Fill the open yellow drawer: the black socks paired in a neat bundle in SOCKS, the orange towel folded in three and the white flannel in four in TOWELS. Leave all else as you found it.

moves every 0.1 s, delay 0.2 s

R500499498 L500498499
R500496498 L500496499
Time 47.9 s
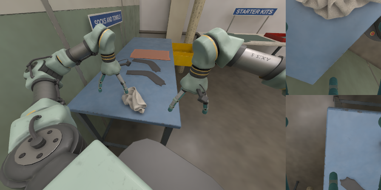C543 R550582324500600500418500557142t500418647i571541647m429541647e599533274 L463584357500600500582500443142t500582647i571459647m429459647e403552333 E535543

R500489498e498491501 L500488499e502491501
R500479499e498482501 L501479498e502483502
R500471499e498474501 L501471498e502475501
R500470498e499472501 L500470498e501472501
R500474498e500475501 L500474498e500474500
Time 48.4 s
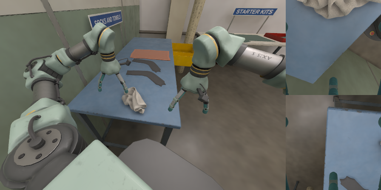C543 R550581324500600500418500557142t500418647i571541647m429541647e599531274 L463583357500600500582500443142t500582647i571459647m429459647e404550333 E535543

L500483499e500482500
hold
hold
hold
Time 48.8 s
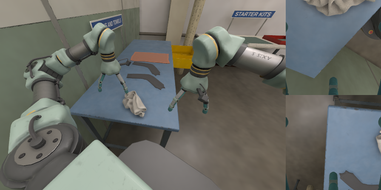C543 R550582324500600500418500557142t500418647i571541647m429541647e599533274 L463584357500600500582500443142t500582647i571459647m429459647e403552333 E535543

hold
hold
B500499501
B502495506
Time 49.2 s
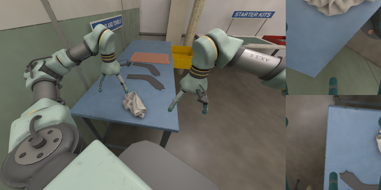C543 R550583324500600500418500557142t500418647i571541647m429541647e599533274 L463584357500600500582500443142t500582647i571459647m429459647e403552333 E535543

B504488515
B507481524
B509475531
B512469539
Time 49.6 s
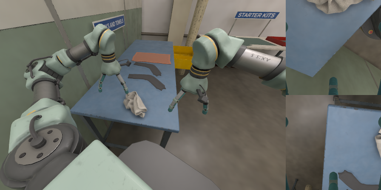C543 R550582323500600500418501557142t500418647i571541647m429541647e600533273 L464584357500600500582499443142t500582647i571459647m429459647e405552334 E535543

B515462547
B517457554
B519452560
B521448566
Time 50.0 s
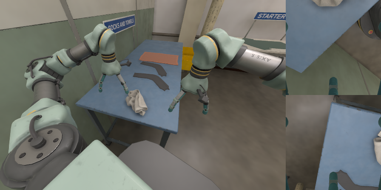C543 R550582324500600500418500557142t500418647i571541647m429541647e599533273 L464584357500600500582500443142t500582647i571459647m429459647e404552336 E535543

B524444572
B526441576
B527437580
B527435583
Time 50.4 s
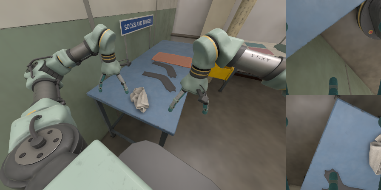C543 R550582324500600500418500557142t500418647i571541647m429541647e598533273 L464584357500600500582500443142t500582647i571459647m429459647e404552337 E535543

B528433585
R500498498 B529432586
B530432587
B530432587
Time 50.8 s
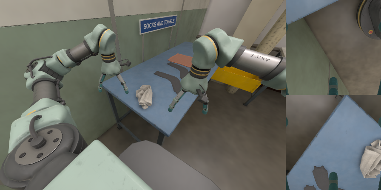C543 R550582324500600500418500557142t500418647i571541647m429541647e599533275 L464584358500600500582500443142t500582647i571459647m429459647e404552334 E535543

B529433586
B528434584
B528436582
B526439578
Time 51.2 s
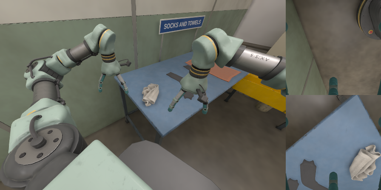C543 R550582324500600500418500557142t500418647i571541647m429541647e597533273 L463584358500600500582500443142t500582647i571459647m429459647e403552338 E535543

B524443574
B522446568
B521450563
B518455557
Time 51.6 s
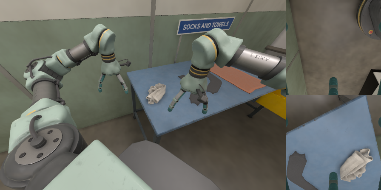C543 R550582324500600500418500557142t500418647i571541647m429541647e597533273 L463584358500600500582500443142t500582647i571459647m429459647e403552337 E535543

B515461550
B513467542
B511473534
B508479527
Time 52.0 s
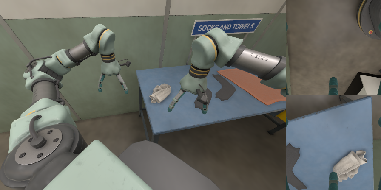C543 R549582324500600500418500557142t500418647i571541647m429541647e597533274 L463584358500600500582500443142t500582647i571459647m429459647e402552335 E535543

B505485519
B503492510
B501496504
B502495504
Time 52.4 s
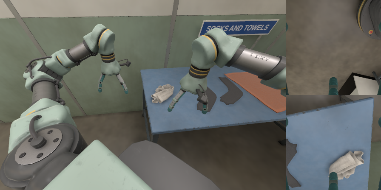C543 R549582324500600500418500557142t500418647i571541647m429541647e598533274 L463584357500600500582500443142t500582647i571459647m429459647e402552333 E535543

B504489509
B508482515
B510476520
B513470524
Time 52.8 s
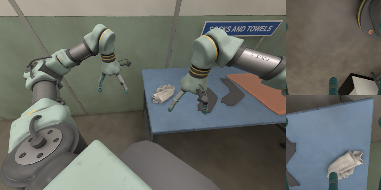C543 R550582323501600500418501557142t500418647i571541647m429541647e601533274 L464584357500600500582499443142t500582647i571459647m429459647e405552333 E535543

L501498498 B515465528
B518460533
B520456538
B522451542
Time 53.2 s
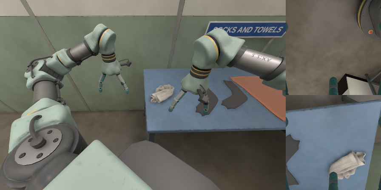C543 R550582324500600500418500557142t500418647i571541647m429541647e598533273 L464584357500600500582500443142t500582647i571459647m429459647e403552335 E535543

B524446545
B526442548
B527440551
B529437553
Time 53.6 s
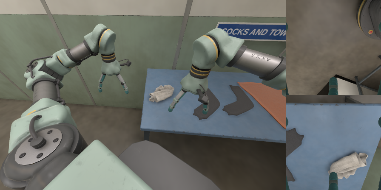C543 R550582324500600500418501557142t500418647i571541647m429541647e598533273 L464584357500600500582500443142t500582647i571459647m429459647e403552336 E535543

B530434555
B532432557
B532432558
B533431559
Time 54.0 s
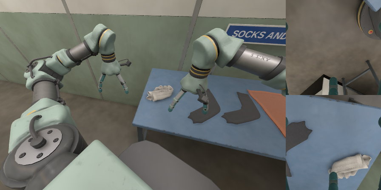C543 R550582324500600500418500557142t500418647i571541647m429541647e597533273 L464584357500600500582500443142t500582647i571459647m429459647e402552336 E535543

B532430559
B532430559
B532431558
B532433557
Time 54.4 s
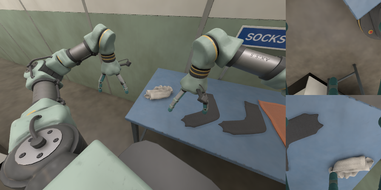C543 R550582324500600500418500557142t500418647i571541647m429541647e599533275 L463584357500600500582500443142t500582647i571459647m429459647e403552333 E535543

B531434556
B529436554
B528439551
B526443548
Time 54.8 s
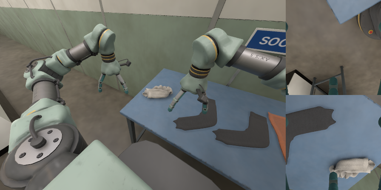C543 R550582324500600500418500557142t500418647i571541647m429541647e596533274 L463584358500600500582500443142t500582647i571459647m429459647e402552336 E535543

B524446545
B522450542
B520455538
B518460534
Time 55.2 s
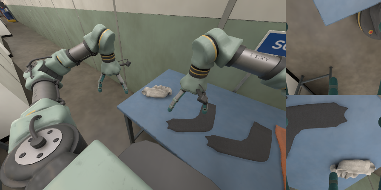C543 R549582324500600500418500557142t500418647i571541647m429541647e598533275 L463584357500600500582500443142t500582647i571459647m429459647e403552333 E535543

B516465530
B513470525
B510476520
B508482515
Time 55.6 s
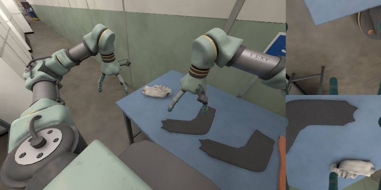C543 R549582324500600500418500557142t500418647i571541647m429541647e598533275 L463584357500600500582500443142t500582647i571459647m429459647e402552333 E535543

B505488510
B502494505
hold
hold
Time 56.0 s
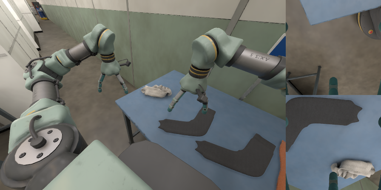C543 R549582324500600500418500557142t500418647i571541647m429541647e598533274 L463584357500600500582500443142t500582647i571459647m429459647e402552333 E535543

hold
hold
hold
hold
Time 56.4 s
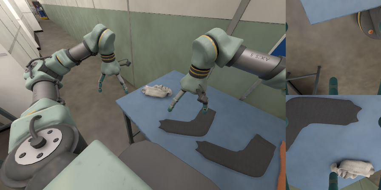C543 R550582324500600500418501557142t500418647i571541647m429541647e599533274 L463584357500600500582500443142t500582647i571459647m429459647e404552333 E535543

hold
hold
E496501
E476504
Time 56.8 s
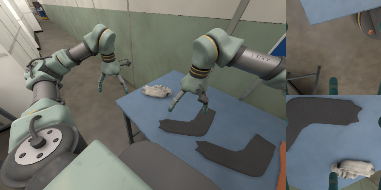C543 R550582324500600500418500557142t500418647i571541647m429541647e599533274 L463584357500600500582500443142t500582647i571459647m429459647e403552333 E535543

E446509
E413514
E392518
E390518
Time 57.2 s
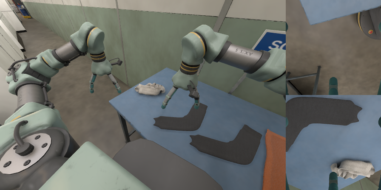C544 R538582329500600500411500546142t500418647i571541647m429541647e593532286 L448584352500600500588500453142t500582647i571459647m429459647e392552321 E528544

E409515
E443509
hold
hold
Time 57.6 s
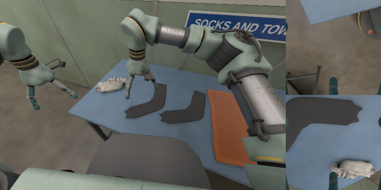C548 R490580335500600500400500503142t500418647i571541647m429541647e559531320 L400582317500600500600500497142t500582647i571459647m429459647e362550264 E502548

hold
hold
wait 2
R509498497t500505500i496498500m504498500 L503498499500488500500t500495500i495503500m504503500
R518498495t500512500i490494500m510494500e506500501 L505497499500475500500t500488500i489506500m511506500e501496503
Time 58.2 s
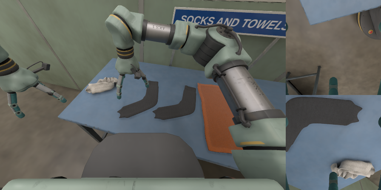C549 R487580335500600500400500499142t500418647i571541647m429541647e555531322 L397582313500600500600500500142t500582647i571459647m429459647e361550259 E500549

R530497493t500511500i490494500m510494500e529503500 L509496499500465500500t500488500i490506500m510506500e503495504
R540497491t500509499i491495499m509495499e539501498 L511495499500460501500t500491500i491505500m509505500
R546497489t500506500i491495500m509495500e545500496 L512495499500459501500t500494500i490506500m509505500
R549497488t500505500i490494500m510494500e547501494 L513495499500458500500t500495500i490506500m510505500e502498509
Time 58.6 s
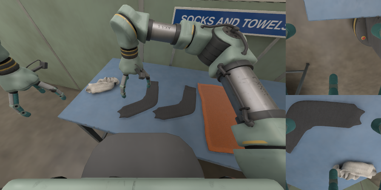C549 R492580334501600500400501499124t500430647i561535647m439535647e559531322 L398581313500600500597500525124t500570647i560465647m439465647e361549259 E500549

R550496487t500506500i490494500m510494500 L513496499501458500500t500495500i491505500m510505500e502497506
R550496487t500507500i490494500m510494500 L513495499501458500500t500493500i490506500m510506500e502497507
R550496487500500500500t500508500i490494500m510494500 L513495499500459500500t500492500i490506500m510506500e503495508
R550496488t500508500i490494500m510494500 L513495498500459500500t500492500i490506500m510506500
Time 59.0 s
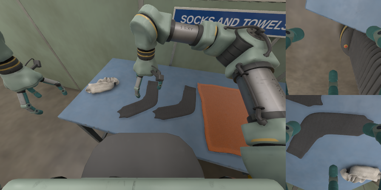C549 R507579331500600500400500499101t500437647i549528647m451528647e574531321 L401581313500600500577500564102t500563647i549471647m451471647e362548261 E500549

R550496488t500508500i490494500m510494500 L513495499500459500500t500492500i490506500m510506500
R550497488t500508500i490494500m510494500 L513495499500458500500t500492500i490506500m510506500e504498510
R550497487t500509500i489494500m511494500 L513495499500458500500t500492500i489506500m511506500e503498509
R550497487t500511500i489494500m511494500 L512495499500458500500t500490500i489506500m511506500e503496508
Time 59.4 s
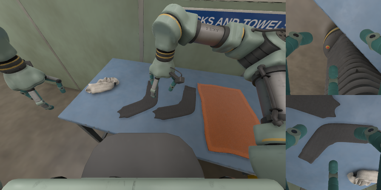C549 R522578327500600500400500499077t500447647i537521647m463521647e589531317 L405580313500600500542500591077t500553647i537479647m462478647e362547264 E500549

R550496487t500512500i489494500m511494500 L512495498500458500500t500488500i489506500m511507500e504496509
R550496487t500512500i494496500m506496500 L512495498500458500500t500488500i495503500m507504500e504496509
R550496488t500512500i495497500m505497500 L513495499500458500500t500487500i495503500m505503500e504497510
R550496488t500513500i496498500m504498500 L513495499500459500500t500487500i496502500m504502500e505499512
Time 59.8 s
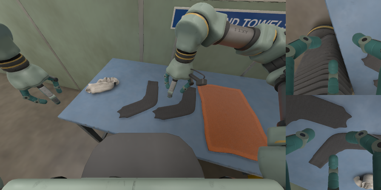C549 R537578324500600500400500499049t500461647i525514647m475514647e603532310 L408578313500600500498500600049t500540647i525486647m475485647e363546266 E500549

R550497488t500503499i495497498m505497498 L513495499500459500500t500497499i495503498m505503498e505497511
R550497487t500510496i484491493m516491493 L513495499500458500500t500490496i485509493m515509493e504498510
R550496487t500502499i498499499m502499499 L513495499500458500500t500496499i496502499m504502499e505497511
R550496487t500511497i491495496m509495496 L513495499500458500500t500488496i489506495m510506495e506497512
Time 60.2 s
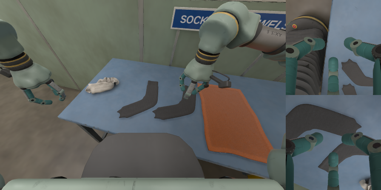C549 R552577320500600500400500499033t500472646i519511646m481511646e616532300 L412577313500600500455500589033t500529647i520489646m481489646e364545269 E500549

R550496488t500498502i508504503m492504503 L513495499500458500500t500501502i507496503m492496503e506498512
R550497488t500501500i499500500m501500500 L512495499500458500500t500502502e505496510
R547497488t500497502i507504503m493504503 L512496499500458500500e505497510
R544497489i505503502m495503502 L511496499500459500500e505498510
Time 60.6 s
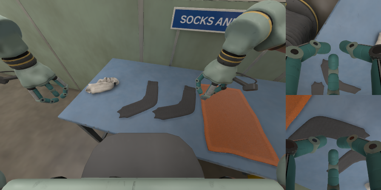C549 R568576317500600500400500499021t500478645i515508644m485508644e628533288 L416576313500600500420500561020t500521645i514492644m486492644e366544272 E500549

R537497490500501500500 L509497499500459500500m499499501e505498509
R531497492 L507497499500461500500e504498507
R520498494 L505497499500471500500e503500506
L503498499500482500500
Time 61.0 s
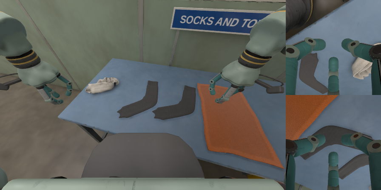C549 R581576314499600500400499500030t500477646i520512646m480512646e636534275 L419575313500600500402500521031t500524647i520489646m479488646e367544275 E500549

hold
hold
hold
hold
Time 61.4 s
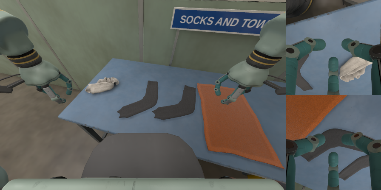C549 R585575313499600500400499500031t500477646i520512646m480512646e638535271 L420575313500600500400500500031t500524647i520488646m480488647e367544276 E500549

hold
hold
R500498499 L500498498
hold
hold
R500498498 L500498498
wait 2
R500502505 L510502500
R501506512 L523505501
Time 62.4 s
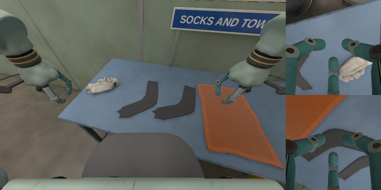C549 R585575313500600500400500500031t500477646i520512646m480512646e638535271 L420575313500600500400500500031t500524647i520488646m480488647e368543276 E500549

R502511523 L541510503e521505535
R503515530 L555514504e529507545
R503518535 L565516505e538509553
R503520538 L569518505
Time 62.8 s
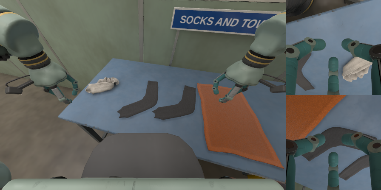C549 R585577317500600500400500500031t500477646i520512646m480512646e638535273 L427577314500600500400500500031t500524647i520489646m480488647e370544281 E500549

R503520538 L571518505
R503520539 L571518504
R503520539 L571518505
R503520539 L571518505
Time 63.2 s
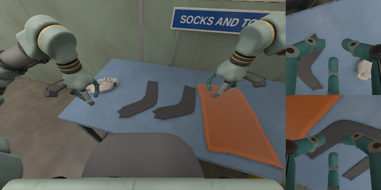C549 R586584329499600499400499500031t500477646i520512646m480512646e635537278 L448583316499600500400499500031t500524647i520488646m480488647e383547297 E500549

R503520538 L571518505e563510539
R503520538 L571518505
R502519539 L571518504
R502519539 L571518504
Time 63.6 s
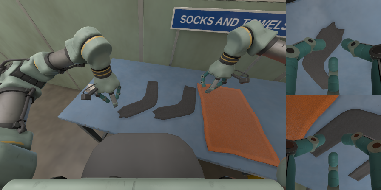C549 R587590341499600499400499500031t500477646i520512646m480512646e631539285 L471589318499600500400499500031t500524647i520488646m480488647e402552312 E500549

R502520539 L571519505
R502522537 L570519505
R502523536 L570519505
R502525534 L569520505
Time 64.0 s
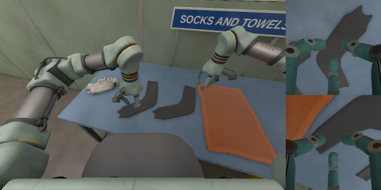C549 R588598355499600499400499500031t500477646i520512646m480512646e623542294 L496595320499600499400499500031t500524647i520488646m480488647e429555322 E500549

R501527532 L566525504
R501529530 L562530504
R500528525 L551533503
R500525520 L540533503
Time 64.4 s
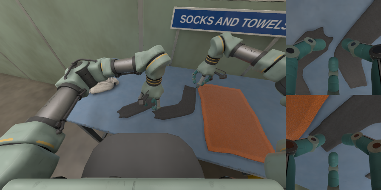C549 R588606366499600499400499500031t500477646i520512646m480512646e617547301 L517603322499600499400499500031t500524647i520488646m480488647e449559324 E500549

R500520514 L528530501
R500514509 L519523500
R500508505 L510515499
hold
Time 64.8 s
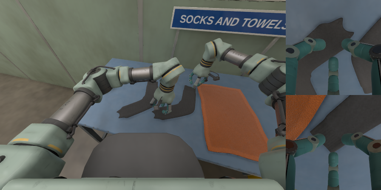C549 R589613371499600499400499500031t500477646i520512646m480512646e613550304 L527612323499600499400499500031t500524647i520488646m480488647e458564322 E500549

hold
hold
hold
hold
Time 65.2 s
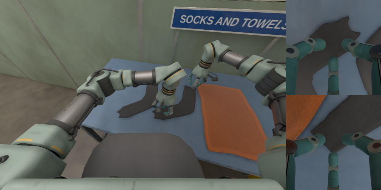C549 R589615373500600500400500500031t500477646i520512646m480512646e612551305 L529615323500600500400500500031t500524647i520488646m480488647e460567322 E500549

hold
R498498498
hold
L498498499
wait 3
R499507499 L499508499
R498517499 L498518500
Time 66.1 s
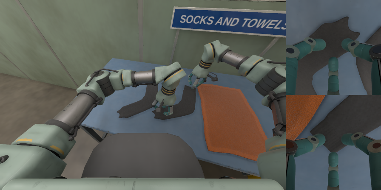C549 R589615372500600500400500500031t500477646i520512646m480512646e612552305 L529615323500600500400500500031t500524647i520488646m480488647e460567322 E500549

R498526499 L498527500
R498528499 L498529500
R498524499 L498525499
R498517499 L499517499
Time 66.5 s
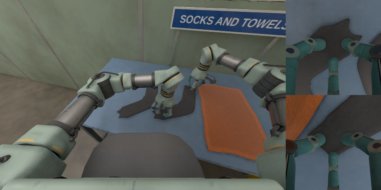C549 R588621373500600500400500500031t500477646i520512646m480512646e611554306 L529620323500600500400500500031t500524647i520488646m480488647e459570321 E500549

L499509499
hold
hold
Rt500503500i497498500m503499500 Lt500496500i497501500m503502500
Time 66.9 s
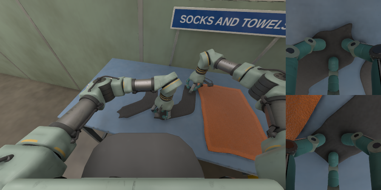C549 R588626373500600500400500500031t500477646i520511646m480511646e611558306 L529626323500600500400500500030t500524647i520489646m480489646e459574321 E500549

Rt500504500i496498500m504498500 Lt500495500i497502500m504502500
Rt500504500
Rt500504500i496498500m503498500 Lt500496500i497502500m504502500
R500501498t500504501m503498501 Lt500496500i497502500
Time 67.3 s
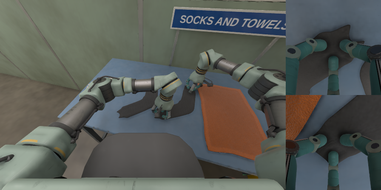C549 R588626373499600500400499500025t500480646i518510646m482510646e611558306 L529626324500600500400500500024t500520646i518490646m483490646e459574321 E500549

Rt500504501i497498501m503498501 Lt500496501i497502501m503502501
Rt500504500i497498500m504498500 Lt500496501i497502501m503502501
Rt500505500i496498500m504498500 Lt500496500i497502500m504502500
Rt500505500i496497500m504498500 Lt500495500i496503500m505503500
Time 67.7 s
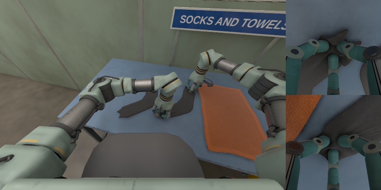C549 R588626373499600500400499500016t500485647i515508647m486508647e611558306 L529626324500600500400500500016t500515647i515492646m486492647e459574321 E500549

Rt500505500i496498500m504498500 Lt500495500i496503500
Rt500505500i496498500m504498500 Lt500495500i496502500m504503500
Rt500505500i496497500m504498500 Lt500495500i495503500m505503500
Rt500505500i496497500m504497500 Lt500498500i495503500
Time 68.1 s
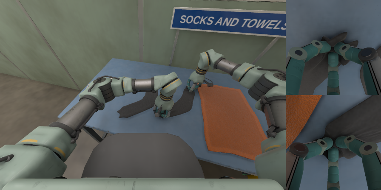C549 R588626373499600500400499500006t500491647i511506647m490506647e611558306 L529626324500600500400500500007t500510647i511494647m490494647e459574321 E500549

Rt500501499i495497499m505497499 Lt500499499i494504499m501501499
Rt500504498i497498498m503498498 Lt500488494i487508492m514508492
Rt500513493i485491491m515491491 Lt500478488i476514482m525515482
Rt500523487i475485481m525485481 Lt500471481i469518472m533519472
Rt500528481i468481472m532481472 Lm532519472
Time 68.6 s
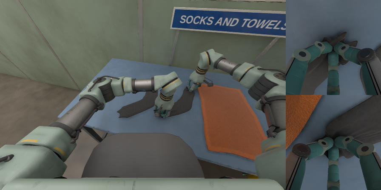C549 R588626373499600500400499500003t500492647i509506647m492505647e611558306 L529625324500600500400500500003t500508647i508494647m492495647e459574321 E500549

Ri468481473
hold
Rm531481473
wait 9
R499492498 L500492499
R498481497 L501481500
R496467496 L502468501
R495457495 L502458501
R495457494 L502458501
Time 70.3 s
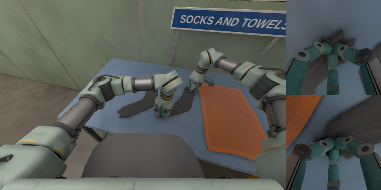C549 R588623372499600500400499500002t500493647i509506647m492506647e611557306 L529623323500600500400500500002t500508647i508494647m492494647e459573321 E500549

R496464495 L502464500
R497476497 L502477501
L501487500
hold
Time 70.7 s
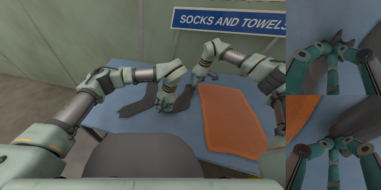C549 R587611371500600500400500500002t500493647i509506647m492506647e612550305 L530611324500600500400500500002t500508647i508494647m492494647e461565322 E500549

hold
hold
hold
R499487498501498500500 L499490499e501498500
R499475498501496500500 L499479499500498500500
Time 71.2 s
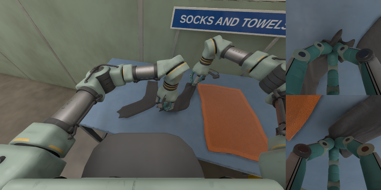C549 R587610371500600500400500500002t500493647i509506647m492506647e612548305 L530609324500600500400500500002t500508647i508494647m492494647e461562322 E500549

R498457499501495500500 L499463499500497500500
R495445498501495499500 L497452498500496500500
R483441499501495499500 L491446496
R469446498501494500500 L482447492500497500500
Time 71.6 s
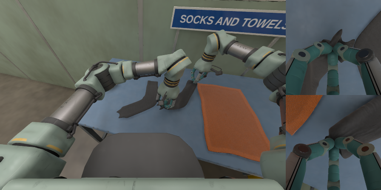C549 R587602371499600501400499497002t500493647i509506647m492506647e612545304 L530603324500600500400500498002t500508647i508494647m492494647e462560322 E500549

R452462498501494500500 L468458487500497500500
R440479498501494500500 L456472483500496500500
R432492499501494500500 L447487480500496500500
R429499499501495500500 L443496479500496500500
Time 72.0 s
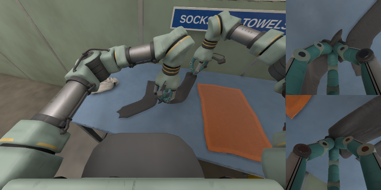C549 R577587371500600502400500491002t500493647i509506647m492505647e609536306 L525588322500600500400500495002t500508647i508494647m492494647e458549324 E500549

R428503499501495500500 L443504478500496500500
R430508498501495500500 L445511479
R439518498502494501500 L454521481500497500500
R451528498502494501500 L463530486500497501500e465533495
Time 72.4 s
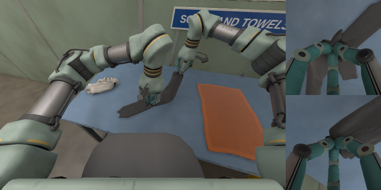C549 R556587371500600503401500485002t500493647i509506647m492506647e599535312 L508587316500600500400500490002t500508647i508494647m492494647e444549324 E500549

R468535498501494501500 L477534490499496501500e477534495
R481535499501495500500 L487533495
R486530504501496500500 L489528502
R485526508 L486524508500499500500
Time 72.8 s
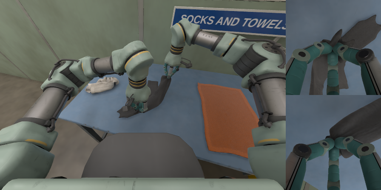C549 R542595371499600504402500479002t500493647i509506647m492506647e591539317 L497595312500600500401500487002t500508647i508494647m492494647e433557323 E500549

R480523513 L480523513
R477523516 L476523516
R475524517 L474525517
R475526517 L475526517
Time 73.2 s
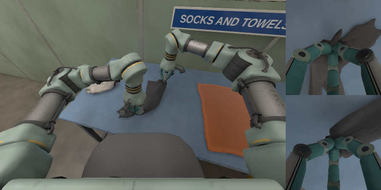C549 R535605375499600505403500476002t500493647i509506647m492506647e584546320 L492605315500600500401500486002t500508647i508494647m492494647e425565320 E500549

R476527516 L476527517
R477528516 L477527517
R478527515 L477527516
R479526514 L478526515
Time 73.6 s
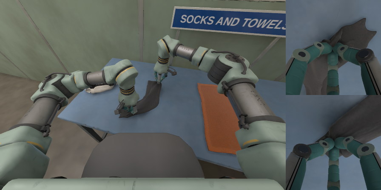C549 R529612380499600504403500476002t500493647i509506647m492506647e576550322 L485612320500600500401500486002t500508647i508494647m492494647e418568317 E500549

R482521512 L482522512
R486516508t500526482i469481473 L486516509t500474482i470519473m531519473
R492508505t500516489i478487483m521487483 Lt500483488i479514482m522514482
Rt500496497i498498495m502498495 Lt500503496i498502494m502502494
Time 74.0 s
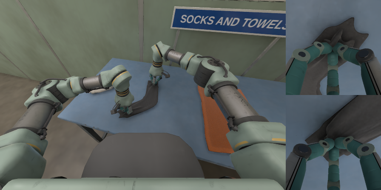C549 R523620384499600504403500476002t500493647i509506647m492506647e566556324 L479620325500600499401500486002t500508647i508494647m492494647e411573313 E500549

Rt500482499i512506499m487507499 Lt500517499i513494499m487493499
Rt500480500i515509500m484509500 Lt500519501i516492501m484491501
Rt500483501i516509502m484509502 Lt500518501i516491502m484491502
Rt500494501i507505501m492504501 Lt500506501i507496501m492496501
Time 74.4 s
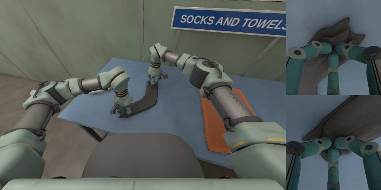C549 R521622386499600505403500476015t500483645i513507645m487507645e561557324 L477622326500600500401500486015t500517645i513492645m487492645e410574312 E500549

Rt500500501i502501501m498501501 Lm498499500
Lt500498500i499500500
Rt500501500 L500498499
R500498498 Lt500499500
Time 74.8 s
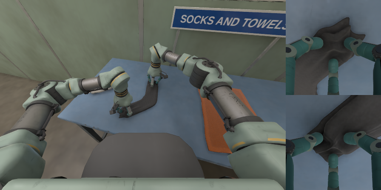C549 R521622386499600505403500476039t500473647i524514647m476514647e561557324 L477622326500600500401500486039t500528647i524486647m476486646e409574312 E500549

R500497498
L500497499
hold
hold
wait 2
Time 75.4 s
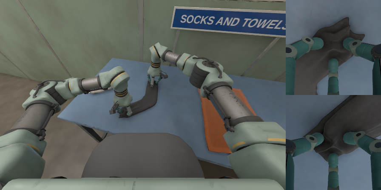C549 R521622386499600505403500476037t500474647i523513647m477513647e561557324 L477621326500600500401500486037t500526647i523486646m477487646e409574312 E500549

hold
L501499499
R502499498 L502499500
hold
hold
L501499499
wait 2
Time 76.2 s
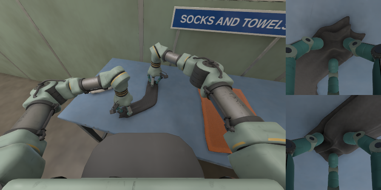C549 R521622386499600505403500476037t500474647i523513647m477513647e562557324 L477621326500600500401500486037t500526647i523486646m477487646e410573312 E500549

R501488497502499503500t500492500i507504500m493504500 L501487498500501500500t500502500i501500500m499500500
R501476496504498505500t500483500i514508500m486508500 L500473498500502500500
R501460493506496508500t500481500i516510500m483510500 L497454498501503500500t500501500
R499450486507496508500 L490442497501504500500
R495451473507495509500 L476439494500504500500
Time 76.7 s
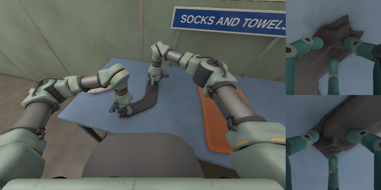C549 R521618385496600507403498475058t500462647i532518647m468518647e565556324 L477617326500600500401500487039t500528647i524486646m476487646e410572313 E500549

R491458458507495509500 L460443492500504500500
R487472446506495509500 L445454489499504500500
R485484439506495508500 L434465487500504500500
R484495435506496508500 L429473486500504500500
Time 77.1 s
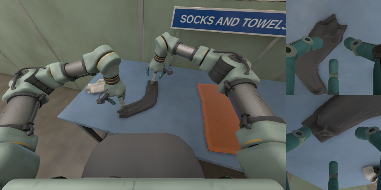C549 R519603375485598515405491469078t500453647i540524647m459524647e581550321 L467598324500600500400500492039t500528647i524486646m476486646e401557311 E500549

R485501435506496509500 L428478486500504501500
R486509440506495509500 L432480487500504501500
R489516450506495509500 L440483488500504501500
R493521465506495509500 L451486490500504500500
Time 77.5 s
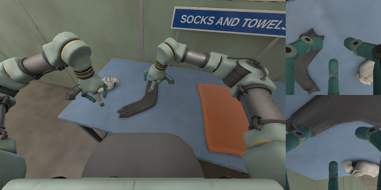C549 R514603356476595521408485464078t500453647i540524647m459524647e593555317 L445590321500600501400500496039t500528647i524486646m476486646e382550296 E500549

R497523479506495508500 L462489492500503500500
R499517490504497506500 L476492494
R500510495502498504500 L487495497
L496497498500501501500
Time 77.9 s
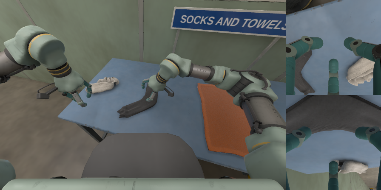C549 R512609348467591525411480458078t500453647i540524647m459524647e598562315 L432587318501600500400501499039t500528647i524486646m476486646e374548286 E500549

hold
R501499499
L501499499
hold
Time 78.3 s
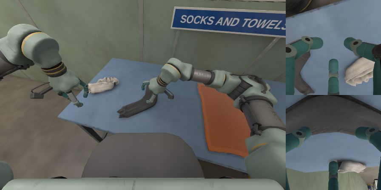C549 R511611347465590526412478457078t500453647i540524647m459524647e599565313 L430586318500600500400500500039t500528647i524486646m476486646e372547283 E500549

hold
R501499500
hold
R501499500
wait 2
R500504499
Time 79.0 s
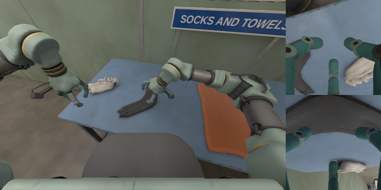C549 R512611348465590526412478457078t500453647i540524647m459524647e599565313 L430587318500600500400500500039t500528647i524486646m476486646e372547283 E500549

R500511499
R500520499
R500526499
R500526498
R500523498
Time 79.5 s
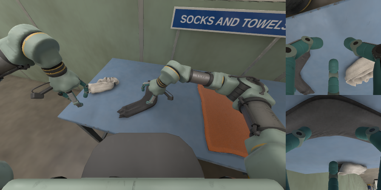C549 R511614348465590526412478457078t500453647i540524647m459524647e599567313 L430587318500600500400500500039t500528647i524486646m476486646e372547284 E500549

R500516498
R500511499
hold
hold
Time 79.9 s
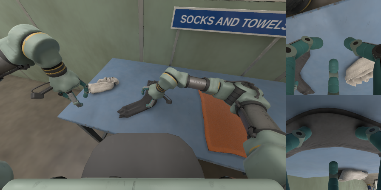C549 R511622348465590526412478457078t500453647i540524647m459524647e599572312 L430587318500600500400500500039t500528647i524486646m476486646e372547284 E500549

Ri501500500
Rt500505500i496497500m504497500
hold
Rt500505500i496497500m504498500
Rt500505500i496497500m505498500
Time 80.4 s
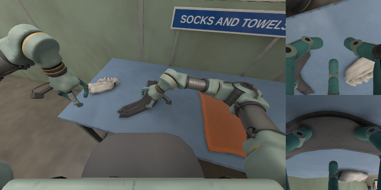C549 R511623348465590526412478457074t500455647i539523647m460523647e599573312 L430587318500600500400500500039t500528647i524486646m476486646e372547284 E500549

Rt500505500i496497500m505498500
Rt500505500i496497500m505497500
Rt500505500i496497500m505497500
Rt500505500i496497500m505497500
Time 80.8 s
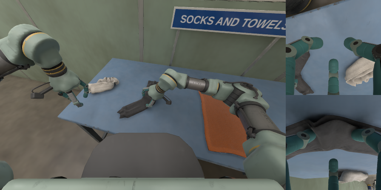C549 R511623348465590526412478457063t500461647i534520647m466520647e599573311 L430587318500600500400500500039t500528647i524486646m476486646e372547284 E500549

Rt500505500i495497500m505497500
Rt500505500i495497500m505497500
R501499499t500505500i495497500m505497500
Rt500505500i495497500m505497500
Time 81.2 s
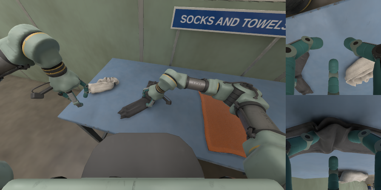C549 R511623348465590526412478457050t500467647i529517647m471517647e599574311 L430587318500600500400500500039t500528647i524486646m476486646e372547284 E500549

Rt500505500i495497500m505497500
Rt500505500i495497500m505497500
Rt500505500i495497500m505497500
Rt500505500i495497500m505497500
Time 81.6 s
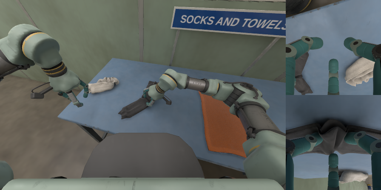C549 R511623348465590526412478457038t500473647i523514647m477513647e599574311 L430587318500600500400500500039t500528647i524486646m476486646e372547284 E500549

Rt500505500i495497500m505497500
Rt500505500i495497500m505497500
Rt500505500i495497500m505497500
Rt500505500i495496500m505497500
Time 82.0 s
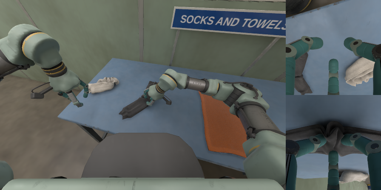C549 R511623348465590526412478457025t500479647i518511647m483510647e599574311 L430587318500600500400500500039t500528647i524486646m476486646e372547284 E500549

Rt500505500i494496499m506497499
Rt500506500i494496499m506497499
Rt500506499i494496499m505497499
Rt500506500i495497500m504497500
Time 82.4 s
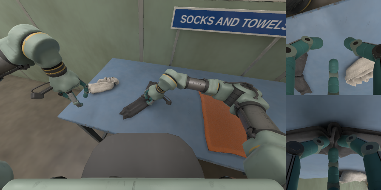C549 R511623348465590526412478457013t500485647i513508647m489507647e599574311 L430587318500600500400500500039t500528647i524486646m476486646e372547284 E500549

Rt500506500i495497500m504497500
Rt500506500i494496499m504497500
Rt500507499i493495499m505497500
Rt500504498i497497498m506497499
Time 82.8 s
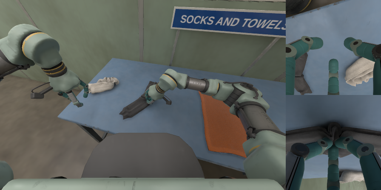C549 R511623348465590526412478457003t500491648i509506649m494504647e599574311 L430587318500600500400500500039t500528647i524486646m476486646e372547284 E500549

Rt500505498i494495497m503498498
Rt500515492i482488488m515492490
Rt500524486i471482478m524486480
Rt500529480i465478468m530482471
Ri466478469m529482472
hold
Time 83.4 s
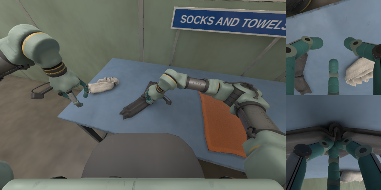C549 R511623348465590526412478457000t500492648i506507648m498502646e599574311 L430587318500600500400500500039t500528647i524486646m476486646e372547284 E500549

R500500499m529483473
hold
hold
R501500499
hold
R501500499
hold
R501500499
R501501499
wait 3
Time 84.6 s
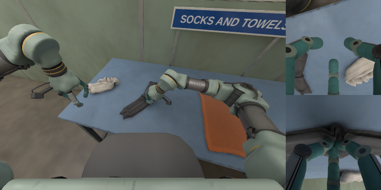C549 R511623348465590526412478457000t500493648i506507648m498502646e599574311 L430587318500600500400500500039t500528647i524486646m476486646e372547284 E500549

R500501499
hold
hold
Ri468478470
R500501499
hold
hold
R501501499
hold
R501502499
hold
hold
hold
R501502499
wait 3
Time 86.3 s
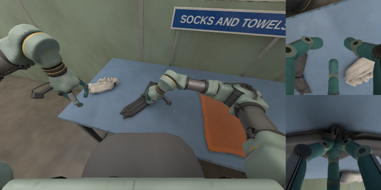C549 R511624348465590526412478457000t500493647i506506648m498502646e599574311 L430587318500600500400500500039t500528647i524486646m476486646e372547284 E500549

hold
R500498499
R500492499
R501479499
R502464499
R505448498
R509437496
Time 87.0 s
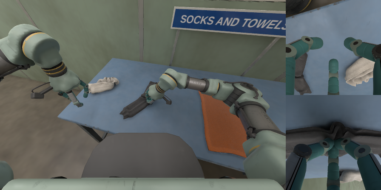C549 R511620348465590526412478457000t500493648i506505648m497501646e599572312 L430587318500600500400500500039t500528647i524486646m476486646e372547283 E500549

R516430494
R523429492t500528481
R531431489t500524485i471482476m525486479e523454490
R537435487i472482476
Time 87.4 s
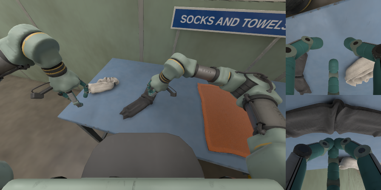C549 R515600347465590526412478457000t500493648i506505648m497501646e602560312 L430587318500600500400500500039t500528647i524486646m476486646e372547283 E500549

R543438486m524486479
R548442485t500519488i478485482m519490485
R549445485t500514492i484489488m513494491
R548449485t500508495i491492493m507497495
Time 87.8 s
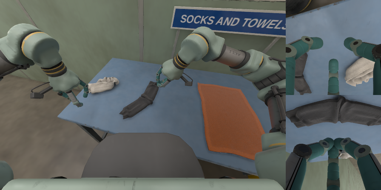C549 R525582344465590526412478457000t500493648i506505648m497502646e609549308 L430586318500600500400500500039t500528647i524486646m476486646e372547283 E500549

R543454486t500505497i495495496m503500498
R537462488t500504497i495495496m503500498
R527471491i495496496
R516483494
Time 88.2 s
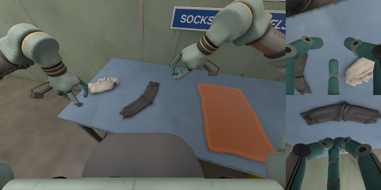C549 R540567340465590526412478457000t500492647i507504648m496503646e619540299 L430586318500600500400500500039t500528647i524486646m476486646e372547284 E500549

Rm503499498
Ri495496497
hold
hold
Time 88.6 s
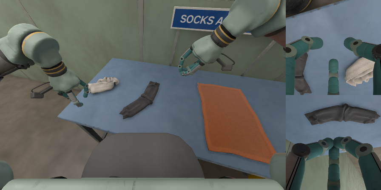C549 R545562338465590526412478457000t500492647i508504647m496504646e623537294 L430586318500600500400500500039t500528647i524486646m476486646e372547284 E500549

R496503500t500500499i499499498m499500500
R492507501t500482502i515508502m483510503
R485514503t500463501i528515501m468518502
R480519504501500501500t500462500i532519500m467519501
R477523505t500474498i526516499m474515499
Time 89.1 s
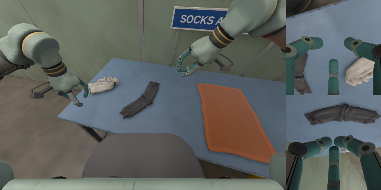C549 R543563339465590526412478457030t500475649i519509648m482512648e622538296 L430586318500600500400500500039t500528647i524486646m476486646e372547284 E500549

R475525506i515509498m486508498
R475526506m493503499
R474526506i502501499
R475526506t500501500i500501500m499500500
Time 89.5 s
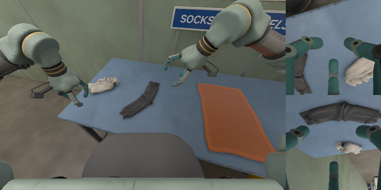C549 R537570340464590526412478457084t500449647i543524647m458526647e619541299 L430586318500600500400500500039t500528647i524486646m476486646e372547284 E500549

R475526505501499501500
R475526505m500499500
R475525506i499500500
R474525506t500501500m501499500
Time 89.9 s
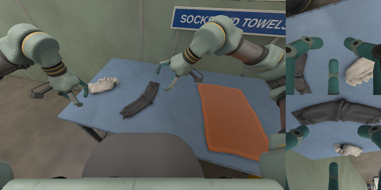C549 R529579343464589526413478457085t500450647i544525647m456526647e614546304 L430586318500600500400500500039t500528647i524486646m476486646e372547284 E500549

R475525506
R475526506501500501500
R476527506
R477527506
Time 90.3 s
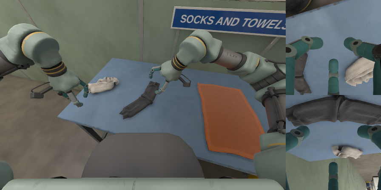C549 R521587345463589527413477456084t500450647i544525647m457525647e608551309 L430586318500600500400500500039t500528647i524486646m476486646e372547284 E500549

R478528506
R479529506
R481530506
R483530507501500501500
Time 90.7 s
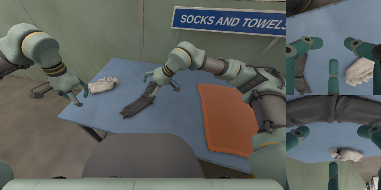C549 R513596347463589527413477456084t500451647i544525647m457525647e603557312 L430586318500600500400500500039t500528647i524486646m476486646e372547284 E500549

R485531506
R488528506
R491525505501500501500
R494519503
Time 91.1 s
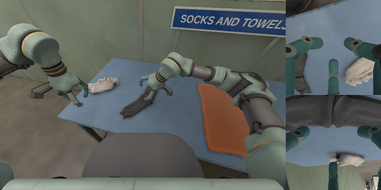C549 R507607350462588528413477456084t500451647i544525647m457525647e597565314 L430586318500600500400500500039t500528647i524486646m476486646e372547284 E500549

R496514502e496508500
R498508500
hold
hold
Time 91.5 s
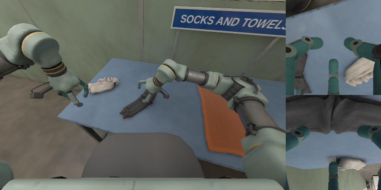C549 R506612351462588528413476456084t500451647i544525647m457525647e595569314 L430586318500600500400500500039t500528647i524486646m476486646e372547283 E500549

hold
hold
R501507499
R501514499
R501522499
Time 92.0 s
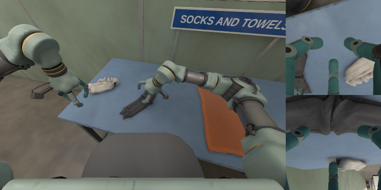C549 R505613351462588528413476456084t500451647i544525647m457525647e595569314 L430587318500600500400500500039t500528647i524486646m476486646e372547283 E500549

R501524499
R501521499
R501514499
R501507499
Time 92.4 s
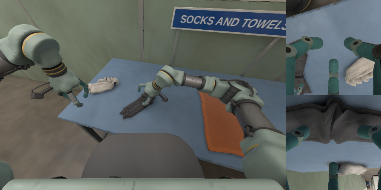C549 R505620351462588528413476456084t500451647i544525647m457525647e595572313 L430587318500600500400500500039t500528647i524486646m476486646e372547283 E500549

hold
hold
Ri500499500
R500501499
hold
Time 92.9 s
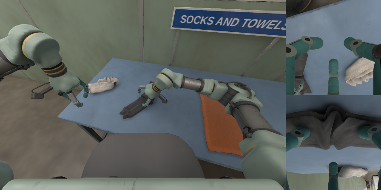C549 R505622351462588528413476456083t500451647i543525647m457525647e595575313 L430587318500600500400500500039t500528647i524486646m476486646e372547284 E500549

Rt500504500i497497500m504498500
R501502499t500505500i496497500
R501503499t500505500i496497500m504498500
Rt500505500i496497500m504497500
Rt500505500i496497500m504497500
R501503499t500505500i496497500m505497500
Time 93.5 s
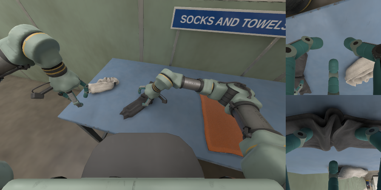C549 R505623351462588528413476456072t500457647i538523646m461522647e595575313 L430587318500600500400500500039t500528647i524486646m476486646e372547284 E500549

Rt500505500i497497500m505498500
Rt500505500i497497500m505498499
R500502498t500505500i497497500m505497499
R500502498t500504500i497497501m504497500
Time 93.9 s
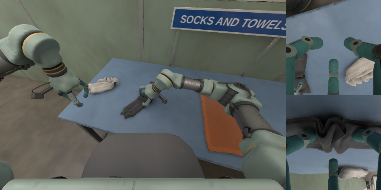C549 R505623351462588528413477456062t500462646i534521646m466520647e595575313 L430587318500600500400500500039t500528647i524486646m476486646e372547284 E500549

R500502498t500504500i497497500m504498500
R501502498t500504500i497497500m504498500
Rt500504500i497497500m504498500
R501502499t500504500m504498500
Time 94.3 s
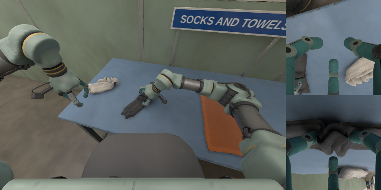C549 R505623351462588528413476456051t500468646i529518646m471517646e595576313 L430587318500600500400500500039t500528647i524486646m476486646e372547284 E500549

R501502499t500504501i498497501m504498501
Rt500503501i498497501m504498500
Rt500504501i498497501m504497500
R501502498t500505500i497497500m505497499
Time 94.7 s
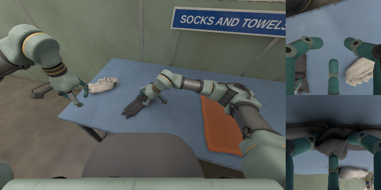C549 R505624351462588528413476456039t500474646i525516646m476514647e595576313 L430587318500600500400500500039t500528647i524486646m476486646e372547284 E500549

Rt500505500i497497500m504497500
R501502498t500505500i497497500m504498500
R501502499t500504500i497497500m504498500
R501502499t500504500i498497501m504497500
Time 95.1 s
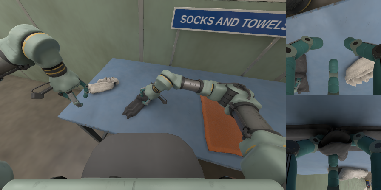C549 R505624351462588528413476456029t500480646i521514646m480511647e595576313 L430587318500600500400500500039t500528647i524486646m476486646e372547284 E500549

R501502499t500504500i498497501m504497500
Rt500504501i498497501m504497500
R501502499t500504501i497497501m505497500
Rt500505500i497497500m505497499
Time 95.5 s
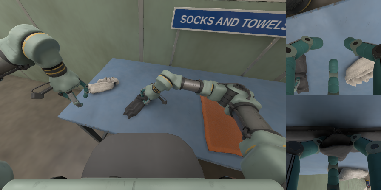C549 R505624351461588528414476456019t500485646i516511646m484509647e595576313 L430587318500600500400500500039t500528647i524486646m476486646e372547284 E500549

R501503499t500506500i497496500m506497499
Rt500506499i496496500m506496499
Rt500501499m507496499
Rt500502499i500497499m504497498
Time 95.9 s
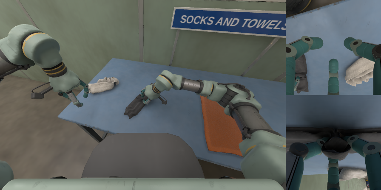C549 R506624351461588528414476456013t500490648i513510647m486508648e595576313 L430587318500600500400500500039t500528647i524486646m476486646e372547284 E500549

R500504499t500513494i488490493m516491491
Rt500522488i477484484m526485481
Rt500527482i470480476m533480472
Rm532480473
Rt500525483
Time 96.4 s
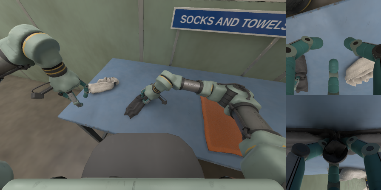C549 R505625351461588528414476456007t500493646i510510646m489508647e595577312 L430587318500600500400500500039t500528647i524486646m476486646e372547284 E500549

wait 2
R501495498
R501487498
R501473498
R502459498
R505446497
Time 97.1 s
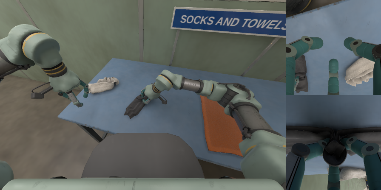C549 R505623351462588528413476456007t500493646i510510646m490507647e595576312 L430587318500600500400500500039t500528647i524486646m476486646e372547284 E500549

R510438495
R517434493e515458500
R524434491e519458496
R531437489e526459490
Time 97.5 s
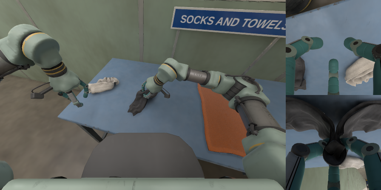C549 R508605350462588528413476456007t500493646i510510646m490507647e597564314 L430587318500600500400500500039t500528647i524486646m476486646e372547283 E500549

R537441487
R543446485
R547450483
R550453482
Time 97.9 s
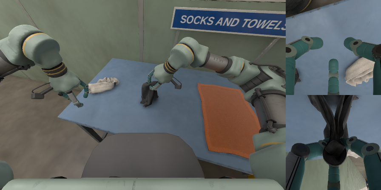C549 R518587347462588528413476456007t500493646i510510646m490507647e606552310 L430587318500600500400500500039t500528647i524486646m476486646e372547283 E500549

R551454482
R549456483
R545459484
R539465486
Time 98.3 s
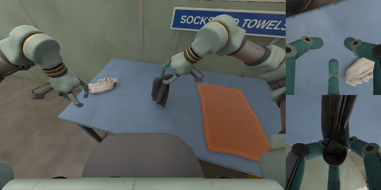C549 R533573342461588528413476456007t500493646i510510646m490507647e618545301 L430587318500600500400500500039t500528647i524486646m476486646e372547283 E500549

R532471488
R521480492
hold
hold
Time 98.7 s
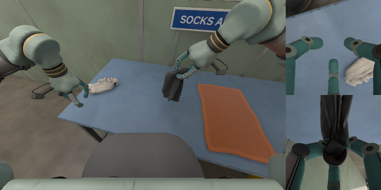C549 R543564338461588528413476456007t500493646i510510646m490507647e623541295 L430587318500600500400500500039t500528647i524486646m476486646e372547284 E500549

hold
hold
hold
hold
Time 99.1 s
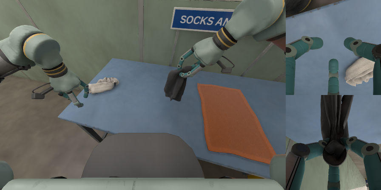C549 R545562338462588528413476456007t500493646i510510646m490507647e625540293 L430587318500600500400500500039t500528647i524486646m476486646e372547284 E500549

hold
hold
hold
B500498496
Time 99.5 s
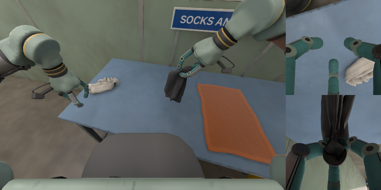C549 R545562338462588528413476456007t500493646i510510646m490507647e625540293 L430587318500600500400500500039t500528647i524486646m476486646e372547284 E500549

B499494486
B498488474
B496482462
Ri472480477 B495477451
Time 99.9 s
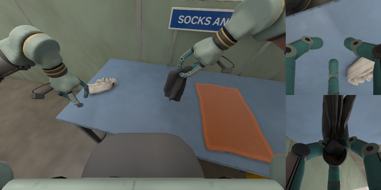C549 R545562338462588528413477456007t500493646i510510646m490507647e625540294 L430587318500600500400500500039t500528647i524486646m476486646e372547282 E500549

Rm530481474 B494472441
B493469433
B492466427
B492464422
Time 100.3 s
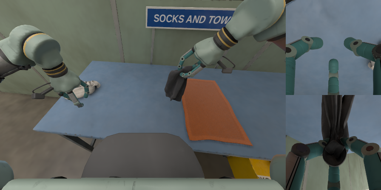C549 R546562338462588528413476456007t500493646i511510646m490507647e625540292 L430587318500600500400500501039t500528647i524486646m476486646e372547283 E500549

B492463419
B491462417
B491462418
B491463421
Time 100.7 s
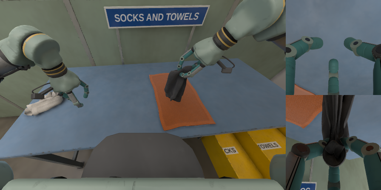C549 R545562338462588528413476456006t500493646i511510646m491507647e621540296 L430587318500600500400500500039t500528647i524486646m476486646e368547279 E500549

B492466426
B493469432
B494473440
B495477450
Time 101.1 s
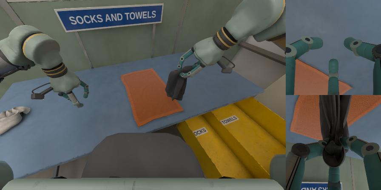C549 R545562338461588528414476456006t500492646i511509646m491507647e621540296 L430587318499600500400499500039t500528647i524486646m476486646e368547280 E500549

B496482461
B498487472
B499493484
hold
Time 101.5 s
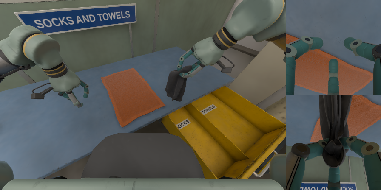C549 R545562338461588528414476456006t500492646i511509646m491507647e623540294 L430587318499600500400499500039t500528647i524486646m476486646e370547282 E500549

hold
hold
hold
L502498498500500500500
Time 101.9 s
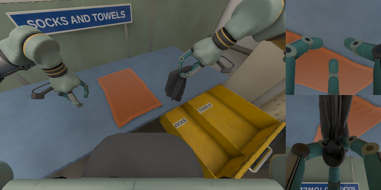C549 R545562338462588528414476456006t500492646i511509646m491507647e625540293 L430587318500600500400500500039t500528647i524486646m476486646e372547283 E500549

hold
hold
hold
hold
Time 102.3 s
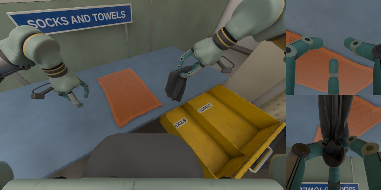C549 R545562338462588528414476456006t500492646i511509646m491507647e625540293 L430587318500600500400500500039t500528647i524486646m476486646e372547284 E500549

hold
hold
hold
hold
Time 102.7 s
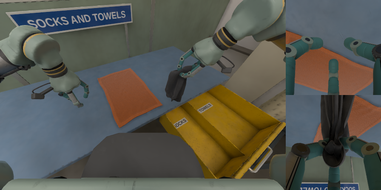C549 R545562338462588528413476456006t500492646i511509646m491507647e625540293 L430587318500600500400500500039t500528647i524486646m476486646e372547284 E500549

hold
hold
hold
hold
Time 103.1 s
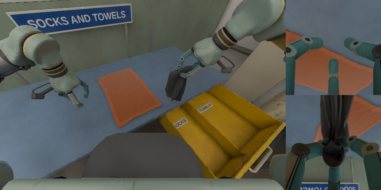C549 R545562338462588528413476456006t500492646i511509646m491507647e625540293 L430587318500600500400500500039t500528647i524486646m476486646e372547284 E500549

hold
hold
hold
hold
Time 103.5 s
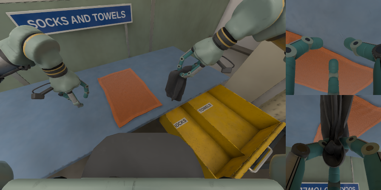C549 R545562338462588528413476456006t500492646i511509646m491507647e625540293 L430587318500600500400500500039t500528647i524486646m476486646e372547284 E500549

hold
hold
R506506494500492496500
R512515489500485493500
R521527482499478490500
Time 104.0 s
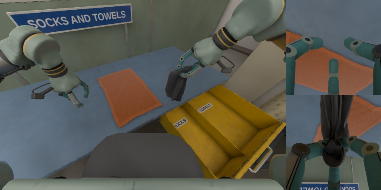C549 R545562338462588528414476456006t500492646i511509646m491507647e625540293 L430587318500600500400500500039t500528647i524486646m476486646e372547284 E500549

R528536477499475489500
R533542472499474488500
R536545470499474488500
R537546469500474488500
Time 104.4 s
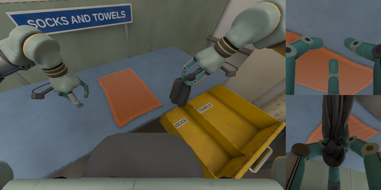C549 R552571333466592519423484438006t500492646i511509646m491507647e628541290 L430587318500600500400500500039t500528647i524486646m476486646e372547284 E500549

R536548470499474488500
R532551473499474487500
R527555477499474487500
R517559485499474487500
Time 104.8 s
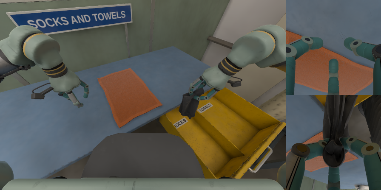C549 R563586324473596510442493419006t500492646i511510646m491507647e635546281 L430587318500600500400500500039t500528647i524486646m476486646e372547284 E500549

R509563491499474488500
R504565493500474488500
R504564491500474488500
R507556485500474488500
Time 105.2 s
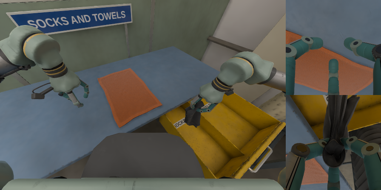C549 R569608319486599502470498405006t500492646i510510646m490507647e636553279 L430587318500600500400500500039t500528647i524486646m476486646e372547284 E500549

R511546478500475488500
R516536470500482491500e505507491
R521530464500489495500
R524527461499496498500
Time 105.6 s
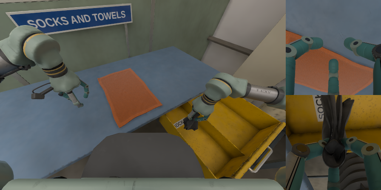C549 R572623314497600500493500400006t500492646i510510646m490506647e635557280 L430587318500600500400500500039t500528647i524486646m476486646e372547284 E500549

R526526459497499500500
R526526460496500502500
R526527461495500503500
R526528461495500503500
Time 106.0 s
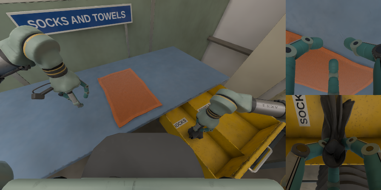C549 R580633301499600498499498400006t500492646i510510646m490506647e640559269 L430587318500600500400500500039t500528647i524486646m476486646e372547284 E500549

R525529461496500503500
R525530462
R525530463
R523528466501500500500
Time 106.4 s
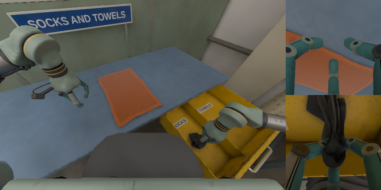C549 R588642289496600493500493400006t500492646i510510646m490506647e645560255 L430587318500600500400500500039t500528647i524486646m476486646e372547284 E500549

R520525470502500499500
R515519477503500499500
R510514484503500498500
R503506497503500498500
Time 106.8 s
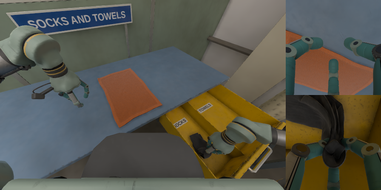C549 R594650281496600494499494400006t500492646i510510646m490506647e646559247 L430587318500600500400500500039t500528647i524486646m476486646e372547284 E500549

R496501510503500497500
R491498523503500497500
R487498531503500498500
R486503535
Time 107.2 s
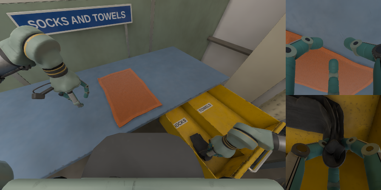C549 R595653281499600498499498400006t500492646i510510646m490506647e646560247 L430587318500600500400500500039t500528647i524486646m476486646e372547284 E500549

R486508535
R487514534501500499500e488514539
R488518532
R488522530
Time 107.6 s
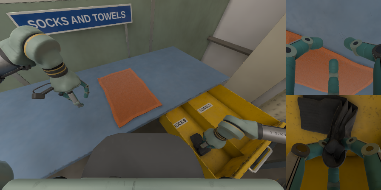C549 R591655292500600500499500400006t500492646i510510646m490506647e644565257 L430587318500600500400500500039t500528647i524486646m476486646e372547284 E500549

R489523527
R491521521
R494516515t500525484i473480478m529482475
R496509509t500514490i482485486m520488484
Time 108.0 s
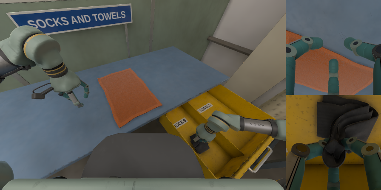C549 R587662301500600500499500400006t500492646i510510646m490506647e639570267 L430587318500600500400500500039t500528647i524486646m476486646e372547284 E500549

Rt500492498i502497497m499500496
Rt500481500i516505501m484509500
Rt500477501i519508502m481512501
Rt500479501i519509502m482512502
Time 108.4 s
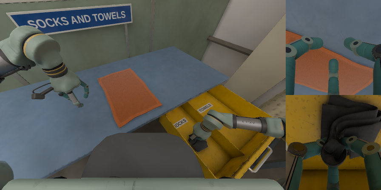C549 R586665303500600500499500400011t500487645i512509644m489506645e638571270 L430587318500600500400500500039t500528647i524486646m476486646e372547284 E500549

Rt500491500i508504500m492505500
Rt500499500i501501500m498501500
Rm502498500
R500498499t500508498i490494497m510494497
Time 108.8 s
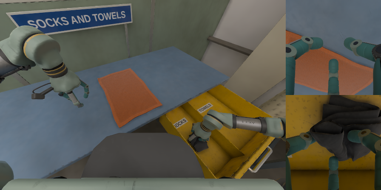C549 R586665304500600500499500400052t500466646i530517646m471517646e638571270 L430587318500600500400500500039t500528647i524486646m476486646e372547284 E500549

Rt500514495i482490493m518489493
R500497499t500513496
Rt500506499i493496498m507496498
R500497499t500500501i501500502m499501502
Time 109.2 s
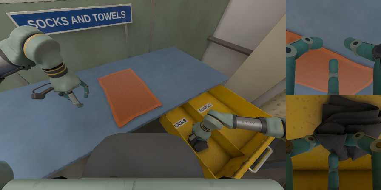C549 R587664304500600500499500400021t500479643i515509641m486508641e638571270 L430587318500600500400500500039t500528647i524486646m476486646e372547284 E500549

Rt500498502i504502503m497502503
Rt500498502i504502503m496502503
R500497500t500498502m497502503
Ri502501502m497502502
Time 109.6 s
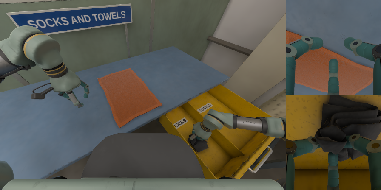C549 R587664303500600500499500400024t500478645i517510644m484509644e638571270 L430587318500600500400500500039t500528647i524486646m476486646e372547284 E500549

hold
Ri501501501
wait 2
Rm499501501
R499499499i501501501
Rt500499500
Ri501500500
R499499499
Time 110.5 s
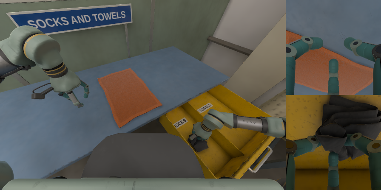C549 R587664304500600500499500400030t500476646i520512647m480511646e638571269 L430587318500600500400500500039t500528647i524486646m476486646e372547284 E500549

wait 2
R500488499500503500500 L502500501500498500500
R500475499500507500500t500499500i502501500m498501500 L504502503500496500500
R500456499500510500500t500497500i503502500m496502500 L508505506500495500500
R500442499500512500500i504503500m496502500 L511507509500494500500
R500432498500512500500 L513508510500494500500
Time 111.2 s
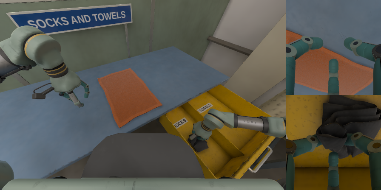C549 R586661304500600500497500400031t500475646i520511646m480512646e639570269 L431588318500600500400500499039t500528647i524486646m476486646e372548284 E500549

R500427499500512500500 L513508511500494500500
R500426499500512500500 L513509512500494500500
R499425499500512500500 L513509512501494500500
R498425499499512500500t500499501 L514509512501494500500
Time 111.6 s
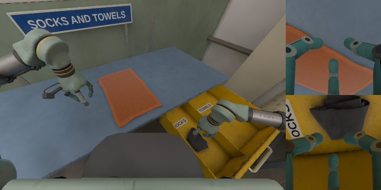C549 R586642304500600501484501401039t500473646i524514646m476514647e641562265 L434590322500600500400500492039t500528647i524486646m476486646e375549288 E500549

R495426501499512500500e501474504 L514509511501494500500
R486432509499511500500 L514508512500494500500
R475441519500511500500 L513509511500494500500
R462457530500512500500 L513509512500494500500
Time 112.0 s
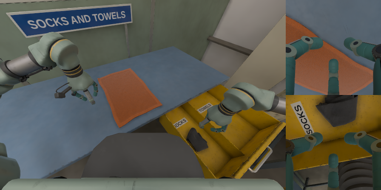C549 R586617304500600500470500405040t500472647i524514646m476514647e643553264 L439594326500600500401500485039t500528647i524486646m476486646e380552294 E500549

R452473538500512500500 L513510512500494499500
R445486543500512500500e460493569 L513509512500494499500
R442494544500512500500 L513509511500494499500
R442497545500512500500 L513510511501494500500
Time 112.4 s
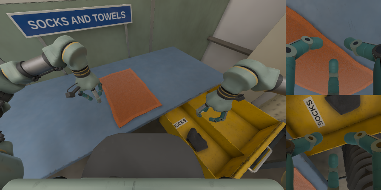C549 R575604313500600500458500409040t500472647i524514646m476514647e634549282 L443597330500600500402500479039t500528647i524486646m476486646e384555298 E500549

R442498545500512500500 L513510510501494500500
R442498546500512501500 L513511510500494500500
R442499545500512501500 L513511510500494500500
R442499545501512501500 L512512510500494500500
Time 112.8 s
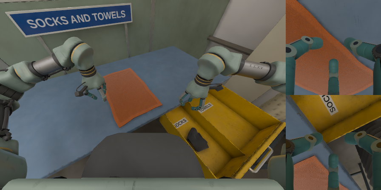C549 R557602327501600500447500415040t500472647i524514646m476514647e618547301 L447600334500600500404500472039t500528647i524486646m476486646e388557301 E500549

R442499545501512500500 L512512510500494500500
R442499545501512500500 L511513509500494500500
R442499546501512500500 L511513509501494500500
R443500546501512500500 L511514508501494500500
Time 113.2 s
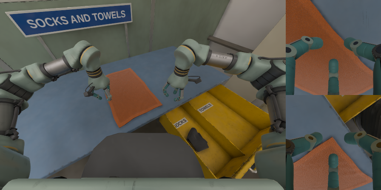C549 R539602342500600499436500423040t500472647i524514646m476514647e600548314 L451604337500600500406500466039t500528647i524486646m476486646e392560304 E500549

R443501545501512500500 L511515508501494500500
R445507543501512500500 L510515508500494500500
R448514541501512501500 L509515507500493500500
R456523534501512501500 L508514506500493500500
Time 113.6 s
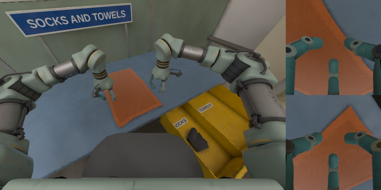C549 R523602355500600499428500431040t500472647i524514646m476514647e584547320 L454608340500600500408500461039t500528647i524486646m476486646e394562306 E500549

R466528527501512501500 L507512505500494500500
R477527518501512500500 L506509503500494500500
R485523512501511500500 L505506502500494500500
R492514506501508500500
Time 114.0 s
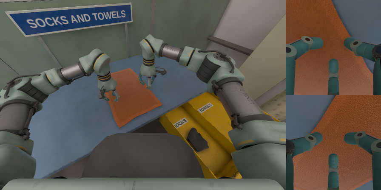C549 R507610367500600499418500442040t500472647i524514646m476514647e562552324 L457613342500600500411500454039t500528647i524486646m476486646e398566307 E500549

hold
hold
L501499499
hold
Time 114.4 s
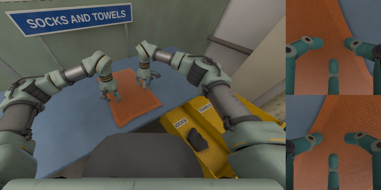C549 R504615370500600500414500449040t500472647i524514646m476514647e558555324 L458615343500600500414500450039t500528647i524486646m476486646e398567307 E500549

hold
hold
hold
R502498498
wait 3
R501508499 L501508499
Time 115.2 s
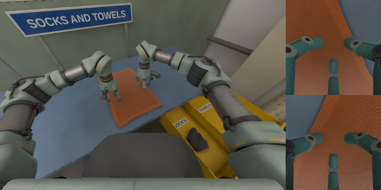C549 R504615370500600500414500449040t500472647i524514646m476514647e559555324 L458615343500600500414500450039t500528647i524486646m476486646e398567307 E500549

R501518499 L501518499
R501528499 L501527499
R501531498 L501530499
R501525499 L501525499
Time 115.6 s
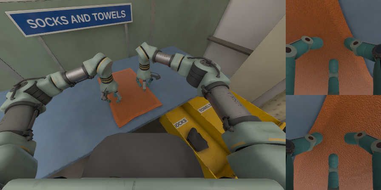C549 R504618370500600500414500449040t500472647i524514646m476514647e559556324 L458618343500600500414500450039t500528647i524486646m476486646e398569307 E500549

R501518498t500505500i497498501m503498500 L500518499t500496500i497502500m503501500
Rt500506500m504498500 L501509499t500495500i496502500m504502500
R500504497t500506500i496498500m504498500 L502504499t500495500
R499504498t500506500i495497500m504497500 L502504500500500500500t500495500i496502500m504502500
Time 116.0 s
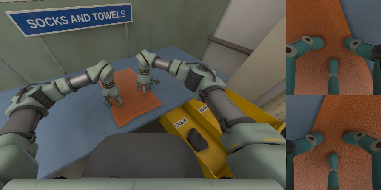C549 R504625370500600500414500449037t500474647i523514647m477513646e558562324 L458625343500600500414500450037t500526647i523487646m477487646e399574306 E500549

R499504498t500505500m504497500 L502504501t500495500i496502500m504502500
R499504498t500505500i496497500m504497500 L502504501t500496500
R499504497t500505500i496497500m504498500 L503504500t500496500i497502500m503502500
R499504497t500505500i496497500m504498500 L503504500t500496501i497502501m503502501
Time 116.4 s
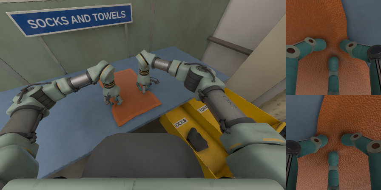C549 R504625370500600501414500449025t500481647i519511647m481511647e557562325 L458625344500600500414500450026t500519646i519489646m481489646e399574307 E500549

R498504497t500505500i496497500m504498500 L503503500t500496501i497502501m503501501
R498504497t500505500i496497500m504498500 L503503500t500496501i497501501m504501501
R498504497t500505500i496497500m504498500 L503504500t500495500i496502500m504502500
R498504497t500505500i496498500m504498500 L503504500t500495500i496502500m505502500
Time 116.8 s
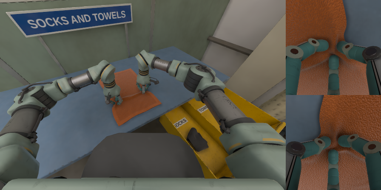C549 R503625370500600501414500450015t500487647i514509646m485508647e557562324 L459625344500600500414500450017t500514647i516492646m484491646e400574307 E500549

R498504497t500499500i496497500m505497500 L503504500t500495500i496502500m505502500
R498504496i496497500 L503504500t500501500i496502500
R498504496i495497500m502499499 L503504500t500501500i495502500m505502500
R498505496i495498500 L503505500i497501499m506502499
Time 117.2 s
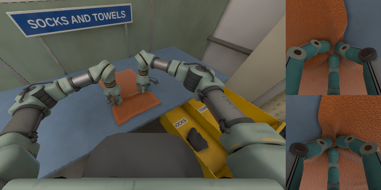C549 R502625370500600501414500450010t500488647i511506647m487507647e557562325 L459625345500600500414500450010t500510647i513493647m487494647e400574308 E500549

Ri494498499 L503504500t500499499i498500499m502499499
Rt500502499i497499499m503500499 Lt500488494i486506492m514506492
Rt500512494i487493491m515493492 Lt500479488i475513483m524512483
R500504498t500521489i477488482m526487483 Lt500474483i468517475m531516475
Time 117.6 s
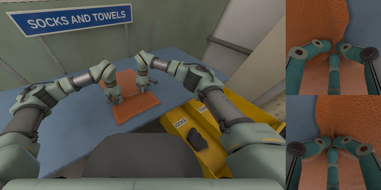C549 R502625369500600501414500450009t500486647i508504647m487506647e557562325 L460625345500600500414500450009t500512647i512495647m489496647e401574308 E500549

R500503498t500525484i471484474m532483475 Lt500475484
R500497498499502500500i472484475m529483476 L501497499500501500500
R501488497499503500500i472484476 L501489499500503500500
R502474497499504500500t500522486 L501475499500504500500
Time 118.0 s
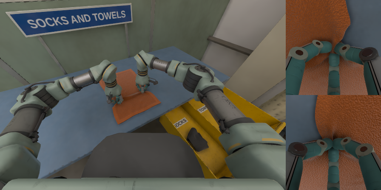C549 R501625369500600501414500449002t500491645i506503645m491506645e556562324 L460625345500600500414500450005t500510646i511495646m490496646e401574308 E500549

R503458497500504500500m527484477 L502460498500505500500
R506443495500504500500 L504446496500505500500
R509434492500505500500 L507438495500505500500
R514430490500505500500 L511434494500504500500
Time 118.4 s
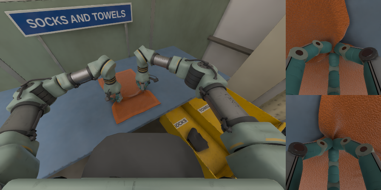C549 R502618368500600500412500453001t500491645i506503645m492505645e557558324 L461618344500600500412500453005t500509646i511495646m491496646e401571308 E500549

R518430488500505500500 L514433494500504500500
R522431486500504500500e519459496 L517433493500504500500
R525432485500504500500e521461494 L520433492500505500500
R527433483500504500500 L522434491500505500500
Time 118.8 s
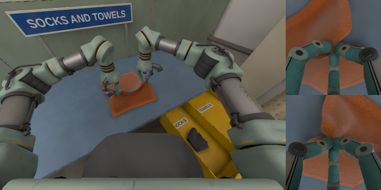C549 R506597366500600500409500458001t500491645i506503645m492505645e562545324 L464599343501600500410501457005t500509646i511495646m491496646e402558311 E500549

R529434482500505500500 L523435490500505500500
R531436480499505500500 L525436489500505500500
R533437479499505500500 L527437488500505500500
R536440477500505500500 L530438487500504500500
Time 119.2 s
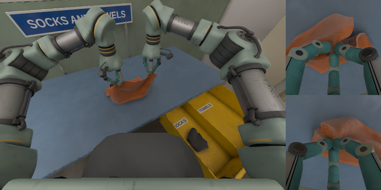C549 R514577361500600501407500462001t500491645i506503645m492505645e570533322 L470579341501600500407501462005t500509646i510494646m491496646e408544314 E500549

R539442475500504500500 L533440487500504500500e533449500
R542446473500504500500 L536442485500504500500
R544449472499504500500 L538445484500505500500
R543455473500505500500 L538452484500505500500
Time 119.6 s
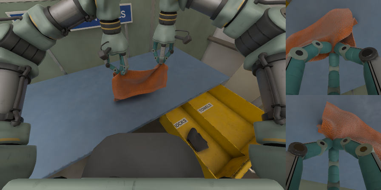C549 R525558354500600501406500467001t500491645i506503645m492505645e579520316 L479560338501600500406501467005t500509646i510494646m491496646e416529315 E500549

R540461475500505500500 L536459485500505500500
R533470478500505500500 L531467487500505500500
R526477483499504500500 L524475489500504500500
R516486488499503500500 L515484493500503500500
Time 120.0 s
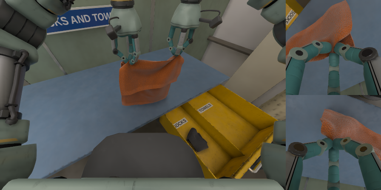C549 R538545347500600501404500472001t500491645i506503645m493505645e590511308 L491545333500600500404500472005t500509646i510494646m491496646e427515314 E500549

L507491496
R502496497 L502496498
hold
hold
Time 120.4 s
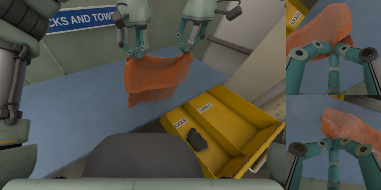C549 R543541343499600500403499475001t500491645i506503645m493505645e595508303 L496540332500600500403500475005t500509646i510494646m490496646e434509313 E500549

hold
hold
hold
L499499498
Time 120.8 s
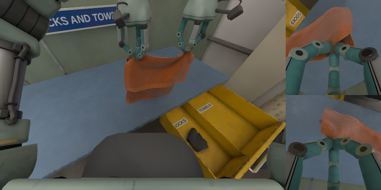C549 R543540343500600500403499475001t500491645i506503645m493505645e595507303 L496540331500600500403500475005t500509646i510494646m490496646e434509313 E500549

R498499499 L498499498
hold
hold
hold
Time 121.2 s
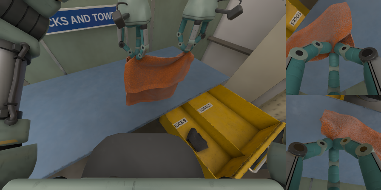C549 R543540343500600500403500475001t500491645i506503645m493505645e595507303 L496540331500600500403500475005t500509646i510494646m490496646e434509313 E500549

hold
R499499498 B499500500
B495497501
B488491503
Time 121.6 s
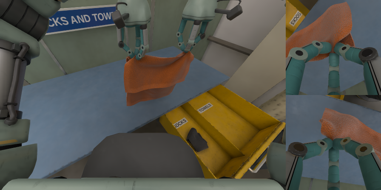C549 R543540343500600500403500475001t500491645i506503645m493505645e595507303 L496540331500600500403500475005t500509646i510494646m490496646e434509313 E500549

B480485505
R503497495501500500500 B472479507
B465473509
B458468510
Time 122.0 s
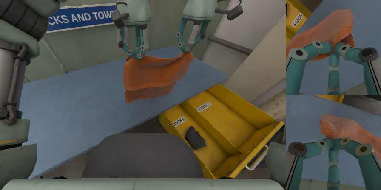C549 R543541343500600499403500475001t500491645i506503645m493505645e595507303 L496541331501600500403500475005t500509646i510494646m490496646e434509313 E500549

B453465511
B448462513
B445459514
B443457514
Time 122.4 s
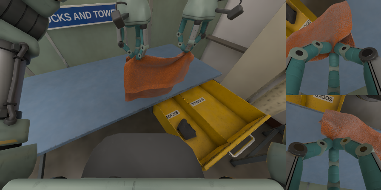C549 R543540343500600500403500475001t500491645i506503645m493505645e594507305 L496540331500600500403500475005t500509646i510494646m490496646e432509315 E500549

B443456514
B443457514
B444458514
B447460513
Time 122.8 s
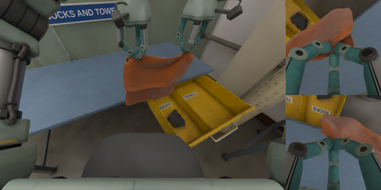C549 R543540343500600500403500475001t500491645i506503645m493505645e595507304 L496540331500600500403500475005t500509646i510494646m491496646e434509313 E500549

B451463512
B456467511
B462472510
B469477508
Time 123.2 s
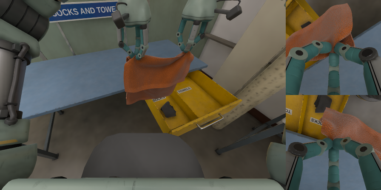C549 R543540344500600500403500475001t500491645i506503645m492505645e594507304 L496540332500600500403500475005t500509646i510494646m491496646e433509314 E500549

B477482506
B484488504
hold
B499496501
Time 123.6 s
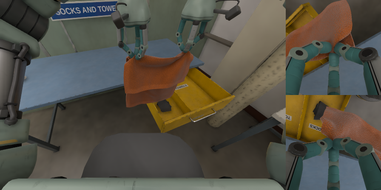C549 R543541344500600500403500475001t500491645i506503645m492505645e594508305 L495540332500600500403500475005t500509646i510494646m491496646e433510314 E500549

B503490501
B505481503
B508473505
B510464506
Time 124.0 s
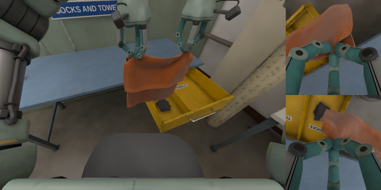C549 R543541344501600500403501475001t500491645i506503645m492505645e595507303 L496541332501600500403501475005t500509646i510494646m491496646e435509313 E500549

B512457507
B514450508
B516445509
B518440510
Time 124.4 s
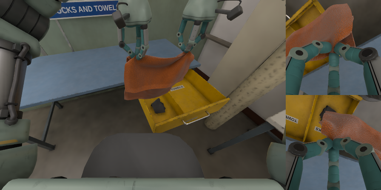C549 R543540344500600500403500475001t500491645i506503645m492505645e593508303 L496540331500600500403500475005t500509646i510494646m491496646e432509313 E500549

B519436511
B519433511
B519431512
B520430512
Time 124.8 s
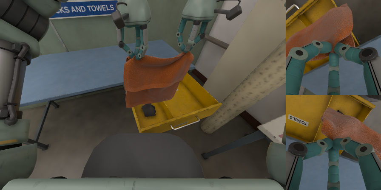C549 R543541344500600500403500475001t500491645i506503645m492505645e592507302 L496541331500600500403500475005t500509646i510494646m491496646e431509312 E500549

B520431512
B520432511
B519435510
B518439510
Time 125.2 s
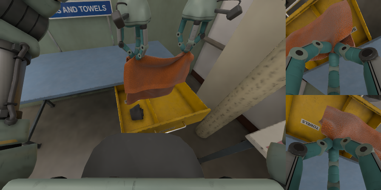C549 R543541343500600500403500475001t500491645i506503645m492505645e591507302 L496540331500600500403500475005t500509646i511494646m491496646e430509312 E500549

B516444509
B514449509
B512456508
B511463506
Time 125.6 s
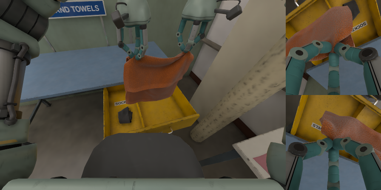C549 R543541343500600500403500475000t500491645i506503645m492505645e592507302 L495540331500600500403500475005t500509646i511495646m491496646e430509312 E500549

R497498498 B509471504
B506479503
B503488502
hold
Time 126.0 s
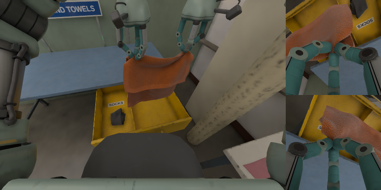C549 R542541343500600500403500475000t500491645i506503645m492505645e593507303 L495540331500600500403500475005t500509646i511495646m491496646e432509312 E500549

hold
hold
hold
hold
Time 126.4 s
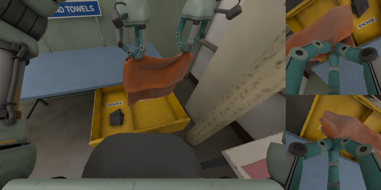C549 R542540343500600500403500475000t500491645i506503645m492505645e595507304 L495540331500600500403500475005t500509646i511495646m491496646e433509313 E500549

hold
hold
hold
hold
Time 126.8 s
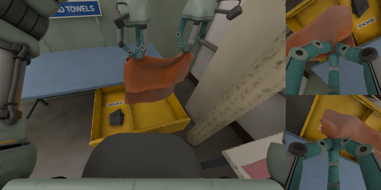C549 R543541343500600500403500475000t500491645i506503645m492505645e595507303 L496540331500600500403500475005t500509646i511495646m491496646e434509313 E500549

hold
hold
hold
hold
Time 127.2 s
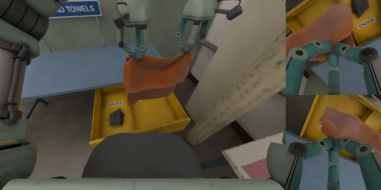C549 R543540343500600500403500475000t500491645i506503645m492505645e595507303 L496540331500600500403500475005t500509646i511495646m491496646e434509313 E500549

hold
hold
hold
hold
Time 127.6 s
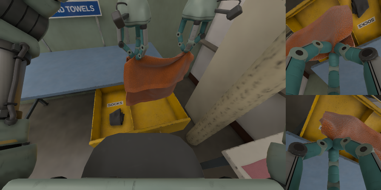C549 R543540343500600500403500475000t500491645i506503645m492505645e595507303 L496540331500600500403500475005t500509646i511495646m491496646e434509313 E500549

hold
hold
hold
hold
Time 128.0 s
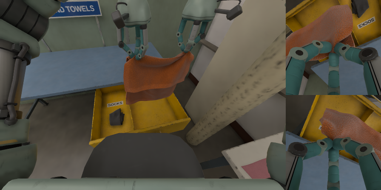C549 R543540343500600500403500475000t500491645i506503645m492505645e595507303 L496540331500600500403500475005t500509646i511495646m491496646e434509313 E500549

hold
hold
hold
hold
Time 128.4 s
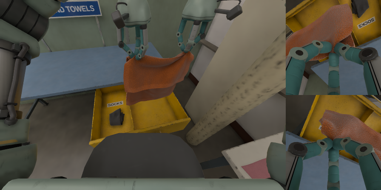C549 R543540343500600500403500475000t500491645i506503645m492505645e595507303 L496540331500600500403500475005t500509646i511495646m491496646e434509313 E500549

hold
hold
hold
hold
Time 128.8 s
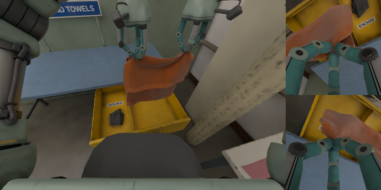C549 R543540343500600500403500475000t500491645i506503645m492505645e595507303 L496540331500600500403500475005t500509646i511495646m491496646e434509313 E500549

hold
hold
hold
hold
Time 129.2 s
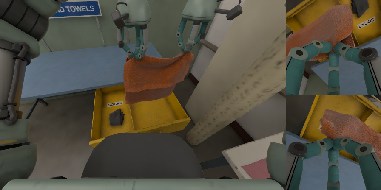C549 R543540343500600500403500475000t500491645i506503645m492505645e595507303 L496540331500600500403500475005t500509646i511495646m491496646e434509313 E500549

hold
hold
hold
hold
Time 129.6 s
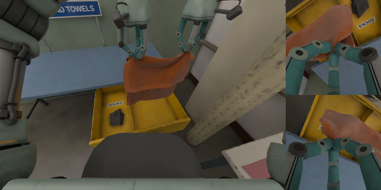C549 R543540343500600500403500475000t500491645i506503645m492505645e595507303 L496540331500600500403500475005t500509646i511495646m491496646e434509313 E500549

hold
hold
hold
hold
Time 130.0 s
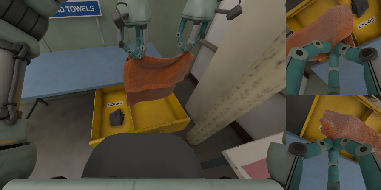C549 R543540343500600500403500475000t500491645i506503645m492505645e595507303 L496540331500600500403500475005t500509646i511495646m491496646e434509313 E500549

hold
hold
hold
hold
hold
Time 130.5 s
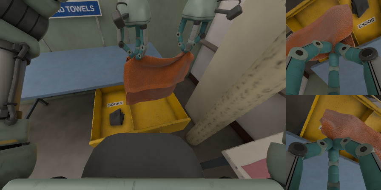C549 R543540343500600500403500475000t500491645i506503645m492505645e595507303 L496540331500600500403500475005t500509646i511495646m491496646e434509313 E500549

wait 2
R500509504 L499509504
R500520510 L500521510
R500536519 L500536519
R500547525 L500547526
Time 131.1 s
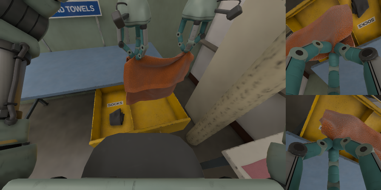C549 R543541344500600500403500475000t500491645i506503645m492505645e595508304 L496541331500600500403500475005t500509646i511495646m491496646e434510313 E500549

R500555529 L500554529
R501557530 L500557530
R501558529 L500558529
R501558529 L500558529
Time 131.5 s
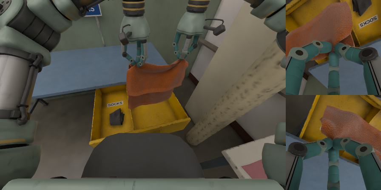C549 R543554351500600500403500475000t500491645i506503645m492505645e595516308 L496554339500600500403500475005t500509646i511495646m491496646e433519317 E500549

R501559526 L500559527
R501560522 L501561523
R501562512501501500500 L501562513
R502563501 L502563501
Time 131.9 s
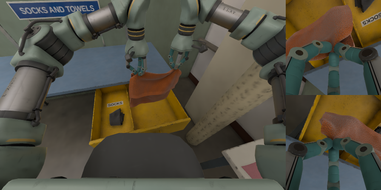C549 R544572360500600500403500475000t500491645i506503645m492505645e594528313 L496572348500600499403500475005t500509646i511495646m491496646e434532321 E500549

R504560486 L504561486
R507557474 L506557473
R508552463500500500500 L508553463e496549499
R510550457 L510549457e500547498
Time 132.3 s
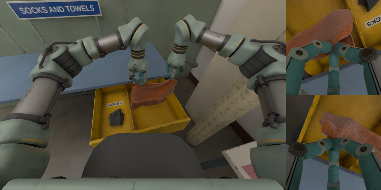C549 R545594361500600500403500475000t500491645i506503645m492505645e598544314 L497594350500600500403500475005t500509646i511495646m491496646e433549322 E500549

R510547454 L510548454e500547496
R510547454 L511547454500501500500e503545495
R510547454 L510547453
R510546454 L510546454
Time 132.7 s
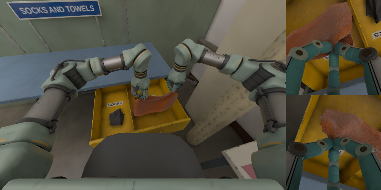C549 R547609351500600500403500475000t500491645i506503645m492505645e605553310 L500609339500600500403500475005t500509646i511495646m491496646e432560322 E500549

R510542457 L509542457
R508537462 L508537462
R506529470 L507530470
R504522477 L505522477
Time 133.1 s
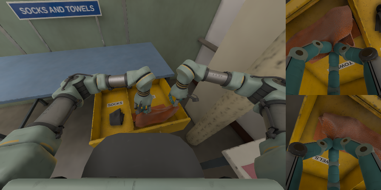C549 R551625336500600500403500475000t500491645i506503645m492505645e614565302 L503625324500600500403500476005t500509646i511495646m491496646e434576320 E500549

R502513486 L503513486
L501506492
R500501497500501500500
R500499498
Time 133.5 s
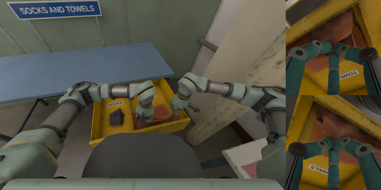C549 R553632329500600500403500475000t500491645i506503645m492505645e616569300 L505632317500600500403500476005t500509646i511495646m491496646e435580319 E500549

hold
hold
hold
hold
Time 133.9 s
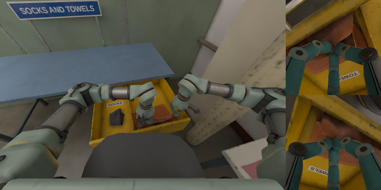C549 R553632328500600500403500476000t500491645i506503645m492505645e617569299 L505633317500600500403500476005t500509646i511495646m491496646e436581318 E500549

hold
hold
hold
hold
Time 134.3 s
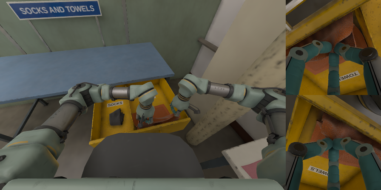C549 R553632328500600500403500476000t500491645i506503645m492505645e617569299 L505633317500600500403500476005t500509646i511495646m491496646e436581318 E500549

hold
hold
hold
hold
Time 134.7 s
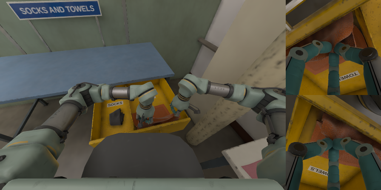C549 R553632328500600500403500476000t500491645i506503645m492505645e617569299 L505633317500600500403500476005t500509646i511495646m491496646e436581318 E500549

hold
hold
hold
hold
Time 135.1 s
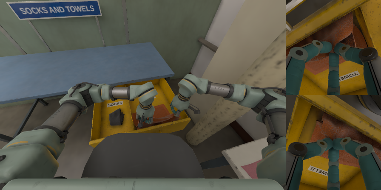C549 R553632328500600500403500476000t500491645i506503645m492505645e617569299 L505633317500600500403500476005t500509646i511495646m491496646e436581318 E500549

hold
hold
hold
hold
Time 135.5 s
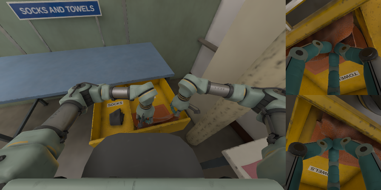C549 R553632328500600500403500476000t500491645i506503645m492505645e617569299 L505633317500600500403500476005t500509646i511495646m491496646e436581318 E500549

hold
hold
hold
hold
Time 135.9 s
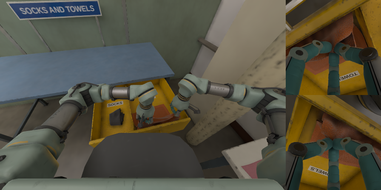C549 R553632328500600500403500476000t500491645i506503645m492505645e617569299 L505633317500600500403500476005t500509646i511495646m491496646e436581318 E500549

hold
hold
hold
R497501507500499499500 L497501507500499500500
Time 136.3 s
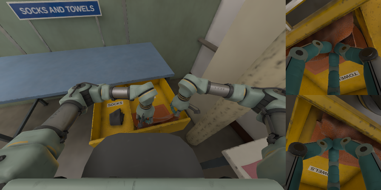C549 R553632328500600500403500476000t500491645i506503645m492505645e617569299 L505633317500600500403500476005t500509646i511495646m491496646e436581318 E500549

R494503516 L494503515
R490507529500498500500 L491508526500498500500
R488511537500498500500 L488513533
R487516541 L488518537500498500500
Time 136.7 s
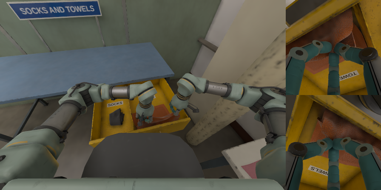C549 R552633331500600500403500476000t500491645i506503645m492505645e615569300 L504633319500600500403500475005t500509646i511495646m491496646e435581319 E500549

R487521540500498500500 L488522537
R488526538501498500500 L488527534501498500500
R488530535501498500500 L489531531501498500500
R489534533501498500500 L490534528501498500500
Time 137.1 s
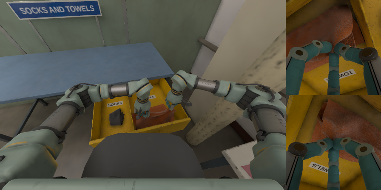C549 R548639344500600499404500474000t500491645i506503645m492505645e608572305 L501639331500600499404500474005t500509646i511495646m491496646e433582317 E500549

R490536530 L491536526501498500500
R491538528501498500500 L492538524
R492539526501498500500 L492539522500498500500
R493538522 L493537519500498500500
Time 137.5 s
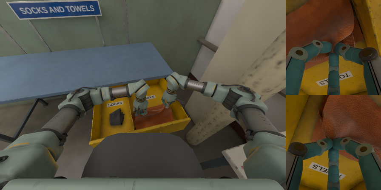C549 R545650354500600499404500472000t500491645i506503645m492505645e599577309 L498650340500600500404500472005t500509646i511495646m491496646e432587315 E500549

R494534519501498499500 L494533516
R496527513 L496526511501498500500
R497519509501498500500t500521486i473485477m526484478 L497518508t500477485i470516476m528515477
Rt500512492i483491486m516490487 L499510504t500487491i480511485m519510486
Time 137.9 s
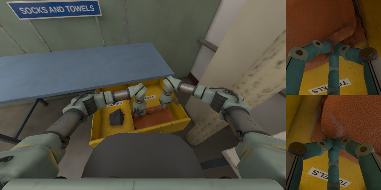C549 R543663362500600500405500470000t500491645i506503645m492505645e589585312 L496663346500600499405499470005t500509646i511495646m491496646e435594313 E500549

Rt500492499i505503498m496502498 Lt500507499i501499497m498498497
R499500500t500478501i521513501m481511501 Lt500521501i516490501m483489501
Rt500477502i526514503m475514504 Lt500524501i518488501m480486501
Ri520512503m481511504 Lt500519501i517489501m481488502
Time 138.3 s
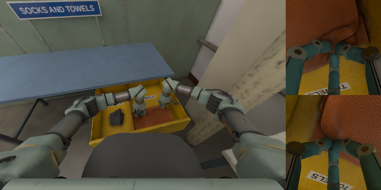C549 R543666363500600500405500468012t500482645i510506644m489506643e587586312 L496666348500600500405500469015t500517645i514493645m487494644e436595312 E500549

Rt500494500i509505501m492505501 Lt500507500i508495500m491495501
Rt500499500i502501500m498501500 L498498499500499500500i502499500m498499500
Lm501500500
Lt500498500i497501500m503502500
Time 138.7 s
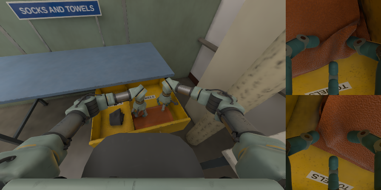C549 R542666363500600500405500468051t500466646i529517647m471517647e587586312 L496666348500600500405500469051t500533646i530483646m470483646e437595312 E500549

R500497499 Lt500495499i493504498m507504498
L498497499t500493498i491505497m509505497
R500497499 Lt500495499i494503499m506503499
R499497499 L499497499t500498500i498501500m502501500
Li501499501m499500501
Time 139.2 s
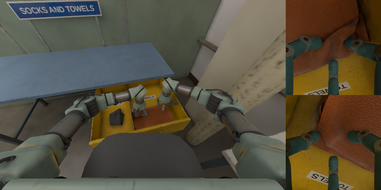C549 R543666363500600500405500468050t500467647i529517646m472517646e587586312 L496666348499600500405500468039t500528645i524486645m476486645e436595312 E500549

R499497499 L499497499m499499501
R500497499 Lt500501501i502499501m498499501
R500497499 L499497499
R500497499 L500497499
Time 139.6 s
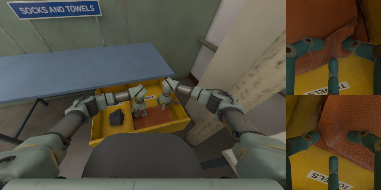C549 R543665363500600500405500469050t500467647i529517646m472517646e587586312 L496665348500600500405500468035t500526645i522487645m478487645e436595312 E500549

hold
hold
Li501500501
Lm499499501
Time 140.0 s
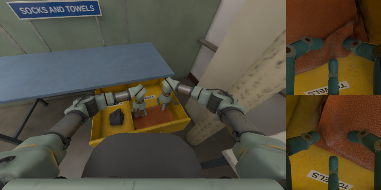C549 R543665364500600500405500469050t500467647i529517646m472517646e587586312 L496665348500600500405500468038t500527646i524486646m477486646e436595312 E500549

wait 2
R500492499500502500500 L499492499500502500500
R500484499500503500500 L499484499500504500500
R500471499500505500500 L499470499500505500500
R499459498500505500500 L499458499500506500500t500506500i505497500m495498500
R499447498500506500500 L500445499500506500500
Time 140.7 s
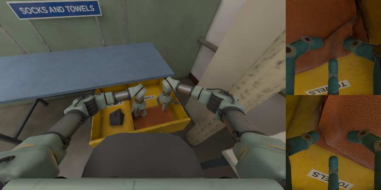C549 R543663363500600500405500470050t500467647i529517646m472517646e588585312 L496663348500600500405500470039t500527646i524486647m476486647e436594313 E500549

R499438499500506500500 L500437499500506500500m496498500
R500434499500506500500 L499432499500506500500
R500432498499506500500 L498430498500506500500
R501431494499506499500 L494429496499506500500
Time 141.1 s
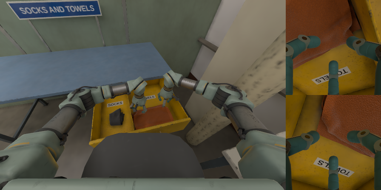C549 R543649363500600501403500476050t500467647i529517646m472517646e591577313 L496649348500600500403500476049t500532646i528484647m472484647e433585316 E500549

R501431490500506499500 L489430494499506500500
R502433483500506500500 L481433491500506500500
R504436477500506500500 L473436488500506500500
R506439470500506500500 L466440484500506500500
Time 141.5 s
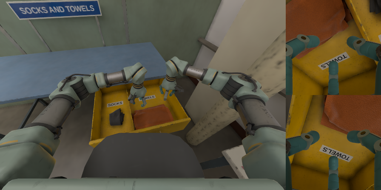C549 R543629362500600500402500482050t500467647i529517646m472517646e595565315 L495627347500600500402500482050t500533646i529483647m471484647e430571320 E500549

R508442464499506500500 L460443482500506500500
R509445459499506500500 L456447481499506500500
R509447457499506500500 L454449480499505500500
R509450457500506500500 L456453481499505500500
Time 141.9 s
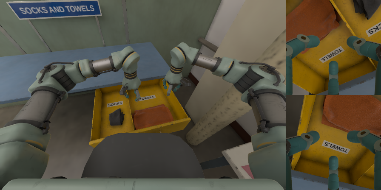C549 R545609355500600501401500488050t500467647i529517646m472517646e601554312 L486608343500600501401500488050t500533646i529483647m471484647e420558319 E500549

R509454460500506500500 L458456481500506500500
R508461465500505500500 L464463484500506500500
R506468471499505500500 L470469487500506500500
R504479481 L481480491
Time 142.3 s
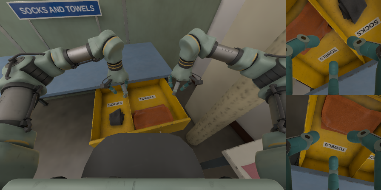C549 R548594342500600501400500495050t500467647i529517646m472517646e608546308 L472593338500600500400500494050t500533646i529483647m471484647e407548314 E500549

R502488489 L490488495
hold
hold
hold
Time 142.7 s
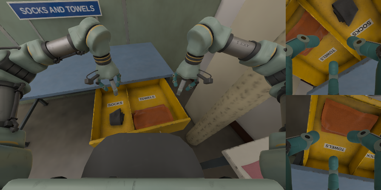C549 R549586335500600500400500499050t500467647i529517646m472517646e612542306 L465586335501600500400501499050t500533646i529483647m471484647e400542310 E500549

hold
B500502500
B498509502
B496520505
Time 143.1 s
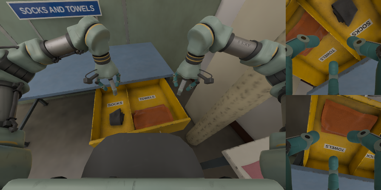C549 R549586335500600500400500499050t500467647i529517646m472517646e612541305 L464585335500600500400500499050t500533646i529483647m471484647e400542310 E500549

B493532507
B491542509
B489551511
B488557514
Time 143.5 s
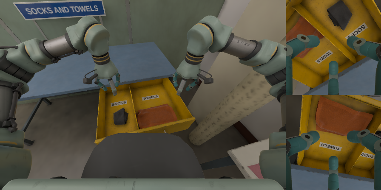C549 R548586334500600500400500499050t500467647i529517646m472517646e609541305 L463585334500600500400500499050t500533646i529483647m471484647e398542309 E500549

B486563515
B485566515
L500499498 B485568515
B485568516
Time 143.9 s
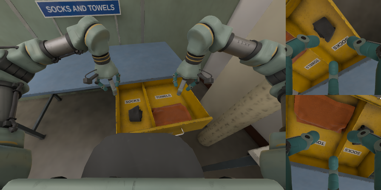C549 R549586335500600500400500499050t500467647i529517646m472517646e615541305 L464586334500600500400500499050t500533646i529483647m471484647e403542311 E500549

B485567516
B486564515
B488559513
B489552512
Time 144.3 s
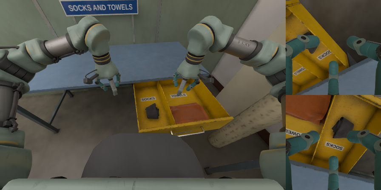C549 R550586335500600500400500499050t500467647i529517646m472517646e612541305 L465586334501600500400501499050t500533646i529483647m471484647e401542310 E500549

B491543510
B493533508
B495523505
B497512503
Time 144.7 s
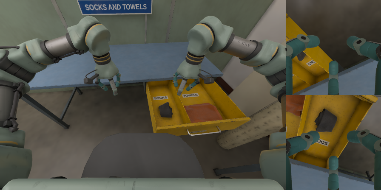C549 R550585335500600500400500499050t500467647i529517646m472517646e615541306 L465586335501600500400501499050t500533646i529483647m471484647e404542311 E500549

B500505501
B503504500
B505508500
B508514501
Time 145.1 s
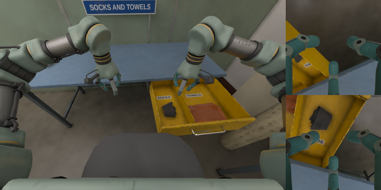C549 R550586335500600500400500499050t500467647i529516646m472517646e612542305 L465586335500600500400500499050t500533646i529483647m471484647e401542311 E500549

B511520502
B513525502
B515529503
B517533503
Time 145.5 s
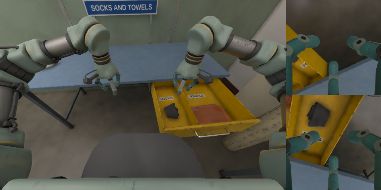C549 R549586335500600500400500499050t500467647i529516646m472517646e611541306 L464586335500600500400500499050t500533646i529483647m471484647e399542310 E500549

B520537503
B522541504
B524545504
B526548505
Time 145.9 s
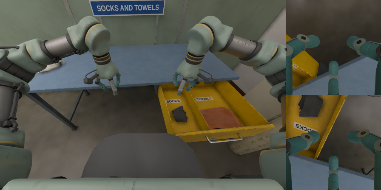C549 R549586335500600500400500499050t500467647i529516646m472517646e611541306 L464585335500600500400500499050t500533646i529483647m471484647e399542311 E500549

B528552505
B529555505
B531558505
B532560506
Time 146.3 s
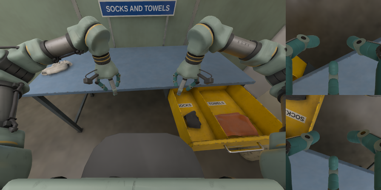C549 R549586335500600500400500499050t500467647i529516646m472517646e614541304 L464586335500600500400500499050t500533646i529483647m471484647e403542309 E500549

B534563506
B535565506
B536566506
B536567507
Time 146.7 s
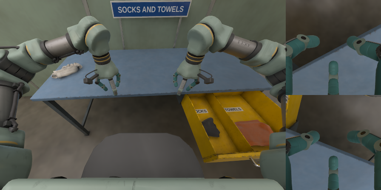C549 R549586335500600500400500499050t500467647i529517646m472517646e615541304 L464586335500600500400500499050t500533646i529483647m471484647e403542309 E500549

B536569506
B536569506
B537569506
B537569507
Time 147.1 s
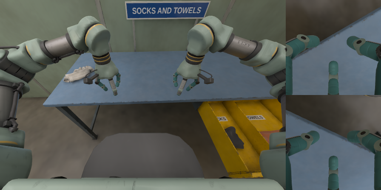C549 R549586335500600500400500499050t500467647i529516646m472517646e611541305 L464586334500600500400500499050t500533646i529483647m471484647e400542310 E500549

B537569507
B536568506
B535567506
B534565506
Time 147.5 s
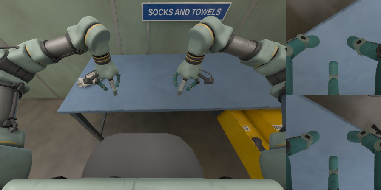C549 R549586335500600500400500499050t500467647i529517646m472517646e615541303 L464586334500600500400500499050t500533646i529483647m471484647e404542308 E500549

B534563506
B533561506
B531559506
B530556505
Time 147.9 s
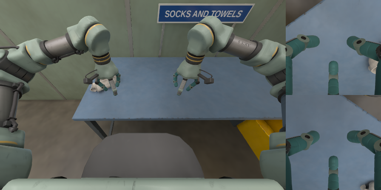C549 R549586335500600500400500499050t500467647i529517646m472517646e612541305 L464586334500600500400500499050t500533646i529483647m471484647e400542310 E500549

B529553505
B527550505
B524546504
B522542503
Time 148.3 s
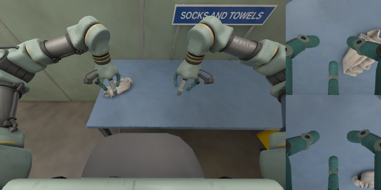C549 R549586335500600500400500499050t500467647i529517646m472517646e615541304 L464586334501600500400501499050t500533646i529483647m471484647e403542309 E500549

B520538503
B518534504
B516530503
B514526502
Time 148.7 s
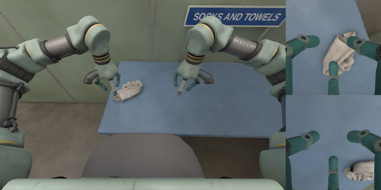C549 R550586335500600500400500499050t500467647i529517646m472517646e614541304 L464586334501600500400501499050t500533646i529483647m471484647e402542309 E500549

R501499499 B511521502
B509516502
B506511501
B503506500
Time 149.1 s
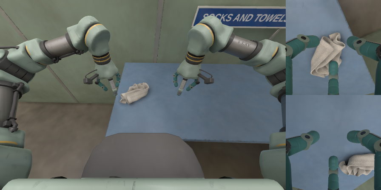C549 R550586335500600500400500499050t500467647i529517646m472517646e613541304 L465586334501600500400501499050t500533646i529483647m471484647e402542309 E500549

hold
hold
hold
hold
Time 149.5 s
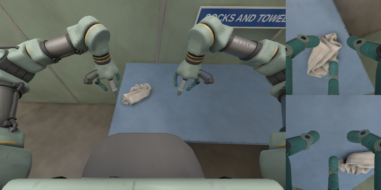C549 R549586335500600500400500499050t500467647i529517646m472517646e612541305 L464586334500600500400500499050t500533646i529483647m471484647e400542310 E500549

hold
hold
hold
hold
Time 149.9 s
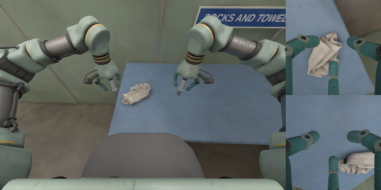C549 R549586335500600500400500499050t500467647i529516646m472517646e611541305 L464586334500600500400500499050t500533646i529483647m471484647e400542310 E500549

R490501501500494500500t500503500i497499500m503498500 L495497498
R477503505500487500500t500505500i496498500m504498500 L490495498
R460507510500482500500t500505500i496498500m504498500 L482493497
R447510513500480500500t500505500i496498500m504498500 L475491497
R438512515500479500500t500505500i496498500m504497500 L471490496
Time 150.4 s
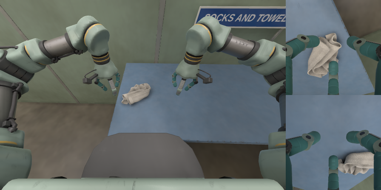C549 R547586335500600500400500495046t500469647i527516646m474515646e609541307 L463585334500600500400500499050t500533646i529483647m471484647e399542310 E500549

R433512516501479500500t500504500i496498500m504497500 L469489496
R432513516501479500500t500503499i496497499m504498499 L469489496
R431513516501479500500t500510496i487492494m513493494 L470488496
R432514516500479500500t500503499i497498499m504498499 L470488496
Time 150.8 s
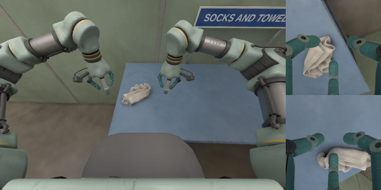C549 R530590340500600499404500473035t500475647i522513646m478513646e595542316 L456583334501600500400501499050t500533646i529483647m471484647e393540305 E500549

R433516516500479500500t500507498i492495497m508495497 L470488495
R436520516500479501500t500495502i506503503m494503503 L470489495
R441526514501479501500t500495502 L471489496
R450530512501479501500i506504503m493504503 L474490496
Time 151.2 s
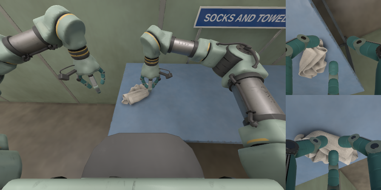C549 R509594345501600499412500452019t500481644i515509644m486508644e574543322 L446579333501600500400501500050t500533646i529483647m471484647e387538299 E500549

R461531509501479501500 L479491497
R474528506501479500500 L484492497
R483522504501480500500 L488494498
R491515501501486500500 L493496498
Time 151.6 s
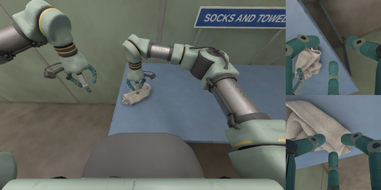C549 R491604350500600499427500431030t500477646i520512647m480512647e555548324 L437576332501600500400501499050t500533646i529483647m471484647e381536292 E500549

R496507500500492501500 L497497498
hold
hold
hold
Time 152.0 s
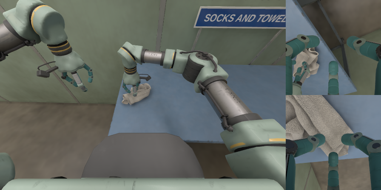C549 R487609351501600500438500421031t500477646i520512647m480512647e552549324 L434576331501600500400501499050t500533646i529483647m471484647e380535291 E500549

hold
hold
hold
R502499499 L502498499
L503498500
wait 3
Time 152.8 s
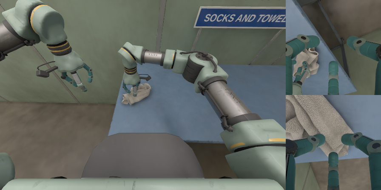C549 R487610351500600500439500421031t500477646i520512647m480512647e553550324 L434575331500600500400500499050t500533646i529483647m471484647e380535291 E500549

hold
R501505499
R501512499
R502523499
R501531498
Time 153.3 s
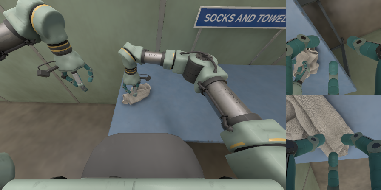C549 R487611351500600500439500421031t500477646i520512647m480512647e553551324 L434575332501600500400501499050t500533646i529483647m471484647e380535291 E500549

R501532498
R501528499
R501520499
R501513499t500504500i496498500m504498500
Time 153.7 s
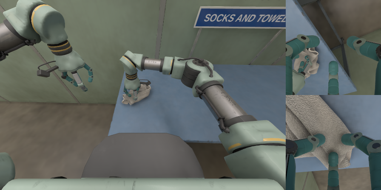C549 R487620351500600500439500421031t500477646i520512647m480512647e553556324 L434575332500600500400500499050t500533646i529483647m471484647e380535291 E500549

Ri496497500
R501503498t500505500i496497500m504498500
Rt500505500i495497500m504497500
Rt500505500i495497500m504497500
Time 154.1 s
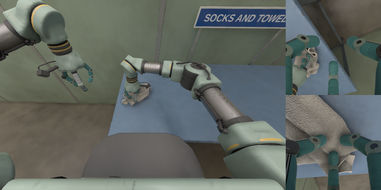C549 R487624351500600500439500421025t500480647i517510647m482510647e552559324 L434575332500600500400500499050t500533646i529483647m471484647e380535291 E500549

Rt500505500i495497500m504497500
Rt500505500i495497500m505497500
Rt500506500i495497500
Rt500506500i495497500m505497500
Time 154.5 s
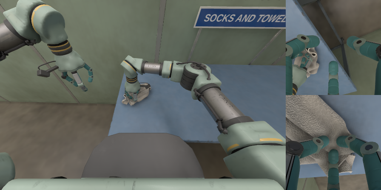C549 R487624351500600500439500421015t500484647i512507647m486508647e552559324 L434575332500600500400500499050t500533646i529483647m471484647e380535291 E500549

Rt500502499i494497499m505497500
Ri493496499m505496500
Ri493496498m505496499
Ri493496498m506496499
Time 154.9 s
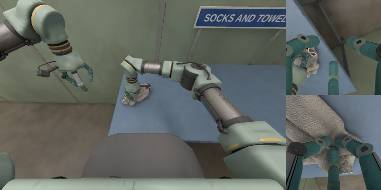C549 R487624351500600500439500421008t500486648i509505648m490507647e552559324 L434575332500600500400500499050t500533646i529483647m471484647e380535291 E500549

Ri493496498m506496499
Ri497498498m506496499
Ri496498498
Rt500512494i484491489m514492490
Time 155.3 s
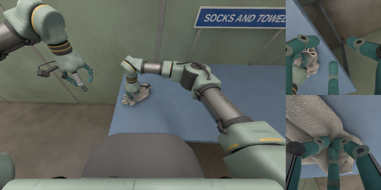C549 R487624351500600500439500421003t500485647i506503649m494504648e552559324 L434575332501600500400501499050t500533646i529483647m471484647e380535291 E500549

Rt500521489i473484479m524485480
R502501499t500527483i466480469m532481470
Rm531482471
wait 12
R501499499
R501494499
R501487499
R501474499
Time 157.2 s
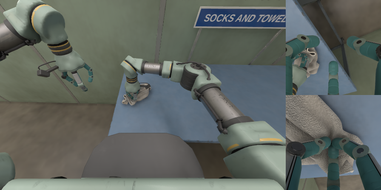C549 R487624351500600500439500421001t500487647i505503648m496503647e552559324 L434575332500600500400500499050t500533646i529483647m471484647e380535291 E500549

R501462499
R501449499
R501441498e497464500
R501436499e498461498
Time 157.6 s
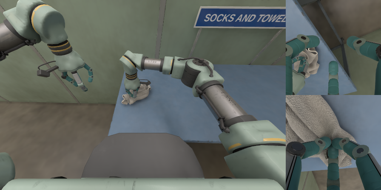C549 R487614351500600500439500421000t500487647i505503648m495502647e553553324 L434575332500600500400500499050t500533646i529483647m471484647e380535291 E500549

R501435498500499500500e495459497 L502498498501501499500t500502500i501499500m499499500
R501434499500495500500e494458495 L506498494506508495500
R502434498500490500500 L513497490512515489500
R504434496500487500500 L521496484518521485500
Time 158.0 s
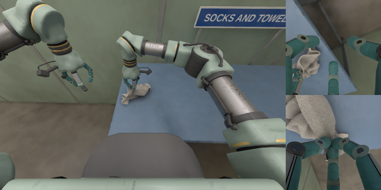C549 R487595351500600500440500420000t500487647i505503648m495502647e552540324 L435575331502600501400502501052t500534646i530483647m471483647e380536291 E500549

R508435493500485500500 L529495480520524482500
R515437490500484500500 L534494477521525482500
R522440487500484500500 L537494475521526482500
R529444484500484500500 L538494475521526482500
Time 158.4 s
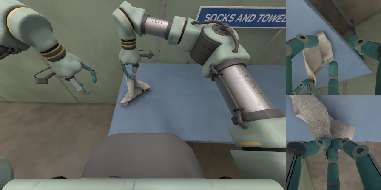C549 R488577350500600500450500413000t500487647i505503648m495502647e552529322 L441574328518597516404514523053t500535646i530483647m470483647e375541286 E500549

R535448480500485500500 L539494476521526481500
R538451478500484500500 L539495478520526481500
R540453477500484500500 L540497479520526481500
R541454476500484500500 L541499482520526481500
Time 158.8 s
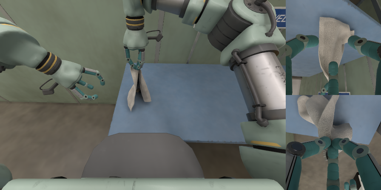C549 R497560346500600500466500406000t500487647i505503648m495502647e559516318 L453573321542586529418523552053t500535646i530483647m470483647e370548280 E500549

R542454476500484500500 L542502485521525481500
R542454476500485500500 L543505490521525481500
R541455476500485500500 L543507493521525481500
R540457477500485500500 L542509497521526481500e506535501
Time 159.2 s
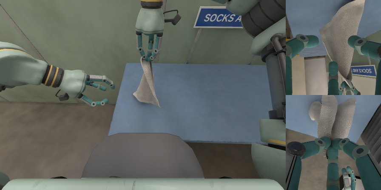C549 R509546339500600500483500402000t500487647i504503648m495502647e570506312 L467573316566568531441523577053t500535646i530483647m470483647e367557275 E500549

R537459478499484499500 L540511500521526481500
R533464481499484499500 L535511502521526481500
R527470483500484500500 L529510504520524482500
R521477488500484500500 L522507503515517487500
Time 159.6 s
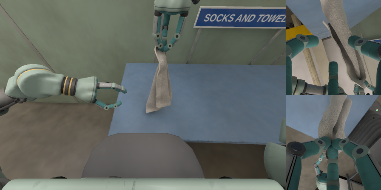C549 R521533333500600500499500400000t500487647i504503648m495502647e580497303 L480575315585547522469512594053t500535646i530483647m470483647e368567275 E500549

R515484491500485500500 L517505503509509492500
R509490494500489500500
hold
hold
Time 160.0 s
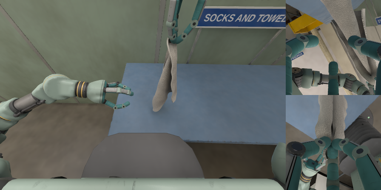C549 R528526329500600500517500402000t500487647i504503648m494502647e585491296 L487578316594532511488501599053t500535646i530483647m470483647e373578277 E500549

hold
hold
hold
hold
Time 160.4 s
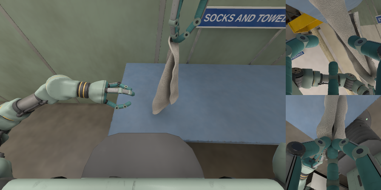C549 R528525329500600500519500402000t500487647i504503648m494502647e585491296 L488578316594531511488500599053t500535646i530483647m470483647e373578277 E500549

hold
hold
hold
hold
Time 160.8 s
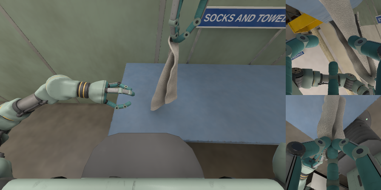C549 R528525329500600500519500402000t500487647i504503648m494502647e585491296 L488578316594531511488500599053t500535646i530483647m470483647e373578277 E500549

hold
hold
hold
hold
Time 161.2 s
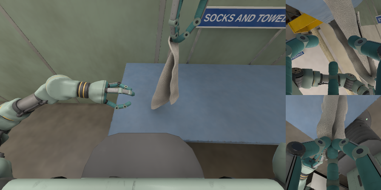C549 R528525329500600500519500402000t500487647i504503648m494502647e585491296 L488578316594531512488500599053t500535646i530483647m470483647e373578277 E500549

hold
hold
hold
hold
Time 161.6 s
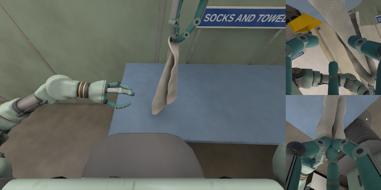C549 R528525329500600500519500402000t500487647i504503648m494502647e585491296 L488578316594531512488500599053t500535646i530483647m470483647e373578277 E500549

hold
hold
hold
hold
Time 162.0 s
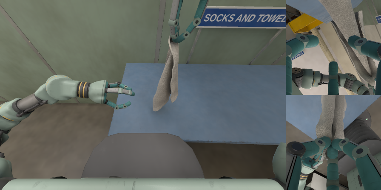C549 R528525329500600500519500402000t500487647i504503648m494502647e585491296 L488578316594531512488500599053t500535646i530483647m470483647e373578277 E500549

hold
hold
hold
hold
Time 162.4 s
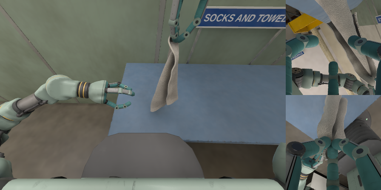C549 R528525329500600500519500402000t500487647i504503648m494502647e585491296 L488578316594531512488500599053t500535646i530483647m470483647e373578277 E500549

hold
hold
hold
hold
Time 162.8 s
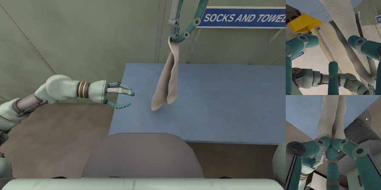C549 R528525329500600500519500402000t500487647i504503648m494502647e585491296 L488578316594531512488500599053t500535646i530483647m470483647e373578277 E500549

hold
hold
hold
hold
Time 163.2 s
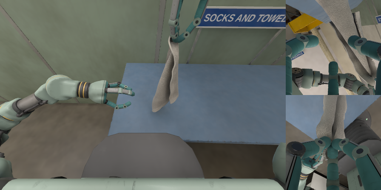C549 R528525329500600500519500402000t500487647i504503648m494502647e585491296 L488578316594531512488500599053t500535646i530483647m470483647e373578277 E500549

hold
hold
hold
hold
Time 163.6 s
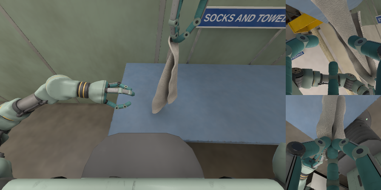C549 R528525329500600500519500402000t500487647i504503648m494502647e585491296 L488578316594531512488500599053t500535646i530483647m470483647e373578277 E500549

hold
hold
hold
hold
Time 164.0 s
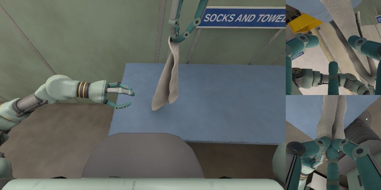C549 R528525329500600500519500402000t500487647i504503648m494502647e585491296 L488578316594531512488500599053t500535646i530483647m470483647e373578277 E500549

hold
hold
hold
hold
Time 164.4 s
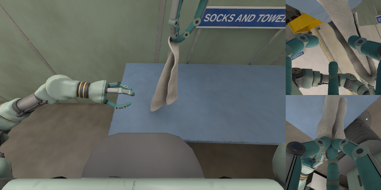C549 R528525329500600500519500402000t500487647i504503648m494502647e585491296 L488578316594531512488500599053t500535646i530483647m470483647e373578277 E500549

hold
hold
hold
hold
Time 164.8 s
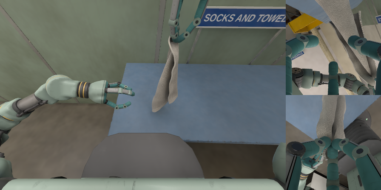C549 R528525329500600500519500402000t500487647i504503648m494502647e585491296 L488578316594531512488500599053t500535646i530483647m470483647e373578277 E500549

hold
hold
hold
hold
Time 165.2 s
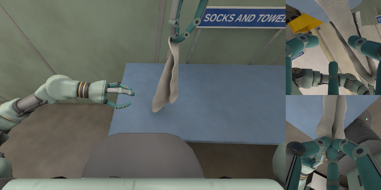C549 R528525329500600500519500402000t500487647i504503648m494502647e585491296 L488578316594531512488500599053t500535646i530483647m470483647e373578277 E500549

hold
hold
hold
hold
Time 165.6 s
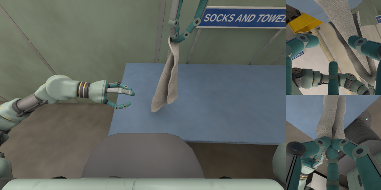C549 R528525329500600500519500402000t500487647i504503648m494502647e585491296 L488578316594531512488500599053t500535646i530483647m470483647e373578277 E500549

hold
hold
hold
hold
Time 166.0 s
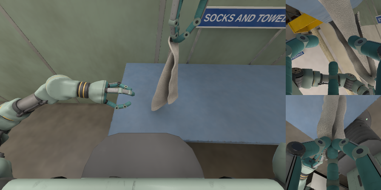C549 R528525329500600500519500402000t500487647i504503648m494502647e585491296 L488578316594531512488500599053t500535646i530483647m470483647e373578277 E500549

hold
hold
hold
hold
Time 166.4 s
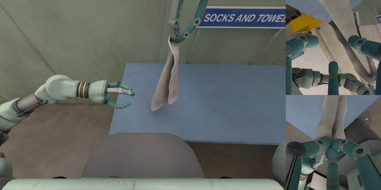C549 R528525329500600500519500402000t500487647i504503648m494502647e585491296 L488578316594531512488500599053t500535646i530483647m470483647e373578277 E500549

hold
hold
hold
hold
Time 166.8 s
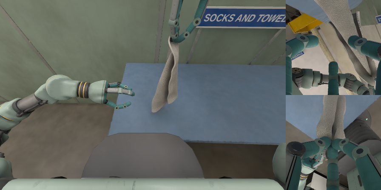C549 R528525329500600500519500402000t500487647i504503648m494502647e585491296 L488578316594531512488500599053t500535646i530483647m470483647e373578277 E500549

hold
hold
hold
hold
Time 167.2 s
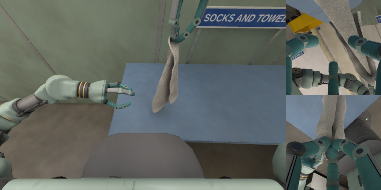C549 R528525329500600500519500402000t500487647i504503648m494502647e585491296 L488578316594531512488500599053t500535646i530483647m470483647e373578277 E500549

hold
hold
hold
hold
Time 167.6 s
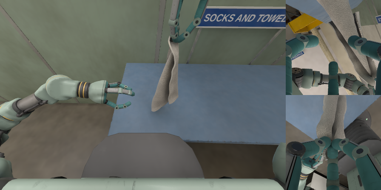C549 R528525329500600500519500402000t500487647i504503648m494502647e585491296 L488578316594531512488500599053t500535646i530483647m470483647e373578277 E500549

hold
hold
hold
hold
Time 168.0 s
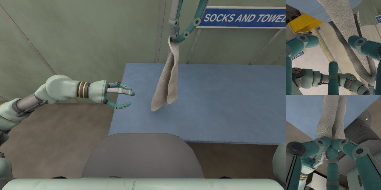C549 R528525329500600500519500402000t500487647i504503648m494502647e585491296 L488578316594531512488500599053t500535646i530483647m470483647e373578277 E500549

hold
hold
hold
hold
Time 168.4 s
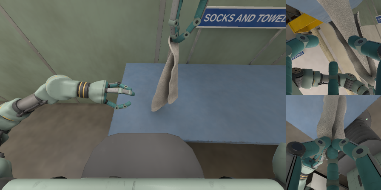C549 R528525329500600500519500402000t500487647i504503648m494502647e585491296 L488578316594531512488500599053t500535646i530483647m470483647e373578277 E500549

hold
hold
hold
hold
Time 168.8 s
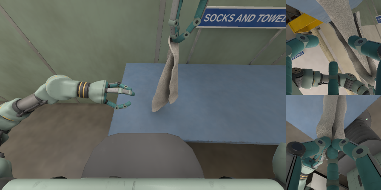C549 R528525329500600500519500402000t500487647i504503648m494502647e585491296 L488578316594531512488500599053t500535646i530483647m470483647e373578277 E500549

hold
hold
hold
hold
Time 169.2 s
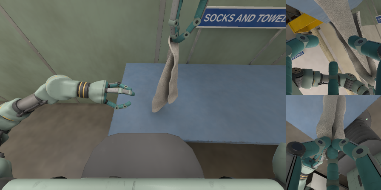C549 R528525329500600500519500402000t500487647i504503648m494502647e585491296 L488578316594531512488500599053t500535646i530483647m470483647e373578277 E500549

hold
hold
hold
hold
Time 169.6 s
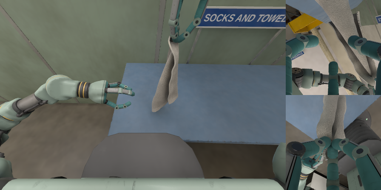C549 R528525329500600500519500402000t500487647i504503648m494502647e585491296 L488578316594531512488500599053t500535646i530483647m470483647e373578277 E500549

hold
hold
hold
hold
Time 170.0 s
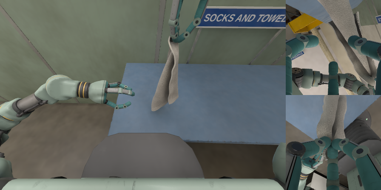C549 R528525329500600500519500402000t500487647i504503648m494502647e585491296 L488578316594531512488500599053t500535646i530483647m470483647e373578277 E500549

R501499499500508500500 L512502497t500496500i496503500m505503500
R501499499500516500500 L524504496
R501499499500524500500 L541508494t500496500i496503500
R502499499500527500500 L551510493501499500500i496502499m504502499
R502499499500528500500e499505506 L553511493t500491497i487507495m512507495
R501499498500528500500 L548509493500498500500t500498500i496502499m504502499
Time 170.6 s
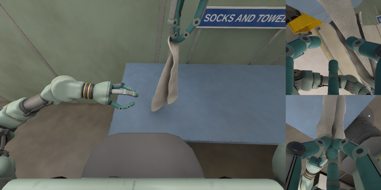C549 R528525329500600500507500400000t500487647i504503648m494502647e585491296 L493579316594532511488500599045t500531646i527485647m474485647e377580282 E500549

R501499498500527500500 L537506494t500493498i491505497m509505497
R500499498500526500500 L527504495500498500500t500503502i506496503m493496503
R500499498500519500500 L516502497
hold
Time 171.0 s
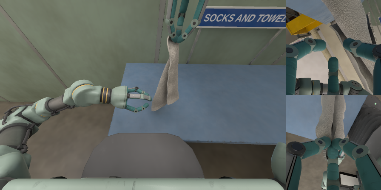C549 R528526329500600500477500403000t500487647i504503648m495502647e585493297 L508583314594532513487500599030t500526645i519489644m482489644e388587292 E500549

hold
Lt500501500
hold
hold
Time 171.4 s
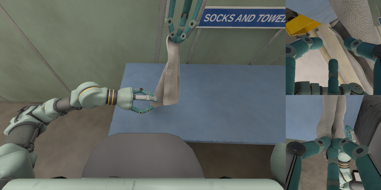C549 R528526329500600500461500408000t500487647i505503648m495502647e585493298 L512584314594531514485500599041t500528647i524486647m475486647e392590294 E500549

hold
hold
L500500498
R501498499
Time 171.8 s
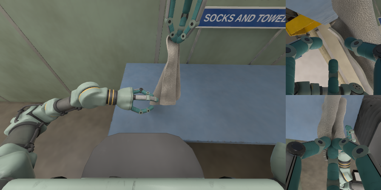C549 R528526329500600500461500408000t500487647i505503648m495502647e585493298 L512584314594531514485500599041t500529647i525486647m475485647e392590294 E500549

hold
hold
hold
hold
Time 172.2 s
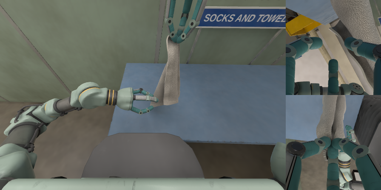C549 R528526329500600500461500408000t500487647i505503648m495502647e585493298 L512584314594531514485500599041t500529647i525486647m475485647e392590294 E500549

hold
hold
hold
hold
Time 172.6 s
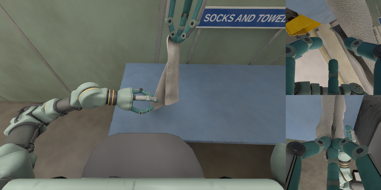C549 R528525329500600500461500408000t500487647i505503648m495502647e585493298 L512584314594531514485500599041t500529647i525486647m475485647e392590294 E500549

hold
hold
hold
hold
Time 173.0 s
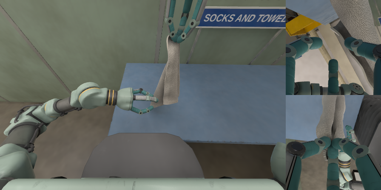C549 R528525329500600500461500408000t500487647i505503648m495502647e585493298 L512584314594531514485500599041t500529647i525486647m475485647e392590294 E500549

hold
hold
hold
hold
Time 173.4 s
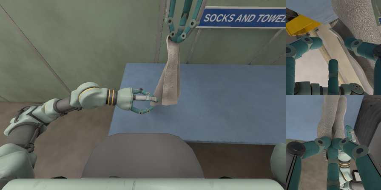C549 R528525329500600500461500408000t500487647i505503648m495502647e585493298 L512584314594531514485500599041t500529647i525486647m475485647e392590294 E500549

hold
hold
hold
hold
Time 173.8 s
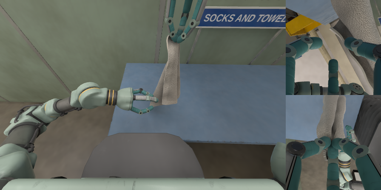C549 R528525329500600500461500408000t500487647i505503648m495502647e585493298 L512584314594531514485500599041t500529647i525486647m475485647e392590294 E500549

hold
hold
hold
hold
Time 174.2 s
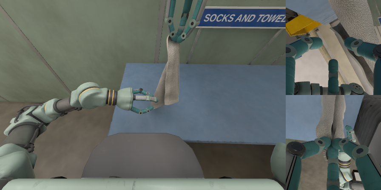C549 R528525329500600500461500408000t500487647i505503648m495502647e585493298 L512584314594531514485500599041t500529647i525486647m475485647e392590294 E500549

L510499500500501500500
L520500501
L537503503500502500500
L548506505500502500500e546511527
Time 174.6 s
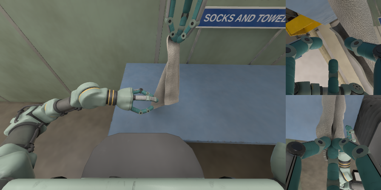C549 R528525329500600500461500408000t500487647i505503648m495502647e585493298 L512584314594531514486500599041t500529647i525486647m475485647e392590294 E500549

L550508504500502500500
L545509504500502500500
R500499498 L534508502
L524506501
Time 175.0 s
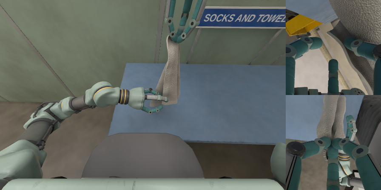C549 R528525329500600500461500408000t500487647i505503648m495502647e585493298 L526586315594531511488500599041t500529647i525486647m475485647e408594303 E500549

L514503499
hold
L502500499
Lt500496500i496503500m504503500
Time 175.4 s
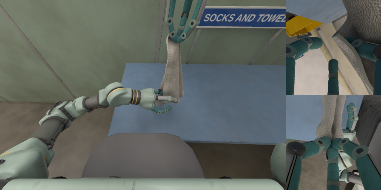C549 R528525329500600500461500408000t500487647i505503648m495502647e585493298 L534588316594531510489500599041t500529647i525486647m475485647e414596305 E500549

Lt500495500i495503500m505503500
Lt500495500m505503500
L500499500t500495500i495503500m505503500
Lt500495500i495503500m505503500
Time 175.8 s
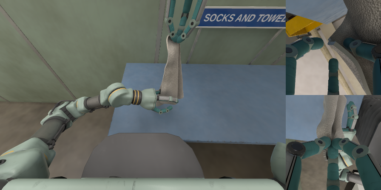C549 R528525329500600500461500408000t500487647i505503648m495502647e585493298 L534588316594531510489500599035t500526647i522487647m478487647e414597305 E500549

Lt500495500i495503500m505503500
Lt500495500i495503500m505503500
Lt500495500i495503499m505503499
Lt500495500i495503499m505503499
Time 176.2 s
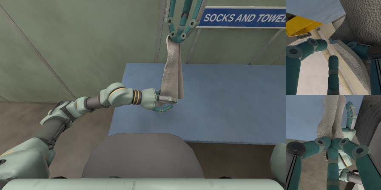C549 R528525329500600500461500408000t500487647i505503648m495502647e585493298 L534588316594531510489500599023t500520647i516491647m483490647e414597305 E500549

Lt500495500i495503500m505503500
Lt500495500m504502500
Lt500495500i496502500m504502500
Lt500495500i495503500m505503500
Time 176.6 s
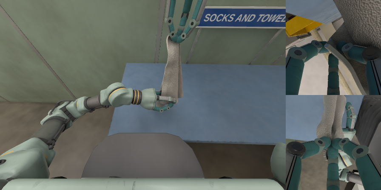C549 R528525329500600500461500408000t500487647i505503648m495502647e585493298 L534588316594531510489500599010t500513647i511494646m489494647e414597305 E500549

Lt500494500i495503500m505503500
Lt500493499i494504499m506504499
Lt500497498i492505498m507504498
Lt500491495i490507494m510506494
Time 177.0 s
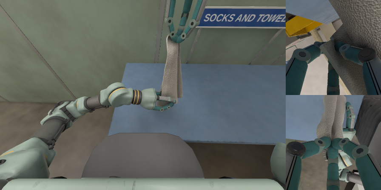C549 R528525329500600500461500408000t500487647i505503648m495502647e585493298 L534588316594531510489500599004t500511648i509494648m492495648e414597305 E500549

Lt500480489i478514484m522513485
Lt500471482i468519472m531518473
Lt500470481i466520469m533520470
Lt500471481
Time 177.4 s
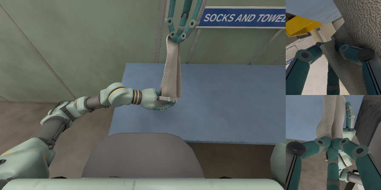C549 R528525329500600500461500408000t500487647i505503648m495502647e585493298 L534588316594531510489500599002t500510648i507495649m493495648e414597305 E500549

hold
hold
L500499500
hold
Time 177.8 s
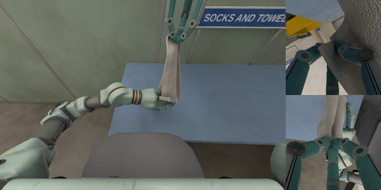C549 R528525329500600500461500408000t500487647i505503648m495502647e585493298 L534588316594531510489500599000t500508648i506495648m496494647e414597305 E500549

hold
L500498500
L500498500
L500499501
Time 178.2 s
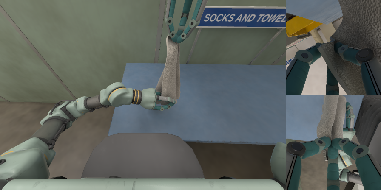C549 R528525329500600500461500408000t500487647i505503648m495502647e585493298 L534588317594531510489500599000t500508648i506495648m496494647e414596305 E500549

hold
L499499500
L499499500
hold
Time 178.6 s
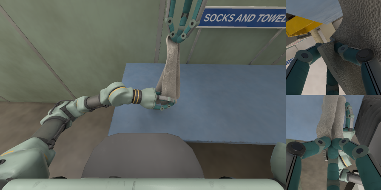C549 R528525329500600500461500408000t500487647i505503648m495502647e585493298 L534588317594531510489500599000t500508648i506495648m496494647e414596305 E500549

L500499500
L500499500
hold
hold
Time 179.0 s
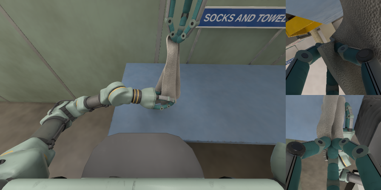C549 R528525329500600500461500408000t500487647i505503648m495502647e585493298 L534588317594531510489500599000t500508648i506495648m496494647e414596305 E500549

L500498499
hold
hold
L500499499
hold
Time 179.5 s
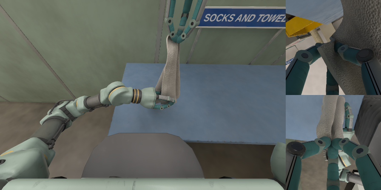C549 R528525329500600500461500408000t500487647i505503648m495502647e585493298 L534588318594531510489500599000t500508648i506495648m496494647e414596305 E500549

hold
hold
hold
R501500502500510500500 L497497502500501505500
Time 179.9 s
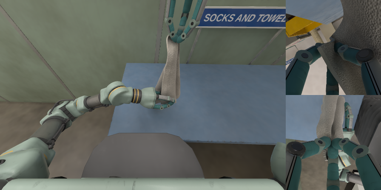C549 R528525329500600500461500408000t500487647i505503648m495502647e585493298 L534588318594531510489500599000t500508648i506495648m496494647e414596305 E500549

R503501505500519500500 L492495507500501510500
R505503511500527500500 L484491515500502514500
R508505517500530500500 L477489522500502516500
R510507523500531500500 L470486529500502516500
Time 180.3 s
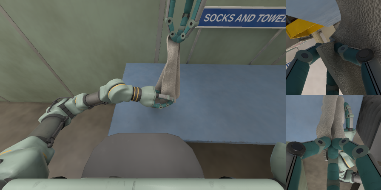C549 R528526330500600500451500413000t500487647i505503648m495502647e585493298 L533588319593536510490500599000t500508648i506495648m496494647e414593307 E500549

R511509526500532500500 L465483534500502516500
R512511528501532500500 L462481537499502516500
R512513528501532500500 L462479537499502516500
R513515528501531499500 L462477536499502516500
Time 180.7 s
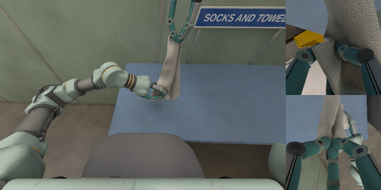C549 R531528337500600499425499434000t500487647i505502648m496502647e585495300 L523585328585552508492498600000t500508648i506495648m496494647e409578311 E500549

R513516527500531500500 L462476536500503516500
R512518526500531500500 L463474536500503516500
R511519525500531500500 L463472536500502516500
R511520525500531500500 L464470535499502516500
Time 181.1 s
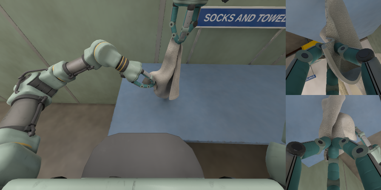C549 R535533346500600500407500462000t500487647i506502648m496503647e585499303 L511579340575566505495498600000t500508648i506495648m496494647e405563312 E500549

R511520524500531500500 L465469534499502516500
R511522523501531500500 L466467533499502516500
R511522523501532500500 L467466532500502516500
R511522522501532500500 L468466531500502516500
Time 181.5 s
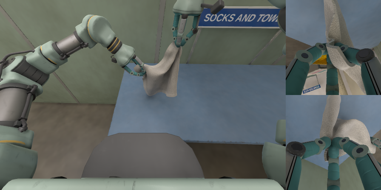C549 R538540354500600500400500495000t500487646i506502648m497503647e585504306 L499571351563578503498499600000t500508647i506494648m496494647e405549313 E500549

R510522520500532500500 L470467529500502516500
R508519517500531500500 L473470526500502517500
R507517514500531500500e494519513 L478474521500502517500
R505512510500531500500 L483480516500502517500
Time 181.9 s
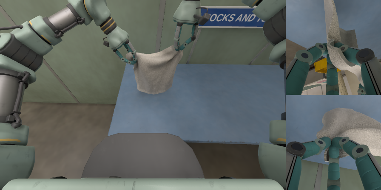C549 R542548362500600500406500533000t500487646i507502649m497503647e585512310 L488560362547588500501499600000t500508647i506494648m496494647e413530314 E500549

R504508507500530500500 L488485511500502515500
R503505503500522500500 L493490506500501511500
hold
R500500499t500522487m525481475
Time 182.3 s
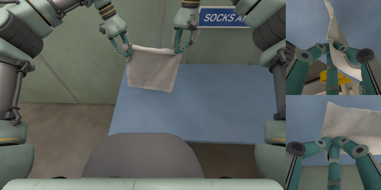C549 R543551365500600500419500559000t500490645i505496647m500505646e584515312 L483555367533594499503500600000t500508647i506494648m496494647e420521314 E500549

Rt500522486
hold
Ri467488471
hold
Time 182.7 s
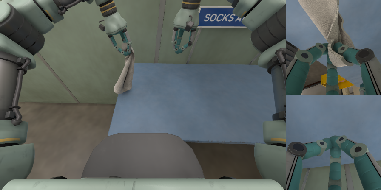C549 R543552365500600500423500564000t500490645i507497647m501504645e584516313 L482555367530595499503500600000t500508647i506494648m496494647e423518314 E500549

hold
Rt500516490i473492479m518484482
R499499498t500509494i480496487m511488489
Rt500503498i488501494m503493496
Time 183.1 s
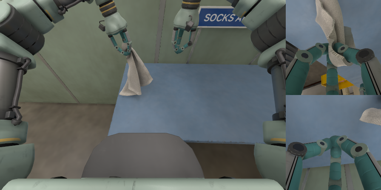C549 R543552365500600500423500564000t500491645i507497647m501504645e584516313 L482555367530595499503500600000t500508647i506494648m496494647e423518314 E500549

Rt500499500i493504498m497496499
Rt500499500i494504498
Rt500497501i499506500m495497500
Rt500499501
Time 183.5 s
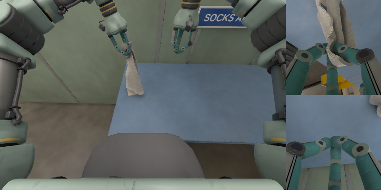C549 R543552365500600500423500564000t500489645i507499647m497505646e584516313 L482555367530595499503500600000t500508647i506494648m496494647e423518314 E500549

Rm499500500
Rt500501501
Rt500502500m501500500
Rt500503500i498500500
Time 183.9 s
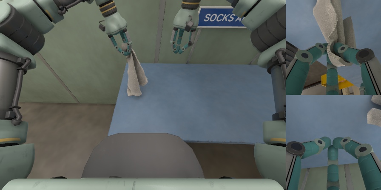C549 R543552365500600500423500564003t500487646i507504647m493503646e584516313 L482555367530595499503500600000t500508647i506494648m496494647e423518314 E500549

Rt500504500m498502500
hold
Rt500504500
Rt500504500m499501500
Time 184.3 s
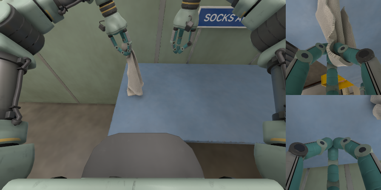C549 R543552365500600500423500564002t500491646i506504648m491505647e584516313 L482555367530595499503500600000t500508647i506494648m496494647e423518314 E500549

Rt500503498i494496496m505497497
Rt500508495i487492492m512493493
Rt500502498i494496497m505497498
hold
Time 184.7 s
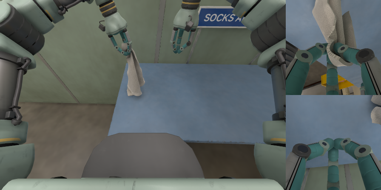C549 R543552365500600500423500564000t500493646i505504647m492504646e584516313 L482555367530595499503500600000t500508647i506494648m496494647e423518314 E500549

hold
Ri495497497
Rm504499498
hold
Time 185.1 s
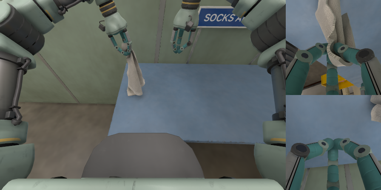C549 R543552365500600500423500564000t500492646i505504647m492504646e584516313 L482555367530595499503500600000t500508647i506494648m496494647e423518314 E500549

hold
hold
hold
hold
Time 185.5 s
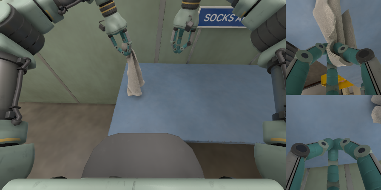C549 R543552365500600500423500564000t500492646i505504647m492504646e584516313 L482555367530595499503500600000t500508647i506494648m496494647e423518314 E500549

hold
hold
hold
hold
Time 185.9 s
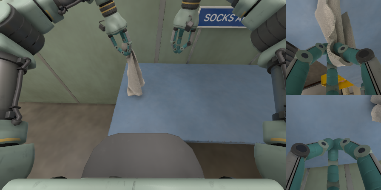C549 R543552365500600500423500564000t500492646i505504647m492504646e584516313 L482555367530595499503500600000t500508647i506494648m496494647e423518314 E500549

hold
hold
hold
hold
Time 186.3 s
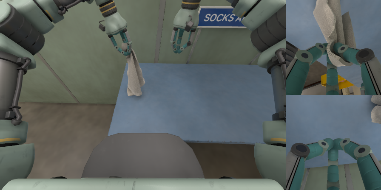C549 R543552365500600500423500564000t500492646i505504647m492504646e584516313 L482555367530595499503500600000t500508647i506494648m496494647e423518314 E500549

hold
hold
hold
hold
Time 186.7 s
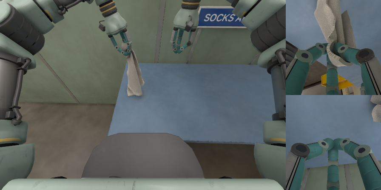C549 R543552365500600500423500564000t500492646i505504647m492504646e584516313 L482555367530595499503500600000t500508647i506494648m496494647e423518314 E500549

hold
hold
hold
hold
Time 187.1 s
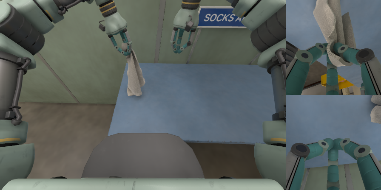C549 R543552365500600500423500564000t500492646i505504647m492504646e584516313 L482555367530595499503500600000t500508647i506494648m496494647e423518314 E500549

Rt500502499
hold
hold
R499500496505492503500 L500497498501506501500
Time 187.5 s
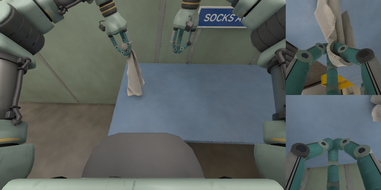C549 R543552365500600500423500564000t500492646i505504647m492504646e584516313 L482555367530595499503500600000t500508647i506494648m496494647e423518314 E500549

R499501493511484506500t500498499i500500498m500501499 L500495497503512502500
R498503488516477509500t500487500i511507500m490506500 L501492496504517502500
R498504484518474510500t500484500i520512500m483511501 L503488494504519502500
R497505480518473511500t500481501i520512501m483510501 L503485493504519502500
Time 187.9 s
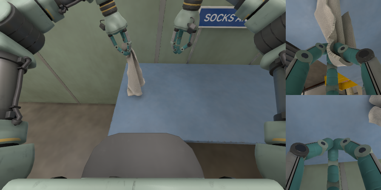C549 R543552365496600506418494557001t500491646i506504647m492504646e588518312 L482554367529596498510499600000t500508647i506494648m496494647e424518314 E500549

R495506478518473511500i514507500 L503483492504519502500
R494507477518473511500i506503500 L502482491504519502500
R493508476518473511500 L502481491504519502500
R494508476518473511500 L502481490504519502500
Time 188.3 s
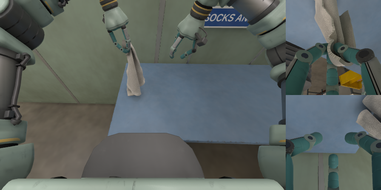C549 R541554360481596522407475528043t500471647i526516647m475514646e601527309 L483550366526596497530495595000t500508647i506494648m496494647e426514313 E500549

R494509476518473510500 L503481490504519502500
R493509477518473510500i500499500 L503481490504519502500
R492509477518473510500 L503482489504519502500
R491509478518472511500 L502483489504519502500
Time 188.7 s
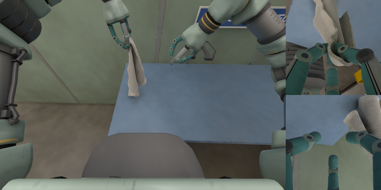C549 R538557352460586532408462490045t500470647i526516647m474515646e614542303 L484544363523597496551492586000t500508647i506494648m496494647e430508311 E500549

R491510479518473511500 L502483488504519502500
R490511481518473511500 L502483488504520502500
R489512482518473510500 L503484487504520502500
R487512483518473510500 L503484486504519502500
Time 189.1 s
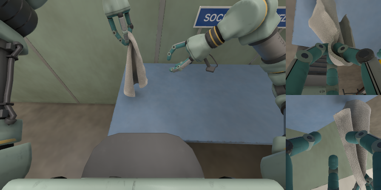C549 R536560347444575533419457460045t500470647i526515647m474515646e620552299 L485539360520598496566490575000t500508647i506494648m496494647e431505310 E500549

R486512484518473510500 L503485486504519502500
R484513486518473511500 L503485485504519502500
R484513488518473511500 L502486485504519502500
R483513490518473511500 L503487484504519502500
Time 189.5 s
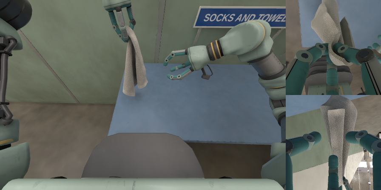C549 R531564342427562528440460431045t500470647i526515647m474515646e624563294 L486535357517598496580489559000t500508647i506494648m496494647e433501308 E500549

R482513492518473511500 L503487483504519502500
R482513494518472510500 L503489484504520502500
R482513495518472510500 L502490484504520502500
R484511497518473511500 L502491486504519502500
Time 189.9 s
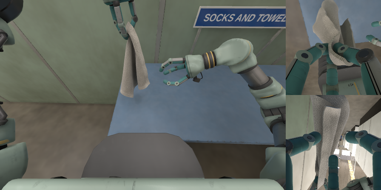C549 R526568339414549515468469411045t500470647i526515647m474515646e623573291 L487531352514599497591488541000t500508647i506494648m496494647e434497305 E500549

R486509498518473511500 L501493488503519501500
R490506499518473511500 L501494490504519501500
R493504499518474510500 L501495493503518501500
R495502499513481508500 L500497495503514501500
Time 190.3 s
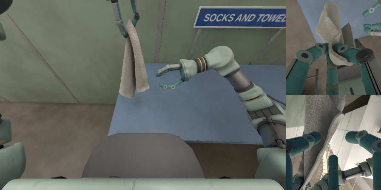C549 R521572337407536493502488401045t500470647i526515647m474515646e617583294 L488528348511599498598489518000t500508647i506494648m496494647e433494303 E500549

R497500499508489505500
hold
hold
hold
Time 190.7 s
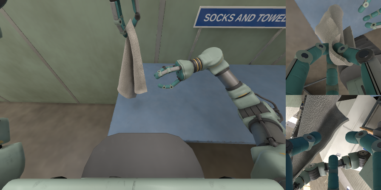C549 R520572337407531482519499402045t500470647i526515647m474515646e613584297 L489528347510599499599490506000t500508647i506494648m496494647e434493302 E500549

hold
hold
hold
R498499499 L498499498
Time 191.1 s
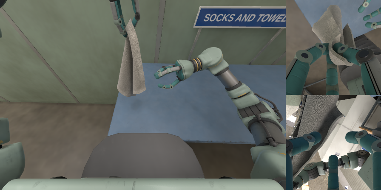C549 R520572337407531482519500402045t500470647i526515647m474515646e613584297 L488528347510599500599490506000t500508647i506494648m496494647e434493302 E500549

L497499498
hold
hold
hold
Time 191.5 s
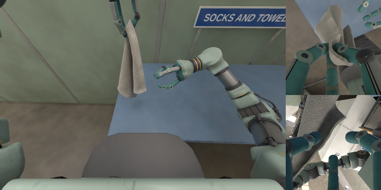C549 R520572337407531482519500402045t500470647i526515647m474515646e613584297 L488528347510599500599490506000t500508647i506494648m496494647e433493302 E500549

hold
hold
hold
hold
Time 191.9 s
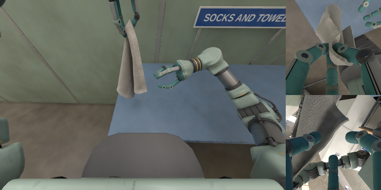C549 R520572337407531482519500402045t500470647i526515647m474515646e613584297 L488528347510599500599490506000t500508647i506494648m496494647e433493302 E500549

hold
hold
hold
hold
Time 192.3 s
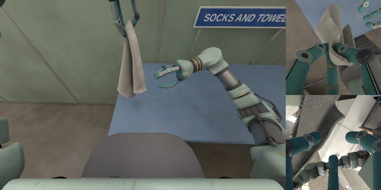C549 R520572337407531482519500402045t500470647i526515647m474515646e613584297 L488528347510599500599490506000t500508647i506494648m496494647e433493302 E500549

hold
hold
hold
hold
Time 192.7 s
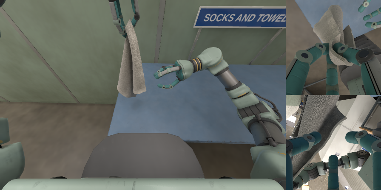C549 R520572337407531482519500402045t500470647i526515647m474515646e613584297 L488528347510599500599490506000t500508647i506494648m496494647e433493302 E500549

hold
hold
hold
hold
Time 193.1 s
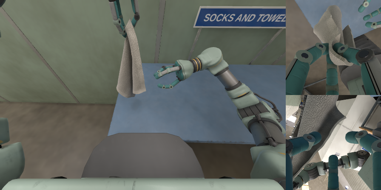C549 R520572337407531482519500402045t500470647i526515647m474515646e613584297 L488528347510599500599490506000t500508647i506494648m496494647e433493302 E500549

hold
hold
hold
hold
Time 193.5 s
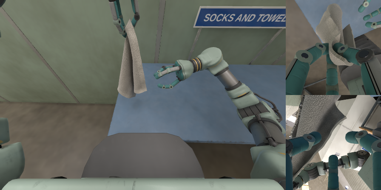C549 R520572337407531482519500402045t500470647i526515647m474515646e613584297 L488528347510599500599490506000t500508647i506494648m496494647e433493302 E500549

hold
hold
hold
hold
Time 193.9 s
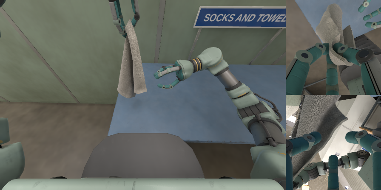C549 R520572337407531482519500402045t500470647i526515647m474515646e613584297 L488528347510599500599490506000t500508647i506494648m496494647e433493302 E500549

hold
hold
hold
hold
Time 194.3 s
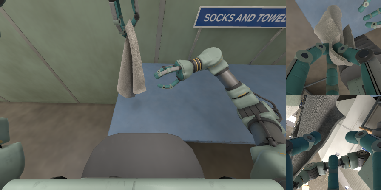C549 R520572337407531482519500402045t500470647i526515647m474515646e613584297 L488528347510599500599490506000t500508647i506494648m496494647e433493302 E500549

hold
hold
hold
R491503495500501499500
R482509491500503499500
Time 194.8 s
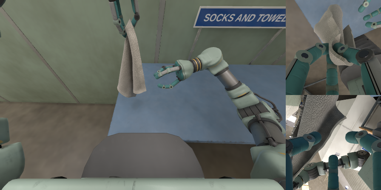C549 R520572337407531482519500402045t500470647i526515647m474515646e613584297 L488528347510599500599490506000t500508647i506494648m496494647e433493302 E500549

R467517487500504499500e487521500
R457522484500505500500
R453521486500505500500
R456517489500505500500
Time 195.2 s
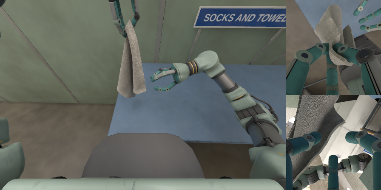C549 R514576335407532484517500401045t500470647i526515647m474515646e612586297 L488528347510599500599490506000t500508647i506494648m496494647e433493302 E500549

R465511493
R474507495
hold
hold
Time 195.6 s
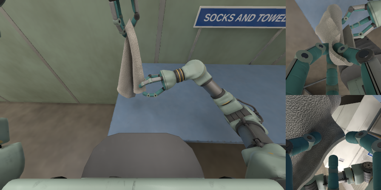C549 R500581332406532489512500401045t500470647i526515647m474515646e604594298 L488528347510599500599490506000t500508647i506494648m496494647e433493302 E500549

R497500498
Rt500504500i495497500m503498500
R499499499t500505500m504498500
Rt500505500i495497500m504498500
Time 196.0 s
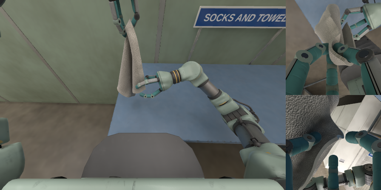C549 R499582331406532489512500401043t500470647i526515647m474515646e603594299 L488528347510599500599490506000t500508647i506494648m496494647e433493302 E500549

Rt500505500i495497499m504498500
Rt500505500i495497500m504498500
Rt500505500i495497500m504498500
Rt500505500i495497500m504498500
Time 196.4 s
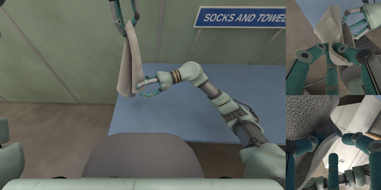C549 R499582332406532489512500401030t500477647i519511647m479512647e603594299 L488528347510599500599490506000t500508647i506494648m496494647e433493302 E500549

Rt500505500i495497500m504498500
Rt500505500i495497500m504497500
Rt500505500i495497500m504497500
Rt500505500i495497500m504497500
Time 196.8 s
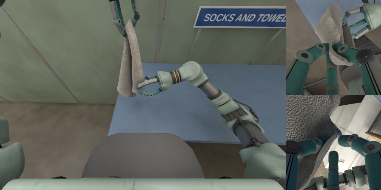C549 R499582332406532489512500401018t500483647i514508647m483510647e603594299 L488528347510599500599490506000t500508647i506494648m496494647e433493302 E500549

Rt500505500i495497500m504498500
Rt500505500i495497500m505498500
Rt500505500i494497499m505498500
Rt500506500i494496499m505497500
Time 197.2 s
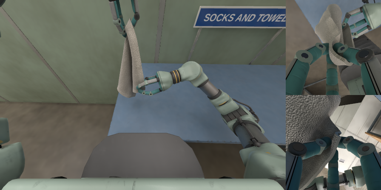C549 R499582332406532489512500401008t500489647i509505648m488507647e603594299 L488528347510599500599490506000t500508647i506494648m496494647e433493302 E500549

Rt500507499i493495498m505497499
Rt500503498i497497498m506496499
Rm507495498
Rt500506497i494495496m504497497
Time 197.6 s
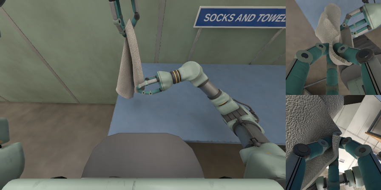C549 R499582332406532489512500401006t500490649i508506649m489507648e603594299 L488528347510599500599490506000t500508647i506494648m496494647e433493302 E500549

Rt500516493i482489489m515491490
Rt500525486i471483478m525485480
Rt500530481i465479469m532481472
hold
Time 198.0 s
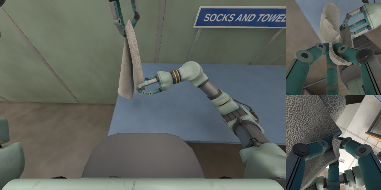C549 R499582332406532489512500401003t500491648i507506648m491506648e603594299 L488528347510599500599490506000t500508647i506494648m496494647e433493302 E500549

R499499500
hold
hold
R499499500
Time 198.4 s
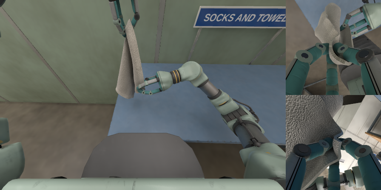C549 R499582332406532489512500401002t500492648i506506648m491507648e603594299 L488528347510599500599490506000t500508647i506494648m496494647e433493302 E500549

R499498500
R499498500
R499498500
R499499500
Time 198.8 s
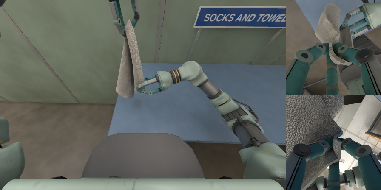C549 R499582332406532489512500401002t500492648i506506648m491507648e603594299 L488528347510599500599490506000t500508647i506494648m496494647e433493302 E500549

R499499501
hold
hold
R499499500
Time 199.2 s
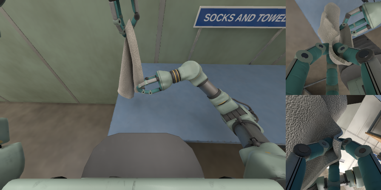C549 R498582333406532489512500401002t500492648i506506648m491507648e603594299 L488528347510599500599490506000t500508647i506494648m496494647e433493302 E500549

hold
R499498500
hold
hold
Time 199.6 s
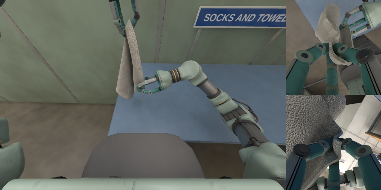C549 R498582333406532489512500401002t500492648i506506648m491507648e603594299 L488528347510599500599490506000t500508647i506494648m496494647e433493302 E500549

R500499499
hold
hold
hold
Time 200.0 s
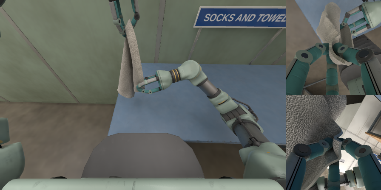C549 R498582333406532489512500401002t500492648i506506648m491507648e602594300 L488528347510599500599490506000t500508647i506494648m496494647e433493302 E500549

hold
hold
hold
hold
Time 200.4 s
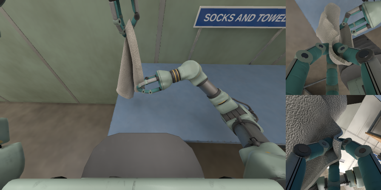C549 R498582333406532489512500401002t500492648i506506648m491507648e603594299 L488528347510599500599490506000t500508647i506494648m496494647e433493302 E500549

R502496501501501495500 L499500500499493500500
R506494504501501491500 L498502502497485499500
R512490509501502487500 L498506506496479498500
R517487513501502485500 L497510509495476497500
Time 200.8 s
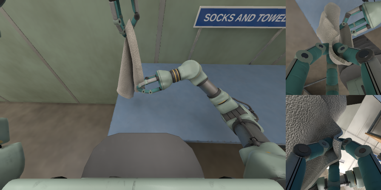C549 R499582334407535489511500401002t500492648i506506648m491507648e603592300 L488528348510599499599490511000t500508647i506494648m496494647e433493302 E500549

R523483518501502484500 L496513512495476497500
R527481521501503483500 L496515514495476497500
R529479522500503484500 L496517514495476498500
R530477522500503484500 L496518515495476498500
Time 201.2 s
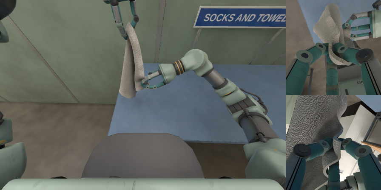C549 R505579338413548491509499400002t500492648i506506648m491507647e605583303 L487531351513599497594488533000t500508647i506494648m496494647e433496304 E500549

R530476522501502484500 L496518514495475498500
R530476522501502484500 L496519514495475497500
R529475522501502484500 L496519513495475497500
R529475522501503484500 L496519513496476497500
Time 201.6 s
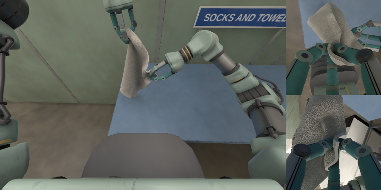C549 R515572346423564494506498400002t500492648i506506648m492507647e607565307 L486538356517598495579489560000t500508647i506495648m496495647e432502308 E500549

R528474521501503483500 L497519512496476497500
R528474521501502483500 L497520512496476497500
R528473521501502483500 L497520511495475497500
R527473521501502484500 L496520512495475497500i468521470
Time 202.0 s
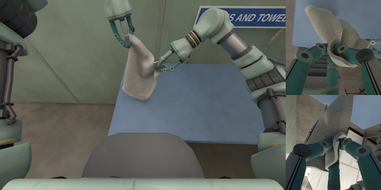C549 R524566353434575497503498400002t500492648i506506648m492507647e607554309 L486543360521598496563490577000t500508647i506494648m495495647e430506310 E500549

R526473520501503484500 L496520511495475498500
R524474519501503484500 L497519510495476498500
R521476516501503484500 L497517508495476498500
R518479513501502484500 L498513506495476497500
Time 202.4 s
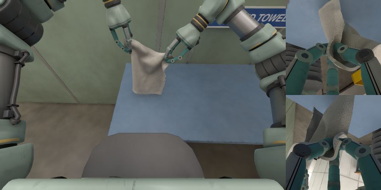C549 R534558361449586499500499400002t500492648i506506648m492507647e603536310 L485551365525597496537494593000t500507647i506495648m495495647e428513313 E500549

R513483509501502484500 L498510505495475497500
R509487506501502484500 L498507503495477497500
R505492503500502488500 L499504501497483498500
L499501500498490499500
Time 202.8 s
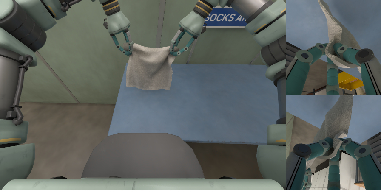C549 R539553364463593500498500400002t500492648i506506648m492507647e598527310 L485554367528596498515498599000t500507647i505494648m495495647e426516314 E500549

hold
hold
L500499498
hold
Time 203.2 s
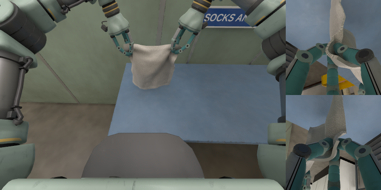C549 R540552365470596501497500400002t500492648i506506648m492507647e595522311 L485555367529596499503500600000t500507647i505494648m495495647e425517314 E500549

hold
hold
hold
hold
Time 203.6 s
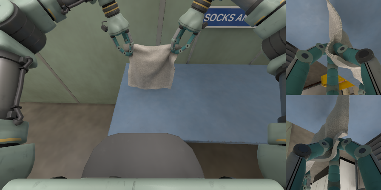C549 R540552365470596501497500400002t500492648i506506648m492507647e595522311 L485555367529596499503500600000t500507647i505494648m495495647e425517314 E500549

hold
hold
hold
hold
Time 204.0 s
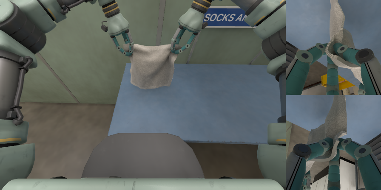C549 R540552365470596501497500400002t500492648i506506648m492507647e595522311 L485555367529596499503500600000t500507647i505494648m495495647e425517314 E500549

hold
hold
hold
hold
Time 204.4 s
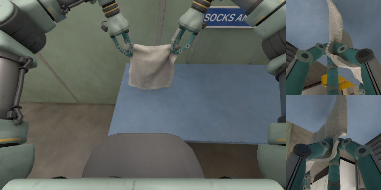C549 R540552365470596501497500400002t500492648i506506648m492507647e595522311 L485555367529596499503500600000t500507647i505494648m495495647e425517314 E500549

hold
hold
hold
hold
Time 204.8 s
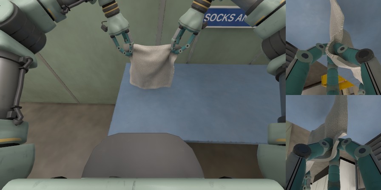C549 R540552365470596501497500400002t500492648i506506648m492507647e595522311 L485555367529596499503500600000t500507647i505494648m495495647e425517314 E500549

hold
hold
hold
hold
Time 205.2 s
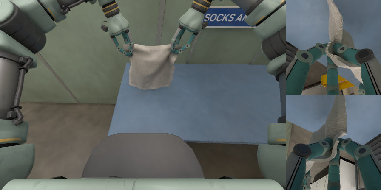C549 R540552365470596501497500400002t500492648i506506648m492507647e595522311 L485555367529596499503500600000t500507647i505494648m495495647e425517314 E500549

hold
hold
hold
hold
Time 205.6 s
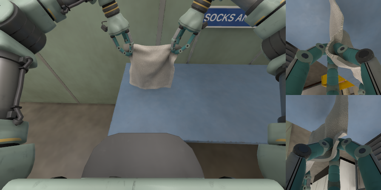C549 R540552365470596501497500400002t500492648i506506648m492507647e595522311 L485555367529596499503500600000t500507647i505494648m495495647e425517314 E500549

hold
hold
hold
hold
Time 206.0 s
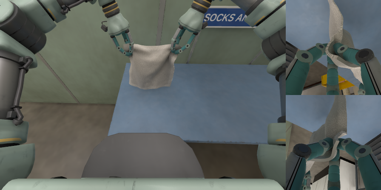C549 R540552365470596501497500400002t500492648i506506648m492507647e595522311 L485555367529596499503500600000t500507647i505494648m495495647e425517314 E500549

hold
hold
hold
hold
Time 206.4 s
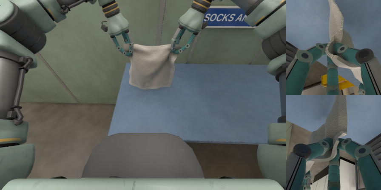C549 R540552365470596501497500400002t500492648i506506648m492507647e595522311 L485555367529596499503500600000t500507647i505494648m495495647e425517314 E500549

hold
R499500497 L499500497
R499506491 L499507491
R499515483 L499516483
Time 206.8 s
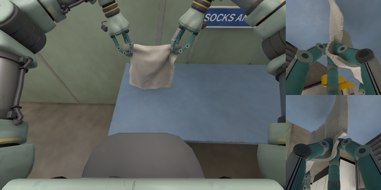C549 R540552365470596501497500400002t500492648i506506648m492507647e595522311 L485555367529596499503500600000t500507647i505494648m495495647e425517314 E500549

R499526472 L499527471e473524500
R498534461 L498534461
R498538452 L498537452
R497538446 L497537446
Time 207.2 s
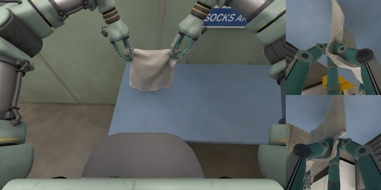C549 R540557360471596501497500400002t500492648i506506648m492507647e598525310 L484561362529596499503500600000t500507647i505494648m495495647e420520314 E500549

R497537443 L498537442
R498536441 L497537441
R498537441 L498537441
R498538442e522534486 L497538442
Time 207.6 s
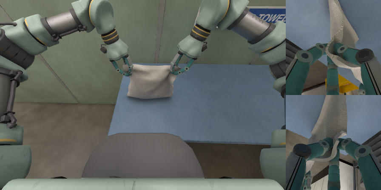C549 R539569344471596501497500400002t500492648i506506648m492507647e609536306 L484573346529596499503500600000t500507647i505494648m495495647e408529312 E500549

R498539443e518533487 L498539443
R498539444e517533487 L497539444
R498539445 L498539444
R498538446 L497538446
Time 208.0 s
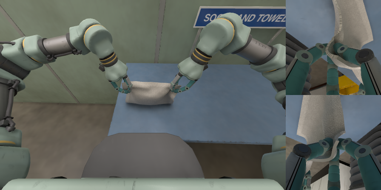C549 R539583325471596501497500400002t500492648i506506648m492507647e618548300 L483587327529596499503500600000t500507647i505494648m495495647e399540309 E500549

R498534451 L498534451
R498529458 L498529458
R498523467500500500500 L498523466
R499517475 L499517475
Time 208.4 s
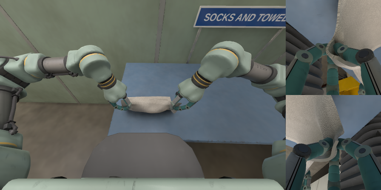C549 R539593311470596501497500400002t500492648i506506648m492507647e622554297 L483597313529596499503500600000t500507647i505494648m495495647e396546308 E500549

R499510484 L499510484
hold
hold
hold
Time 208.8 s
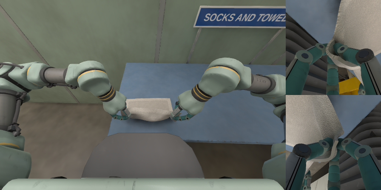C549 R538599304470596501497500400002t500492648i506506648m492507647e623559296 L482602305529596499503500600000t500507647i505494648m495495647e395551308 E500549

hold
hold
hold
L501498499
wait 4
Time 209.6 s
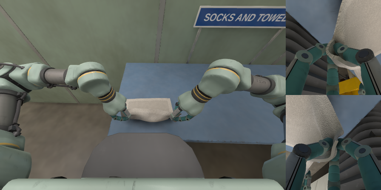C549 R538599303470596501497500400002t500492648i506506648m492507647e623559295 L482602305529596499503500600000t500507647i505494648m495495647e396551308 E500549

R501501507497499500500 L501501506497500500500
R502503516493498500500 L502503514493500500500
R503507529490497500500 L503507524490500499500
R504511538488497500500 L504510531489500499500
R504515543488497501500 L504513534489500499500
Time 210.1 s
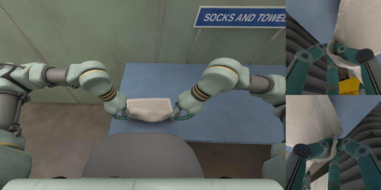C549 R539599306470595497498496400002t500492648i506506648m492507647e623560296 L483603308529595495503504600000t500507647i505494648m495495647e396552309 E500549

R503518543489497501500 L503516535489500500500
R502521542489497501500 L502518534489501500500
R501524540489497500500 L501520533489501500500
R500526540489497500500 L499521533488500499500
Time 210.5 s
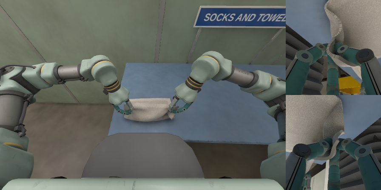C549 R540604319470594483501483401002t500492648i506506648m492507647e619562299 L484607318530594483504516599000t500508647i505494648m495496647e399555310 E500549

R499526540489497500500 L499522533488500499500
R499526540489497500500 L498521533489500499500
R499525540489497500500 L499521532489500500500
R499523537489497500500 L499518531489500500500
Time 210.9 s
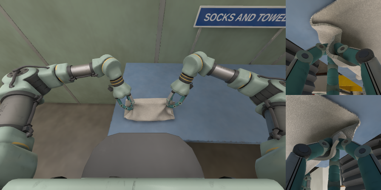C549 R540611330470591472504472404002t500492648i506506648m492507647e613563304 L484613327530591472504528596000t500508647i505495648m495496647e403558312 E500549

R499520534489497500500 L499516528489500500500
R499515526489497500500 L499512522489501500500
R499510519490498500500t500527482i468478470m530480474 L500509515489501500500t500473482i469520471m530519472
R499504511493498500500t500516488i478484480m521486483 L500504508t500483488i479514481m520513482
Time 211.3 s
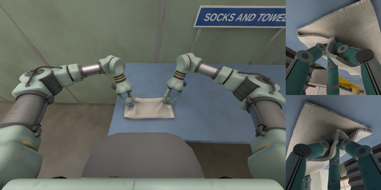C549 R540619341472587460508460409002t500492648i506507648m492507647e602564311 L484619336530587461505539592000t500508648i505495648m495496647e411561316 E500549

R500500505t500495496i501497494m500498495 L500500503t500505496i502501494m497500495
Rt500483498i518508498m484507499 L500497500t500520499i519491499m481490500
R500497499t500478500i522510499m481510500 Lt500521500i523489500m478489501
R499496498t500480502i520510502m482510503 L500496499t500518501i521489502m480489502
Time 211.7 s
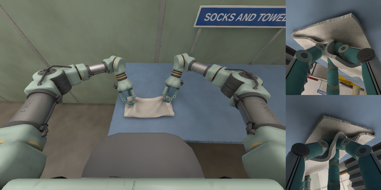C549 R539622346472583451510452413003t500490646i506506647m491506646e593564315 L484622340530583453506548588001t500510647i505495646m494495646e417562318 E500549

R499496499t500491501i509505501m492505501 Lt500507501i509495501m491495501
R499496499t500499501m498501501 L499496499t500501500m498499500
R500496499 Li499501500m501501500
Rt500501500 L499496499t500495498i494504498m506504498
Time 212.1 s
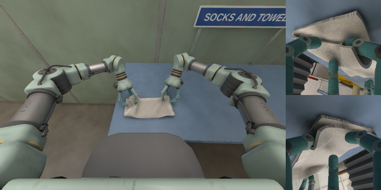C549 R539621346473583451510451413046t500468646i527515646m474515646e593563316 L484621340530583452506548587046t500531647i527484646m473485646e417561318 E500549

R500496498 L500496499t500492497i490506496m510506496
Li491505497m509505497
Lt500503502i504498502m496497502
hold
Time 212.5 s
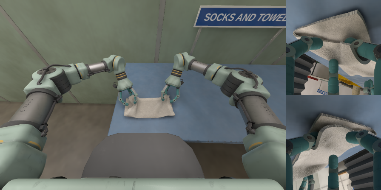C549 R539620346473583451510451413045t500470647i527515646m474515647e593563316 L484620340530583453506548587036t500527645i522487645m478488645e417561318 E500549

hold
hold
Lt500501500
hold
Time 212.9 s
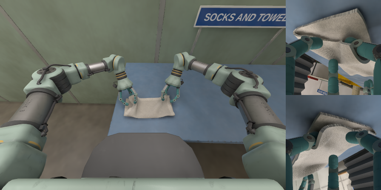C549 R539620346473583451510451413045t500470647i527515646m474515647e593563316 L484620340530583453506548587042t500529647i525486647m475486647e417561318 E500549

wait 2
R504496500 L496497500
R508493502 L492494501
R515487505 L485488504
R519479506501500500500t500496500i503502500m496502500 L480481506500499500500
R520468506507501498500t500487500i511506500m489506500 L479470506502495503500
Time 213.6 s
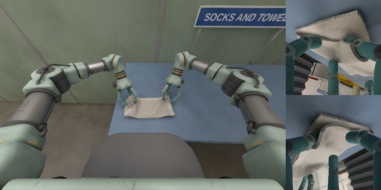C549 R541619347473583451510452413045t500470647i527515646m474515647e594562316 L483619341530583453506548587043t500530647i526485647m474485647e417560318 E500549

R516457504514501496500t500485500i513507500m487508500 L482461504505490507500
R505451498520502495500 L483453499507486510500
R492450492523502494500 L483452494508484511500
R476461485524502494500 L476458488508483511500
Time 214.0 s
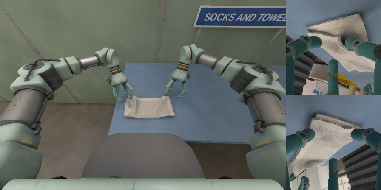C549 R547608349475588460508461408072t500455647i538522646m462522647e600554313 L476609343529586458496545589044t500530647i526485647m474485647e411552316 E500549

R463474480523502493500i501501500 L468465485508483511500
R454487477523502494500 L461473482508484511500
R450494475523502494500 L457477481508484511500
R449497474523502494500 L456479479508484511500
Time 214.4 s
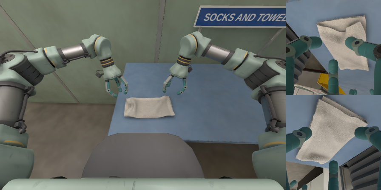C549 R540599346480596482504482402076t500454647i540523646m460523647e604549311 L469598341525592469477536590044t500530647i526485647m474485647e403545312 E500549

R449500474523502494500e471502516 L456480479508483512500
R450503474523502494500 L456480478508483512500
R453509476524502494500 L457481479508483512500
R462519480524502494500 L460482481509484511500
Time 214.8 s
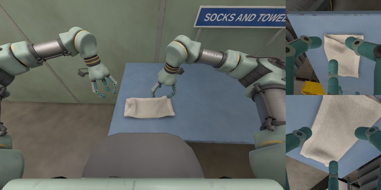C549 R525599339487599507502507400076t500454647i540523646m460523647e600549314 L455592335518597482458524587044t500530647i526485647m474485647e391540303 E500549

R473526485524502494500 L465484482508484511500
R485528490523501494500 L472486485508484512500
R493525493522501494500 L479489488508484511500
R498516496516501496500e482496506 L487492492506488509500
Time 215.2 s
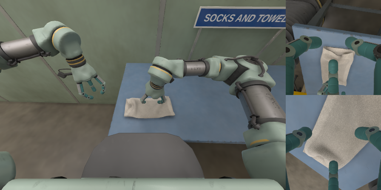C549 R513605335495595532502532405076t500454647i540523646m460523647e588550319 L443588330509599493440511580044t500530647i526485647m474485647e382535293 E500549

R500508498
L498497498
hold
hold
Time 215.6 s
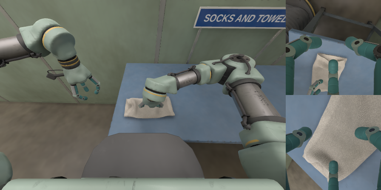C549 R512611334499588547502547412076t500454647i540523646m460523647e581550322 L438586328500600500430500572044t500530647i526485647m474485647e379533290 E500549

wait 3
R502499499 L502498499
hold
hold
L502498498
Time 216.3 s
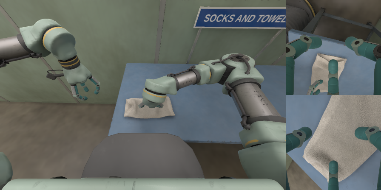C549 R512611334499588548502548412076t500454647i540523646m460523647e580549322 L438586328500600500430500572044t500530647i526485647m474485647e379532290 E500549

hold
hold
hold
L501499499
R500502499
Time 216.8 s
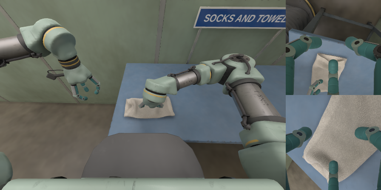C549 R512611334499588548502548412076t500454647i540523646m460523647e581550322 L438586327500600500430500572044t500530647i526485647m474485647e379532290 E500549

R499508500e498498501
R496516502e493500501
R494525504e491501503
R493530504e488506503
R494527504e489503503
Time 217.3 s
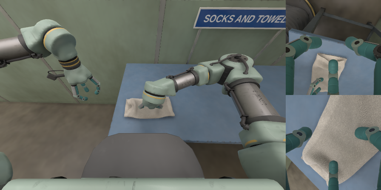C549 R512614335499588548502548412076t500454647i540523646m460523647e580549322 L438586328500600500430500572044t500530647i526485647m474485647e379532290 E500549

R496522502e489504502
R498515501e494504502
R500509500e499505501
R501505499e500503500
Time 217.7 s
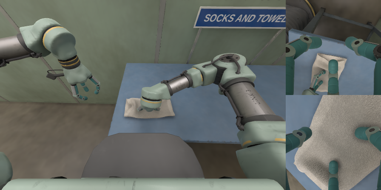C549 R510622336499588548502548412076t500454647i540523646m460523647e576550323 L438586328500600500430500572044t500530647i526485647m474485647e379532290 E500549

Rm498501500
Rm498502500
Ri500503501m498503500
Ri500504501m498504501
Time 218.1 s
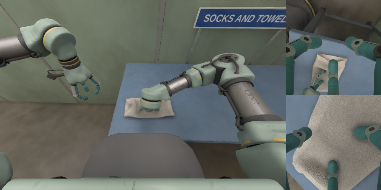C549 R509623336499588547502547412075t500454647i540521646m461521646e575550323 L438586328500600500430500572044t500530647i526485647m474485647e379532290 E500549

hold
Rt500505500i495500501m504500501
R501502500m504499501
Rt500505500i495499501m505499501
Rt500505500i495500501m505499501
Rt500505500i495500500m505499500
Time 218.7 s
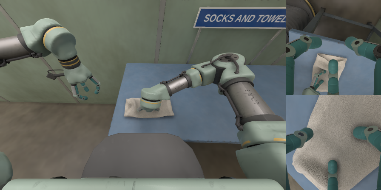C549 R509623336499588547502547412069t500457647i538520646m462520646e575550323 L438586328500600500430500572044t500530647i526485647m474485647e379532290 E500549

Rt500505500i495500500m505499500
R501502499t500505500i495499500m505499500
R501502499t500505500i495500501
R501502499t500505500i495500501m504499501
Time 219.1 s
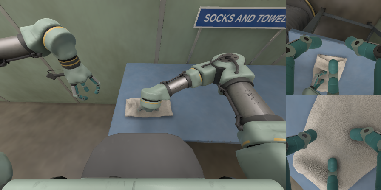C549 R509623336499588547502547412057t500464647i533517646m468517646e575550323 L438586328500600500430500572044t500530647i526485647m474485647e379532290 E500549

Rt500505500i495500501m504499501
R501502499t500505500i495499500m505499500
Rt500505500i495499500m505499500
R501503499t500505500i495499500m505499500
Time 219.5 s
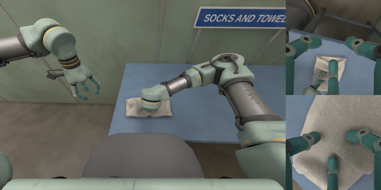C549 R509624336499588548502548412047t500469647i529514647m471514647e575550323 L438586328500600500430500572044t500530647i526485647m474485647e379532290 E500549

Rt500505500i495500500m505499500
Rt500505500i495500500m505500500
R502502499t500505500i496500501m504500501
Rt500505500i496500501m504500501
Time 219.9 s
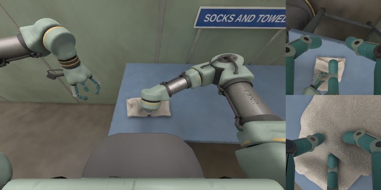C549 R509624336499588548502548412034t500476647i523511646m477511646e575550323 L438586328500600500430500572044t500530647i526485647m474485647e379532290 E500549

R502502499t500505500i496500501m504499501
Rt500505500i495499500m505499500
Rt500505500i495499500m505499500
R501502499t500505500i495499500m505499500
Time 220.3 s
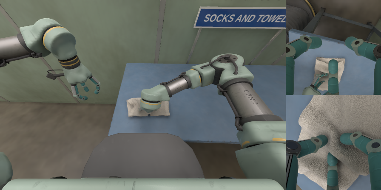C549 R509624336499588548502548412025t500482647i520509646m481509647e575551323 L438586328500600500430500572044t500530647i526485647m474485647e379532290 E500549

R501503499t500506500i495499500m505499500
Rt500506499i495499500m505499500
Rt500507499i495499500m506499500
Rt500507499i498502500m506499500
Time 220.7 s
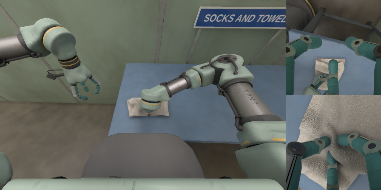C549 R509625336499588548502548412015t500487648i516507647m484507647e575551323 L438586328500600500430500572044t500530647i526485647m474485647e379532290 E500549

R502503499500500500500t500507497i492498497m508498497
R502504500t500517490i479490488m521490487
Rt500526483i469484478m531484477
Rt500527482i467484476m532484475
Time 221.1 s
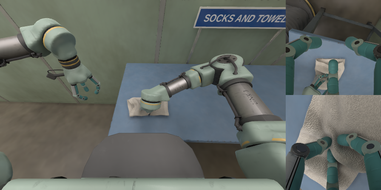C549 R509625336499588548502548412013t500489648i516507647m486506648e575551323 L438586328500600500430500572044t500530647i526485647m474485647e379532290 E500549

hold
Ri469484477
hold
R502499499
R502492499
R502479499
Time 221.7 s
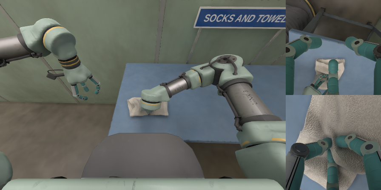C549 R509625336498588548502548412008t500491647i513505646m488505646e575551323 L438586328500600500430500572044t500530647i526485647m474485647e379532290 E500549

R501463498
R503446498
R506434499
R512428500
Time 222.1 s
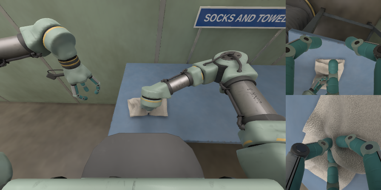C549 R509619336499588548502548412008t500491647i513506646m488505646e575548322 L438586327500600500430500572044t500530647i526485647m474485647e379532290 E500549

R518425501
R524428501
R528433501
R528441501
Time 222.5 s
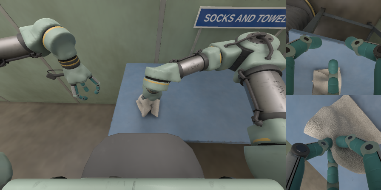C549 R513597337499588548502548412008t500491647i513506646m488505646e580533320 L438586327500600500430500572044t500530647i526485647m474485647e379532290 E500549

R525450501
R519463501
R512478500
hold
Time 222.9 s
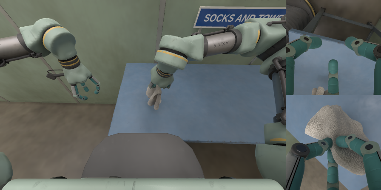C549 R521579337499588548502548412008t500491647i513506646m488505646e590522313 L438586328500600500430500572044t500530647i526485647m474485647e379532290 E500549

hold
hold
R501498499
hold
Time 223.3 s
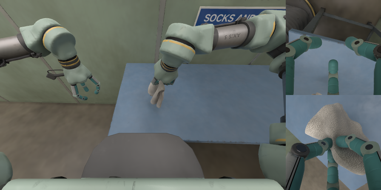C549 R523576338499588548502548412008t500491647i513506646m488505646e594519310 L438586328500600500430500572044t500530647i526485647m474485647e379532290 E500549

hold
B499498500
B497494500
B494489499
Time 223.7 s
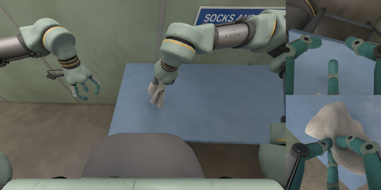C549 R523575338499588548502548412008t500491647i513506646m488505646e594519310 L438586328500600500430500572044t500530647i526485647m474485647e379532290 E500549

B491484498
B489480498
B486475498
B484470498
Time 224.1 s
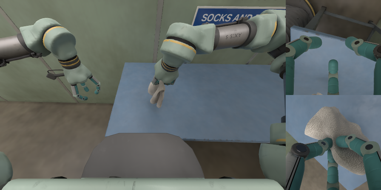C549 R524575337499588548502548412008t500491647i513506646m488505646e594519310 L439586327500600500430500572044t500530647i526485647m474485647e379532290 E500549

B482466497
B480462497
B477458496
B475455496
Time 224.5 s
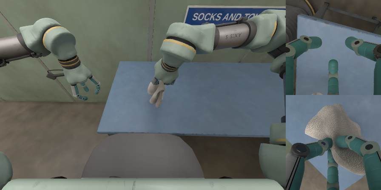C549 R523575337499588548502548412008t500491647i513506646m488505646e592519311 L438586327500600500430500572044t500530647i526485647m474485647e378532290 E500549

B473451496
B471448496
B469445495
B468442495
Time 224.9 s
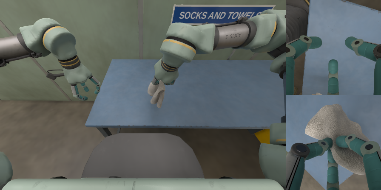C549 R523575337499588548502548412008t500491647i513506646m488505646e594519310 L438586327500600500430500572044t500530647i526485647m474485647e380532290 E500549

B467439495
B466437495
B464436494
B463434494
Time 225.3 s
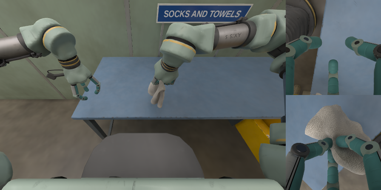C549 R523575338499588548502548412008t500492647i513506646m488505646e591519312 L438586327500600500430500572044t500530647i526485647m474485647e376532291 E500549

B463433494
B463432494
B462431494
B462431494
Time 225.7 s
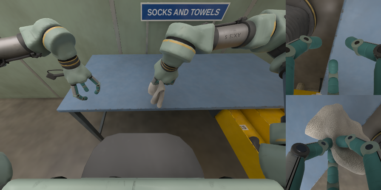C549 R523575338499588548502548412007t500492647i513506646m488505646e590519313 L438586327500600500430500572044t500530647i526485647m474485647e376532291 E500549

B462431494
B463432494
B463432494
R500499499 B464434495
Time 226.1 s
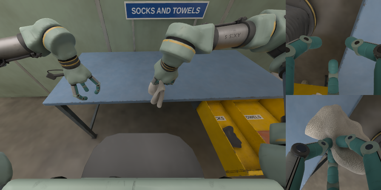C549 R523576338499588548502548412007t500492647i513506646m488506646e590519312 L438586328500600500430500572044t500530647i526485647m474485647e375532291 E500549

B464435495
B465437495
B466439494
B468442495
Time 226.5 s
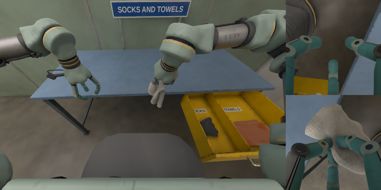C549 R523576338499588548502548412007t500492647i513506646m489506646e590519312 L438586328500600500430500572044t500530647i526485647m474485647e375532291 E500549

B470445495
B471447496
B473450496
B475454496
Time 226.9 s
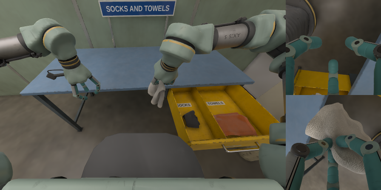C549 R523576338499588548502548412007t500492647i513506646m489506646e590519312 L438585328500600500430500572044t500530647i526485647m474485647e376532291 E500549

B477458496
B479462496
B481466497
B484470498
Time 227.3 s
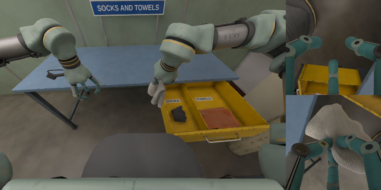C549 R523576338499588548502548412007t500492647i513506646m489506646e593519311 L438585328500600500430500572044t500530647i526485647m474485647e379532290 E500549

B486475498
B489479498
B491484498
B494488499
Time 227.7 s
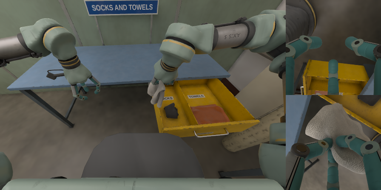C549 R523576338499588548502548412007t500492647i513506646m489506646e593519311 L438585328500600500430500572044t500530647i526485647m474485647e379532290 E500549

B496494500
B499496500
B501492499
B504482497
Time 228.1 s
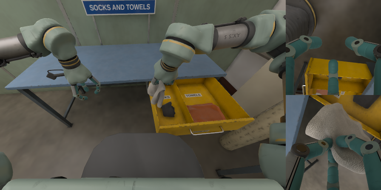C549 R523576338499588548502548412007t500492647i513506646m489506646e593519311 L438586328500600500430500572044t500530647i526485647m474485647e379532290 E500549

B505471496
B507460494
B508451492
B510443491
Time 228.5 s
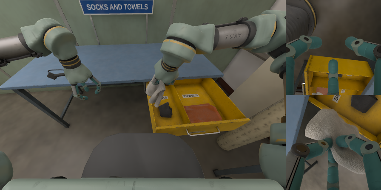C549 R524575338499588548502548412007t500492647i513506646m489506646e594519310 L439586328500600500430500572044t500530647i526485647m474485647e379532290 E500549

B511437490
B511433490
B511431489
B512431489
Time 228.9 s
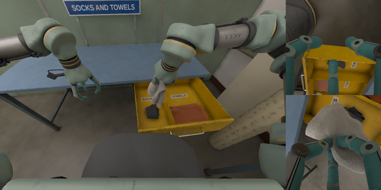C549 R523576338499588548502548412007t500492647i513506646m489506646e591519310 L438586328500600500430500572044t500530647i526485647m474485647e376532289 E500549

B512432489
B511435490
B510440491
B509447492
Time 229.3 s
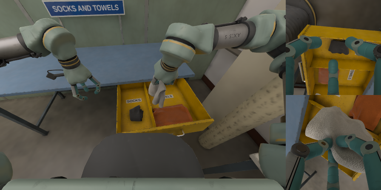C549 R523576338499588548502548412007t500492647i513505646m489506646e593519310 L438586327500600500430500572044t500530647i526485647m474485647e379532289 E500549

B508456493
B506465495
B504476496
B502487498
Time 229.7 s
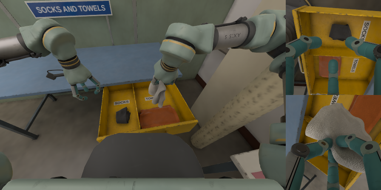C549 R522576337498588548502548412007t500492647i513505646m489506646e592519310 L437585327499600500430500572044t500530647i526485647m474485647e378532289 E500549

hold
hold
hold
hold
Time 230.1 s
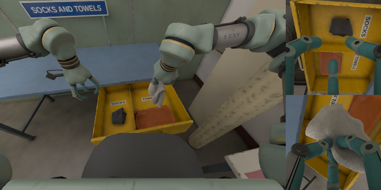C549 R523575337499588548502548412007t500492647i513505646m489506646e593519311 L438586327500600500430500572044t500530647i526485647m474485647e379532289 E500549

hold
hold
hold
hold
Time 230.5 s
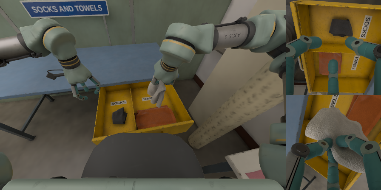C549 R523576338499588548502548412007t500492647i513505646m489506646e594519310 L438586328500600500430500572044t500530647i526485647m474485647e379532290 E500549

hold
hold
hold
hold
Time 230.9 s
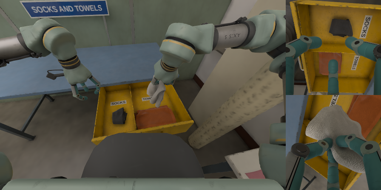C549 R523576338499588548502548412007t500492647i513505646m489506646e594519310 L438586328500600500430500572044t500530647i526485647m474485647e379532290 E500549

hold
hold
hold
hold
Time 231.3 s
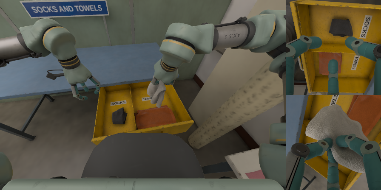C549 R523576338499588548502548412007t500492647i513505646m489506646e594519310 L438586328500600500430500572044t500530647i526485647m474485647e379532290 E500549

hold
hold
hold
hold
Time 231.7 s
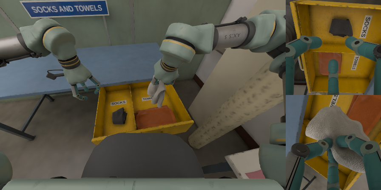C549 R523576338499588548502548412007t500492647i513505646m489506646e594519310 L438586328500600500430500572044t500530647i526485647m474485647e379532290 E500549

hold
hold
hold
hold
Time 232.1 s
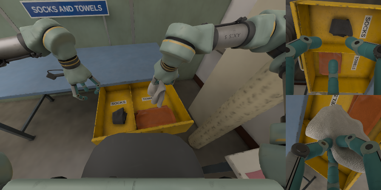C549 R523576338499588548502548412007t500492647i513505646m489506646e594519310 L438586328500600500430500572044t500530647i526485647m474485647e379532290 E500549

hold
hold
hold
hold
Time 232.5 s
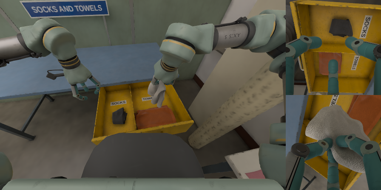C549 R523576338499588548502548412007t500492647i513505646m489506646e594519310 L438586328500600500430500572044t500530647i526485647m474485647e379532290 E500549

hold
hold
hold
hold
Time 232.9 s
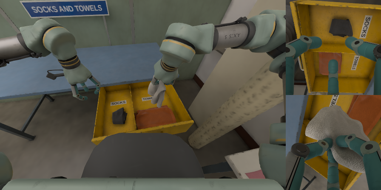C549 R523576338499588548502548412007t500492647i513505646m489506646e594519310 L438586328500600500430500572044t500530647i526485647m474485647e379532290 E500549

hold
hold
hold
hold
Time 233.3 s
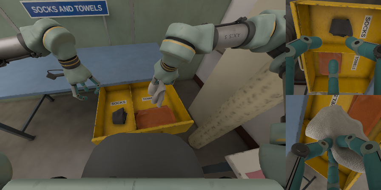C549 R523576338499588548502548412007t500492647i513505646m489506646e594519310 L438586328500600500430500572044t500530647i526485647m474485647e379532290 E500549

hold
hold
hold
hold
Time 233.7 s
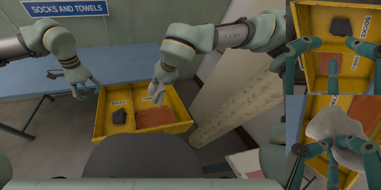C549 R523576338499588548502548412007t500492647i513505646m489506646e594519310 L438586328500600500430500572044t500530647i526485647m474485647e379532290 E500549

R495505506500499500500
R488512515500498500500
R478521526500497500500
R471528535500496500500
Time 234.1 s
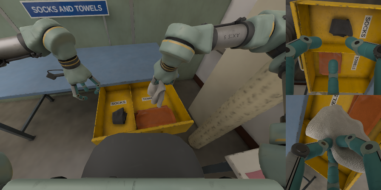C549 R522576338499588548503548412007t500492647i513505646m489506646e593519311 L438586328500600500430500572044t500530647i526485647m474485647e379532290 E500549

R466533541501496500500
R463536544501496500500
R463537546501496500500
R462538546501496501500
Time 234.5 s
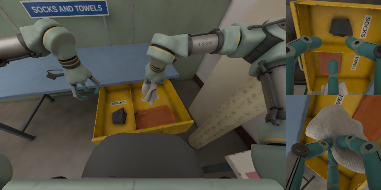C549 R512587351497588547507547412007t500492647i513506646m489506646e583527317 L438586328500600500430500572044t500530647i526485647m474485647e379532290 E500549

R464540544501496501500
R465543542501496501500
R470549537501496500500
R474555532501496500500
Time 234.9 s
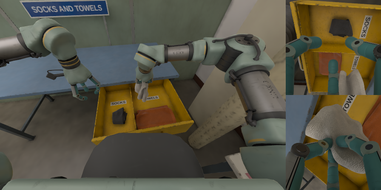C549 R500599365495588547510548413007t500492647i513506646m489506646e571538322 L438586327500600500430500572044t500530647i526485647m474485647e379532290 E500549

R480560525501496500500
R486561518501496501500
R491557513501496501500
R496550509
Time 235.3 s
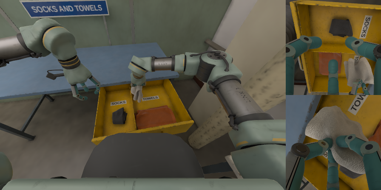C549 R492617374493588547514548413007t500492647i513506646m489506646e562552324 L438586327500600500430500572044t500530647i526485647m474485647e379532290 E500549

R506542507
R517535507500499500500
R529530508500499500500
R536528510
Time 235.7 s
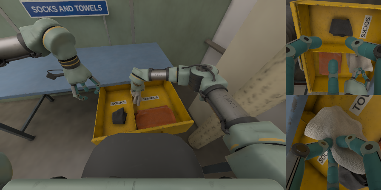C549 R492631377491588547516548414007t500492647i513506646m489505646e560561324 L438586327500600500430500572044t500530647i526485647m474485647e379532290 E500549

R541527511
R542526512
R542525512
R542525513
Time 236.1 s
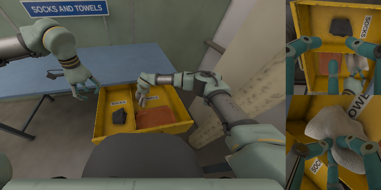C549 R504641381491588547517548414007t500492647i513506646m489505646e569569322 L438586327500600500430500572044t500530647i526485647m474485647e379532290 E500549

R541527512
R540529512
R539531511
R538532510
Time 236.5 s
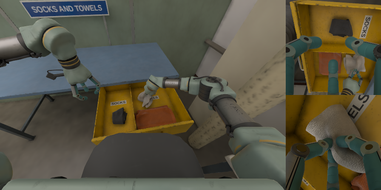C549 R515649385491588547517548414007t500492647i513506646m489505646e575573320 L438586327500600500430500572044t500530647i526485647m474485647e379532290 E500549

R538532510
R538531509
R539527509
R536522507
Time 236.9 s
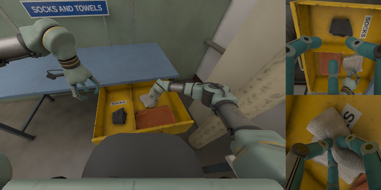C549 R526659389491588547517548414007t500492647i513506646m489505646e579579317 L438586327500600500430500572044t500530647i526485647m474485647e379532289 E500549

R531516506
R524511504m530484476
R515505502t500515489i478489485m521489485
Rt500495497i497500496m502500496
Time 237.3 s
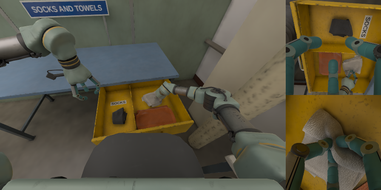C549 R538667392491588547517548414007t500492647i513506646m489505646e583585314 L438586327500600500430500572044t500530647i526485647m474485647e379532289 E500549

R503499499t500481500i512508501m487509501
Rt500479500i514511501m485511501
Rt500482502i514511502m485511502
Rt500493501i507505501m489508501
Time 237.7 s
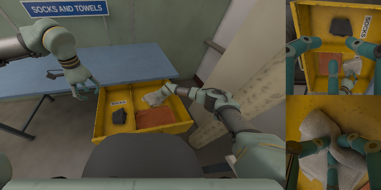C549 R540668392491588547517548414024t500480646i518509645m483509645e584585314 L438586327500600500430500572044t500530647i526485647m474485647e379532290 E500549

Rt500499500i501501500m492506500
Ri499499500
Rt500501500
R500498499i499499500m499502501
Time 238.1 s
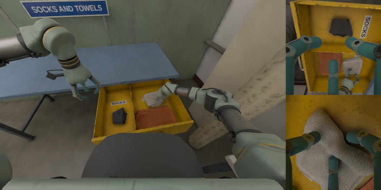C549 R540668392491588547517548414048t500469647i527516647m471517646e584585314 L438586327500600500430500572044t500530647i526485647m474485647e379532290 E500549

hold
R500497499m501501502
Rm501500501
Rm502500501
R501498499m502499501
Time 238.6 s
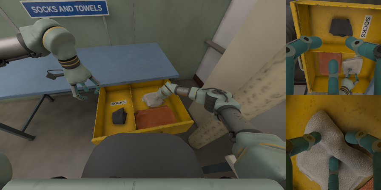C549 R539667392491588547517548414047t500470647i526515647m470518647e584585314 L438586327500600500430500572044t500530647i526485647m474485647e379532290 E500549

Rm502499500
Rm502499500
Rm502499500
Rm502499500
hold
Rm501499499
R501494496m501499499
R502487493
R503476486e517481501
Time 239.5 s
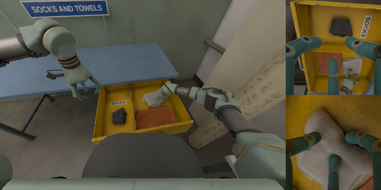C549 R540667392491588547517548414044t500470647i526515647m474515647e584585314 L438586327500600500430500572044t500530647i526485647m474485647e379532290 E500549

R504465480e525475499
R505453474m499501500e532467497
R505444468
R505440464
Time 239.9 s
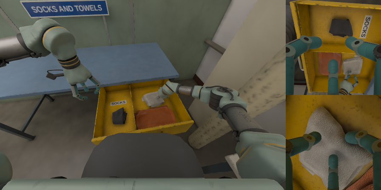C549 R540660388491588547517548414044t500470647i526515647m475514646e592578313 L438586327500600500430500572044t500530647i526485647m474485647e379532289 E500549

R505438461
R504439459
R503440458
R502442455
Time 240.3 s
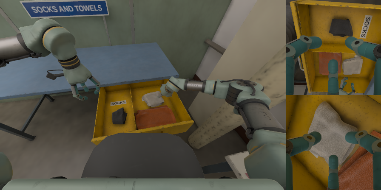C549 R542642378491588547517548414045t500470647i526515647m474515646e603566310 L438586327500600500430500572044t500530647i526485647m474485647e379532290 E500549

R501443453e521464489
R500444452e519463489
R500445451e515464489
R500448452e513465489
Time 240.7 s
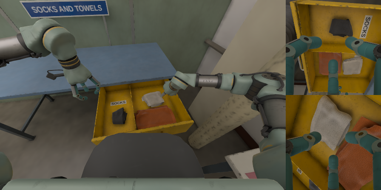C549 R542626366491588548517548414045t500470647i526515647m474515646e609557308 L438586327500600500430500572044t500530647i526485647m474485647e379532290 E500549

R500452455
R500458460
R500464467
R500475477
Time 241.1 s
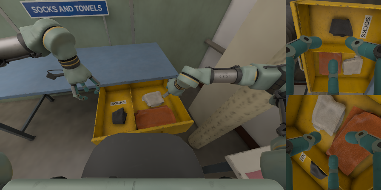C549 R542610351491587548517548414045t500470647i526515647m474515646e614546304 L438586328500600500430500572044t500530647i526485647m474485647e379532290 E500549

hold
R500494494
hold
hold
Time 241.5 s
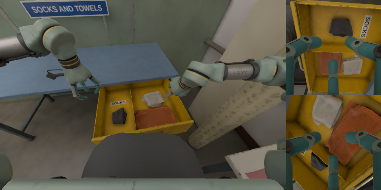C549 R542601343491588547517548414045t500470647i526515647m474515646e616540302 L438585328500600500430500572044t500530647i526485647m474485647e379532290 E500549

hold
hold
hold
hold
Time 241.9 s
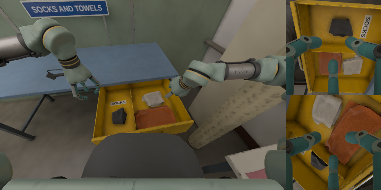C549 R542600343491588547517548414045t500470647i526515647m474515646e616540302 L438585328500600500430500572044t500530647i526485647m474485647e379532290 E500549

hold
hold
hold
hold
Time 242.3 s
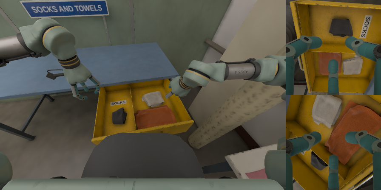C549 R542600343491588547517548414045t500470647i526515647m474515646e616540302 L438585328500600500430500572044t500530647i526485647m474485647e379532290 E500549

done
